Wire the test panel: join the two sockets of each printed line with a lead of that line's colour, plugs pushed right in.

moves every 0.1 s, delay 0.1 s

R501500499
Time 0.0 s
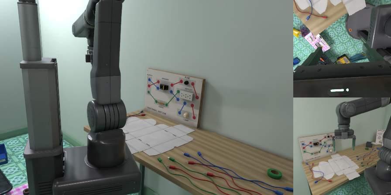C516 R443559524500600500532500405110e472465444

B497504500
B490513500
R499500501 B480526500
B472536500
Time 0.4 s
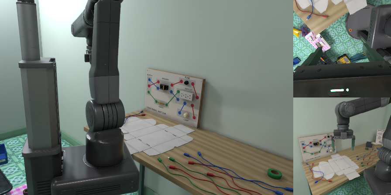C516 R438559527500600500532500405110e466465447

B468542500
B468543500
B470540500
B476532500
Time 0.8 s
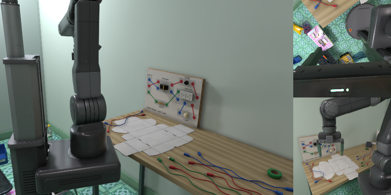C516 R417559541500600500532500405110e447465460

B484521500
B493509500
hold
hold
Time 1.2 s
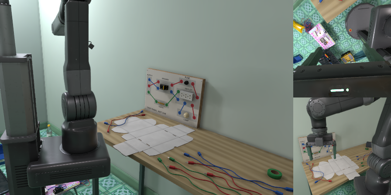C516 R412559545500600500532500405110e441465464

hold
hold
hold
hold
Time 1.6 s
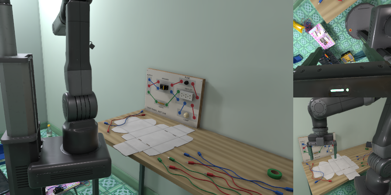C516 R412559545500600500532500405110e441465464

hold
R515501504501498498500
R530502509503496497500
R539502512504494496500
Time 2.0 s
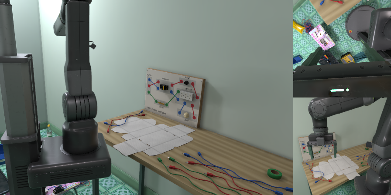C516 R416559546502600501534500406110e441465464

R542501512504494495500
R545502513504494494500
R547502514504493494500
R548502515504493494500
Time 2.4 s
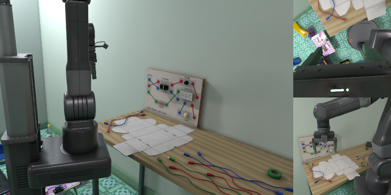C516 R437560553509599508544503410110e440465464

R549502515504493493500
R550502515505493493500
R551502515505493493500
R552503514504493493500
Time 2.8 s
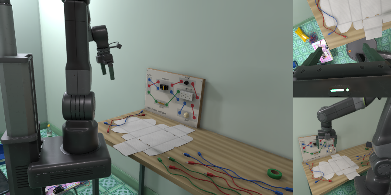C516 R458561560517597516554505416110e439465468

R551503514504493493500
R550502515505493493500
R550501515505493492500
R548501514505493492500
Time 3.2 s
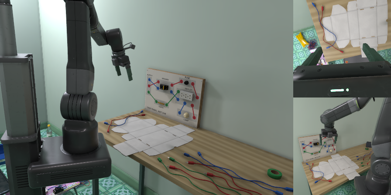C516 R480563567524594524563504422110e440465475

R547502513504493493500
R545502512504494493500
R542501512504494493500
R538501511504494493500
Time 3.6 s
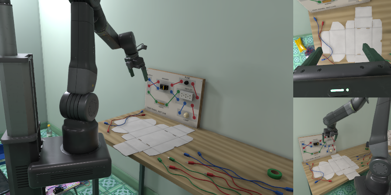C516 R500564573530590532570502429110e444466483

R533501509504495494500
R520500505
R507499501
R500499499500500499500
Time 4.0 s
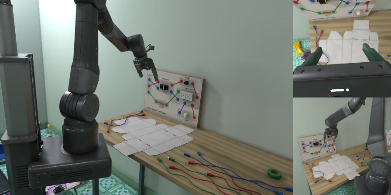C516 R509564575533587537574501432110e447467486

hold
hold
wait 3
R500499498
hold
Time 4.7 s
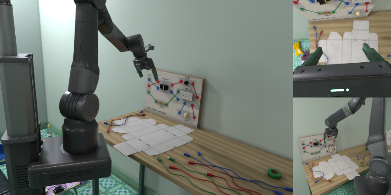C516 R509564575534587537574500432110e447467486

hold
hold
R511495480499501501500
R521491460497502502500
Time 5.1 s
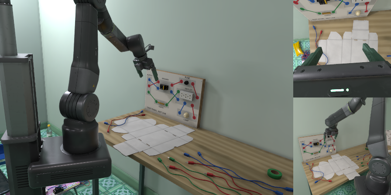C516 R510563572533587536573500432110e446467484

R525489450496503503500
R524489451494502503500
R524489452494502503500
R524490452494502504500
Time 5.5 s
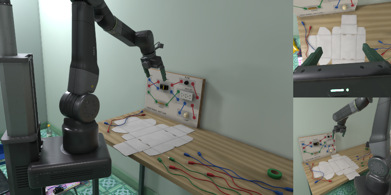C516 R521558551530591529571498430110e445466475

R524490450493501504500
R524489451493501504500
R524489451494501505500
R524490451494500505500
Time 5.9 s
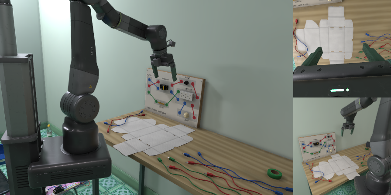C516 R532554530524595520571497429110e445465472

R523491451494500505500
R522490451494500505500
R522490451494500505500
R523490451494500505500
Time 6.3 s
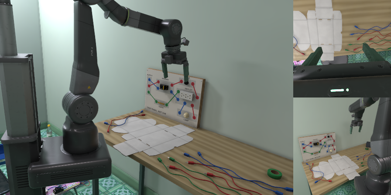C516 R542550509517598512571497430110e449466473

R523490452495500505500
R522491452495499505500
R521491453495499505500
R520491454496499505500
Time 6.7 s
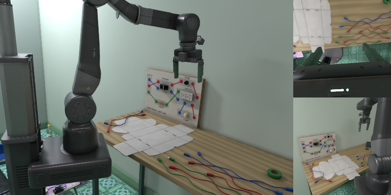C516 R552546488509599506572498431110e457467473

R519491456497499505500
R518492458497500505500
R517493462497500504500
R514493467497499503500
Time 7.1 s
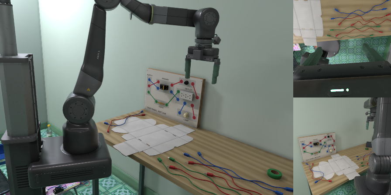C516 R560542470501600502573500432110e468469472

R507495480
hold
hold
hold
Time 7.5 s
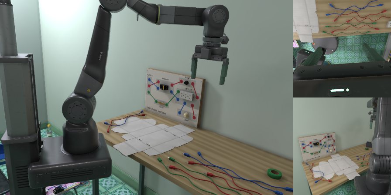C516 R563541465500600500574500432110e471470471

hold
hold
R499499501
hold
R498500501
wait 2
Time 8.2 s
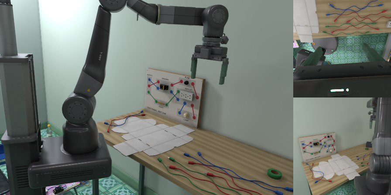C516 R562541465500600500574500432110e471470471

R499499500
R499500500
R499504500e501505500
R499509500e501510500
R499513500e501515500
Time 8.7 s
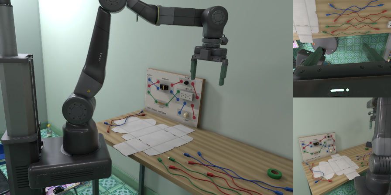C516 R562544465500600500574500432110e471472471

R499517500e501519500
R499522500e501521500
R499526500e501521500
R499523500e501521500
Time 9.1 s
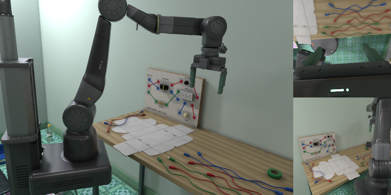C516 R563553465500600500574500432110e471481471

R498521500e500521500
R498520501e500521500
R499520501e501521500
R499520500e501521500
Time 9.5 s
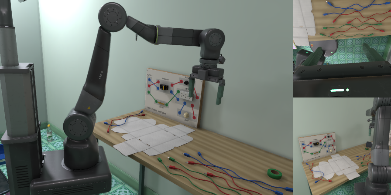C516 R562563466500600500574500432110e471490471

R499519500e501521500
R499519500e501521500
R499521500e501521500
R499520500e501521500
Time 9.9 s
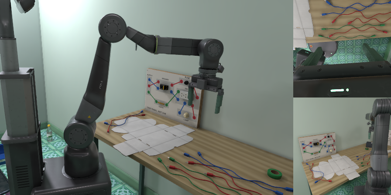C516 R563571465500600500574500432110e471497471

R499519500e500521500
R499520500e500521500
R499520500e500521500
R499521500e501521500
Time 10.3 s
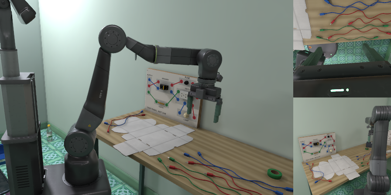C516 R563581465500600500574500432110e471508471

R499520500e500521500
R499520500e500521500
R499520500e500521500
R498520500e500521500
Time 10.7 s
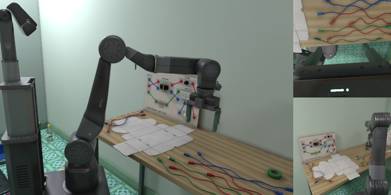C516 R563591465500600500574500432110e471518471

R499520500e500521500
R499517500e500521500
R499513500e500520500
R499508500e500513500
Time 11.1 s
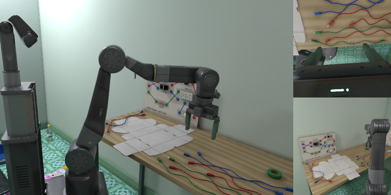C516 R562598465500600500574500432110e471527471

R499503500
hold
hold
hold
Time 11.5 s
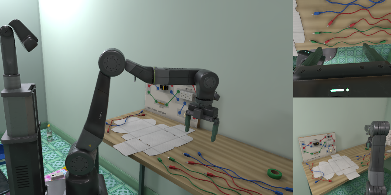C516 R562599465500600500574500432110e471528471

R502506507504495500500
R504512515508491499500
R506515518511489498500
R506515519512487497460
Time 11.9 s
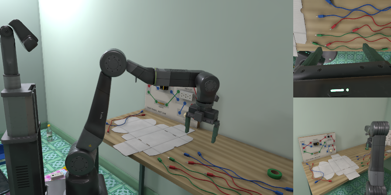C516 R564603471501599511581506441110e473529471

R506517521512486497460
R507517522512487497460
R507518522513487497460
R507519522513486497460
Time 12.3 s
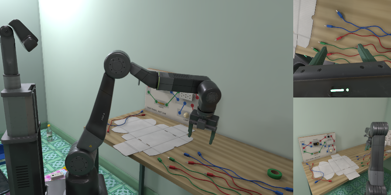C516 R568611480501596529591511461065e478530471

R507519523513486497462
R507519523513487496500
R506519523512487496500
R506518523512487496500
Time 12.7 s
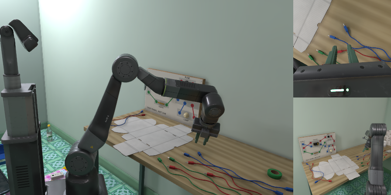C516 R571619489498589545597512481027e484533471

R507518522512487496500
R506518521512487496500
R505518520512488495500
R505516519512489495500
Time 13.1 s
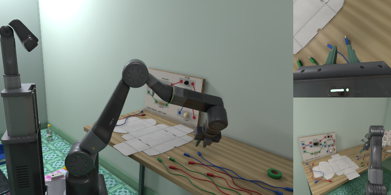C516 R574628500492579561600507505027e496539471

R505515517511490496500
R504513515509491497500
R502507509505495498500
R500502503
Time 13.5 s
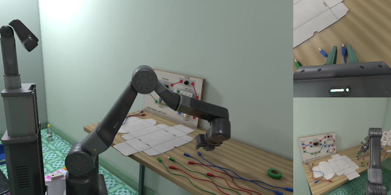C516 R576634506487571569598501518027e503544471

hold
hold
R499509500503500500497
R499518500505499500500
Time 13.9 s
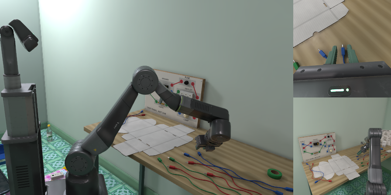C516 R576635506487570571598500518027e504545471

R500518500
R499512500501500500500
R498507500
R499504500
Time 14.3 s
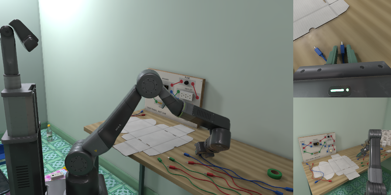C516 R576642506486567573598500518024e507547470

hold
hold
R499500500500500500476
hold
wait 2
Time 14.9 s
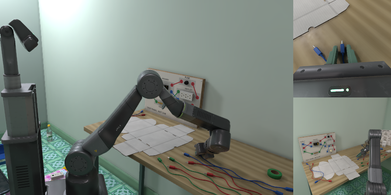C516 R576642506486567573598500518024e508548471

hold
hold
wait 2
R499493500
R499487503500501500500
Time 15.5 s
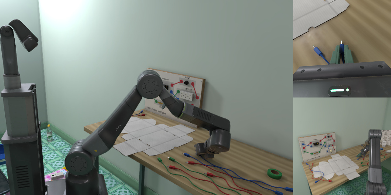C516 R576642506486567573598500518010e508548470

R496483515499507499500
R492482530499513498500
R488482541499516498500
R488483546500518498500
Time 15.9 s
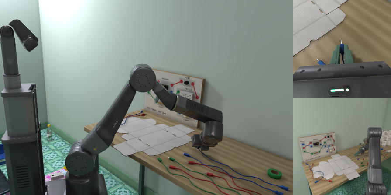C516 R573634517500568573600499502010e496540475

R488484548500519498500
R487485548500519498500
R487487548501519498500
R487488549502519498500
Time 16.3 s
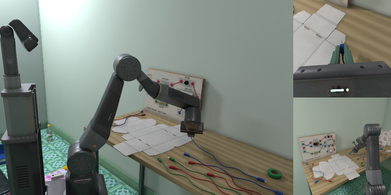C516 R568629536520568571597496477010e484534480

R488488549503518499500
R488489549504518499500
R487492549505516500500
R487494550506514502500
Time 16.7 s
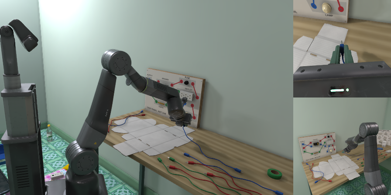C516 R562624561541564565586497449010e471530489

R488497550506511503500
R489499551506509504500
R490501551505507507500
R490503551504505509500
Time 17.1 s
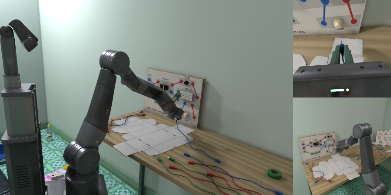C516 R557624583545562564577508437010e470533501

R491505551502504509500
R492507546500504509500
R495505527
R498501508
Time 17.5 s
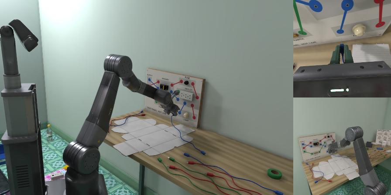C516 R554627602541567562573517433010e471538511

hold
hold
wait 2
R500499497
R500498497
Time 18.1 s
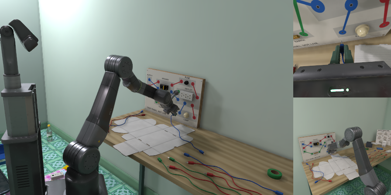C516 R554627602541567562573517433010e472539512

R500498498
hold
hold
R505499503500501501500
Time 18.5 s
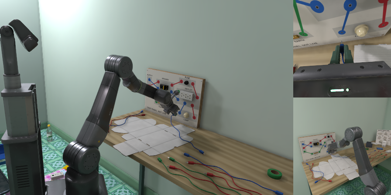C516 R554627602541567562573517433010e472538512

R510499507
R510499507
R507499505
R505498504
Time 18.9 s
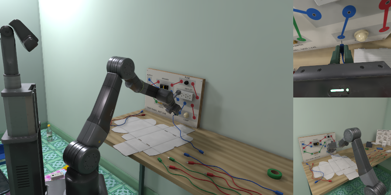C516 R558627605541567562572518433010e474541515

R503498504
R503499504
R504500504
R505499504
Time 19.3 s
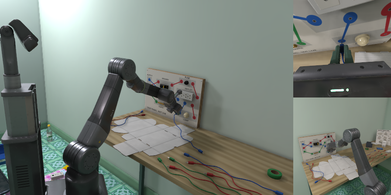C516 R560627607541567562572517433010e476542517

R505499505
R505499505501500499500
R505499505
hold
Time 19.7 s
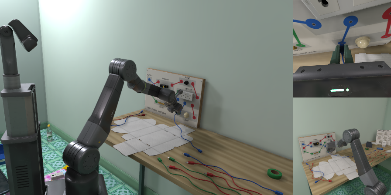C516 R561627608541568561572517433010e477543517

R505499504
hold
hold
R507500506502501498500
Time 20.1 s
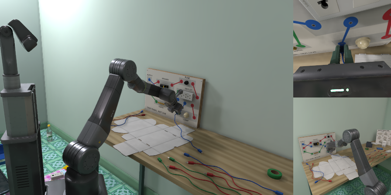C516 R561627608541568562572518433010e477543518

R509500508
hold
R507499507502500498500
hold
hold
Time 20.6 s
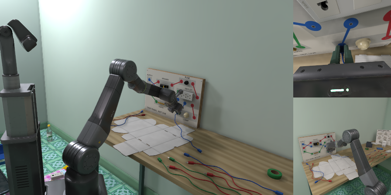C516 R562627609541567562572518433010e477544518

R505499504
R503499502501500499500
R501499500
R500499498
R499499498
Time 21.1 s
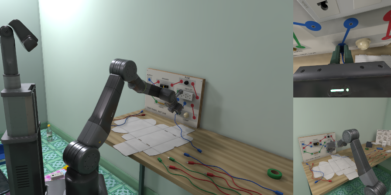C516 R562627609541567562572518433010e477543518

hold
R499499498500500500500
hold
R500499498500500500510
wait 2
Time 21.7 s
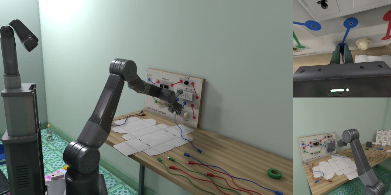C516 R562627609541566562572518433010e477543518

R499499498
hold
hold
R499498498
R496494494
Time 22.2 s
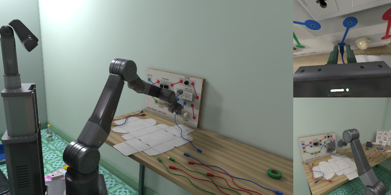C516 R562627608541567562572518433020e477543517

R493491487500501501500
R497489476500507504500
R505490466499514507500
R509492461498517507500
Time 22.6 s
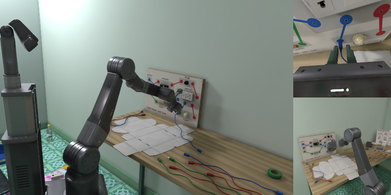C516 R561623601543569559566520428020e473539512

R510494460497518505506
R510495459496518503500
R510497458496518503500
R510498458496519502500
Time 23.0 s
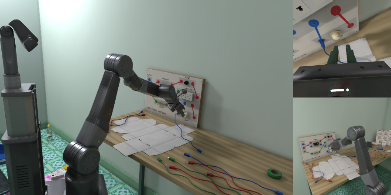C516 R565621583551574542543520412020e472536506

R511499458495519501500
R510500458495519500500
R509501457495519500500
R508502457496519500500
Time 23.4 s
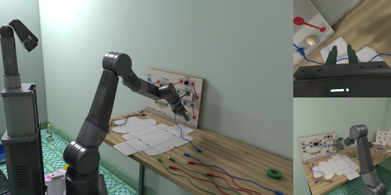C516 R570622565559578521516514402026e471534502

R508503458496518499500
R508504459496518499500
R507505459497519499500
R506506459497519498500
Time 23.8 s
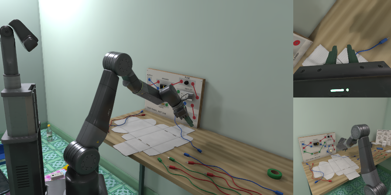C516 R574623547563578499488509401026e473534500

R506507460497519498500
R505508462496519499500
R504509462496519499500
R504511464496518498500
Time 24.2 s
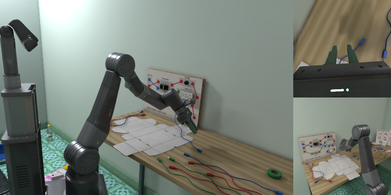C516 R577626532562576480464505407026e476535500

R503512466496518498500
R502513469495519498500
R501512473495517498500
R501507483497510499500
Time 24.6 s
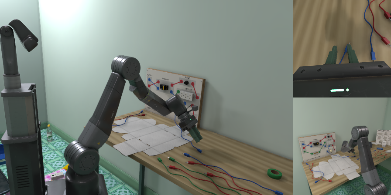C516 R578633516554572456437500423026e484539503

hold
R499499499500501500500
hold
hold
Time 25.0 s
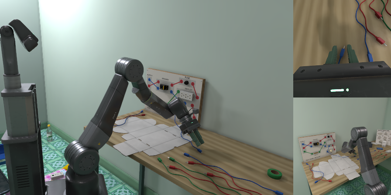C516 R579634513551571452432499427026e485540503

hold
hold
R499499500
hold
R499500500
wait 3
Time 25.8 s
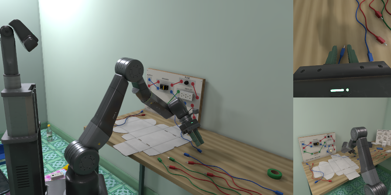C516 R579634513551571452432499427026e485540503

R500509500499502498503
R501517500498503497500
R501518500499502498500
R499512499500501499500
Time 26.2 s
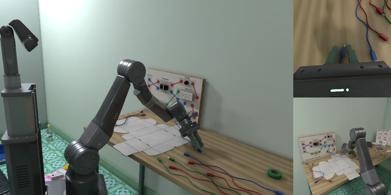C516 R579640513552569449430500429030e488543506

R499507499
R500504499
R500502499
hold
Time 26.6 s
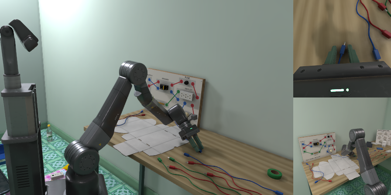C516 R579642513552568449429500429029e489544507

R499499499500500500471
hold
hold
hold
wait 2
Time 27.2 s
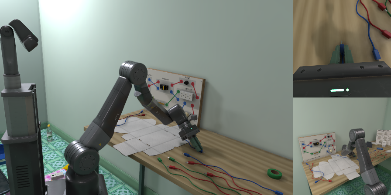C516 R579642513552568449429500429011e489544507

hold
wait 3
R499493500
R499487501500499500500
R498484506500495501500
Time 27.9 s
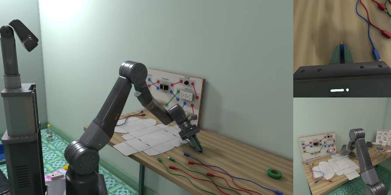C516 R579640513552568449430500429010e488543506

R497484513500490502500
R496484519500486502500
R495485524501484503500
R495485528501482504500
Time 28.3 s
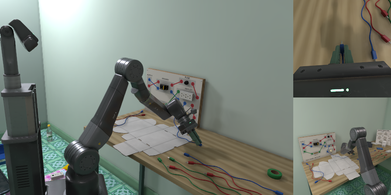C516 R578634520558570458442498418010e482539504

R494486530501481503500
R493486531501481503500
R492485533501481503500
R492485534502482503500
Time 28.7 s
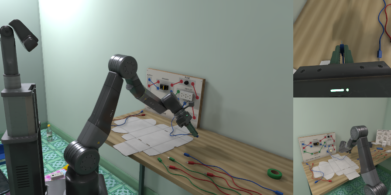C516 R575628534563574476468497405010e475536502

R492486535502482502500
R492486535502481502500
R491487535501481502500
R491486535502481501500
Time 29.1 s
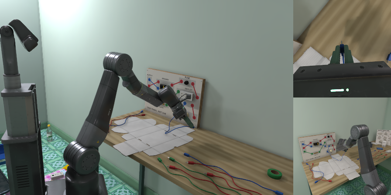C516 R572622550565576496496498400010e471534502

R491486536502481501500
R491487535502481501500
R491488535502481500500
R491488534502481499500
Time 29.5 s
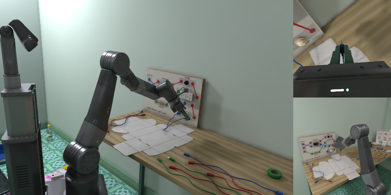C516 R568616566562577516525500403010e468533502

R491488534502482499500
R491488534502482498500
R491489532502481497500
R491490530502482497500
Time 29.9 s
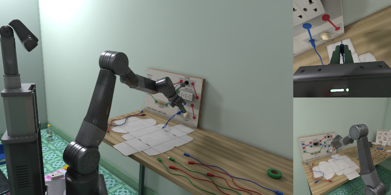C516 R564612581557575535551502414010e467533504

R492490529502483496500
R493491528502484496500
R494492524502487496500
R496494514502492498500
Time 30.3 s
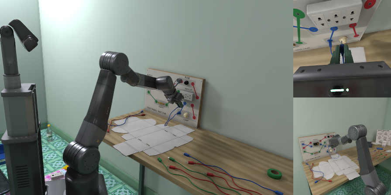C516 R561608594550570550570500429010e468535506

hold
R500499498
hold
hold
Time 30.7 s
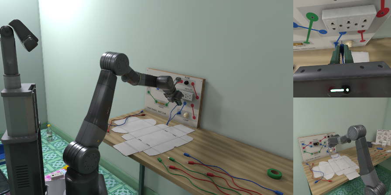C516 R560607596548569553574501432010e468535506

hold
hold
R499499498
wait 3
R506499503499500499500
R512500507
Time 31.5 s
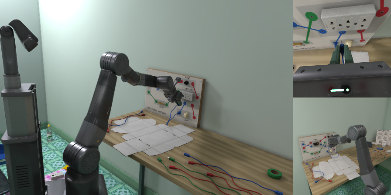C516 R560607596549569553574500432010e469535507

R511501508
R507499506
R504498504
R503498503
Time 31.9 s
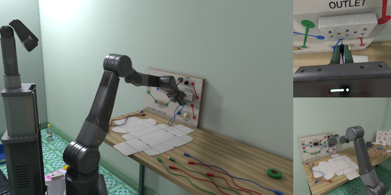C516 R565608600549570553574499432010e472537510

R504498503
R505499504
R506499505
R507499507501501499500
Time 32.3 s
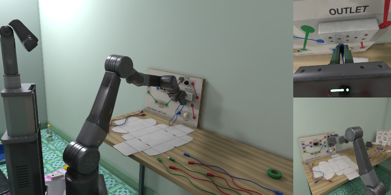C516 R566607601549570553574499432010e473538511

R508500508502501499500
R509500509502500498500
R508500508
R507500506502500498500
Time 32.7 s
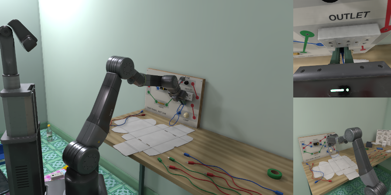C516 R568607603549570552573500432010e474540513

hold
hold
R503499502501500499500
R500499499501500499510
R499499498
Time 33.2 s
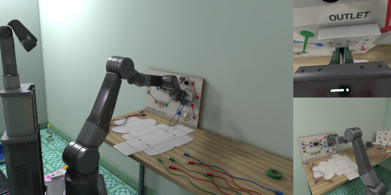C516 R568608603549570552573500432010e474539513

hold
R500499498500500500500
hold
R499499499
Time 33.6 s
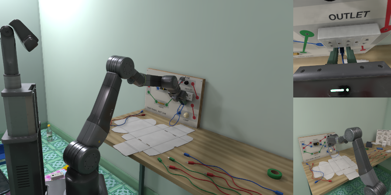C516 R568608603549569553573500432020e474539513

R498498498
R494494494
R488490491
R475488497500501500500
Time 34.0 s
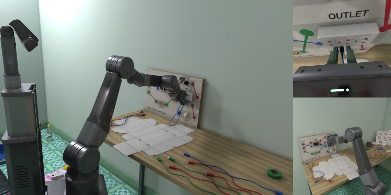C516 R566606602549569553573500432020e472538510

R464491505499502501500
R456499514498503502500
R454508519498504502506
R455514522498505502500
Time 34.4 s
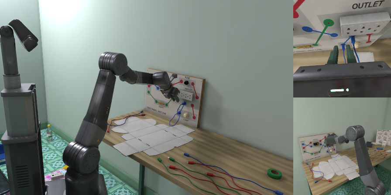C516 R550605605550571549571500429020e463535510

R457518522499506502500
R459522523499507502500
R460524523499508502500
R461525523500508501500
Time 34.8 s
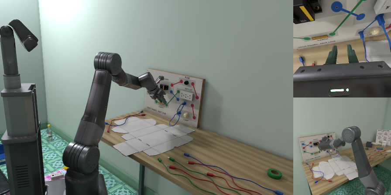C516 R531614616552574543564500423026e457538518

R462525522501508500500
R463526522501509499500
R463526523501509498500
R463526523502507498500
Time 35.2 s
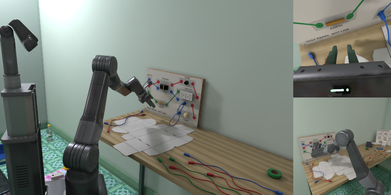C516 R515625626558573535553499415026e452544529

R466524521502506497500
R479515512501504498500
hold
hold
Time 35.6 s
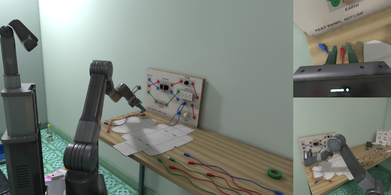C516 R503634633563571532546499411026e447549537

hold
hold
hold
R500499500
hold
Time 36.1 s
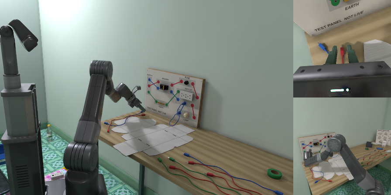C516 R503634633563571532546499411026e447549536

hold
hold
R500509500502501499497
R500518500503502497500
R500518500
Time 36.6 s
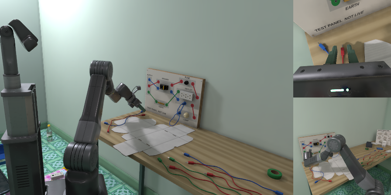C516 R503637633564569532545500411025e448550539

R499512500
R500507499
R500504499
hold
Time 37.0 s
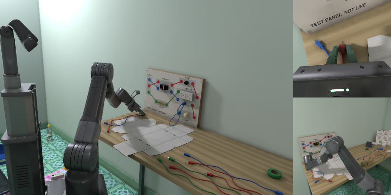C516 R503642634565568533544500410023e448552540

R500500499
R500500499500500500477
hold
hold
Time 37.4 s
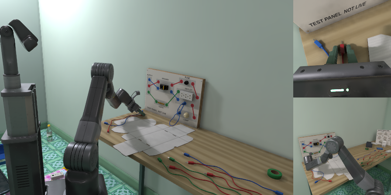C516 R503642634565568533544500410023e448552540

hold
hold
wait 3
R500492499
R500485499
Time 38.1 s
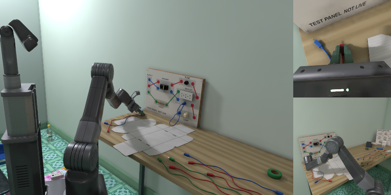C516 R503642634565568533544500410010e448552540

R502477496500499500500
R505470492
R508463489500498500500
R510458488501497500500
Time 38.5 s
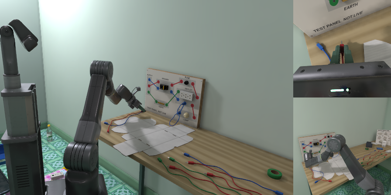C516 R505631632565568534546500411010e448546533

R511456485501497500500
R512456484500497500500
R514458483500497500500
R516459482501497500500
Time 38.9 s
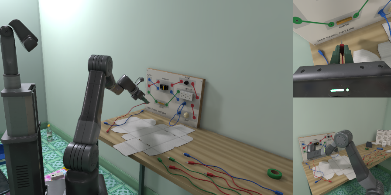C516 R510612626563568537550501414010e449538521

R518460480501496500500
R520462478501496500500
R522465476501496499500
R524467475501497499500
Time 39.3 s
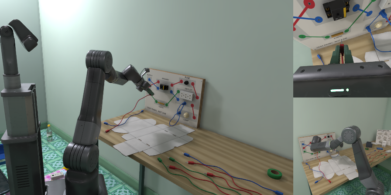C516 R518596617560568542555502417010e450532509

R526471474500497499500
R528475472500497499500
R531482470500497500500
R533487469500497500500
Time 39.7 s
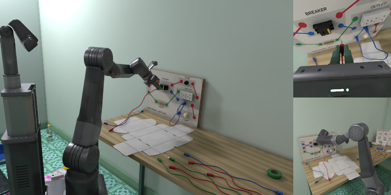C516 R530584605559567546560502420010e452529499

R535495470500497499500
R535502471500497499500
R535510473500497500500
R534516475500497500500
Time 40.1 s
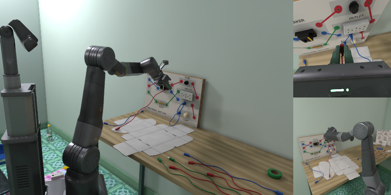C516 R544583594557566548563502423010e455528495

R533524478499497500500
R531529482499498500500
R528533486500498500500
R525536488500497500500
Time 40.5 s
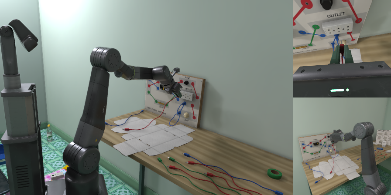C516 R559593585555567550567501425010e461529496

R523539491499497500500
R521541495499497500500
R518541498500497500500
R516540499500497500500
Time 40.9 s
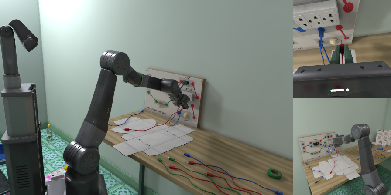C516 R571613582552567552571501429010e473535503

R512534500500497499500
R508526501500498499500
R503513501
R501504500
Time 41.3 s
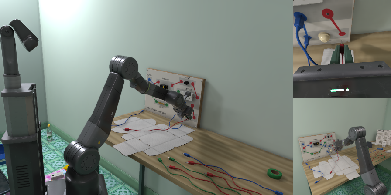C516 R576627583551567554573500432010e479539507

hold
hold
R504498503500499500500
R509498508
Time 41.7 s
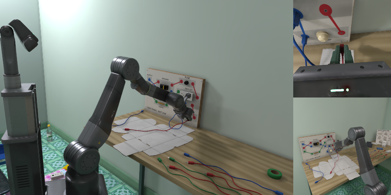C516 R576627583550567554573500432010e480540508

R509499508
R507498506
R505498504
R503499504
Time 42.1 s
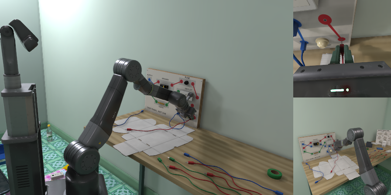C516 R580627587550567554574500432010e483542510

R503499504
R504499504
R506499506
R508499508501500499500
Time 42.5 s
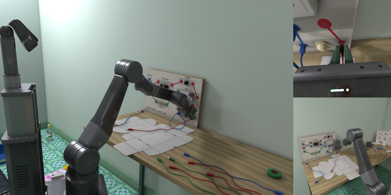C516 R582627589550568554574500432010e484544512

R508499509502500498500
R509499510
R508499508
hold
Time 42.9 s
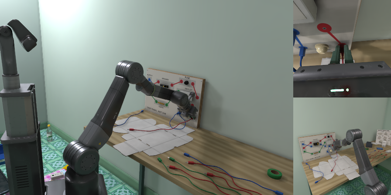C516 R582627589550568554574500432010e485545513

hold
R503499503502500498500
R499499499501500499510
R498499498
hold
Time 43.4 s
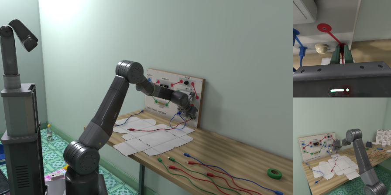C516 R582627589550568554573500432010e485544512

hold
R498498498
R495494494
R490490489500499500500
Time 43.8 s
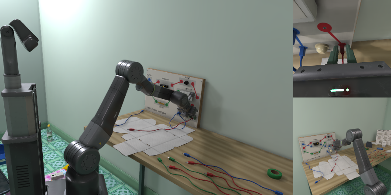C516 R582626589550567554574500432020e484543511

R484487483498495499500
R480486479496490499500
R478488478495486499500
R478492478494483498506
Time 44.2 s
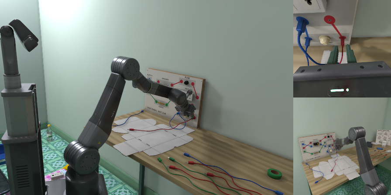C516 R575621581545569557580497440020e478537503

R477495478495482498500
R476497478496482498500
R475498478497481498500
R473499479498481499500
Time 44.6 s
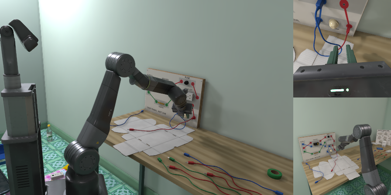C516 R565620572531572562593490464026e474533495

R472500480499481498500
R470502481500481498500
R468502482500482498500
R465502484500482498500
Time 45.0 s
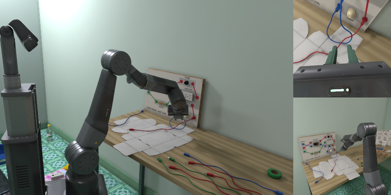C516 R552620563515572568599487492026e470530488

R463502488501483498500
R462503492501483498500
R461503497501483498500
R461503502501483498500
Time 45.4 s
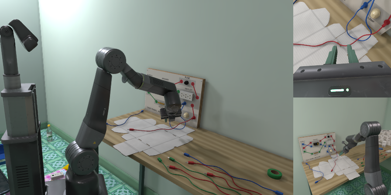C516 R536622559499570571597483517026e465528484

R461503505501483499500
R462503506500483500500
R463502507500482501500
R464502507499481502500
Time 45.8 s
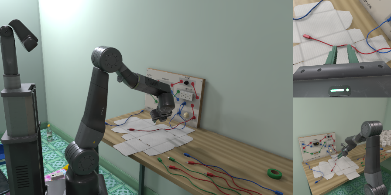C516 R519623561482570569589482542026e463527485

R466503507499481503500
R469503507499481503500
R470503506499481503500
R472503505498481503500
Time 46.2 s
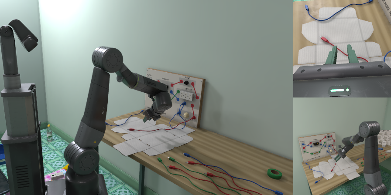C516 R505624564461570560574486566026e464528489

R473504504498481503500
R475506504498481502500
R477509502498482501500
R478510501498482501500
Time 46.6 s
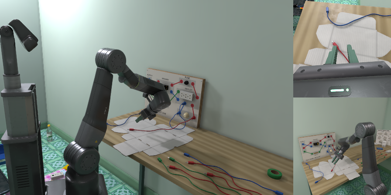C516 R493627566443570543553490585026e467531496

R480511500499481501500
R483511500499483500500
R490507500499490500500
hold
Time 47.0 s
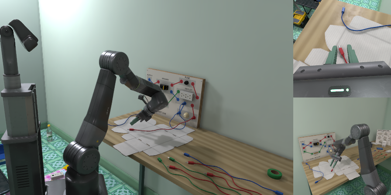C516 R486632567434570526529493595026e468533503

hold
R500499498500500500500
R499501499500500500503
R499511499497502503500
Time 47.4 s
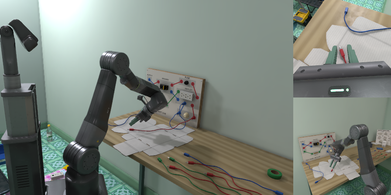C516 R485632567433570525528493596026e469534503

R499521499495504506500
R500520500496503504500
R500513500
R500507499500501500500
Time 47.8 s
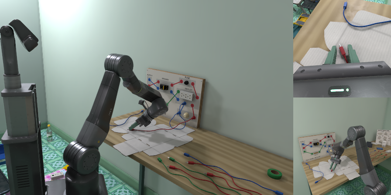C516 R485640567430568523532500595029e473537508

R500504499
hold
hold
R499499499500500500471
hold
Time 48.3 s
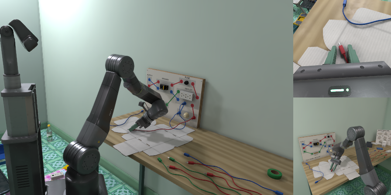C516 R485641567430568524533500594029e474537508

hold
hold
R500500499
hold
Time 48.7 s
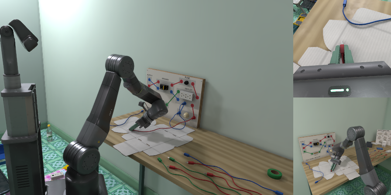C516 R485641567430568524533500594011e474537508

hold
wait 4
R500493499
R500487499500501500500
R503484501500507499500
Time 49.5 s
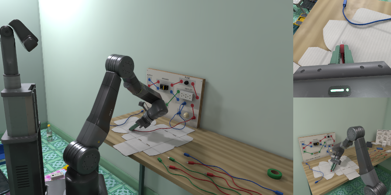C516 R485641567430568524533500594010e473537508

R508485502500513499500
R511485503500517499500
R513485504500519499500
R515485504500519498500
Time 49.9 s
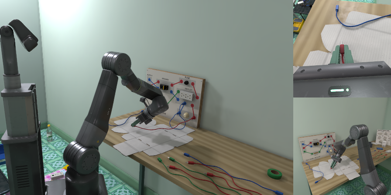C516 R489633568438569538552500586010e469532500

R518485504499519498500
R520485504499519497500
R521484504500519497500
R523484504500518497500
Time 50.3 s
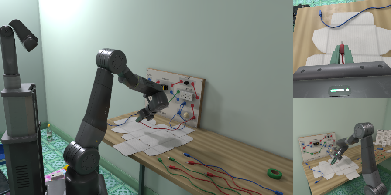C516 R498627571453571553574499567010e464529492

R525484503499518497500
R528483502499519497500
R530483502499519497500
R533483501500519497500
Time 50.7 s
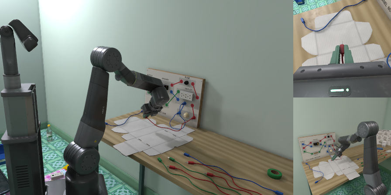C516 R508621572470573562588496547010e461528489

R535483501500519497500
R537483500500519498500
R539484500500519500500
R542484500501519501500
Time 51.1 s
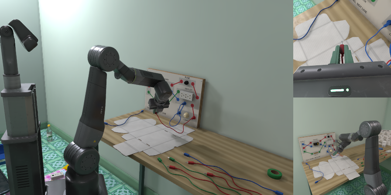C516 R525612573494574567598494516010e460527486

R543486500501519501500
R543488501500519501500
R542489503500519500500
R541492505500519500500
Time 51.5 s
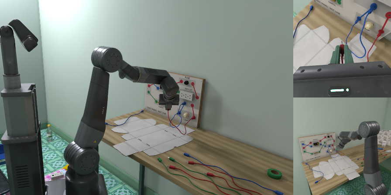C516 R542607573509574567600496491010e463528488

R539496506501519500500
R536499509501519499500
R531500512501519499500
R525502516502519499500
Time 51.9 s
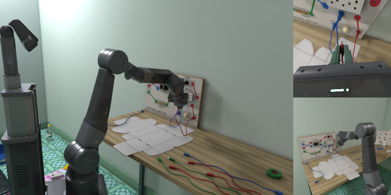C516 R561605577530573561591496460010e470532495

R521503517504519499500
R516504518505518499500
R512503517505516499500
R505501510504509500500
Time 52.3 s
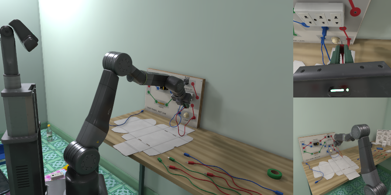C516 R570607585546570554577498436010e472535503

R501500502502503500500
hold
R499499499
R500499500
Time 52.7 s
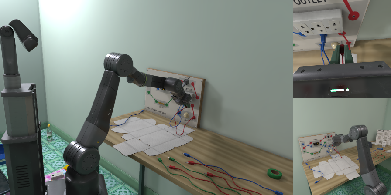C516 R571607587550568553573500432010e473535504

R504499503
R509499506
R509499507
R507499506
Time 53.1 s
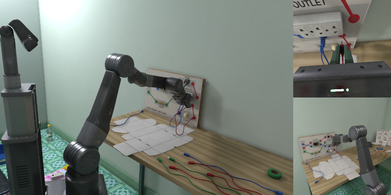C516 R574608589549569553573500432010e475537506

R504498505
R503499503
R504499503
R505499504
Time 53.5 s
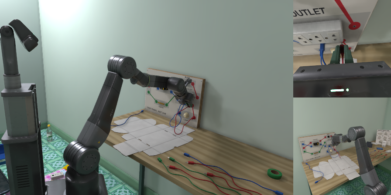C516 R576608592549569553573500432010e477538508

R506499506
R508499508501500499500
R509500509502500499500
R510500510
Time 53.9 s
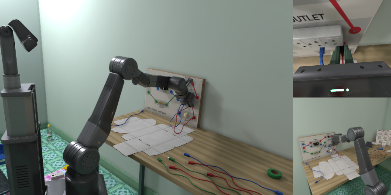C516 R578607593549569553574500432010e479540510

R508499508502500498500
hold
hold
R503499503502500498500
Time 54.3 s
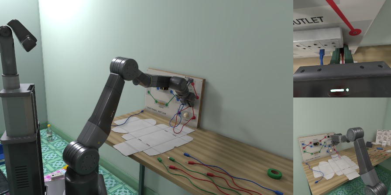C516 R578608594549569553574500432010e479541510

R499499499501500499510
R498499498
hold
hold
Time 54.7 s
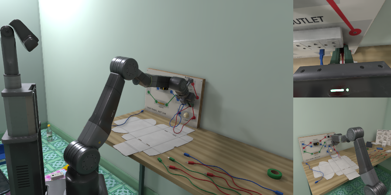C516 R578608594549569553574500432020e478540510

R498498498
R495494494
R489490491
R478487493500499500500
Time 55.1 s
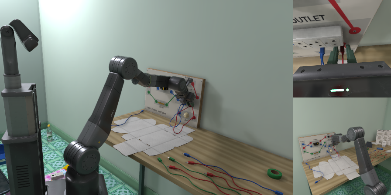C516 R576606592549569554574500432020e476538507

R467487500500498501500
R460490509499497502500
R457494516499497503506
R455499522500496503500
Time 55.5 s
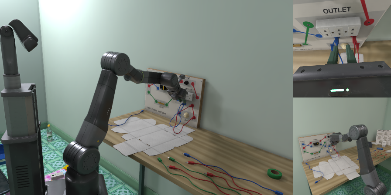C516 R560602595545570555576502435020e467534504

R454503525500495503500
R455509526499495504500
R456512527499495504500
R457515528499495504500
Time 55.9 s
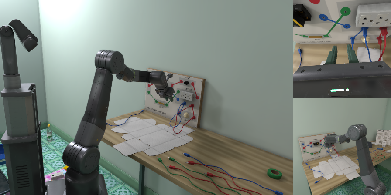C516 R540605607538573557580505441026e461533506

R458517529499495504500
R460519530499495503500
R462520531499495502500
R464521532500494502500
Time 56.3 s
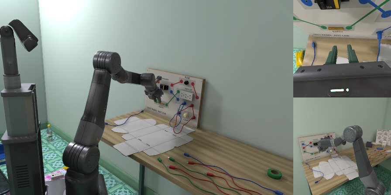C516 R522614621530576558584507446026e458536514

R466521533500494501500
R470522534500493499500
R472521536501492497500
R476521536502492496500
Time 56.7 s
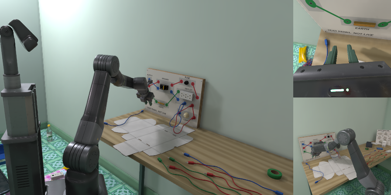C516 R508624636525576561589506455026e456542525

R479520536502491496500
R483519534503491495500
R486515530504492495500
R492508518502495497500
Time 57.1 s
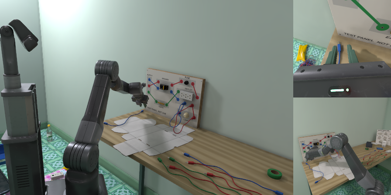C516 R501633651522572566595501467026e454550536

R497502505
hold
hold
R501508498504502498497
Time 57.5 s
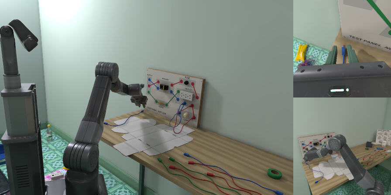C516 R500634653522571567595500469026e454551538

R502517498507503497500
R500518499505501498500
R499513499
R499508499501500500500
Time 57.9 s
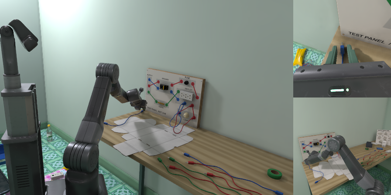C516 R500640653525566571594500467024e455552539

R500504499
hold
hold
R499499499500500500477
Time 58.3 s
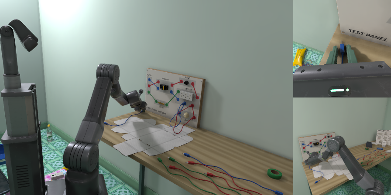C516 R500642653525566571594500467023e455553540

hold
hold
hold
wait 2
R500493499
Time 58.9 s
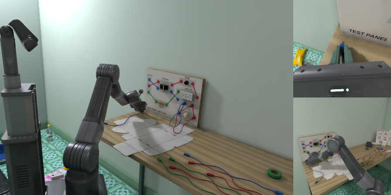C516 R500642653525566571594500467010e455553540

R500485498
R500476494
R500471490499501499500
R501464486499502498500
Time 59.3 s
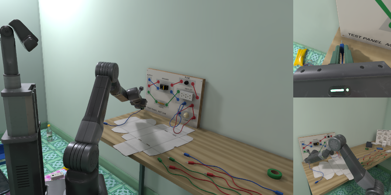C516 R500633651526566571594499466010e454549536

R502460483499503497500
R504458481499503497500
R505459480499503497500
R507460479499504496500
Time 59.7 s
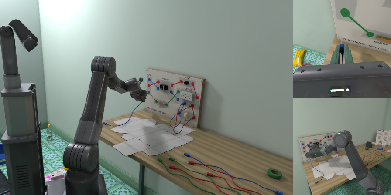C516 R502615643532566569592495462010e452540525

R509460477499505496500
R511462476499505496500
R513464475499505496500
R516466474499505495500
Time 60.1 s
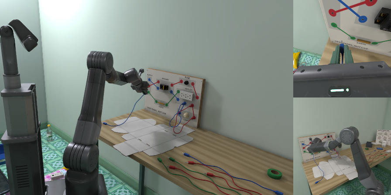C516 R506601634539565565589489457010e450536516

R519468472499506495500
R522472471499507495500
R525476471499507495500
R529482470498507495500
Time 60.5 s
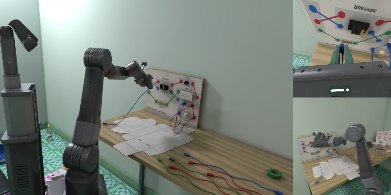C516 R516587621551562560583481448010e450530505

R532489471498507495500
R534498473498507496500
R536507476497506496500
R536516482496506497500
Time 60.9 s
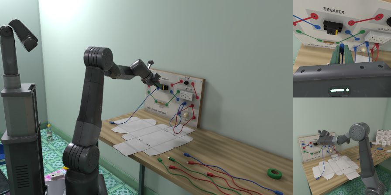C516 R531586609561560552576474441010e453530501

R535523486496506498500
R532529491496505498500
R528532495496504498500
R522529499497503499500
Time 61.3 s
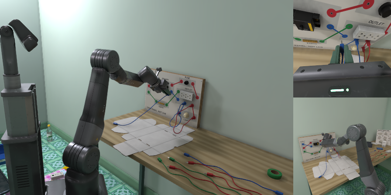C516 R546598606566562543571468437010e459533508

R516523500498503499500
R507512500
R502503499
R500498498500500500500
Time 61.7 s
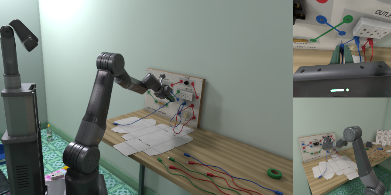C516 R550605606568562540569466436010e463536512

hold
hold
hold
hold
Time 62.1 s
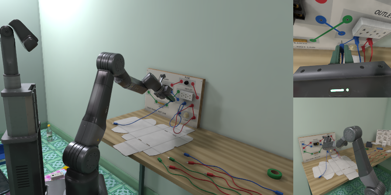C516 R550605606568562540569466436010e463536512

R504498503
R509498507499500500500
R509500508
R507499506
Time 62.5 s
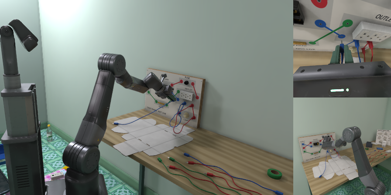C516 R553604609568562539569466436010e464537514

R505498504
R504498503
R504498503
R504499504
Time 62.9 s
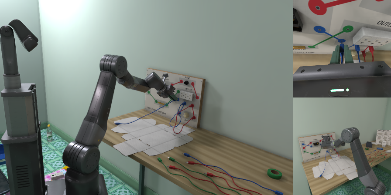C516 R555604611568563539569465436010e466539517

R506499507
R508500509502499499500
R509500509
R510500510
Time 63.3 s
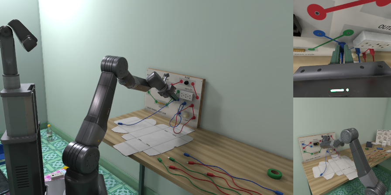C516 R557604613567563539569466436011e467541519

R509500509502499498500
hold
hold
R504499503501499499500
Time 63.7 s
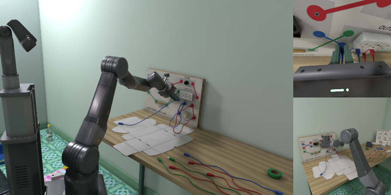C516 R557604613567563539569466436010e467541520

R499499499501499500510
R498499498
hold
hold
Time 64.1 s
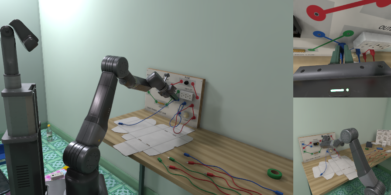C516 R557604613567563540569466436010e467540519

hold
hold
R499498498
R494495495
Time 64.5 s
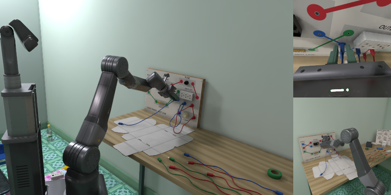C516 R557604613567562540569466436020e467540518

R487491491
R476489489498495501500
R468489489497490502500
R464493490497485502500
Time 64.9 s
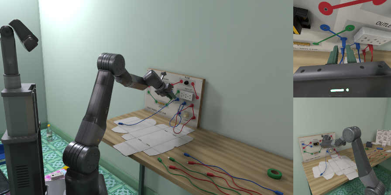C516 R547600609563564543574466443020e461535511

R463498491496483503506
R463502491496482504500
R462506491496482504500
R463508491496482504500
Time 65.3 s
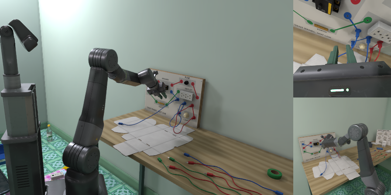C516 R531602605547570554588467466025e455530502

R463510492497481504500
R463512492497481504500
R464513492497482505500
R464515491497482505500
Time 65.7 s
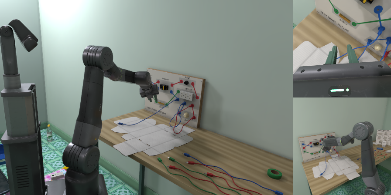C516 R515607602526575561596472494026e451528495

R464515491498481505500
R464515491499481505500
R466516491499481505500
R466516490499481505500
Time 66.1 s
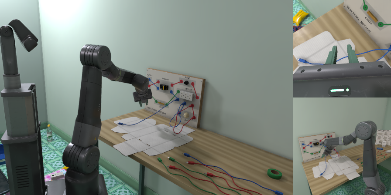C516 R499614598503577564595478521026e450527492

R467517490499482505500
R467517491500482505500
R468517491500481505500
R469516490500481506500
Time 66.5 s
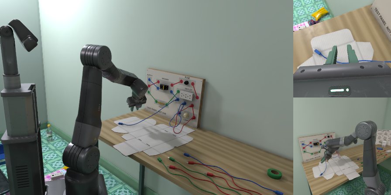C516 R485622594480576561587485547026e451527493

R470516490500482506500
R472515491501482505500
R473515491501481505500
R476514491501481506500
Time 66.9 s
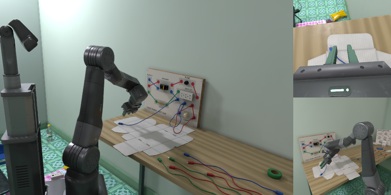C516 R472629590458573553571491569026e454529497

R479512492501483505500
R487507495501490503500
hold
hold
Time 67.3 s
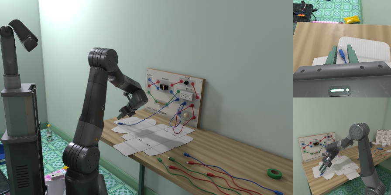C516 R466632588446570546560493580026e457530502

R500499499500500500500
R500501499500499501503
R501510499498498504500
R502520499497497507500
R501519498498498505500
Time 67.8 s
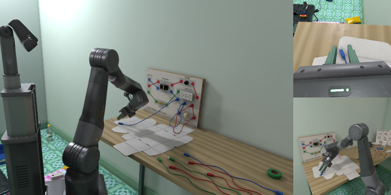C516 R466635588442569544558497581029e460533507

R500513499499499502500
R499507499
R500505499
hold
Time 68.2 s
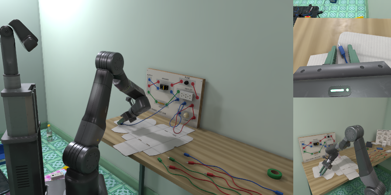C516 R466641588439568542557500582029e462535510

hold
R500499499500500500471
hold
hold
hold
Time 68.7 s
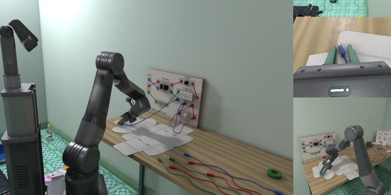C516 R467642588439568542557501582029e462535510

hold
hold
hold
hold
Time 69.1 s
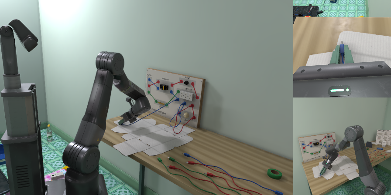C516 R467641588439568542557501582010e462535510

hold
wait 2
R499493499
R500486499500501500500
R506484501500507500500
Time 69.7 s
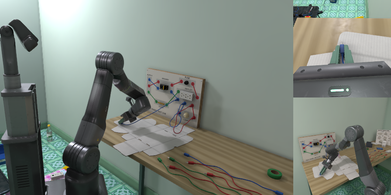C516 R467639588440568542557501582010e461534509

R512485505499514501500
R516484507498518501500
R520484508498519500500
R523483509498519500500
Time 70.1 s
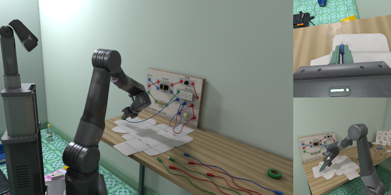C516 R473632591451569554576503565010e459531503

R526483511499519501500
R528483511499519500500
R529482511499519500500
R529481511499519500500
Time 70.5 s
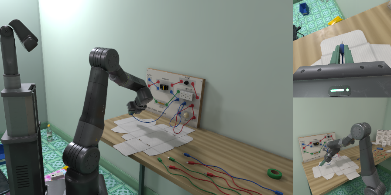C516 R486625597467570564591505541010e457529499

R530481511499519500500
R531481512499519500500
R532481512499519500500
R532481511500519501500
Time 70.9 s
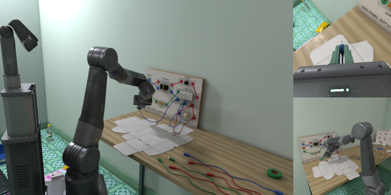C516 R499617602486571569599506513010e457529497

R532481511500519501500
R533481510500519501500
R532481510501519501500
R532482510501519500500
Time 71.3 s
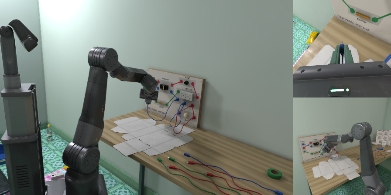C516 R514609607505571571598508485010e457530499

R532482510501519501500
R531482509502519501500
R530483509503519501500
R528484508503519502500
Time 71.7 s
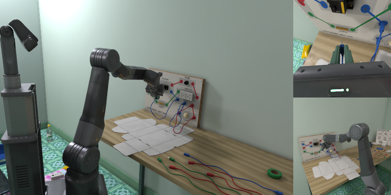C516 R528601612524569568590511458010e459531503

R527484508503519502500
R525485507504519502500
R522487506504517502500
R513491503503511501500
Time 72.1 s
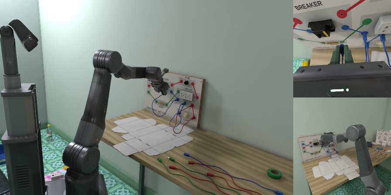C516 R539595616539567563575516436010e461534508

hold
hold
hold
hold
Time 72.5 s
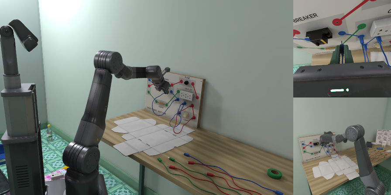C516 R540594616541567562572517433010e461534509

hold
R505500503500500501500
R509500506
R509500507
R507499506
R505498504
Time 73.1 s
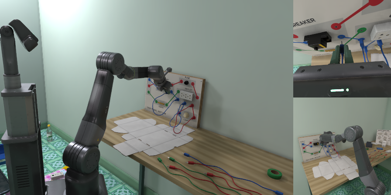C516 R543595619541567562572518433010e463536512

R504499503
R503499503
R504499504
R506500507
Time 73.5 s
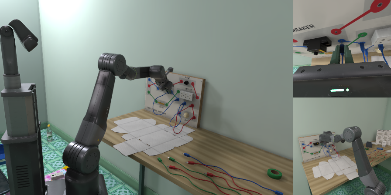C516 R545595621541567562572518433010e465537514

R508500508501500499500
R509500509502500499500
R510500510
R508500508502500498500
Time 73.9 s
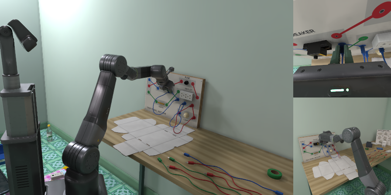C516 R547595623540568562572518433011e466539517

hold
hold
R503500503502500499500
R499500499501500500510
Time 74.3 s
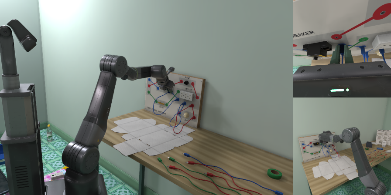C516 R547595623540567562572518433010e466539516

R499500498
R499500498
hold
hold
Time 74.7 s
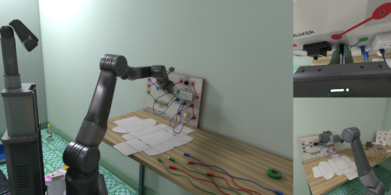C516 R547595623540567562572518433020e466538516

hold
R499497498
R495494494
R491490486
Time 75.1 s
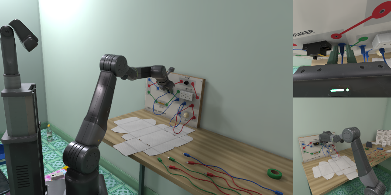C516 R546594622540567562572518433020e465538515

R489487472499497499500
R489486459498494499500
R491489451498492500500
R493496448497491500506
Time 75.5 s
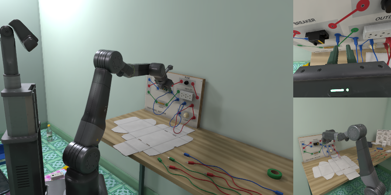C516 R542590609537568563576516438020e461533505

R495503447496490500500
R496508447495488500500
R498512448495487500500
R498515449496486500500
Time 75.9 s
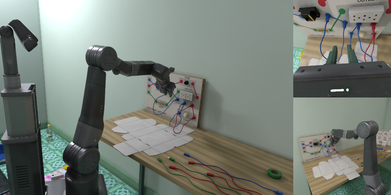C516 R540593583525572565587512452026e456526487

R498518449496486499500
R498519449496485499500
R499520450496485499500
R499521451497485499500
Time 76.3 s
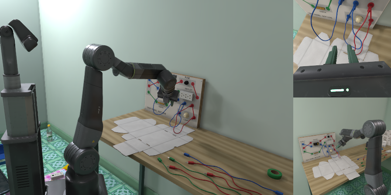C516 R540601561512575565596509472026e456525480

R499521451498484499500
R499522451498484499500
R499522451499484499500
R499522452500484499500
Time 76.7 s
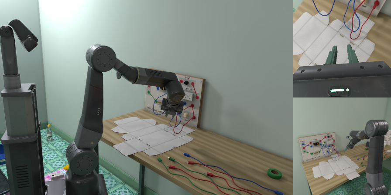C516 R540610542499576565599507492026e458525478

R499522452500484499500
R499523452501484499500
R499522451502485498500
R499522452502485498500
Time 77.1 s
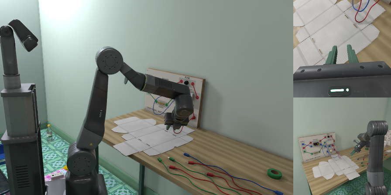C516 R540621518484574565598505519026e469528474

R498522452502486499500
R499522452503487499500
R499521453503488499500
R499520457503490499500
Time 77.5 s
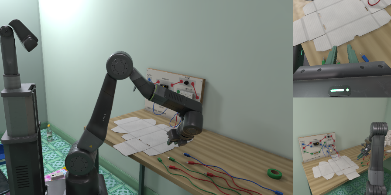C516 R540630497472572564592502538026e481532469

R499512474502494500500
R499504491
hold
hold
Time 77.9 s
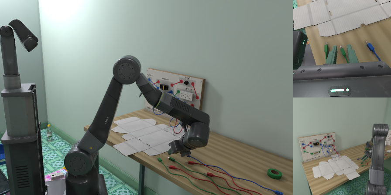C516 R540634490469570564590501543026e486534466

hold
R499499501
R499499502
R498499502
hold
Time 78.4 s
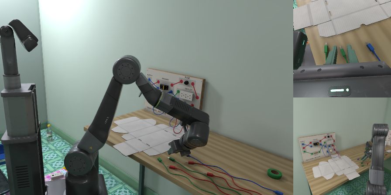C516 R539634491469570564590501543026e486534467

hold
hold
R500510501501499499503
R500520501502499499500
R500519501502499500500
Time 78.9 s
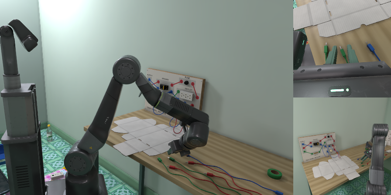C516 R539637491469570564590500544026e489535467

R499513500
R499507500
R499504500
hold
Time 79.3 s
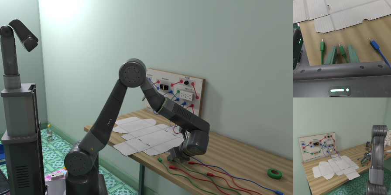C516 R540642491468569565590500545029e492537466

hold
R499500500500500500471
hold
hold
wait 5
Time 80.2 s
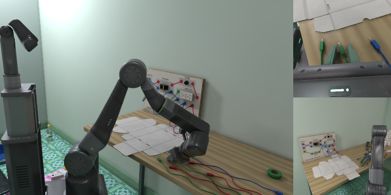C516 R539642491468569565590500545029e492537466

hold
hold
hold
hold
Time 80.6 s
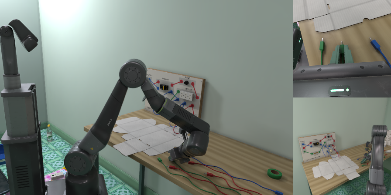C516 R539642491468569565590500545011e492537466

R500493501
R499486502499501500500
R495480508498504500500
R491477517496507500500
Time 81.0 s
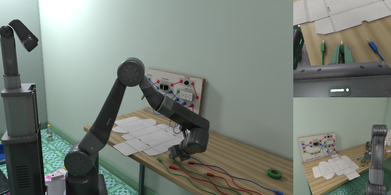C516 R539637493469570565591501542010e487534467

R488472525494511500500
R485468529493515500500
R484466531493515500500
R484466532494513500500
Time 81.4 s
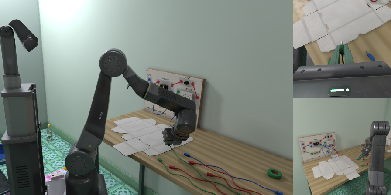C516 R533624505482576562597504523010e466527471

R485468533495511499500
R484469533496511499500
R484470534497510499500
R484470535498509498500
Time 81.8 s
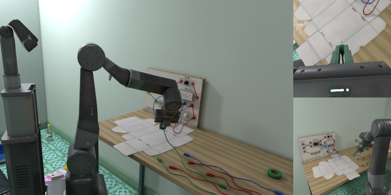C516 R526610519494581559600503506010e447523470

R484472536498508498500
R484473537499508499500
R484475538499508499500
R484477538500508498500
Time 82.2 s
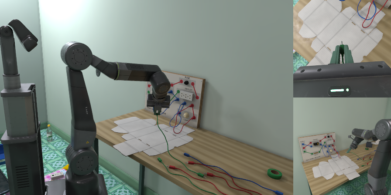C516 R520600534502582557600501495010e438523466

R485479540500507498500
R486481541501507498500
R486483543501507498500
R486485543501507498500
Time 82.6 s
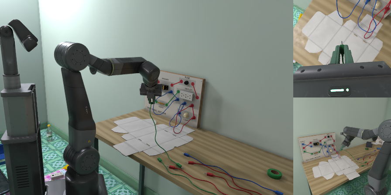C516 R512590554512582556599497483010e436523463

R488489545501507498500
R489492546502507498500
R491496546502507498500
R492499546502508497500
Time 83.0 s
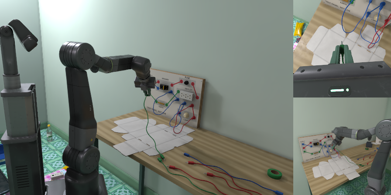C516 R507587574520581555596495472010e440523469

R494503546502508497500
R496507546502508497500
R499511546502508497500
R501515545502508497500
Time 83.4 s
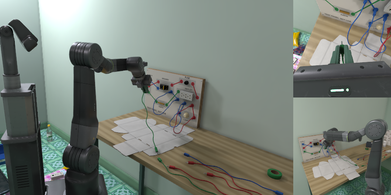C516 R505590595531579553591491460010e445525484

R503518543502508496500
R504520541502508496500
R506523539502508496500
R509525538502508496500
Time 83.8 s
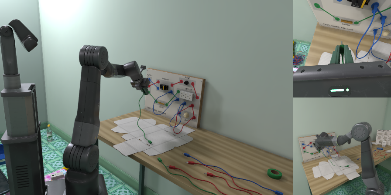C516 R507597612540576551586487451010e447528498

R510527536502507496500
R511528534503507496500
R512529532503507496500
R513529530503506496500
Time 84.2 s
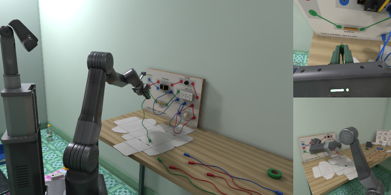C516 R512612630552571547578484439010e451539522

R512525525502506496500
R509519518502505497500
R504509509502503498500
R501502501
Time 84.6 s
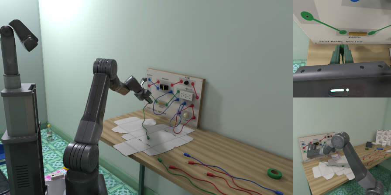C516 R516621638558568545573482434010e453546532

hold
hold
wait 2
R500498498
hold
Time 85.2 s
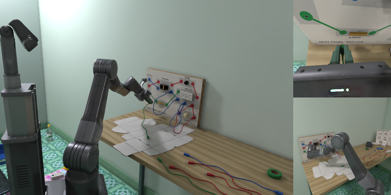C516 R516621638558568545573482433010e453546532

R500499498
hold
hold
R507498503
R513498507500501501500
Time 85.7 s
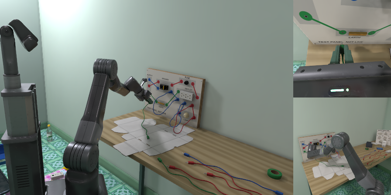C516 R517620638558568545573482434010e454546533

R512499507
R508499505500500500500
R505498504
R504498504
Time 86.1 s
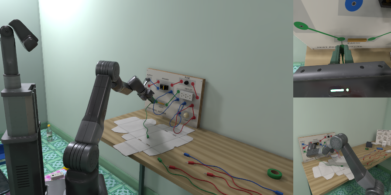C516 R521620642558568545572483433010e456549535

R504499504
R504500504
R506500505
R509500508501500499500
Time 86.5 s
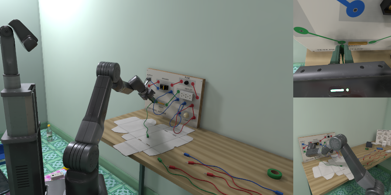C516 R523620644558568545572483433010e457551537

R509500508
R510500509502500498500
R508500508
hold
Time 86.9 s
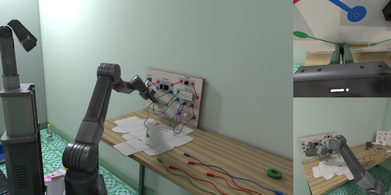C516 R524620645558568544572482433010e457552539

hold
R504500502502499499500
R500500498501499500510
R499500497
hold
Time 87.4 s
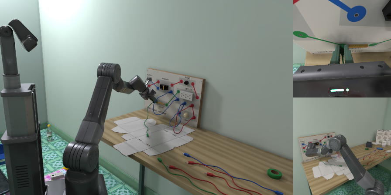C516 R524620645558568545572483433010e457551538

hold
hold
hold
R499497498
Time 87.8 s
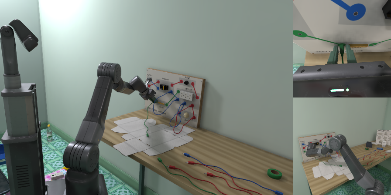C516 R524620644558568545572483433020e457551538

R494494495
R489490490500501500500
R486487482500506502500
R485486476500511504500
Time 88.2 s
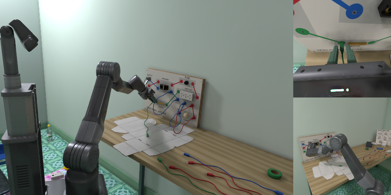C516 R521618641558568544571483432020e455548534

R486488472500514505500
R488492470500517505506
R490495470500518505500
R491496469500518504500
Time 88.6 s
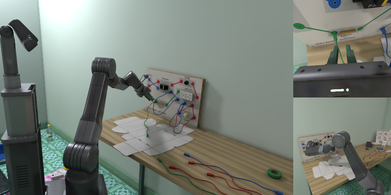C516 R515613629562572531555488418020e451543528

R492499468499519504500
R493500468499519503500
R494502468499519503500
R495503467499519502500
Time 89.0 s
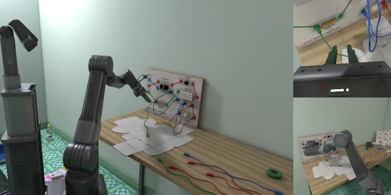C516 R512613616564576512531489405026e449540525

R495504466499519502500
R496505466500519501500
R497505466500519500500
R498505466499519500500
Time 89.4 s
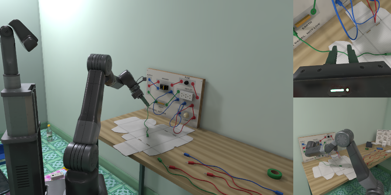C516 R510616601563577494502490401026e448539523

R498505466499519500500
R499506466499519500500
R500507466499519499500
R501508466499519499500
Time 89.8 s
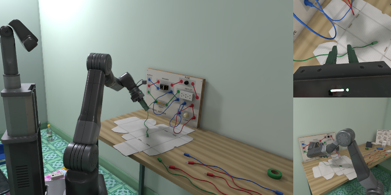C516 R509618586559577475474489404026e449538521

R501507466499519498500
R500508467499519498500
R500509468499518498500
R501509468499518498500
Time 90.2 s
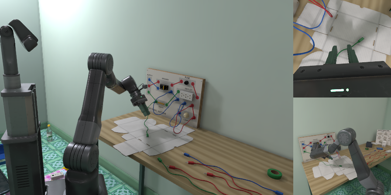C516 R510622572551575458447489416026e451538520

R501509469499519498500
R502510470499519497500
R502511471499519497500
R501512473499519497500
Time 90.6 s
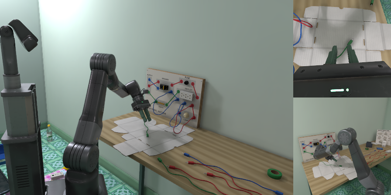C516 R511627559540572444425490434026e454538520

R501513475499518498500
R501511478500517498500
R500506487500510498500
hold
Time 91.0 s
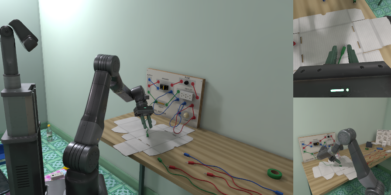C516 R511632549527571435411493456026e458540521

hold
R500499499500500500500
hold
hold
R500511498500501496503
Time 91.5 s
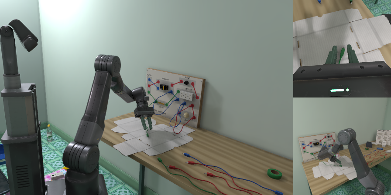C516 R511632549526570434410493457026e458540522

R500522496500502492500
R500521497500501494500
R500513498
R500507499
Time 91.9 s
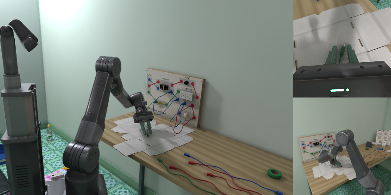C516 R511640548531568433409500458029e458542526

R500504499
hold
hold
R500499499500500500471
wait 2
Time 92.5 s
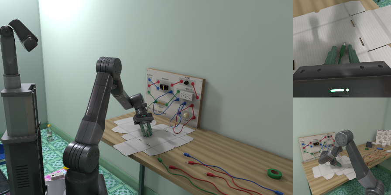C516 R512642548531568433409500458029e459543526

hold
hold
R499500499
hold
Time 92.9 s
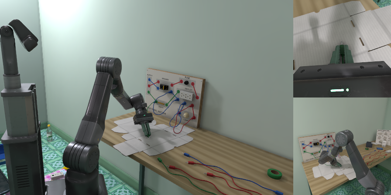C516 R512642548531568433409500458011e459543526

hold
hold
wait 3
R500494499
R500487500500499500500
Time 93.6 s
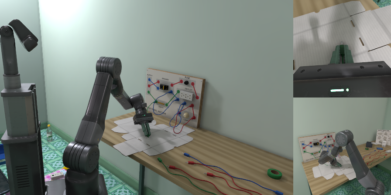C516 R511641548531568433409500458010e458542526

R499484506500495500500
R499484512499490501500
R498485518499485501500
R498485522499482501500
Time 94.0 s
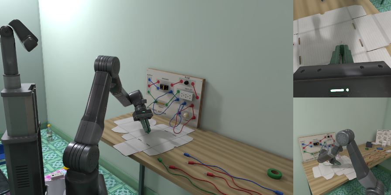C516 R511635552537568436414499449010e455540524

R498485525499481501500
R499486527499481501500
R498486529500481501500
R498486531500482501500
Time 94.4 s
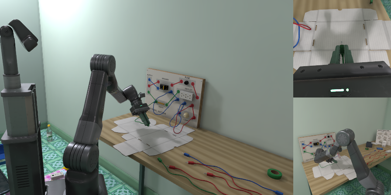C516 R510629564553567448432496426010e451539523

R498487532500482501500
R499488533500481501500
R499488533501481502500
R499488534501481502500
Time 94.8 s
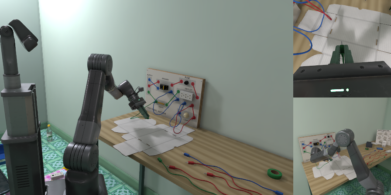C516 R509623578564569465456495410010e448539523

R499488535501481501500
R499489535501481501500
R499490536501481502500
R499490537502481502500
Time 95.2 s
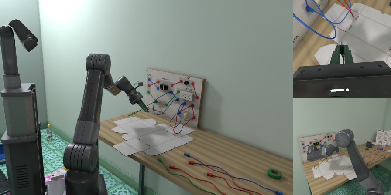C516 R509618594569570485483495402010e446539524

R498490537502481502500
R498490537501481501500
R497491538501481501500
R497491539502481501500
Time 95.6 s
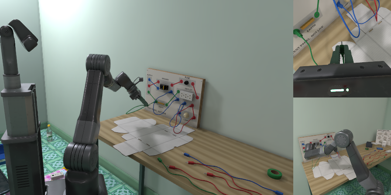C516 R508615609569572503509496400010e446540525

R496490539502481501500
R495491539502481500500
R495491539502481500500
R494491538502481500500
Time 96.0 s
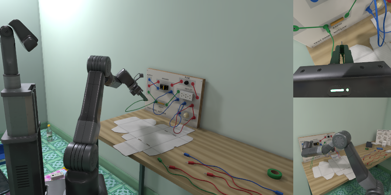C516 R506611629564572527540498408010e447543529

R494491537502481499500
R494493535502481498500
R494493532503482498500
R495493527503484498500
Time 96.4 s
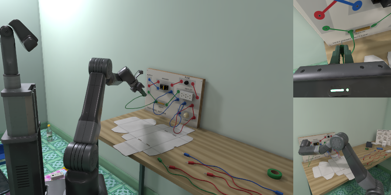C516 R503607646554571545564500424010e448546533

R497495516502490499500
hold
hold
hold
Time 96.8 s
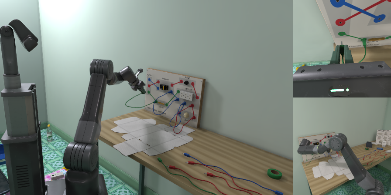C516 R502606652549569553573500432010e448547534

hold
hold
R500500498
hold
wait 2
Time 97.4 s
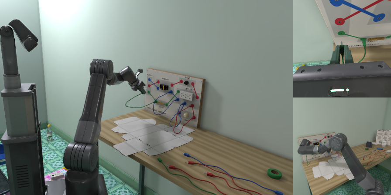C516 R502607651549569553573500432010e448547534

R504499504
R509499508500499500500
R510500508
R507499506
R504498504
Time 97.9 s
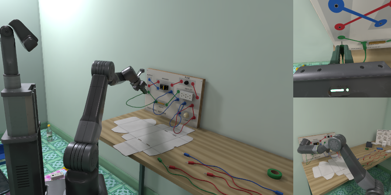C516 R506607655549569553574500432010e450550537

R504499503
R504499504
R505499504
R507500506501500499500
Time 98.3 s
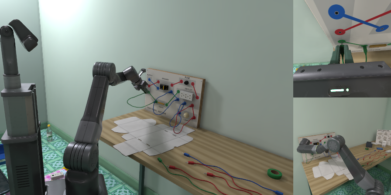C516 R507606656549569553574500432010e451551539

R508500508
R509500508502500499500
R510500510502500498500
R508500508
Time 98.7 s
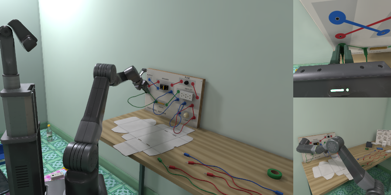C516 R509606658549569553573500432011e452554542

hold
hold
R503500503
R500500499501500500510
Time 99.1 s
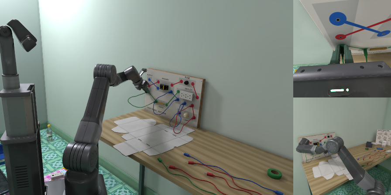C516 R509606658550569553573499432010e452554542

R499500498
hold
hold
hold
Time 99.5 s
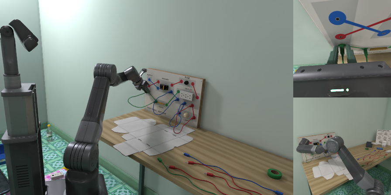C516 R509607658550569553573500432020e452553541

hold
R499497498
R496494494
R491489489500499500500
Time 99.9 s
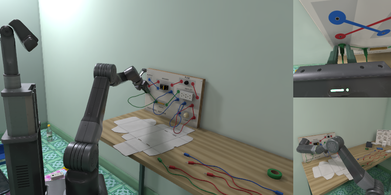C516 R508606657550568553573500432020e451552540

R486483485500497502500
R482478482500496504500
R479472478499494506500
R476468475499492507500
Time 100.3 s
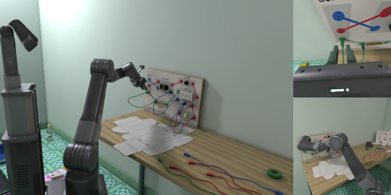C516 R501597650543571556577503437020e448544530

R476467472499491508500
R479470470498491509506
R491480463497490509500
R502491455495490508500
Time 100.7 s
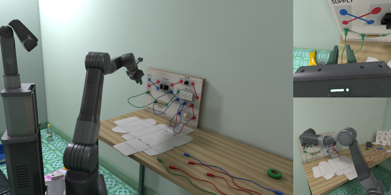C516 R493585636525577559585512448020e447535515

R512500450494490507500
R516506449494490507500
R519510450493490506500
R521512452493489504500
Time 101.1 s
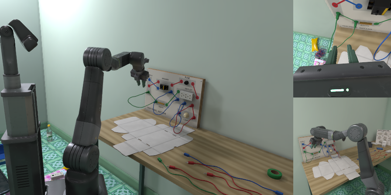C516 R500587615509584554590517460026e451529502

R522515453494489504500
R523516453494489503500
R523516454495489502500
R523517454496488502500
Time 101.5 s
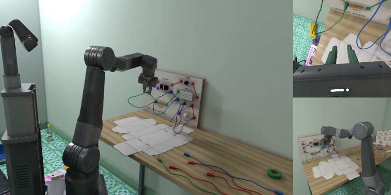C516 R508593597497587548595518473026e454528496

R523517454497488502500
R523517455498488502500
R523517456499488501500
R523518456500488500500
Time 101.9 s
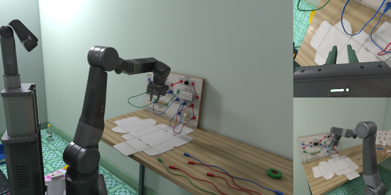C516 R520602575485589544598520492026e460528491

R523518455501488500500
R523518455503488500500
R523518456504488500500
R522518457504488499500
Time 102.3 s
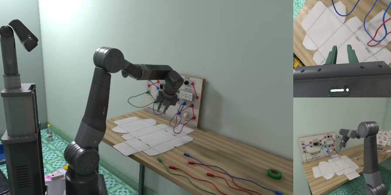C516 R531610556477587544597520511026e467529488

R522518457505489499500
R522518457506489499500
R522519457507489498500
R522518457508489498500
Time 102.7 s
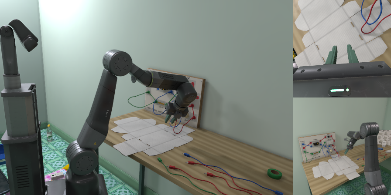C516 R541618537470583548594517529026e476531485

R522518457508490498500
R522519457509491497500
R521518457509491497500
R521518457509492497500
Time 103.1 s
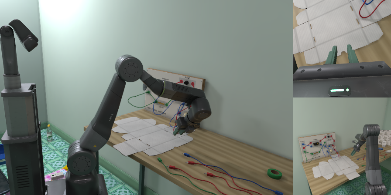C516 R551627518466577554589508545026e489536480

R521519458510493498500
R519517461509494498500
R511510476505497498500
R503503492
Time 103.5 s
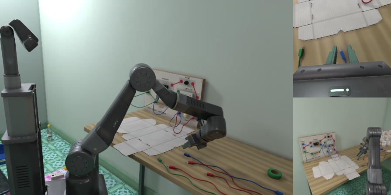C516 R559634503463571560585501552026e500542474

R499499500500500500500
hold
hold
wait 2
R499499502
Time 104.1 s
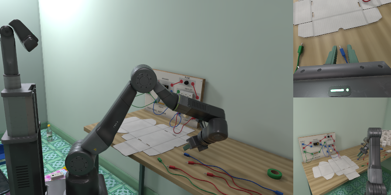C516 R559634503463570561585500552026e501543473

R498499502
hold
R499499501
hold
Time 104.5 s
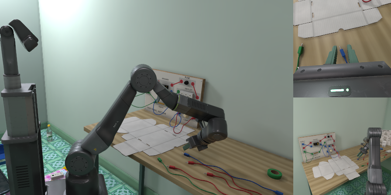C516 R559634503463570560585500552026e501543473

hold
R499510500501500500503
R499519499502500501500
R499519499
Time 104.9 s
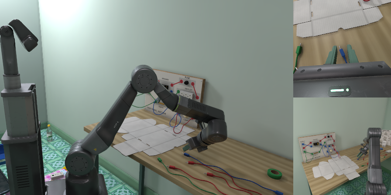C516 R559638503462569562585500552026e504545473

R499513500
R499507500
R499504500
hold
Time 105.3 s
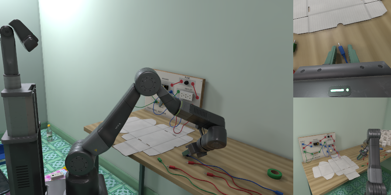C516 R559642503462569562585500552029e506546473

hold
R500499500500500500471
hold
R499500500
hold
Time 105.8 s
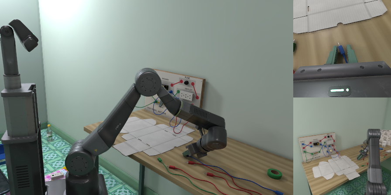C516 R559642503462569562585500552011e506546473

hold
hold
hold
hold
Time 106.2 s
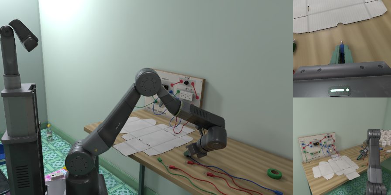C516 R559642503462569562585500552011e506546473

R499493500
R499486502
R497481510499502499500
R495478520498504499500
R492473528497506499500
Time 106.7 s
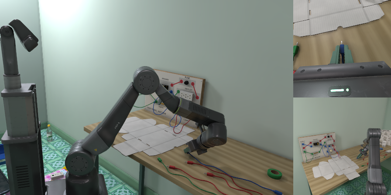C516 R558636506464570562586500550010e500542474

R490469533496508499500
R487468536496509499500
R486468536496509499500
R485469536496510498500
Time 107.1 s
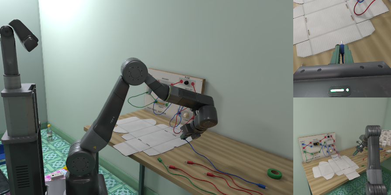C516 R554623521472574561592502540010e486534479

R483470536496511498500
R481471536496511498500
R480473536496511498500
R479474536496511498500
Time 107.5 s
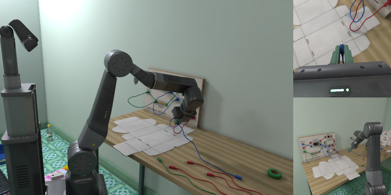C516 R546610537485579560597501524010e469528481

R479474536497511498500
R478476536497511498500
R477477536498511498500
R477478537499512498500
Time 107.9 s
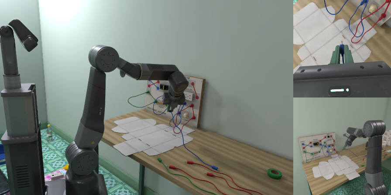C516 R537600553497582557600499507010e457525480

R477480537499512498500
R476481538499511498500
R476482539500511498500
R477485540501511498500
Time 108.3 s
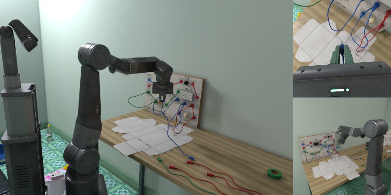C516 R527591570509583555599496490010e450524480

R478487540501511497500
R479489541501511497500
R480491543502511497500
R483494544503511497500
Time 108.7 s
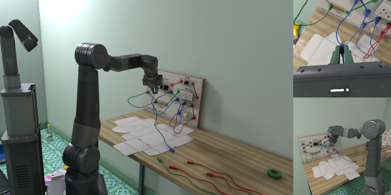C516 R517586588522582553596491473010e448525485

R485497545503510497500
R489500546503511496500
R493504546503511496500
R498507546504511495500
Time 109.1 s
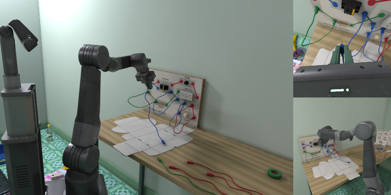C516 R511585606534579551590488459010e448527495

R504510545505511495500
R509514543505511495500
R513516539504511494500
R513514532504510494500
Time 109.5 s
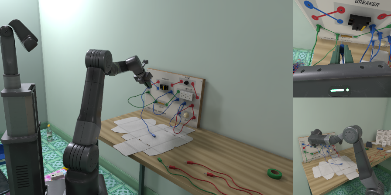C516 R512590626547573548581485444010e450534514

R511511523504508495500
R507505511503505497500
R502501502
hold
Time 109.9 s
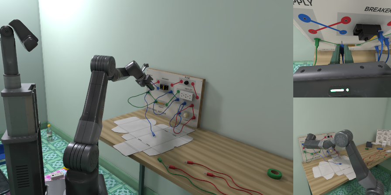C516 R517595637558567545572482433010e452541526

hold
hold
hold
R500499498
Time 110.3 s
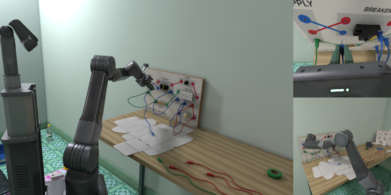C516 R517595637558567545572482433010e452541526

R501499497
hold
hold
hold
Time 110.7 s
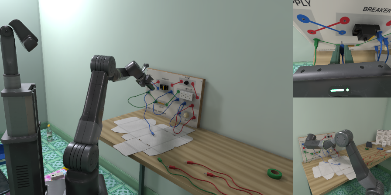C516 R517595637558567545572482433010e452541525

R506498503499500501500
R511498507
R511499507
R508498505
R505498504
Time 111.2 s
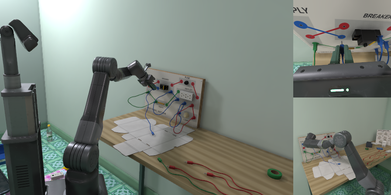C516 R521595639558569545573482433010e454543529

R504499504
R504499503
R505499504
R507500506501500499500
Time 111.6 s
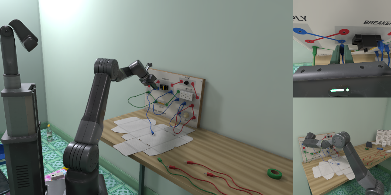C516 R523595642557568545573483434010e455546531

R508500507
R509500508502500499500
R511500510
hold
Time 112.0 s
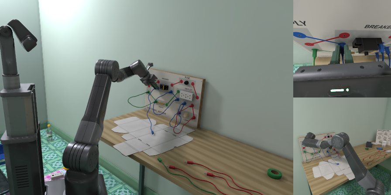C516 R525595643558568545572483433011e456548534

R508500507502499498500
hold
hold
R504500503502500499500
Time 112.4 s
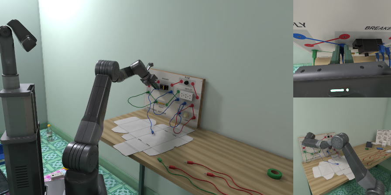C516 R525595643558569544572482433010e456548534

R500500499501500499510
R499500498
hold
R500500498501500500500
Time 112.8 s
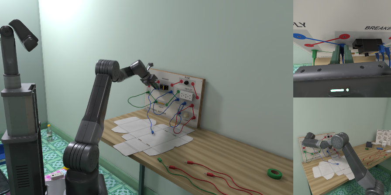C516 R525595643558568544572482433016e456547533

R499498498
R495493494
R490489489500501500500
R487487477502506504500
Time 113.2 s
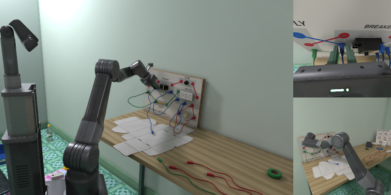C516 R523593642558568545572483433020e454545530

R488488467504511508500
R491490462504514510500
R494495462503516510506
R494500464503517509500
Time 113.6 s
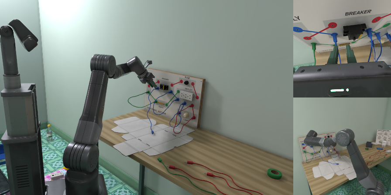C516 R519589628557573539561494421020e452538520

R493503466503517509500
R492507469502517508500
R492510473501517508500
R490513476501517507500
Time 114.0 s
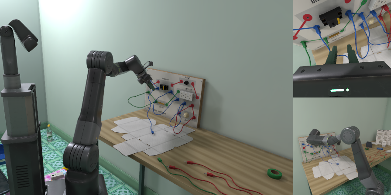C516 R516592614556579527539504408026e450534514

R489515478500518506500
R488516480500518505500
R488517481500518504500
R489517479499519503500
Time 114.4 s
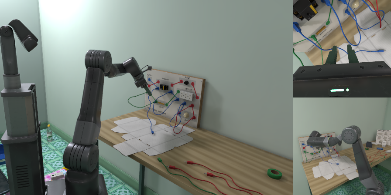C516 R511599605554583513512507401026e448534513

R491518477499519502500
R494519476498519501500
R496518474498518500500
R499518472497518500500
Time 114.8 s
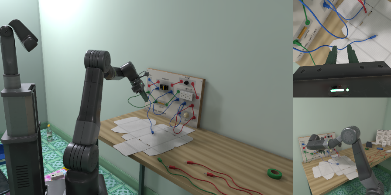C516 R508606596553585497486506401026e448534514

R501518470496518499500
R503519470496518498500
R504519470496518498500
R506518470496518498500
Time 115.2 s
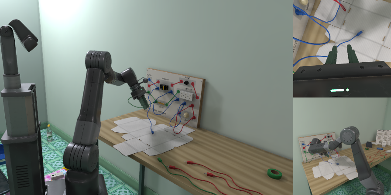C516 R509615582551583476457501410026e449535516

R508518470495518497500
R508518472494518497500
R509518474494518497500
R510517476495518498500
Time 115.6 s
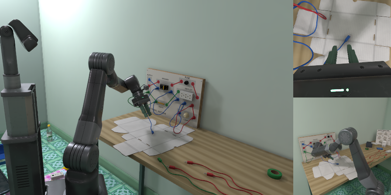C516 R512624570545578456434497425026e453539521

R511516478494518498500
R512515481494517498500
R512513485494516499500
R508507491496510499500
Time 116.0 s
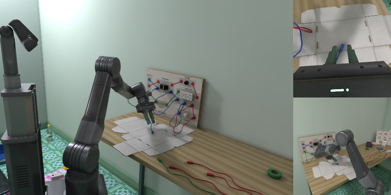C516 R517630562535573441418494444026e458543526

hold
R499499499
hold
hold
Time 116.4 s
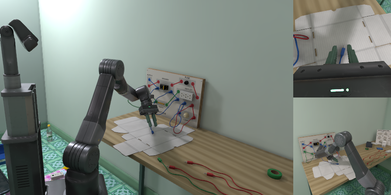C516 R519632560530570436413493451026e461545529

hold
R500511497502499497503
R500521495504498494500
R499520496504498496500
R499513498
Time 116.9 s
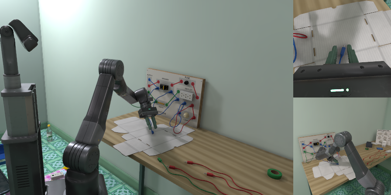C516 R519638559535571439414499450027e461545529

R500508499
R500504499
hold
R499500499
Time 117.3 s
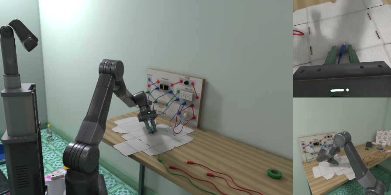C516 R519642559535571439414499449029e461546530

R499500499500500499471
hold
R500499499500500500500
hold
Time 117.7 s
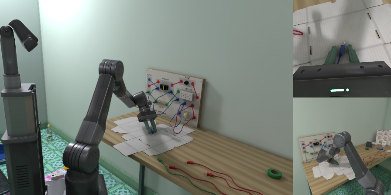C516 R519642559536571439414500449029e461546530

hold
hold
hold
hold
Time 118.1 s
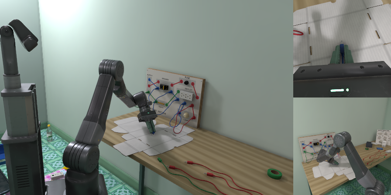C516 R519642559536571439414500449010e461546530

hold
hold
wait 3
R500493499
R499486500500499500500
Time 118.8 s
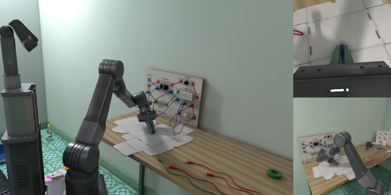C516 R519641559536571439414500449010e461546530

R497482504500493500500
R495480510500487500500
R494477515500483500500
R493476518501481501500
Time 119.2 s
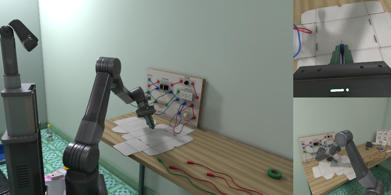C516 R517632563545571446424500435010e456542526

R493475522501481501500
R493474525501481500500
R492474527500481500500
R491473528501481500500
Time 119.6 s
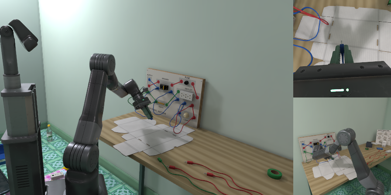C516 R514622573557572460443500418010e452539521

R492473530501482500500
R492472532500482500500
R492473534500481500500
R492474534501481500500
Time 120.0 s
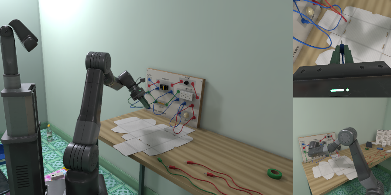C516 R510609589566572480472500404010e447536518

R493474535501481500500
R493474536500481500500
R493476536500481500500
R493477537501481500500
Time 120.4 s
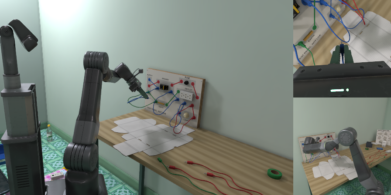C516 R507599603569572497497500400010e445536518

R494479538501481500500
R495480538501481500500
R496482539501481499500
R496485539501481499500
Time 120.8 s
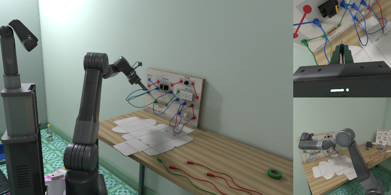C516 R504590622566572520529500404010e445538522

R497488538501481499500
R498489537501481499500
R498490536501481499500
R498491534502481499500
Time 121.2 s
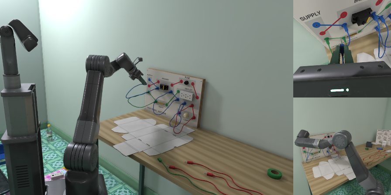C516 R503585640559571539555500417010e446542528

R498493531502481498500
R498494527502483497500
R498496516501490498500
R499497504501496500500
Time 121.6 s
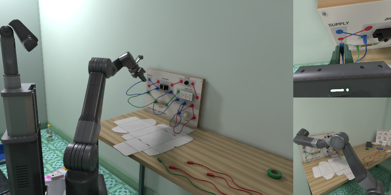C516 R502583651550569553573500431010e447545532

hold
R500499498500500500500
hold
hold
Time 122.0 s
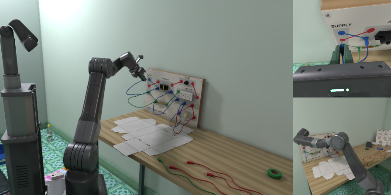C516 R502583651549568554573500432010e447545532

R505500503
R510501507
R511501508
R508499506
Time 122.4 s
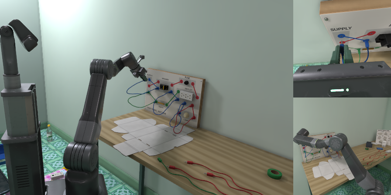C516 R505583654549569553573500432010e449548535

R505499504
R503499503
R503498503
R505499505
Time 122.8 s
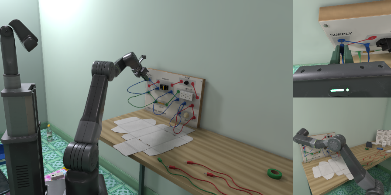C516 R507583656549569554573500432010e450550537

R507500506
R509500507501500499500
R510501509502500498500
R510501510
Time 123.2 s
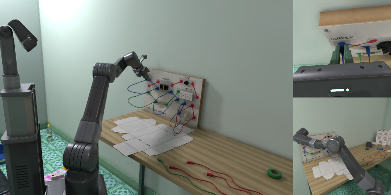C516 R508583658549569553573500432010e451552540

R509500508
hold
hold
R504500503502500499500
R500500498502500500510
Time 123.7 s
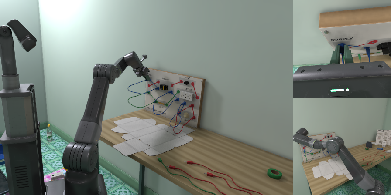C516 R509583658550569553573500432010e451553541

R499500497501500500500
hold
hold
R499497498
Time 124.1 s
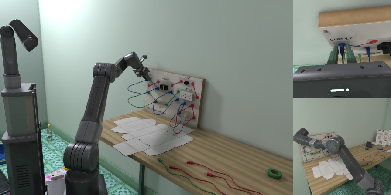C516 R509583658549569553573500432020e451552540

R495494494
R490490489
R486483484501497500500
R482477481501494501500
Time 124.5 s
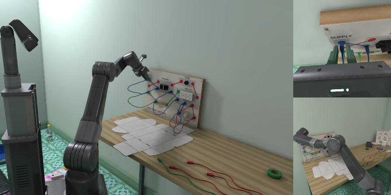C516 R507581656550568553573500432020e450549537

R479471478501491502500
R476468476501489503500
R476466473501487503500
R477469469500485502506
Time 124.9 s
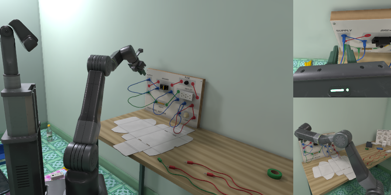C516 R496568645539569562583504444020e446537520

R485481459498484502500
R494493450496483503500
R501504447495482503500
R506512448494482501500
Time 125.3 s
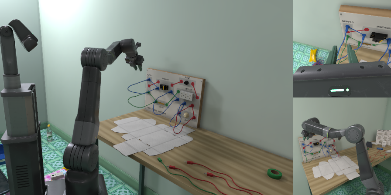C516 R491561627520572567594505466026e446528499

R509518449493483500500
R511521450493483500500
R512524452493483500500
R513525453494483500500
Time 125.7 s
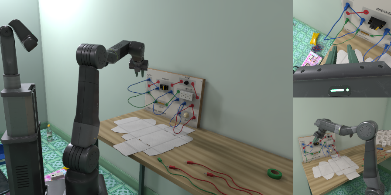C516 R496570605503578563600504491026e447525487

R514525454495483500500
R515526454495485500500
R515526454496486500500
R514525454497487500500
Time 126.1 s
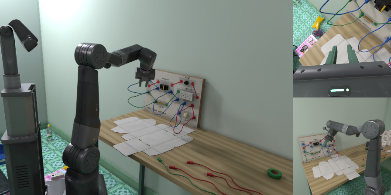C516 R502582585488582556599504515026e448524481

R514524454497488501500
R514524454498488501500
R515523454499488501500
R515523454499489501500
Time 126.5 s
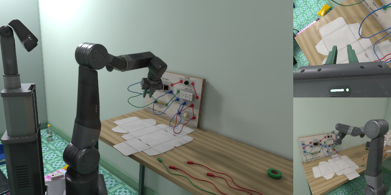C516 R508591567479583551595505531026e450524479

R514522454500490501500
R514521453501490501500
R515521453501490501500
R515521453501490501500
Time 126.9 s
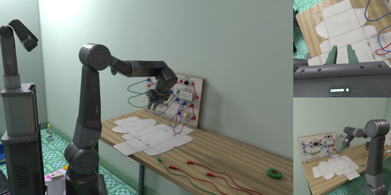C516 R515602544468582548588507548026e455525478

R514521453501491501500
R513521453501491501500
R513521453502491501500
R514521453502491501500
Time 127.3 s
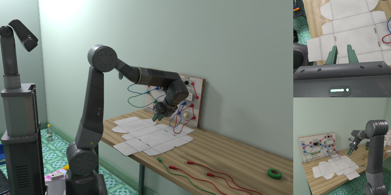C516 R522611524460580545580507560026e464526477

R513521453502491501500
R513521454503492501500
R513522454503492501500
R513522454503492502500
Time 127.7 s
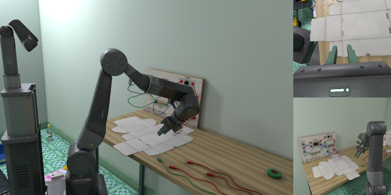C516 R527620506454577543573505568026e473529475

R513521454503493502500
R513521454504493501500
R513519453505494501500
R513516456505496501500
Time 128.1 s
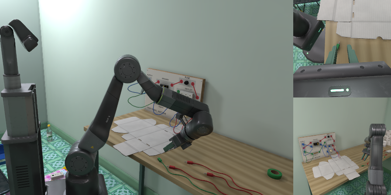C516 R534631483446573543564502577026e491536468

R507509473503498501500
R501502491
R499499500499499500500
R499499501
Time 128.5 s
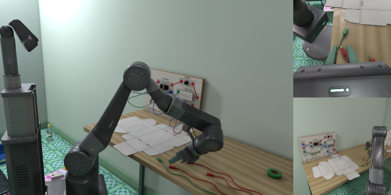C516 R537634473444570544562500579026e496539465

R499501502500500500503
R499509503500499500500
R500517504500497501500
R500517503
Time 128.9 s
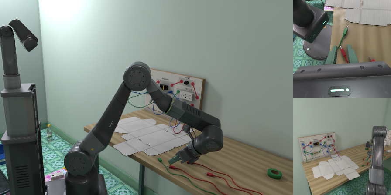C516 R537637474443570543560500580029e499541466

R499512501
R498507500
R499504500
hold
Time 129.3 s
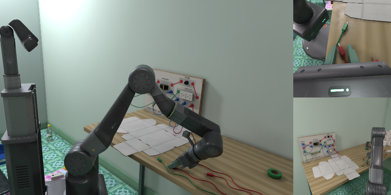C516 R538642474442570542559501581029e501542466

R499500500
R499500500500500500471
hold
hold
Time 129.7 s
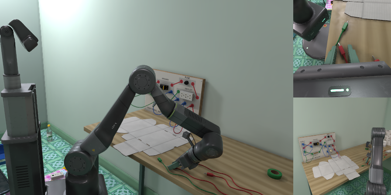C516 R538642474442569542559501581029e501543466

hold
hold
hold
hold
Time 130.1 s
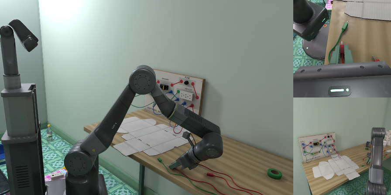C516 R538642474442569542559501581011e501543466

hold
hold
hold
R498499502
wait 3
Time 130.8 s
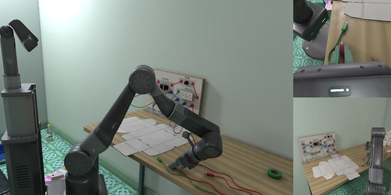C516 R537642475442569542559501581010e501542466

R499493500
R499486502500501500500
R497481509497507500500
R494477518494513501500
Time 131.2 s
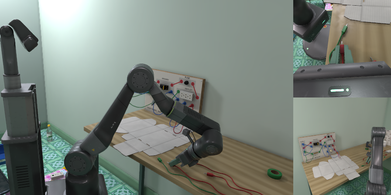C516 R537637476444570543563502578010e497540466

R490471527493515501500
R488468532494515500500
R487468536494515499500
R486469537494515498500
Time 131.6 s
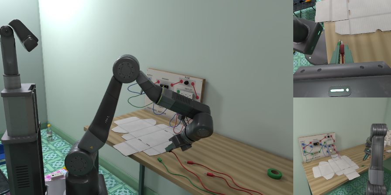C516 R532624490454575548579509561010e480531470

R485471538495514498500
R483473538495513498500
R483475539495513498500
R482476540496514498500
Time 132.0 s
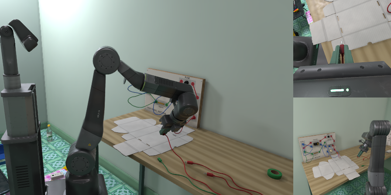C516 R525612507467580549590511543010e460525472

R482477540497514497500
R482479541497513497500
R482480541497513498500
R481481541497513498500
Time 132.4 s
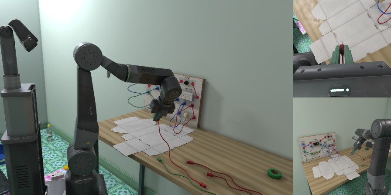C516 R518604522479584550596509525010e447524471

R481483541498513498500
R481484542499513498500
R481485542499512498500
R480486542500512498500
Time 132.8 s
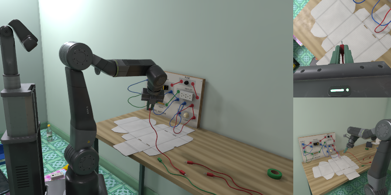C516 R510597541491586550600507506010e438523466

R480487543501512498500
R480488543501512498500
R481489543501512498500
R481490543502512498500
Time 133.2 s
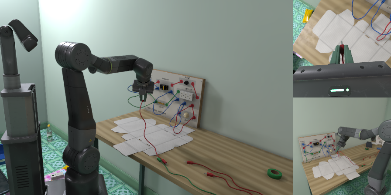C516 R500591562505586551599503485010e437523463

R481491543503512498500
R480491543503512498500
R480492544503512498500
R481494544504512498500
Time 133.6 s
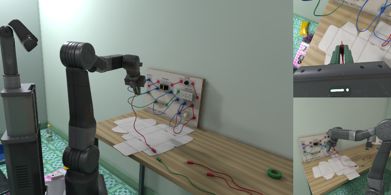C516 R491587581518584551595500467010e440523470

R482494544504511497500
R482495544505511497500
R482496544505511497500
R483497544505511497500
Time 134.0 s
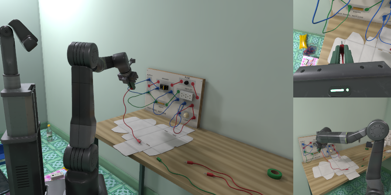C516 R483585601530580552588498452010e441524483

R484499545506511497500
R485500545506510497500
R487502545506509497500
R491505545505508497500
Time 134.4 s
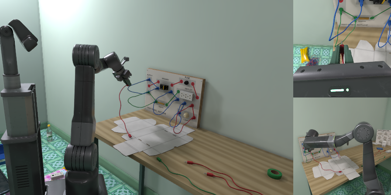C516 R476585622542574553579499438010e439529501

R498510544504507497500
R506514543504505497500
R516514540
R526513536501501500500
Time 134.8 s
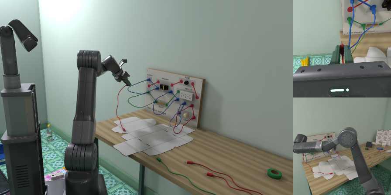C516 R477591641549570552574499433010e438537520

R533513532
R534513529
R533507519
R531501509
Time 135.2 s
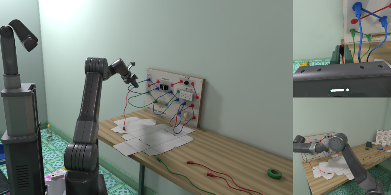C516 R492596654549570552573499432010e444546534

R526498498
R521499492
R511498493
R503499497
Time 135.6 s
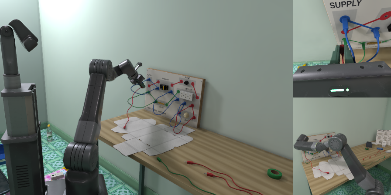C516 R501596653549570552573499432010e448547534

hold
hold
hold
hold
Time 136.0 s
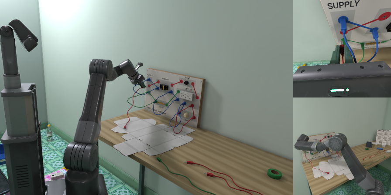C516 R501596653549570552573499432010e448547534

hold
R500498498
hold
R500499498
hold
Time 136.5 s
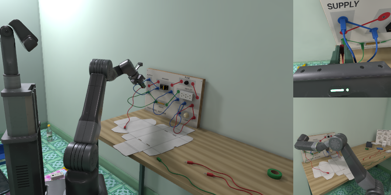C516 R501596652549570552573499432010e448547534

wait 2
R507496501501500500500
R513494504
R512496505501500500500
R508498505
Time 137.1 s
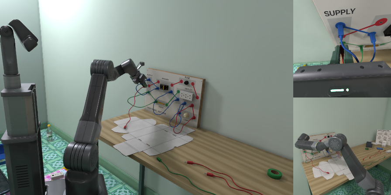C516 R505595654549569553573500432010e449548536

R505499505
R504499504
R503499503
R503499503
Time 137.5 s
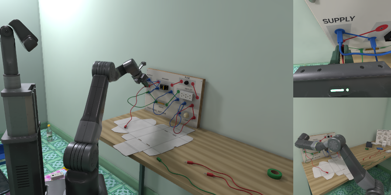C516 R507595656549569553573500432010e450550538

hold
hold
hold
hold
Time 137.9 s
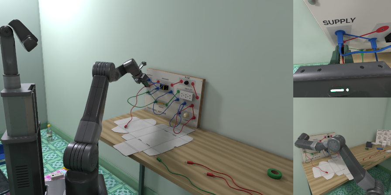C516 R507595657549569553573500432010e451551538

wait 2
R505499504
R508499507501500499500
R510499509
R511499511502500498500
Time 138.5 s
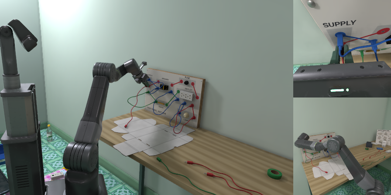C516 R508595658549570553573500432010e451552540

R510499510
hold
hold
hold
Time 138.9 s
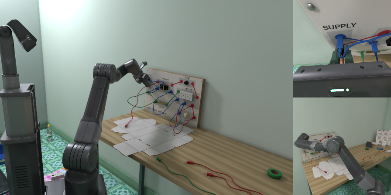C516 R509595658549569553573500432010e452553541

R504499503501500499500
R500499499500500500510
R499499498
R500499498
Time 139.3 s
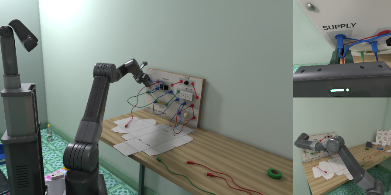C516 R509595658549569553573501432010e451552540

hold
hold
hold
R499498498
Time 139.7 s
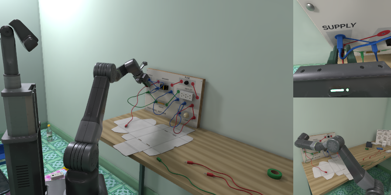C516 R509595658549569553573500432021e451552540

R495494494
R490491489
R486491483500504501500
R483493479500509502500
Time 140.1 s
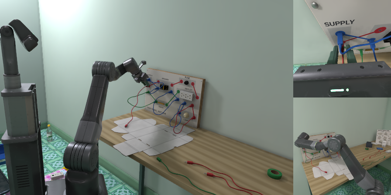C516 R505592654550569552572501430020e449548536

R478494476499513502500
R475494471499515503500
R472493469500517503500
R472493467500518503500
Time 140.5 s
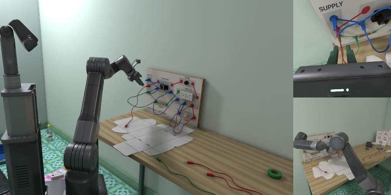C516 R495589642557572540555503416020e443543529

R472494468500519502500
R474494468500519501506
R477499470500519501500
R481504471501519501500
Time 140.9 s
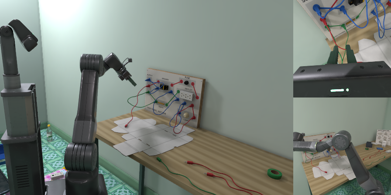C516 R483588629564573523529505404023e437540524

R486508473501519501500
R489511474500519501500
R491513475500519500500
R492515475500519500500
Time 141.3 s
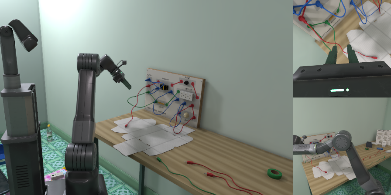C516 R478593617568573505500506400026e434539524

R494517476501519500500
R496518477501519500500
R497519477500519500500
R497519478500519500500
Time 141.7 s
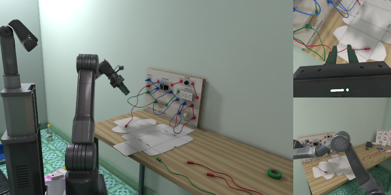C516 R476599608567573488475507403026e433540525

R498520478500519500500
R499520479500519500500
R500520479500519499500
R501520479500519499500
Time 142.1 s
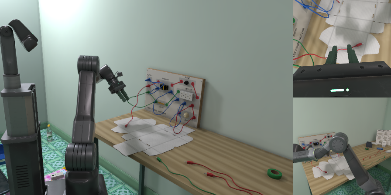C516 R475609599561573469448508415026e434542529

R501520480500519500500
R501520481499519500500
R501520482499519500500
R502520482500519500500
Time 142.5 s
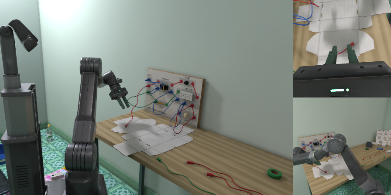C516 R476619590549572450424508436026e436546533

R502519482500519500500
R502518483500519500500
R502517484499519500500
R501516486499518500500
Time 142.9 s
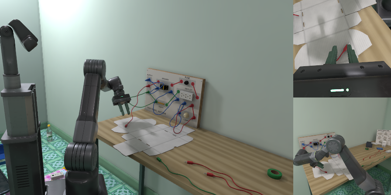C516 R477627583533571438408508461026e441548537

R501514487499518500500
R502512489500518500500
R501507493500511500500
R500502497
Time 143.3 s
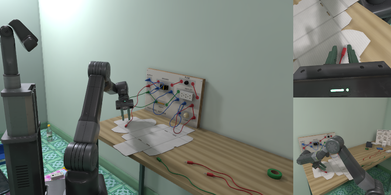C516 R477633579517571431402507483026e445551539

hold
hold
R501510498498494504505
R501519497497489508500
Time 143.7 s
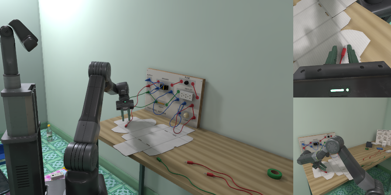C516 R477634578518570431402505480026e445551540

R500519498498492506500
R500513499
R500508499
R500504499
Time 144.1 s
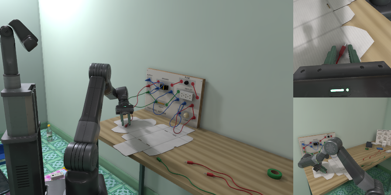C516 R477641578519570431404499473031e445553542

hold
R500500499
R500500499500500500469
hold
hold
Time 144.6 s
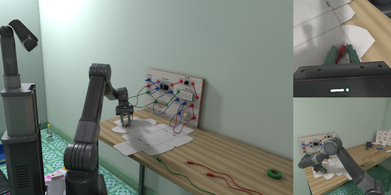C516 R477642578519570431404499473031e445553542

R500499499
hold
hold
hold
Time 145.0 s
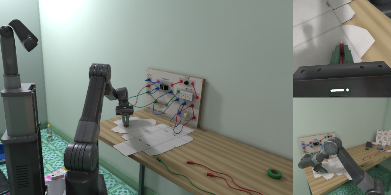C516 R477642578519570431404499473011e445553542

hold
hold
hold
R500493499
R500487499500499500500
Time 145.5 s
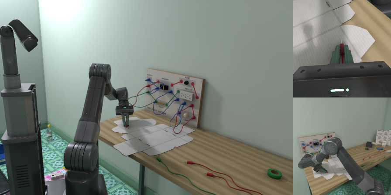C516 R478641578519570431404499473011e445553542

R502484500500495500500
R505485501500491501500
R507486503500488502500
R509486504500485502500
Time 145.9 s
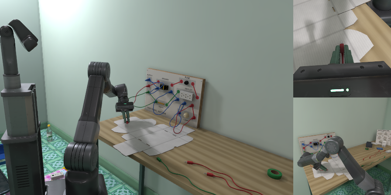C516 R479634579526570434408498461011e444550539

R511486505500484503500
R513486506500484503500
R515485507500483503500
R515485508500482503500
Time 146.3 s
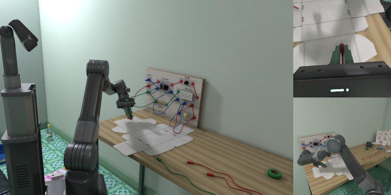C516 R485628582539572442421494440011e443547535

R515486508500482503500
R515485508500482503500
R516485509500482503500
R516484509500481502500
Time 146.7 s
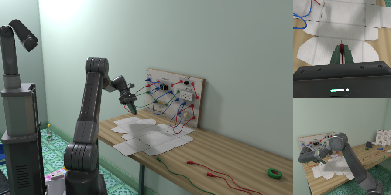C516 R492622586549574454441490420011e443544531

R516483510499481502500
R516482510499481502500
R516482510500482502500
R515482510501482501500
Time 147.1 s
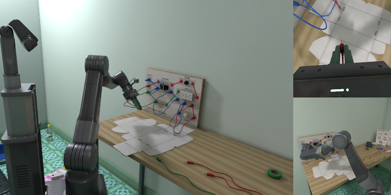C516 R499614591558575469466487407011e444540526

R515481511501481501500
R515480512500481501500
R515479513500481500500
R514480515501481500500
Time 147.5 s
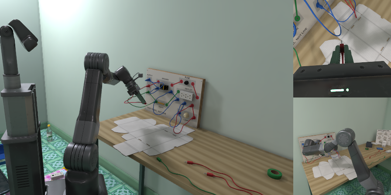C516 R506606597564576487494487401011e446537520

R512479516501481500500
R511479518501481499500
R510479521501481499500
R509480523501481499500
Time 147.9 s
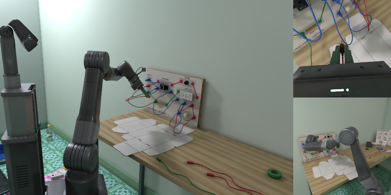C516 R511597605565575506523488403010e447535516

R508481525500481498500
R507482527500482498500
R505483529500482498500
R505484530501482497500
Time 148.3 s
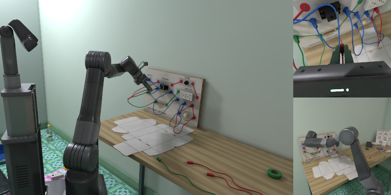C516 R513589618563574524549487414010e448536517

R505486531501482496500
R505488531501483496500
R507490530501485496500
R509491527501487496500
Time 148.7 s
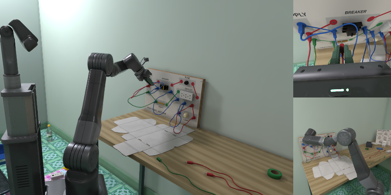C516 R516584632559570540568484428010e450539522

R506495516501493497500
hold
hold
hold
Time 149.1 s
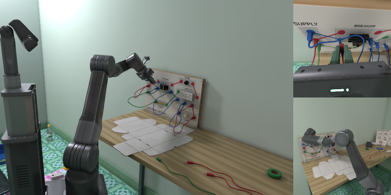C516 R518583636558568545572483433010e451540524

hold
hold
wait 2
R504499503500499500500
R509498507
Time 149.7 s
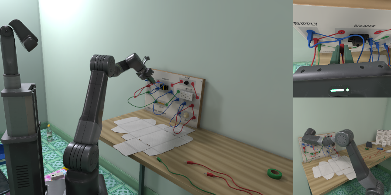C516 R517583636558568545572483433010e451540524

R509499508
R507499506
R505499504
R504498503
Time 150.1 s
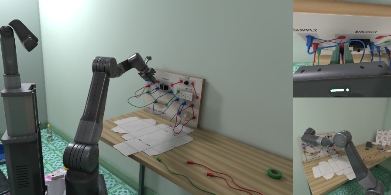C516 R521583640558568545573483433010e454544529

R504499503
R505499504
R506499506501499499500
R508500508
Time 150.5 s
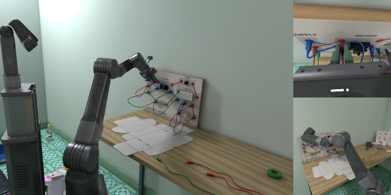C516 R523583642558568545572483433010e455545531

R508500508502500499500
R509500510
R508500509502499498500
hold
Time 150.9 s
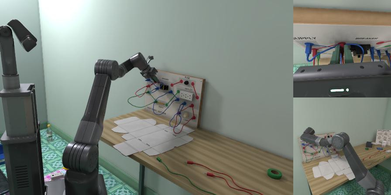C516 R524583643558569544572483433011e456547533

hold
R509500509
R510500511504499498500
hold
hold
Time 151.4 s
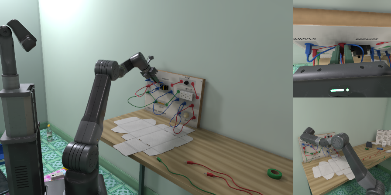C516 R525582644558568545572483433011e456548534

hold
R504502503501499499500
R501502500501499499510
R500502499501499499505
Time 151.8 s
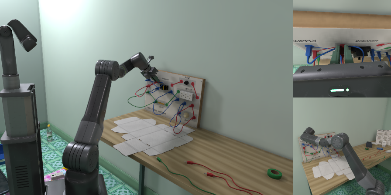C516 R525582644558568545572483433010e456547533

hold
hold
R499499498
R495500493
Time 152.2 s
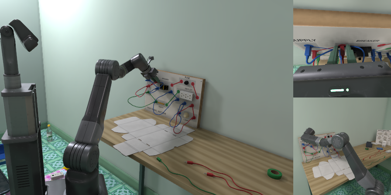C516 R525583644558567546573483433020e456547533

R490502489
R487503485
R488503484
R492502489
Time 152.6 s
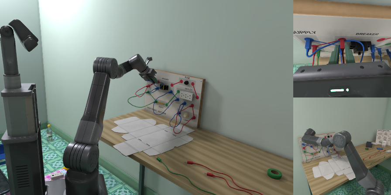C516 R521585639558567546573483434015e453542526

hold
hold
R500499499500500501493
hold
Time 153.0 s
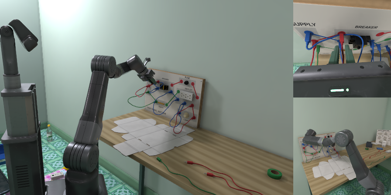C516 R520585638558567546573483434015e453541525

hold
hold
hold
hold
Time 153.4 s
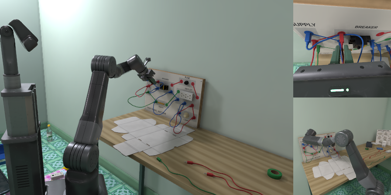C516 R520585638557568546573483434007e453541525

R501499499
R503499502
R505499505
R506499506
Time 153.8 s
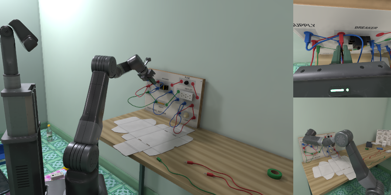C516 R520585638557568546573483434007e453542526

R507499506500500499500
R510499510
R512499512
R512499513
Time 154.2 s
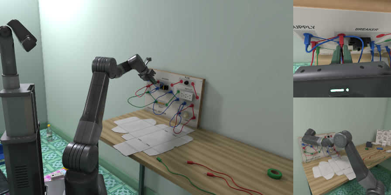C516 R521585639557569544572482433007e454544529

hold
hold
R513499513
R513499514
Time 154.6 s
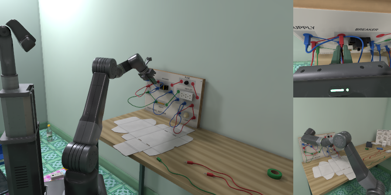C516 R521585639557570543572482433007e454544530

hold
hold
R507500507
R501500500
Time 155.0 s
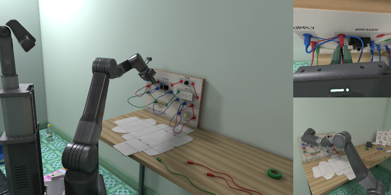C516 R521585639557570543572482433007e454544529

R500500499
hold
hold
R501499500501500500509
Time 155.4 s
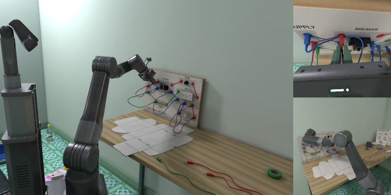C516 R521585639558568545572483433007e453542527

R501498500
R503495503
R506492508
R508494509500500500500
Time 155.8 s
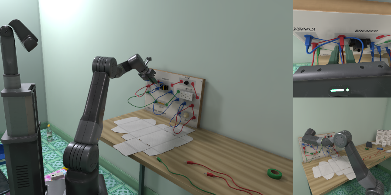C516 R522584641558568545573483433016e454544529

R508495507
R504497503
hold
R499499499
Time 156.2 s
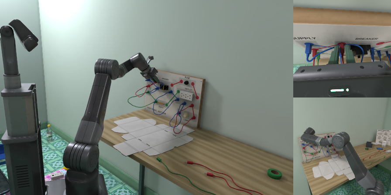C516 R524583643558568545573483433016e455546532

R500498499500500500484
hold
hold
R499499499
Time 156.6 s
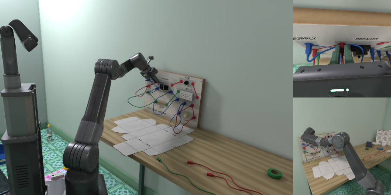C516 R524583643558568545573483433011e455546532

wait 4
R497499497
R495499494
R492499491
R489498487
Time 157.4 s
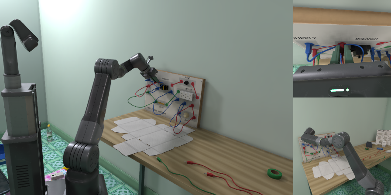C516 R524583643558567546573483433011e455544530

R487497486
R491496490
R495495493
R497493495
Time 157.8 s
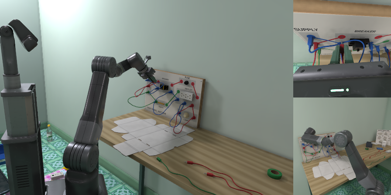C516 R519582638558568545573483433011e452541526

R498495497
hold
hold
hold
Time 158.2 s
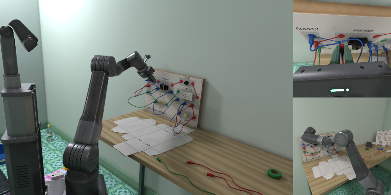C516 R519581637558568545573483433011e452541525

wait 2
R498497509495501505500
R495496518489503510500
R494502518487503512500
R496506510488503511500
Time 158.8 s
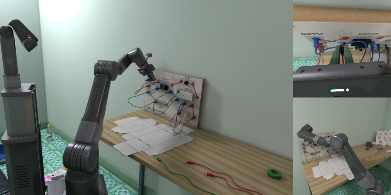C516 R517581644550580534573483433011e455553540

R498509502492502508500
R497514499
R493509492499500501500
R487503485500500500500
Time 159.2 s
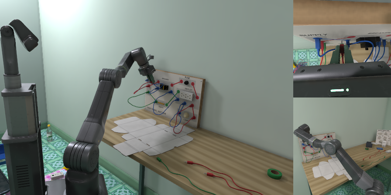C516 R516586644544586527573483433011e457560547

R487498480505499496500
R491496478510498491500
R498494481512497489500
R507493489511497489500
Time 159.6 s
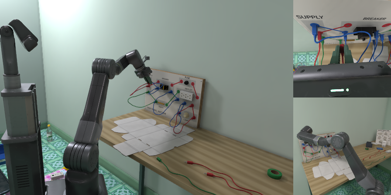C516 R512585635552576538573483433011e451542527

R512494498509498492500
R513496504506499495500
R509498504
R503499502501499499500
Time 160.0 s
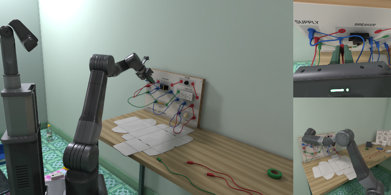C516 R517583636558568545572483433011e451540524

hold
hold
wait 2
R503495501500501500500
R507492503
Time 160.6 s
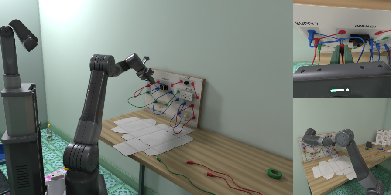C516 R517583636558568546573483434011e452540524

R510495506500501500500
R510498508
R507503506
R503504502
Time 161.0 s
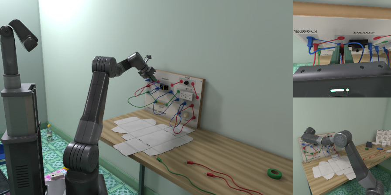C516 R521582640558568545572483433011e454543529

R501502501
R502500501
R503500502
R503499502
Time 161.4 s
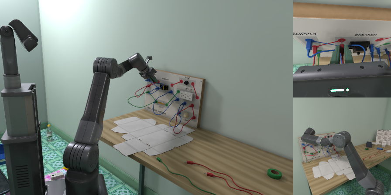C516 R523583641558568545572483433011e454544530

hold
hold
R504499503
R508499507501500499500
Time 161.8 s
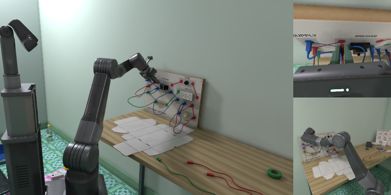C516 R523583642558568545572483433010e455545531

R510500509
R510500509502499498500
R509500508
hold
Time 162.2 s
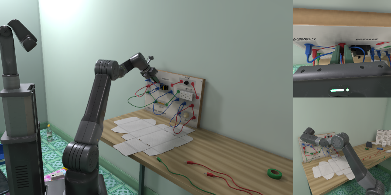C516 R525583643558568545572482433011e456547533

hold
R503500502502500499500
R500499498501500500510
R499499498
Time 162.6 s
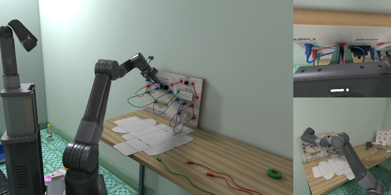C516 R525583643558568545572483433010e456547533

hold
R500499498
R499498497
R494494494
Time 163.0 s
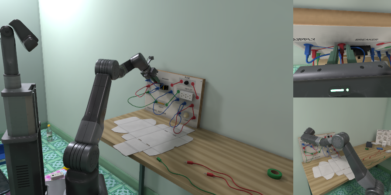C516 R525583643558568545572483433020e455546532

R490491488
R492490472500499502500
R498491455499497505500
R501497446498494507500
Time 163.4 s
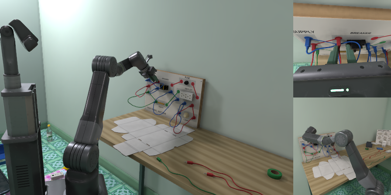C516 R522580631555570546574485435020e453538520

R500504447497492507506
R500510448496491507500
R500513448497491507500
R500515448497490506500
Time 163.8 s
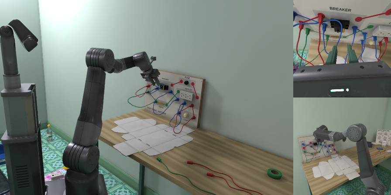C516 R523584609541577549583490446026e452529501

R500516449497490505500
R501517450497490505500
R501518450498489505500
R500519450498489504500
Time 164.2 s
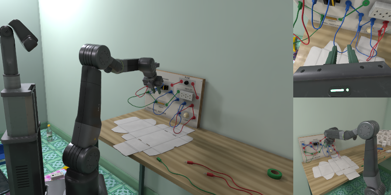C516 R523590589529581552591494458026e450526489

R500519450499489504500
R500520450499489504500
R500520451499489503500
R500520451500490502500
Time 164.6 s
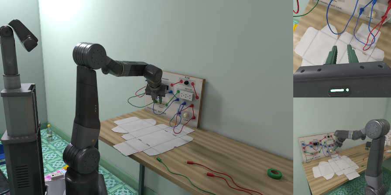C516 R523599568515582555597500474026e447524478

R500520451500490502500
R500521451501489502500
R500521452501490501500
R500521452502490501500
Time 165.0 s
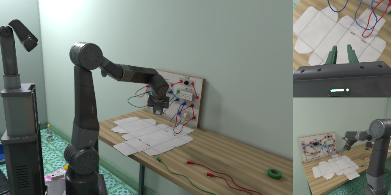C516 R524610544503581558600503491026e445523472

R499521452502490501500
R500521452503490500500
R500520452503491500500
R500521452503491500500
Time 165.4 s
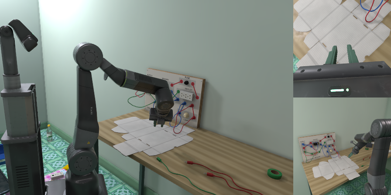C516 R524619523494578562600503506026e449524471

R500521452504491499500
R500521452504492499500
R500521452504493500500
R499521453505494500500
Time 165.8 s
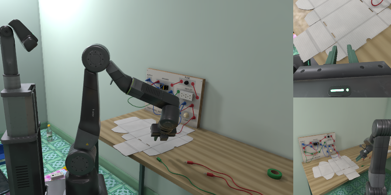C516 R524628501487574566598502518026e459525469

R499520456505495499500
R499512473
R499504491
R499500500499499500500
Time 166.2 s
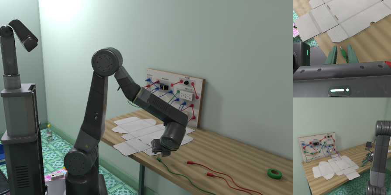C516 R524633489484570569598500522026e467527465

hold
R500502501500500500503
R501511500501501500500
R502519500
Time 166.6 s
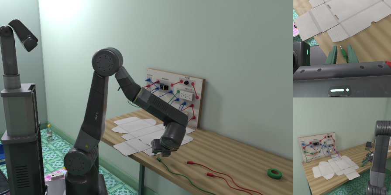C516 R524635489484570570598500522026e469527465

R502518500501501500500
R500513500
R499508500500500500500
R499505500
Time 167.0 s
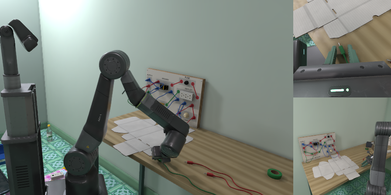C516 R525642489484569570598500521029e475529464

hold
hold
R500499501500500500471
hold
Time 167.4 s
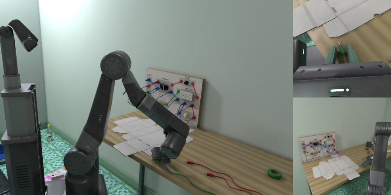C516 R525642489484569570598500522029e476530464

hold
R499500500
hold
hold
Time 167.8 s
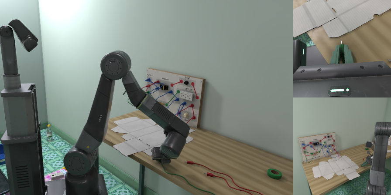C516 R525642489484569570598500522010e476530464

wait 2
R499494500
R499487501
R500480509499501500500
R500475518499503500500
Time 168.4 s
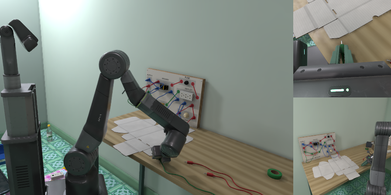C516 R525640489484569570598500521010e474529464

R499470526499504501500
R498467531499505501500
R497466534499505501500
R495466535499506501500
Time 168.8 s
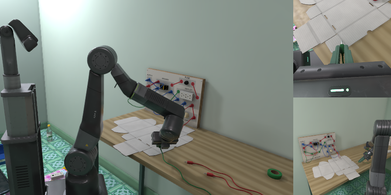C516 R524625502488571570599502515010e456525469

R494468536499507501500
R493469537499507501500
R492471538499507502500
R491472539499507502500
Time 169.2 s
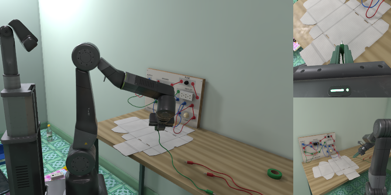C516 R521611518494572569600504505010e442523468

R491473539500507501500
R490475540500507501500
R490477541500507502500
R490478542501507502500
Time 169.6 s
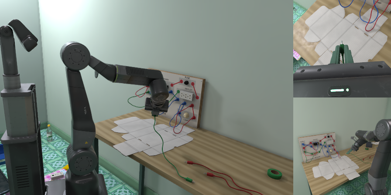C516 R517600535499573568600507494010e435523465

R490481542501508502500
R490482543501508502500
R490484544502507502500
R491487545502507502500
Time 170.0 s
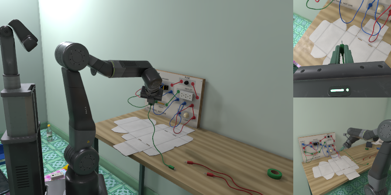C516 R512592554505573568598510483010e436523464

R492490546502508501500
R494493547502508501500
R496496546502508502500
R498500547502508501500
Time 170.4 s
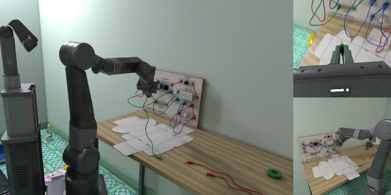C516 R509588575511571569595512472010e441523470

R501505547502509501500
R504510545502509501500
R509515543502509500500
R513519540502509500500
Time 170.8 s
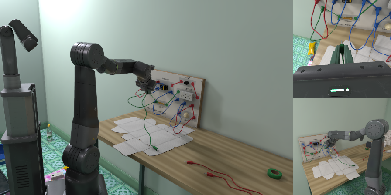C516 R510591596519570568590515459010e447525485

R517523536502510500500
R521527531501510500500
R524530527501510500500
R527532523501509500500
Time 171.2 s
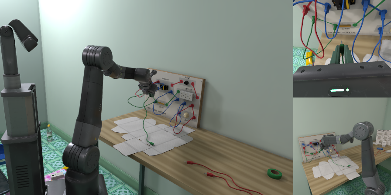C516 R518602612529569566583516447010e454530503

R528532519501509500500
R528531515501509500500
R524526511501507500500
R519520507501506500500
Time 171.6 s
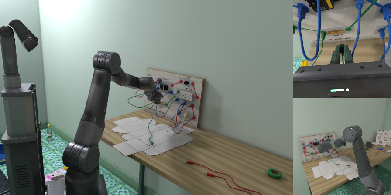C516 R530616620537569562575517436010e461537516

R511510502501504500500
hold
hold
R499499499
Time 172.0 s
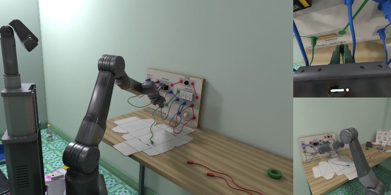C516 R534621622540568561572517433010e463539519

hold
R500499500
R505498503
R510497506501500499500
R510497506
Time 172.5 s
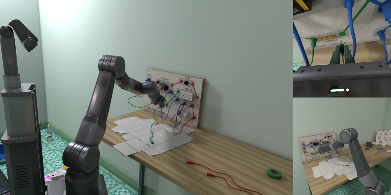C516 R536620624540568561573517433010e464540520

R507498505
R505498504
R504499503
R504499504
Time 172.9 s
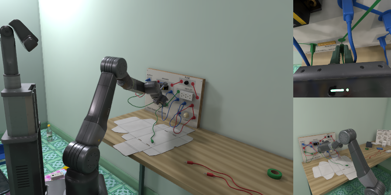C516 R539620626541568562573517433010e465542522

R504499504
R506499506
R508499509501501499500
R509499509
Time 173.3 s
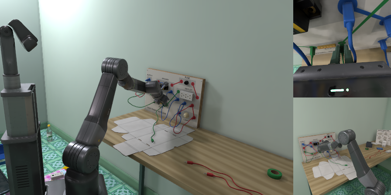C516 R540620627541568561572517433010e466543524

R510500510502500499500
R508500509
hold
hold
hold
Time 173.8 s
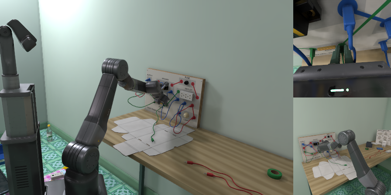C516 R541620628541567561572517433010e467544525

hold
R503499504501499499500
R500499499500499500510
R499499499
R499499499
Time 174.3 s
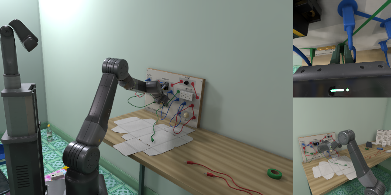C516 R541620628541567562572517433010e467543524

hold
hold
hold
R499498498
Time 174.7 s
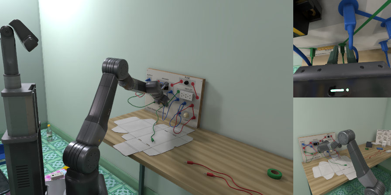C516 R541620628541567562572517433020e467543524

R496495493
R491491488499501501500
R485491482498504503500
R480493477496507505500
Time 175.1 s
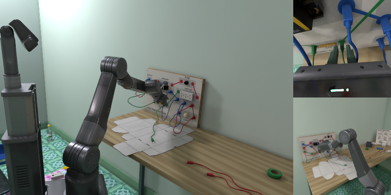C516 R537618624541569560570518431020e464540520

R475494472495510507500
R471494468494513508500
R469493465493516507500
R468492464493517506500
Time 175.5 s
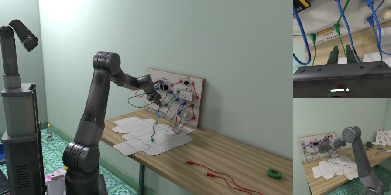C516 R525615610543578545554518418020e456534511

R468493464494517505500
R470494464494517504506
R476497465495517502500
R483500465495517501500
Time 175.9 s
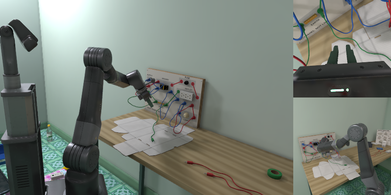C516 R513613595548583527530513405027e449529502

R489503465495518500500
R493505464495519500500
R497507465495518499500
R500508465495518498500
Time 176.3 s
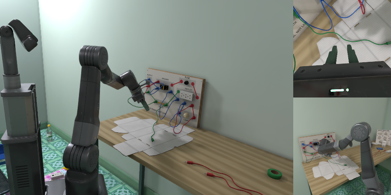C516 R509615579554584507503506400026e447528499

R502509465496518498500
R504510466496518498500
R505510466495518497500
R506511466495519497500
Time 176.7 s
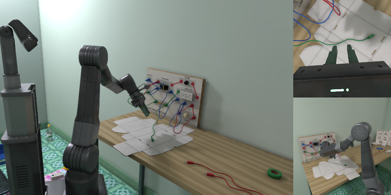C516 R511619565556582486476500403026e447528499

R507511467495519497500
R507512468495518497500
R507512469496518497500
R508512470496518497500
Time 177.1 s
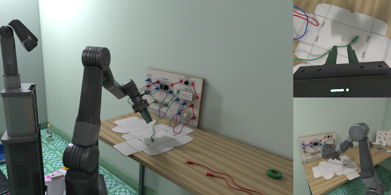C516 R514625551552578465449496414026e450530503

R508513471495518497500
R507513472495518497500
R506513474496518497500
R505512478497517497500
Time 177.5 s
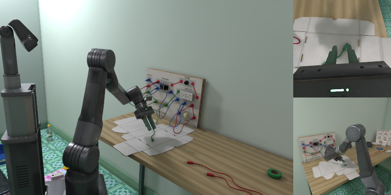C516 R518631539544573447428493431026e455533508

R503507487498511498500
hold
hold
R500510497500504495503
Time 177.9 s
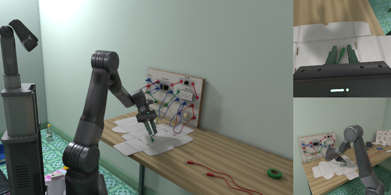C516 R518633536539571441421493439026e457534511

R500520495501509492500
R500519496501507494500
R500512498
R500508499
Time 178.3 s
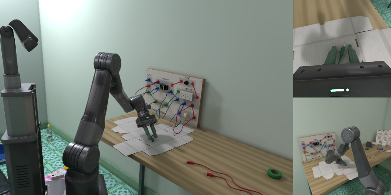C516 R518640535540568438416501446029e459537516

R500505499
hold
hold
R499499499500500500471
hold
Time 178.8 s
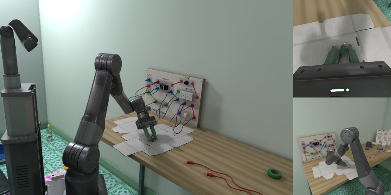C516 R518642535540568438416500446029e459537517

hold
hold
hold
hold
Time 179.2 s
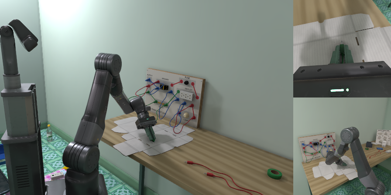C516 R518641535540568438416500446010e459537517

hold
hold
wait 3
R500493499
R501487500500499501500
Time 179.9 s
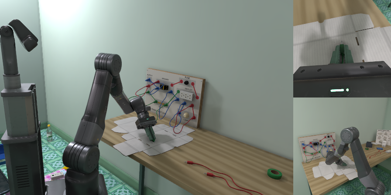C516 R518640535540568438416500446010e459537516

R503483503501492502500
R505482507501486502500
R506481511501483502500
R508481515502481502500
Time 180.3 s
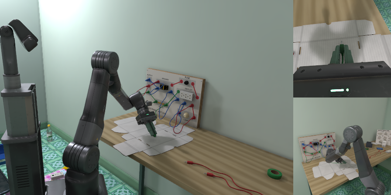C516 R520633538548570447427498432010e456533510

R510480518502481502500
R511479519502482502500
R511479521502482502500
R512479522503481502500
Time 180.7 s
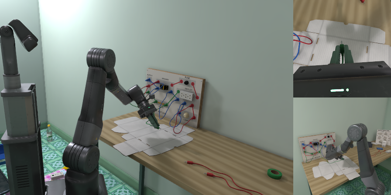C516 R524625546557573462445498416010e454531505

R513479523503482502500
R514478523503482501500
R514479524503482501500
R514479524503481501500
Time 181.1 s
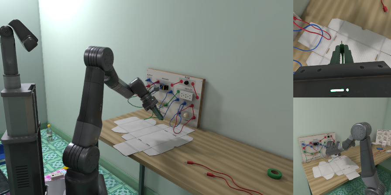C516 R531615558563576484474501403010e452528498

R515478525503481501500
R515479525503481500500
R515479525503481500500
R515479525503481500500
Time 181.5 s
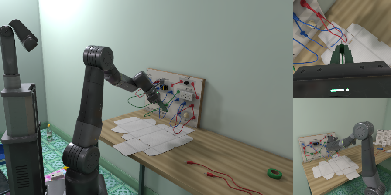C516 R537607568564576503499504400010e452528496

R514480526503482499500
R514481527502482498500
R513482527502481498500
R513483527502481498500
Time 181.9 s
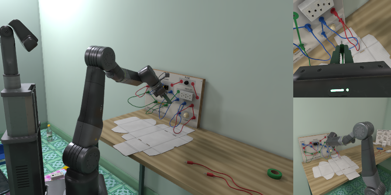C516 R543598580562575523527507404010e454528496

R511485528501481497500
R510487529501482496500
R508488530501482495500
R505491531500482495500
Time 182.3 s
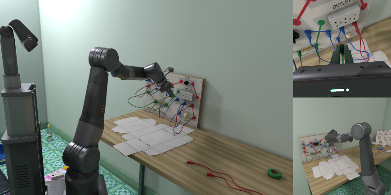C516 R548592593556572541553507416010e458530499

R504495531499482494500
R503499529499484493500
R502499517500490495500
hold
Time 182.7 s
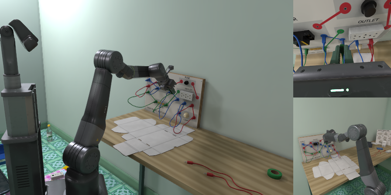C516 R550591607550567554573500432010e462533506

hold
R499499498
hold
hold
R505500503500500501500
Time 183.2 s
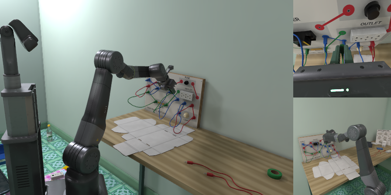C516 R550591607550567554574500432010e462533506

R511500507
R511500507
R507499505500500500500
R505499504
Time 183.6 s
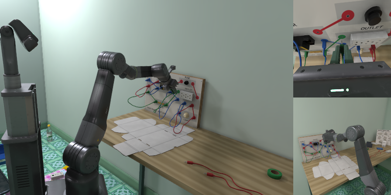C516 R553591610550568554574500432010e465535510

R504499503
R504498503
R505498504
R506500506
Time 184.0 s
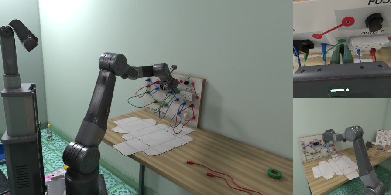C516 R555591611550568554574500432010e466536511

R508500508501500499500
R509501509
R509501510502500498500
R508501508
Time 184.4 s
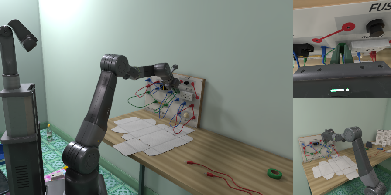C516 R557591613549568554574500432011e468538514

hold
hold
R503501503502500499500
R499500499501500499510
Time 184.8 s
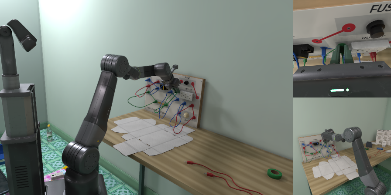C516 R557591613549568554573500432010e468538514

R498500498
hold
hold
R499498498
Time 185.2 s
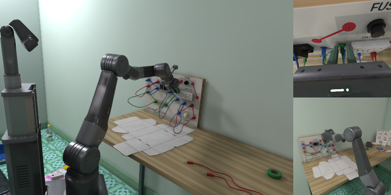C516 R557591613550568554573500432020e467537513

R495494494
R491490487500499500500
R488487475498493500500
R489488464496486499500
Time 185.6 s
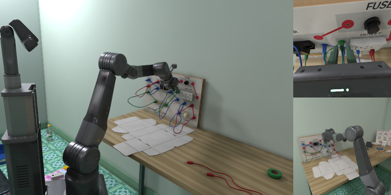C516 R554588608548568555576499435020e464534507

R492492455496482499500
R495498451497481501506
R498504450497481502500
R500509449497481501500
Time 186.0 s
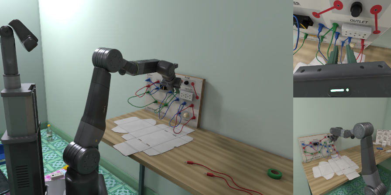C516 R552587590533571562590497456020e462530496

R501514449498481501500
R501516450499481501500
R502518451499481502500
R503519451499481502500
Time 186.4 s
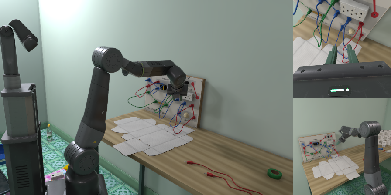C516 R552593568514572567598497483026e463528486

R504521452499481501500
R504522452499481501500
R503522452500480501500
R503522452500480501500
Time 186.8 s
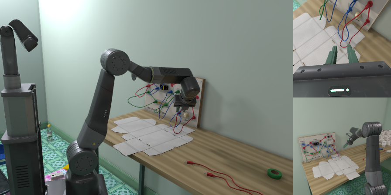C516 R555604544490573568599499516026e475530482

R504523452500481501500
R503524452499481501500
R503524452499481500500
R503524452500481500500
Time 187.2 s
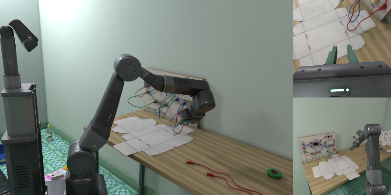C516 R557614523470573562590500543026e488535479

R503524452500481501500
R503524452500481501500
R504524452500481501500
R504524452500481501500
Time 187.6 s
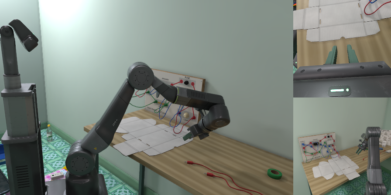C516 R559625502453572551574501567026e501543475

R504522453501481501500
R504519458501483501500
R502512475501489500500
hold
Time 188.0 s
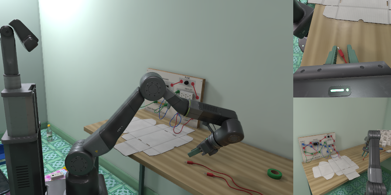C516 R561633485441570541557500582026e511550472

R499499500
R499499500499500500500
R499501501499500500503
R497510503499497500500
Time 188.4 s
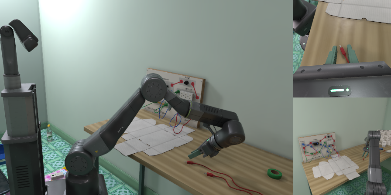C516 R561633484441570539556500583026e512551471

R495519503500495500500
R496519503500496500500
R498513501
R499507500
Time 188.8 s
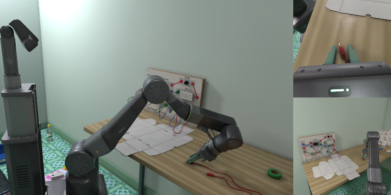C516 R560641486439570536551501586029e514553473

R499504500
hold
hold
R499499500500500500471
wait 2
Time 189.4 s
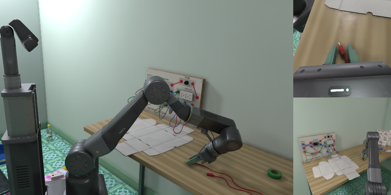C516 R559642485439570536551501586029e515554473

hold
hold
hold
hold
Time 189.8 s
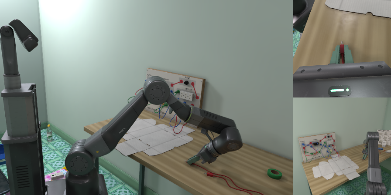C516 R560642485439570536551501586011e515554473

hold
hold
R499500501
R499500502
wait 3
R499494500
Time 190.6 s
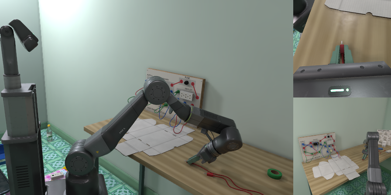C516 R559642486438570536551501586010e515554473

R498487502500501500500
R495479508499503499500
R491475516498506499500
R487471523498509500500
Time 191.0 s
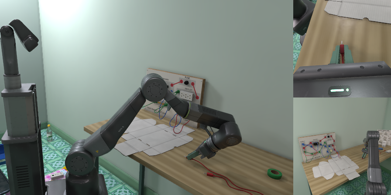C516 R558634489441571538555502583010e509549474

R485468528498511500500
R484466531497513500500
R483467531497514500500
R482469532497514500500
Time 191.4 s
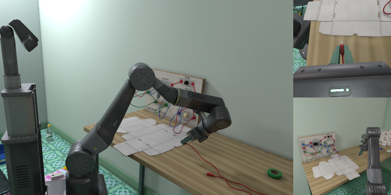C516 R552622501448573544568505573010e499542476

R482470533497515500500
R482472535497516500500
R482473535497516500500
R483474536497516500500
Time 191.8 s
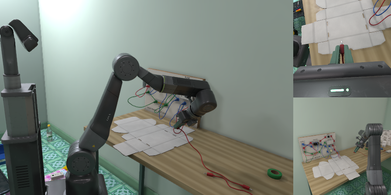C516 R543608517460576552585508552010e479531478

R483475537497516500500
R483477537498516500500
R483478538498516500500
R484479539498516500500
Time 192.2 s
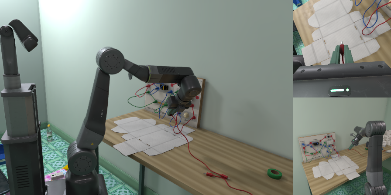C516 R536598534474578557595510530010e464527478

R485480540499517500500
R486482541500517500500
R487483541500516501500
R489485542500516501500
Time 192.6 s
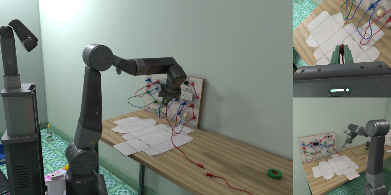C516 R530590552488579560599511505010e454525477

R491486544501516500500
R493488544501516500500
R495489544502516501500
R498491545503516500500
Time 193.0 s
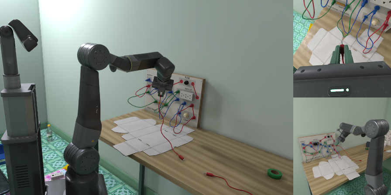C516 R527585569501578562598512484010e451524479

R501493545503516500500
R505494545503516500500
R508496545503516500500
R511498544504516499500
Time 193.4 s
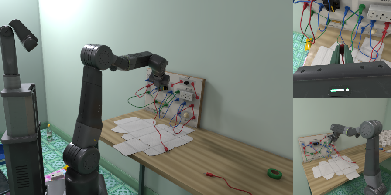C516 R528583592518576563590513459010e454526489

R515499543505515499500
R518500541505514499500
R520502538505514498500
R519502531505513498500
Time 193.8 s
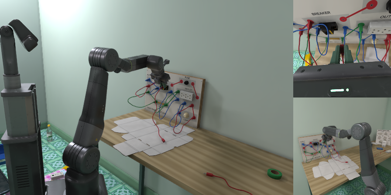C516 R535583611533571562579515441010e459531503

R516502523504512499500
R509500511503507499500
R502499502
hold
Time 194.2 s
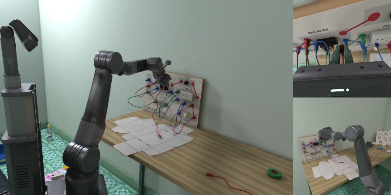C516 R540584618540568561572517433010e461534509

hold
hold
hold
R500499498
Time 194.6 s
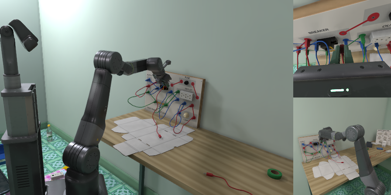C516 R540584618540568561572517433010e460534509

R501499497
hold
hold
hold
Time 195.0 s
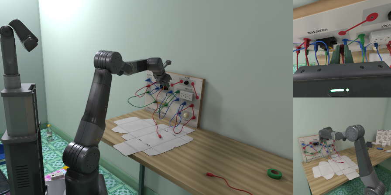C516 R540584617540568561572517433010e461534509

R505497501
R509495503
R509496504
R507498504
R505499504
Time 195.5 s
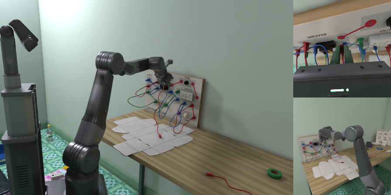C516 R544583619540568561572517433010e463536511

R503498504
R503499503
R503499502
R503499501
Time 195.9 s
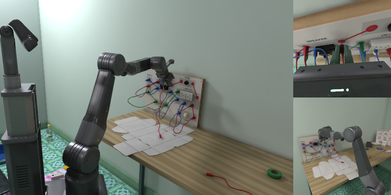C516 R545583621540569561573517433010e464537513

R502499500501501500500
hold
hold
R505499503
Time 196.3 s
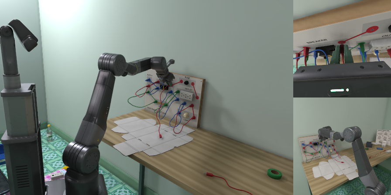C516 R545583621540569561572518433010e464537514

R508499506
R510499508501501498500
R511500509
R509500507
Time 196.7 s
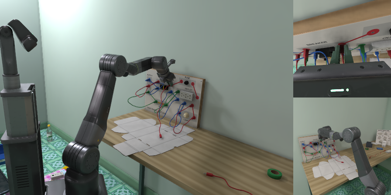C516 R547583623540569560572517433011e466539516

R509500507503500498500
hold
hold
R504499502502501498500
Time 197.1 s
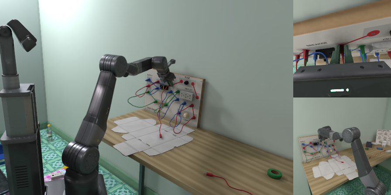C516 R547583623540569561572517433010e466539516

R500499498501501499510
R500499497
R500499497
hold
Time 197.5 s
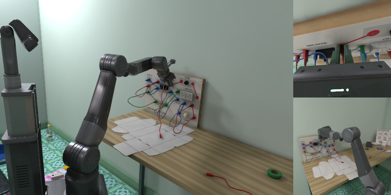C516 R547583623540569561572518433011e465538515

hold
hold
R498498498
R495495494
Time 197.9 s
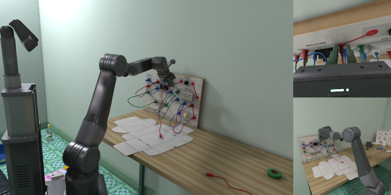C516 R547583623541568561572517433020e465538515

R493491487500501500500
R496490474499507502500
R501493463497514504500
R504497458497518504500
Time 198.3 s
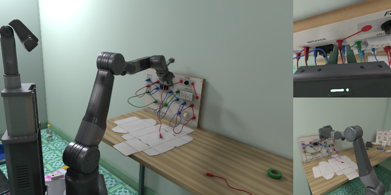C516 R545580615544570557566518427020e462534508

R505503459497519504506
R505507461496519503500
R504510462496519502500
R503512463497518502500
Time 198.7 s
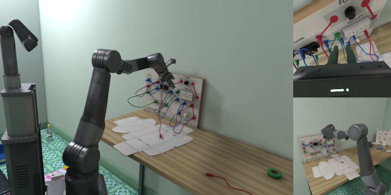C516 R548582597554575539542516411020e459531502

R502514465497518502500
R501517466497519502500
R500518467497519502500
R500518468498519502500
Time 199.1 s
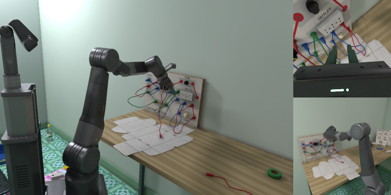C516 R549589583560578520515513402026e458530500

R499519469498519502500
R498520469497519502500
R497521470497519502500
R496522471497519501500
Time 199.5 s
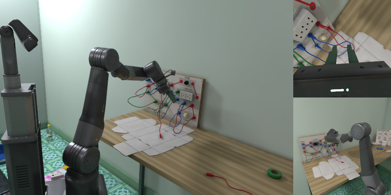C516 R548598569560580499486510401026e458530500

R496522473496518501500
R495522474496518501500
R493522475496519501500
R492522477496519501500
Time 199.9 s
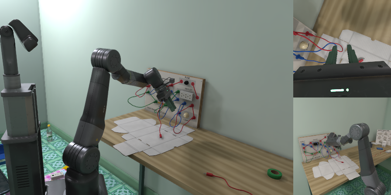C516 R547608557556580479459504409026e460532503

R491522480496518501500
R488522483495518501500
R485521486495518500500
R484521489495518500500
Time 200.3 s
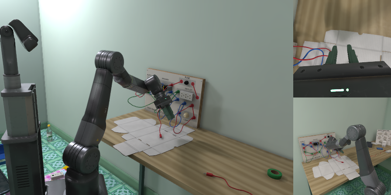C516 R543617550547579461438499422026e463534508

R483521492495519500500
R483520496495519499500
R483519499495518499500
R483516501495518499500
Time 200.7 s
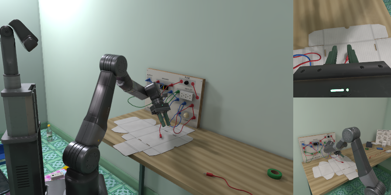C516 R535627547533574441416494446026e467541519

R484514502495517499500
R490508501497510499500
hold
R499499498
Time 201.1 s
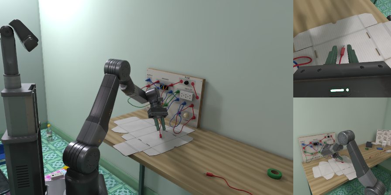C516 R530632548522570432407493463026e469545525

hold
R500501499502500500503
R501511496508498499500
R501519493513496498500
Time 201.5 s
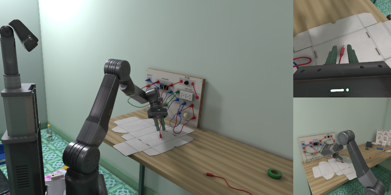C516 R530633548522572434407494463026e469544523

R500518494510497498500
R500513498
R500508500
R500504499
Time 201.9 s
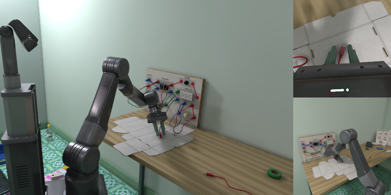C516 R530640546526578443409500459029e468542521

R499501499
hold
R500499499500500500471
R500499499
hold
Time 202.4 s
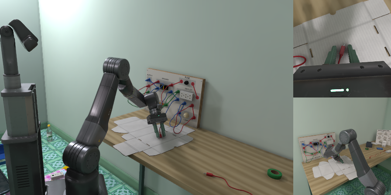C516 R530641546525578443409500459029e468543522

hold
hold
hold
hold
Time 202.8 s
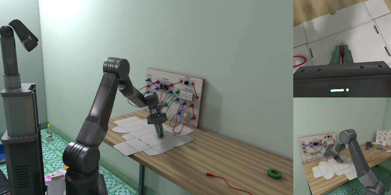C516 R530641546525578443409500459011e468543522

hold
hold
hold
hold
R500493499
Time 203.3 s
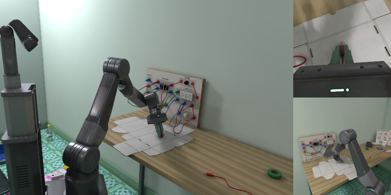C516 R530641546525578443409500459010e468543522

R500487499501498500500
R503482499502492501500
R507481500504486503500
R510479502505483503500
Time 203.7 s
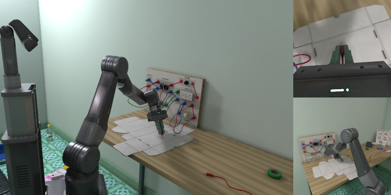C516 R532635547530580449414499449010e466539516

R512478503506482502500
R513478504506482501500
R514477505505482501500
R514476507504482500500
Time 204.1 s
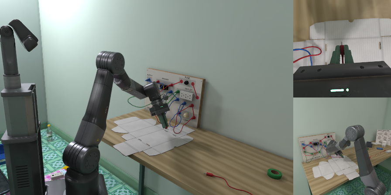C516 R537626548539585463429502430010e463534509

R513476509504481499500
R512476512504481499500
R512476514503482498500
R511476517502482497500
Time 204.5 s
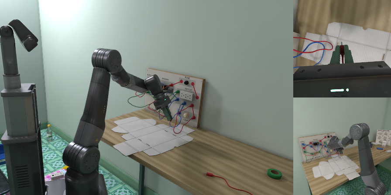C516 R543615554549586482454507411010e460530501

R510476519502481497500
R509476519502481496500
R508476520501482496500
R508477521500482496500
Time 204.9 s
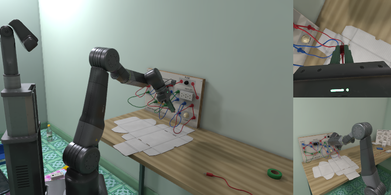C516 R547604563556583499482511402010e458529498

R507478522501482495500
R507477523501482495500
R506477523501481495500
R505478524501481495500
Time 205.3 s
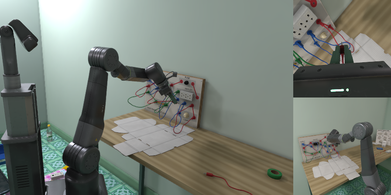C516 R550596572559579513507512401010e458529497

R504477524501482495500
R503478525501482495500
R503479526501482495500
R502479526501482494500
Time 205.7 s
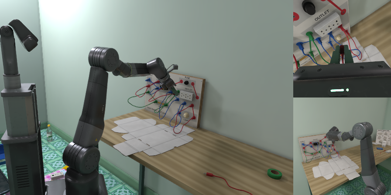C516 R552585585559574533538511408010e458529498

R501480526500482493500
R500480526500482493500
R500481526501483493500
R501482524501483492500
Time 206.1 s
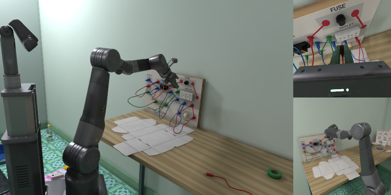C516 R553578596556569547560506420010e459530499

R502485521500484492500
R501490512500491495500
R500496503501497498500
hold
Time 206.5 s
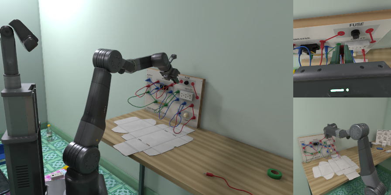C516 R553573604552564557573501432010e461531502

hold
hold
R504499503
R509499508499500500500
R510500508
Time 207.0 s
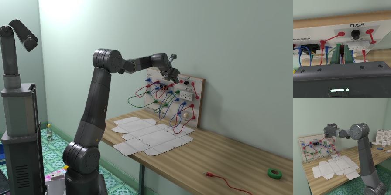C516 R555573605552564557573501432010e463532504

R507500506
R504498504
R504499503
R503498502
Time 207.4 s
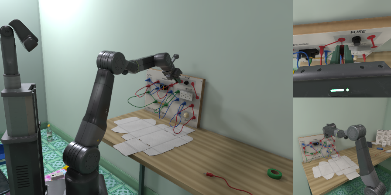C516 R557573608552564556573500432010e464534507

R503499502
hold
hold
hold
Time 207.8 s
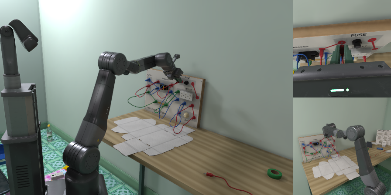C516 R559573609552564556573500432010e466535508

R503499503
R507499506501500499500
R509499508
R509499508502500498500
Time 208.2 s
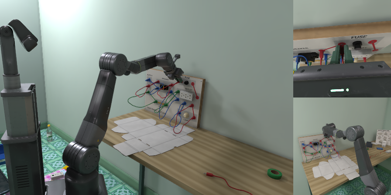C516 R560573610552564556574500432010e467536510

R509499508
hold
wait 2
R503499502501500499500
R500498498501500499510
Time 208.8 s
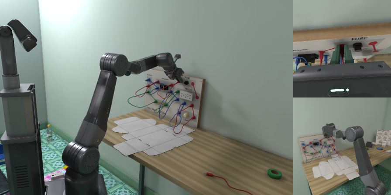C516 R560573611552564557573500432010e467536511

R499498498
hold
R499499498
R498498497
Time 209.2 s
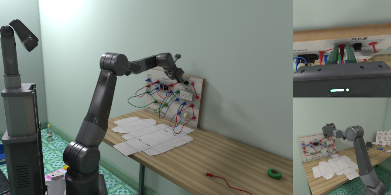C516 R561573611553563557573500432020e467536510

R494495493
R491491487500500500500
R493487475499499501500
R498488465498497502500
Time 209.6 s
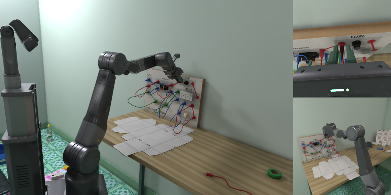C516 R558571607552563557574500432020e464533505

R503492457497495502500
R506499454496493502506
R507505452496492502500
R507510452495491502500
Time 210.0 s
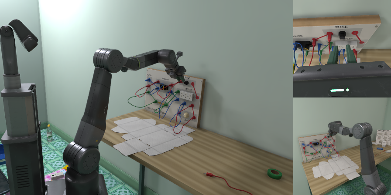C516 R560569591547567558578499438020e463530496

R507514453494490502500
R507516453495489502500
R507519453495489503500
R506520453495488502500
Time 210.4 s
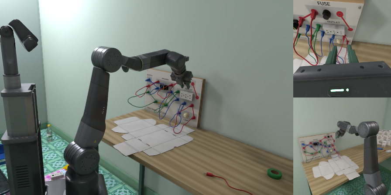C516 R564576568534573559588498452026e463528486

R506522453495487502500
R506523453496487502500
R506524453496486502500
R506524453497486501500
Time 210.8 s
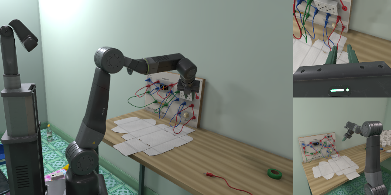C516 R566585550522577560595498468026e466528483

R506524454497485501500
R505525454497485502500
R505525454498485502500
R505526454499485501500
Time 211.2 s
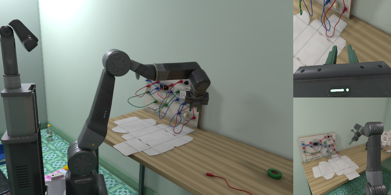C516 R570597527505580560600499493026e477531478

R505526454499484501500
R504525454500484501500
R504525454500485501500
R504525454500485501500
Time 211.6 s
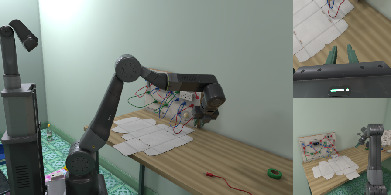C516 R572609507489580559599501517026e490536473

R504525455501484501500
R504525456501484500500
R504524457501485500500
R504523458501485501500
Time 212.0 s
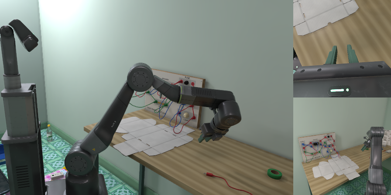C516 R575620487475579556592501540026e503544467

R503523460501485501500
R503522463501486500500
R502519466502488500500
R502516470502489501500
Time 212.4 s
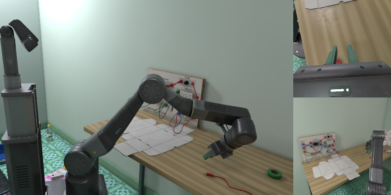C516 R577630470463577551581501559026e514554460

R501509483
R500503495500498500500
R498499501
hold
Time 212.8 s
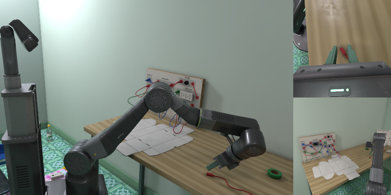C516 R577633463458576549576500565026e517557458

R499501501500500500505
R499510502500499500500
R498518504500498500500
R498518503
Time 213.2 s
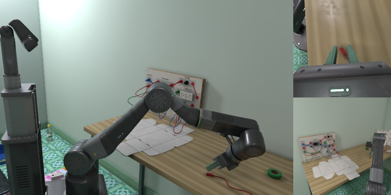C516 R577637464457576549575500566031e519558459

R498512501
R499507500
R499504500
R499502501
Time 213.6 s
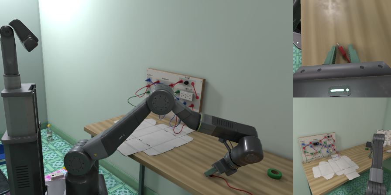C516 R577642464457576548575500566031e520560459

R499500501
hold
R499499500500500500469
hold
hold
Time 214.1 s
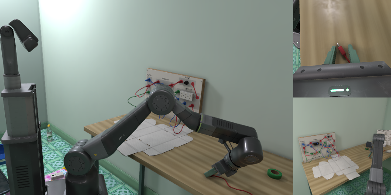C516 R577642464457576548575500566031e520560459

hold
hold
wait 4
R499499501
R498499502
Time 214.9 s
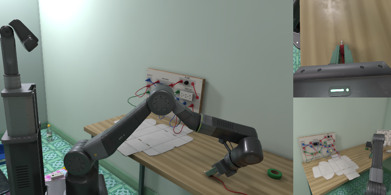C516 R577642464457576548575500566010e520560459

hold
R499499502
R499499501
hold
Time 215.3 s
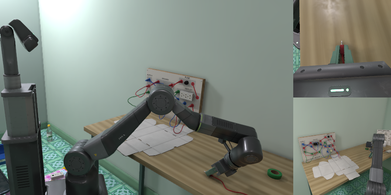C516 R577642465457576548575500566010e520559459

hold
R499494500
R499487502
R499483509499503500500
R500483518498507500500
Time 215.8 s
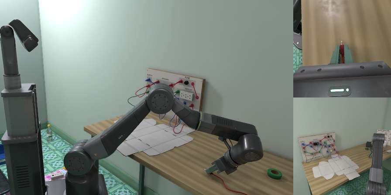C516 R577638466457576549576501565010e518557460

R500482527497511500500
R500482534496513500500
R500481538496514501500
R500482542496516501500
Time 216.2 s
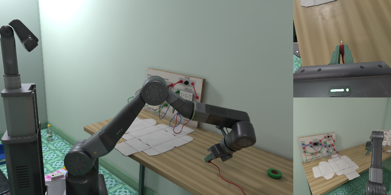C516 R577630480466579552587505550010e511550466

R501482545496517500500
R500481547496517500500
R500481548497518501500
R501481549498519501500
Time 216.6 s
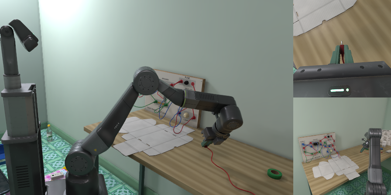C516 R578623500479582554597508525010e501543474

R500481550499519501500
R500481550500519501500
R500481550500519501500
R501481550501518501500
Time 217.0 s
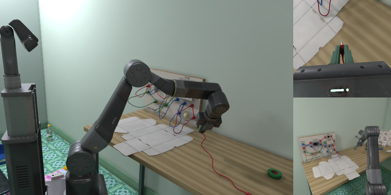C516 R578615523494582557599510496010e492538481

R500481550502518501500
R500481550502519501500
R499480550503519501500
R499481550503518501500
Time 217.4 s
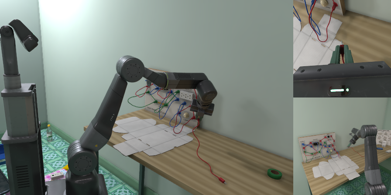C516 R578608542507581558595512472010e487536486

R499481549504517500500
R499481549504517500500
R498482549504516500500
R498483549504515499500
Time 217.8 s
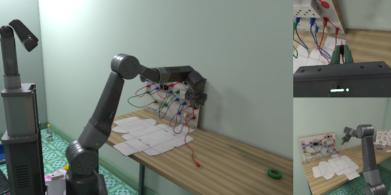C516 R578599567523578559583515447010e480535495

R497484545504515499500
R497485539504513498500
R497490523502508498500
R498496507
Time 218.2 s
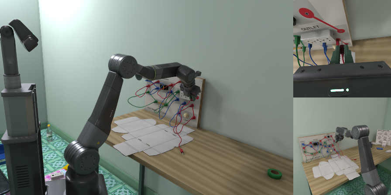C516 R576593584535574557572516433010e477536501

hold
hold
hold
hold
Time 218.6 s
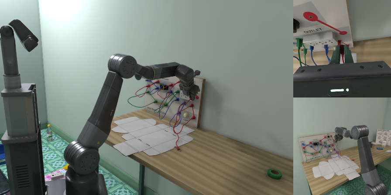C516 R576593584536574557572516433010e477536501

R500499498
R500500497
hold
hold
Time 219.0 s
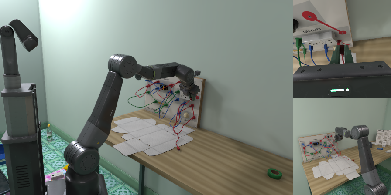C516 R577593583536574557572516433010e477536501

hold
R505497502501500501500
R510496504
R510499505
R507499505
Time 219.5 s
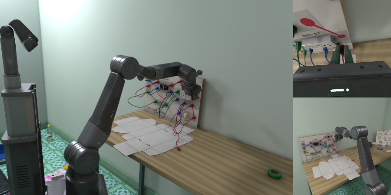C516 R580593585535574557572518433010e480537503

R505498505
R504498504
R503498504
R504499504
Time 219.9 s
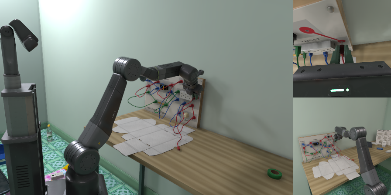C516 R582593587535575557572518433010e482539505

R506499506501500499500
R508499508502501499500
R509499508502501498500
R510500510
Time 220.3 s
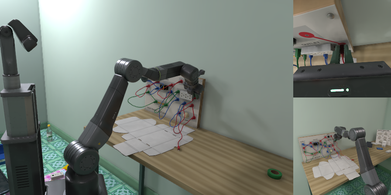C516 R584593589534575557572518433010e485542507

hold
hold
R508499507503501498500
hold
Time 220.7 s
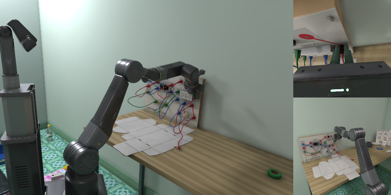C516 R584593589534575557572518433010e485542508

hold
R503499503502500498500
R500499499501500498510
R499499498
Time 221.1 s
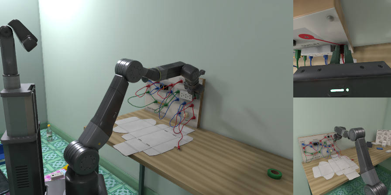C516 R584593589534574557572518433010e484541507

hold
hold
hold
hold
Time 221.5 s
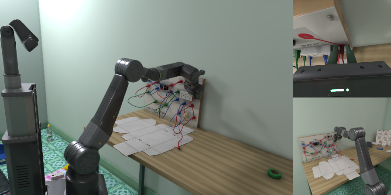C516 R584593589535574558572518433020e484541507

R498497498
R495494494
R493490488500501501500
R493487479500506502500
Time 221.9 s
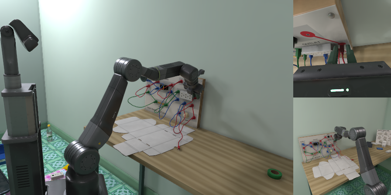C516 R582591587535574557572518433020e482539505

R495488473500511503500
R497492469500515504500
R500498468499517505506
R502503469499518505500
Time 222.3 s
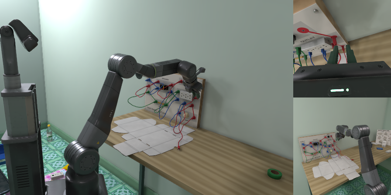C516 R581588576541576551558521421020e478536500

R502506470499519504500
R501510471499519504500
R499512473498518504500
R498514475498518503500
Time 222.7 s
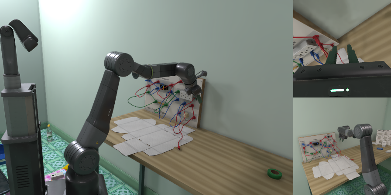C516 R582592561549580535529523407026e474533496

R496514476498518503500
R495515477498518503500
R495516478498518502500
R494516478498518502500
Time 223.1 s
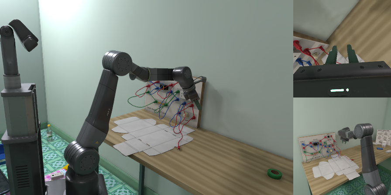C516 R581599551553583518501521402026e472532495

R493516478498518502500
R492517478498518502500
R492517479498518502500
R491516479498518501500
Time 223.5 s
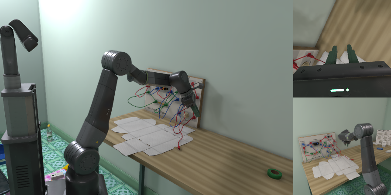C516 R578606543553585503477518404026e472532495

R490516480498519501500
R489515480498519500500
R488514481498518500500
R486514482497518500500
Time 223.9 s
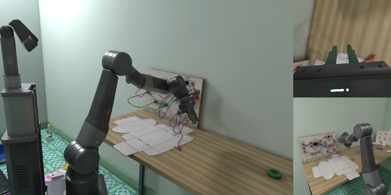C516 R573614534550585484448515416026e472532497

R485514484497518500500
R484513485496518499500
R483512485496518499500
R482512486495517499500
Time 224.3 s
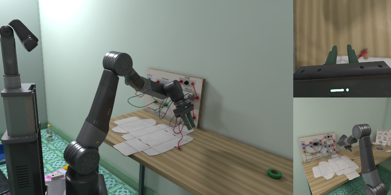C516 R567620527544583466427511432026e473534499

R482512487494517499500
R482512488494517499500
R482512488494517499500
R483513489494517498500
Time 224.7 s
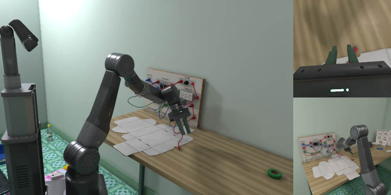C516 R560625522536579451414508450026e474535503

R484513490494516498500
R485513491493515498500
R487512493493514498500
R492508496496509499500
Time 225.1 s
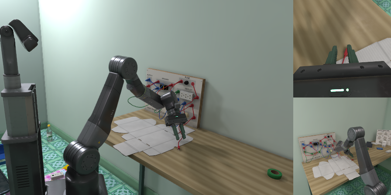C516 R553632518523572434404507473026e479540510

hold
R499499499500500500500
hold
hold
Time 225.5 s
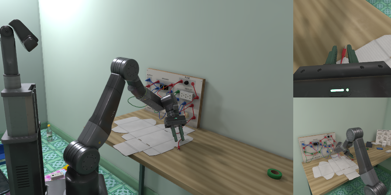C516 R552633518522571433403507476026e479541511

hold
R499510499498499499503
R499519499496499498500
R499518499496499499500
R499512499
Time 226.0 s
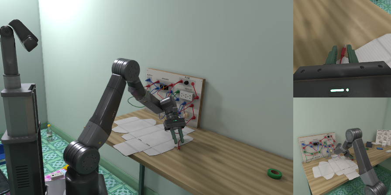C516 R552637518523568431404507474026e481543513

R499508499
R500505499
hold
hold
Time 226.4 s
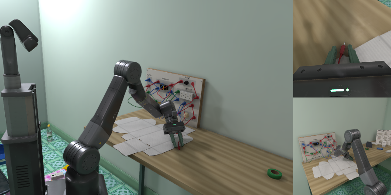C516 R552641518524567430404507474029e482545515

R499499499501500500471
hold
hold
hold
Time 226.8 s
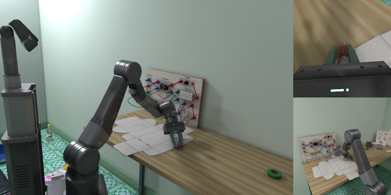C516 R552641518524568430404507474029e482544515

hold
hold
hold
hold
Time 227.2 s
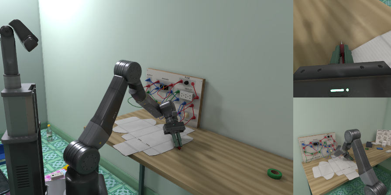C516 R552641518524568430404507474011e482544515

hold
R499493499
R499486499500499500500
R499482500501495501500
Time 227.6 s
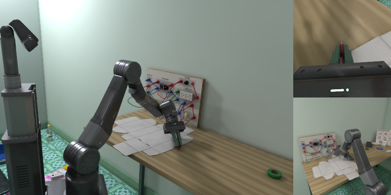C516 R552638518524568430404507473011e481543514

R499482502501489501500
R499480504501485502500
R500479507502483503500
R502479510502482503500
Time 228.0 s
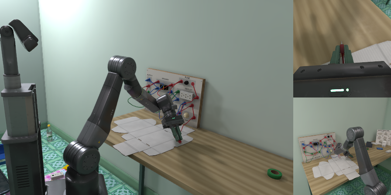C516 R552630520536570438411505454011e474537508

R503478513502482502500
R503478515502482502500
R504477517501481503500
R505477518501481503500
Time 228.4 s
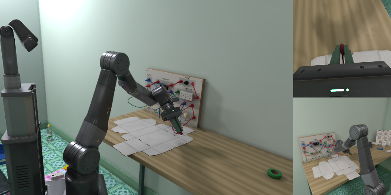C516 R554621527548573452427502431011e467533502

R506477519501481502500
R506477520501481502500
R506477521501482502500
R506477522501482502500
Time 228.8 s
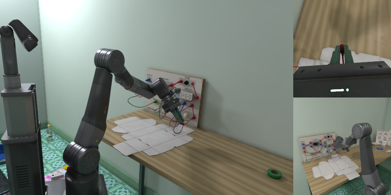C516 R556611536557575468450501414011e463530497

R506478522501481501500
R506477522501481501500
R507477523501481501500
R506478523501482501500
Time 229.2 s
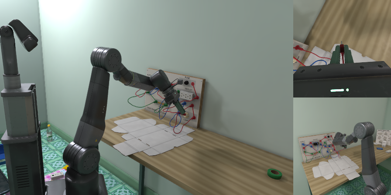C516 R559601547562577486476501403010e460529494

R506479523501482500500
R506479524501481500500
R506479524501481500500
R506480524501481499500
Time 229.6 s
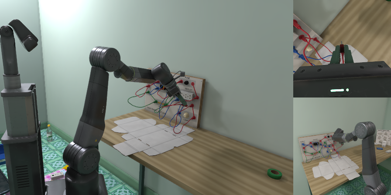C516 R562592558563577505505502400010e460528493

R505481524501482499500
R505482524501482499500
R505482524501482498500
R505483524501482497500
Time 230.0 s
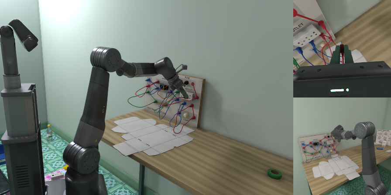C516 R565584569561576523532503405010e461529494

R504483524501482497500
R504484523501483497500
R504485522502483497500
R504486521502484497500
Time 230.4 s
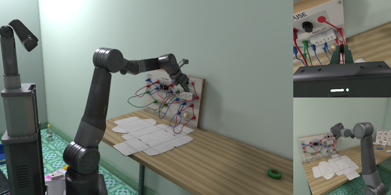C516 R567577579556573540556502417010e464530496

R504486520501485496500
R504488519501486496500
R503490516502488497500
R501493509501493498500
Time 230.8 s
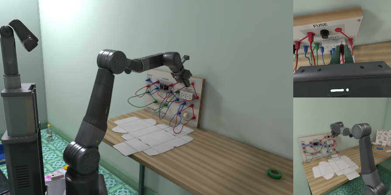C516 R568572588550569552572501431010e467532499

hold
hold
hold
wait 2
R505499503
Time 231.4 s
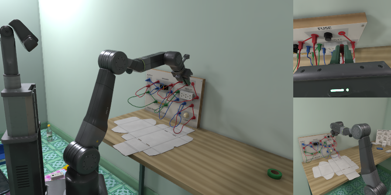C516 R568572589550569553573500432010e467532500

R510499507
R510500508500500501500
R506499506
R504498504
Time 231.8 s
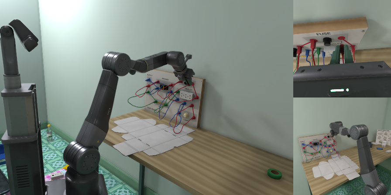C516 R572572593549569553573500432010e471535504

R503499503
R503499503
R503499502
R502499501
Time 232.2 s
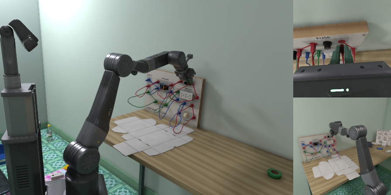C516 R574572594549569553573500432010e473536505

hold
R501499500501500499500
hold
hold
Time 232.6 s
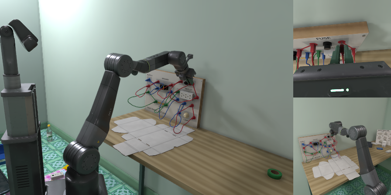C516 R574572594549569553573500432010e473536505

R504499504
R507500507501500499500
R509500509502500498500
R510500510
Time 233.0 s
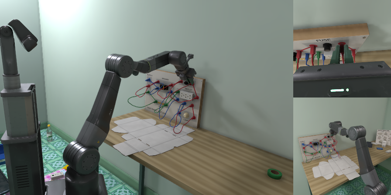C516 R575572595549569553574500432010e475537507

R509500509
hold
hold
hold
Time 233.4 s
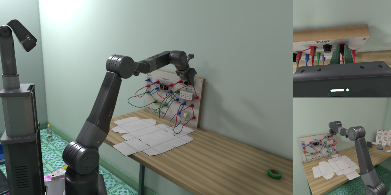C516 R575572596548570553573501432010e475538508

hold
R504500503502500498500
R500500499502500499510
R499500498501500499500
R499500498
hold
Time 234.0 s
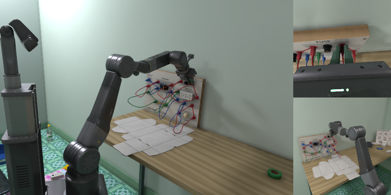C516 R575572596549569553574500432013e474537507

hold
hold
R498497498
R494494494
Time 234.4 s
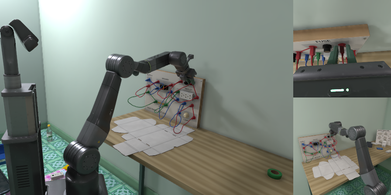C516 R575572596549569554574500432020e474537507

R489490489
R479484488498500502500
R470479490495500505500
R464477494493500507500
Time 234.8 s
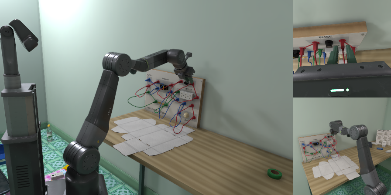C516 R570568592548570553573500432020e470534503

R462475497492500508540
R460473500491499509540
R458472502491500509540
R458473503491500508540
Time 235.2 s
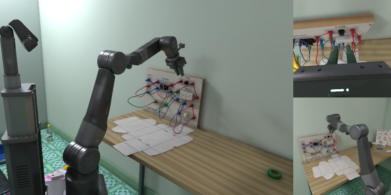C516 R552556591538582543574501432035e465533505

R459474504491500508540
R462476504493500507540
R467480504494500506540
R480487501496500504540
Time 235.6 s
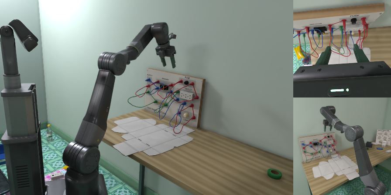C516 R537547593530589533573500432061e465536511

R493496500499500501527
R499500498500500500500
hold
hold
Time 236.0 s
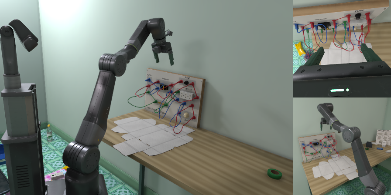C516 R531543593528591530573500432100e465538515

hold
hold
hold
hold
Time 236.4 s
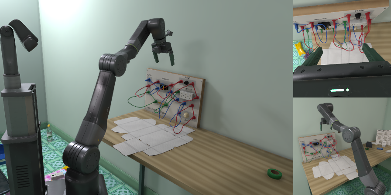C516 R532544593527591530573500432110e465538515

hold
hold
hold
hold
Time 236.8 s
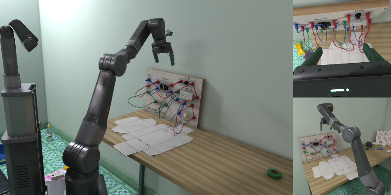C516 R532544593527591530573500432110e465538515

hold
hold
hold
hold
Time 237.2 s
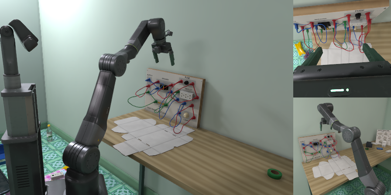C516 R532544593527591530573500432110e465538515

done
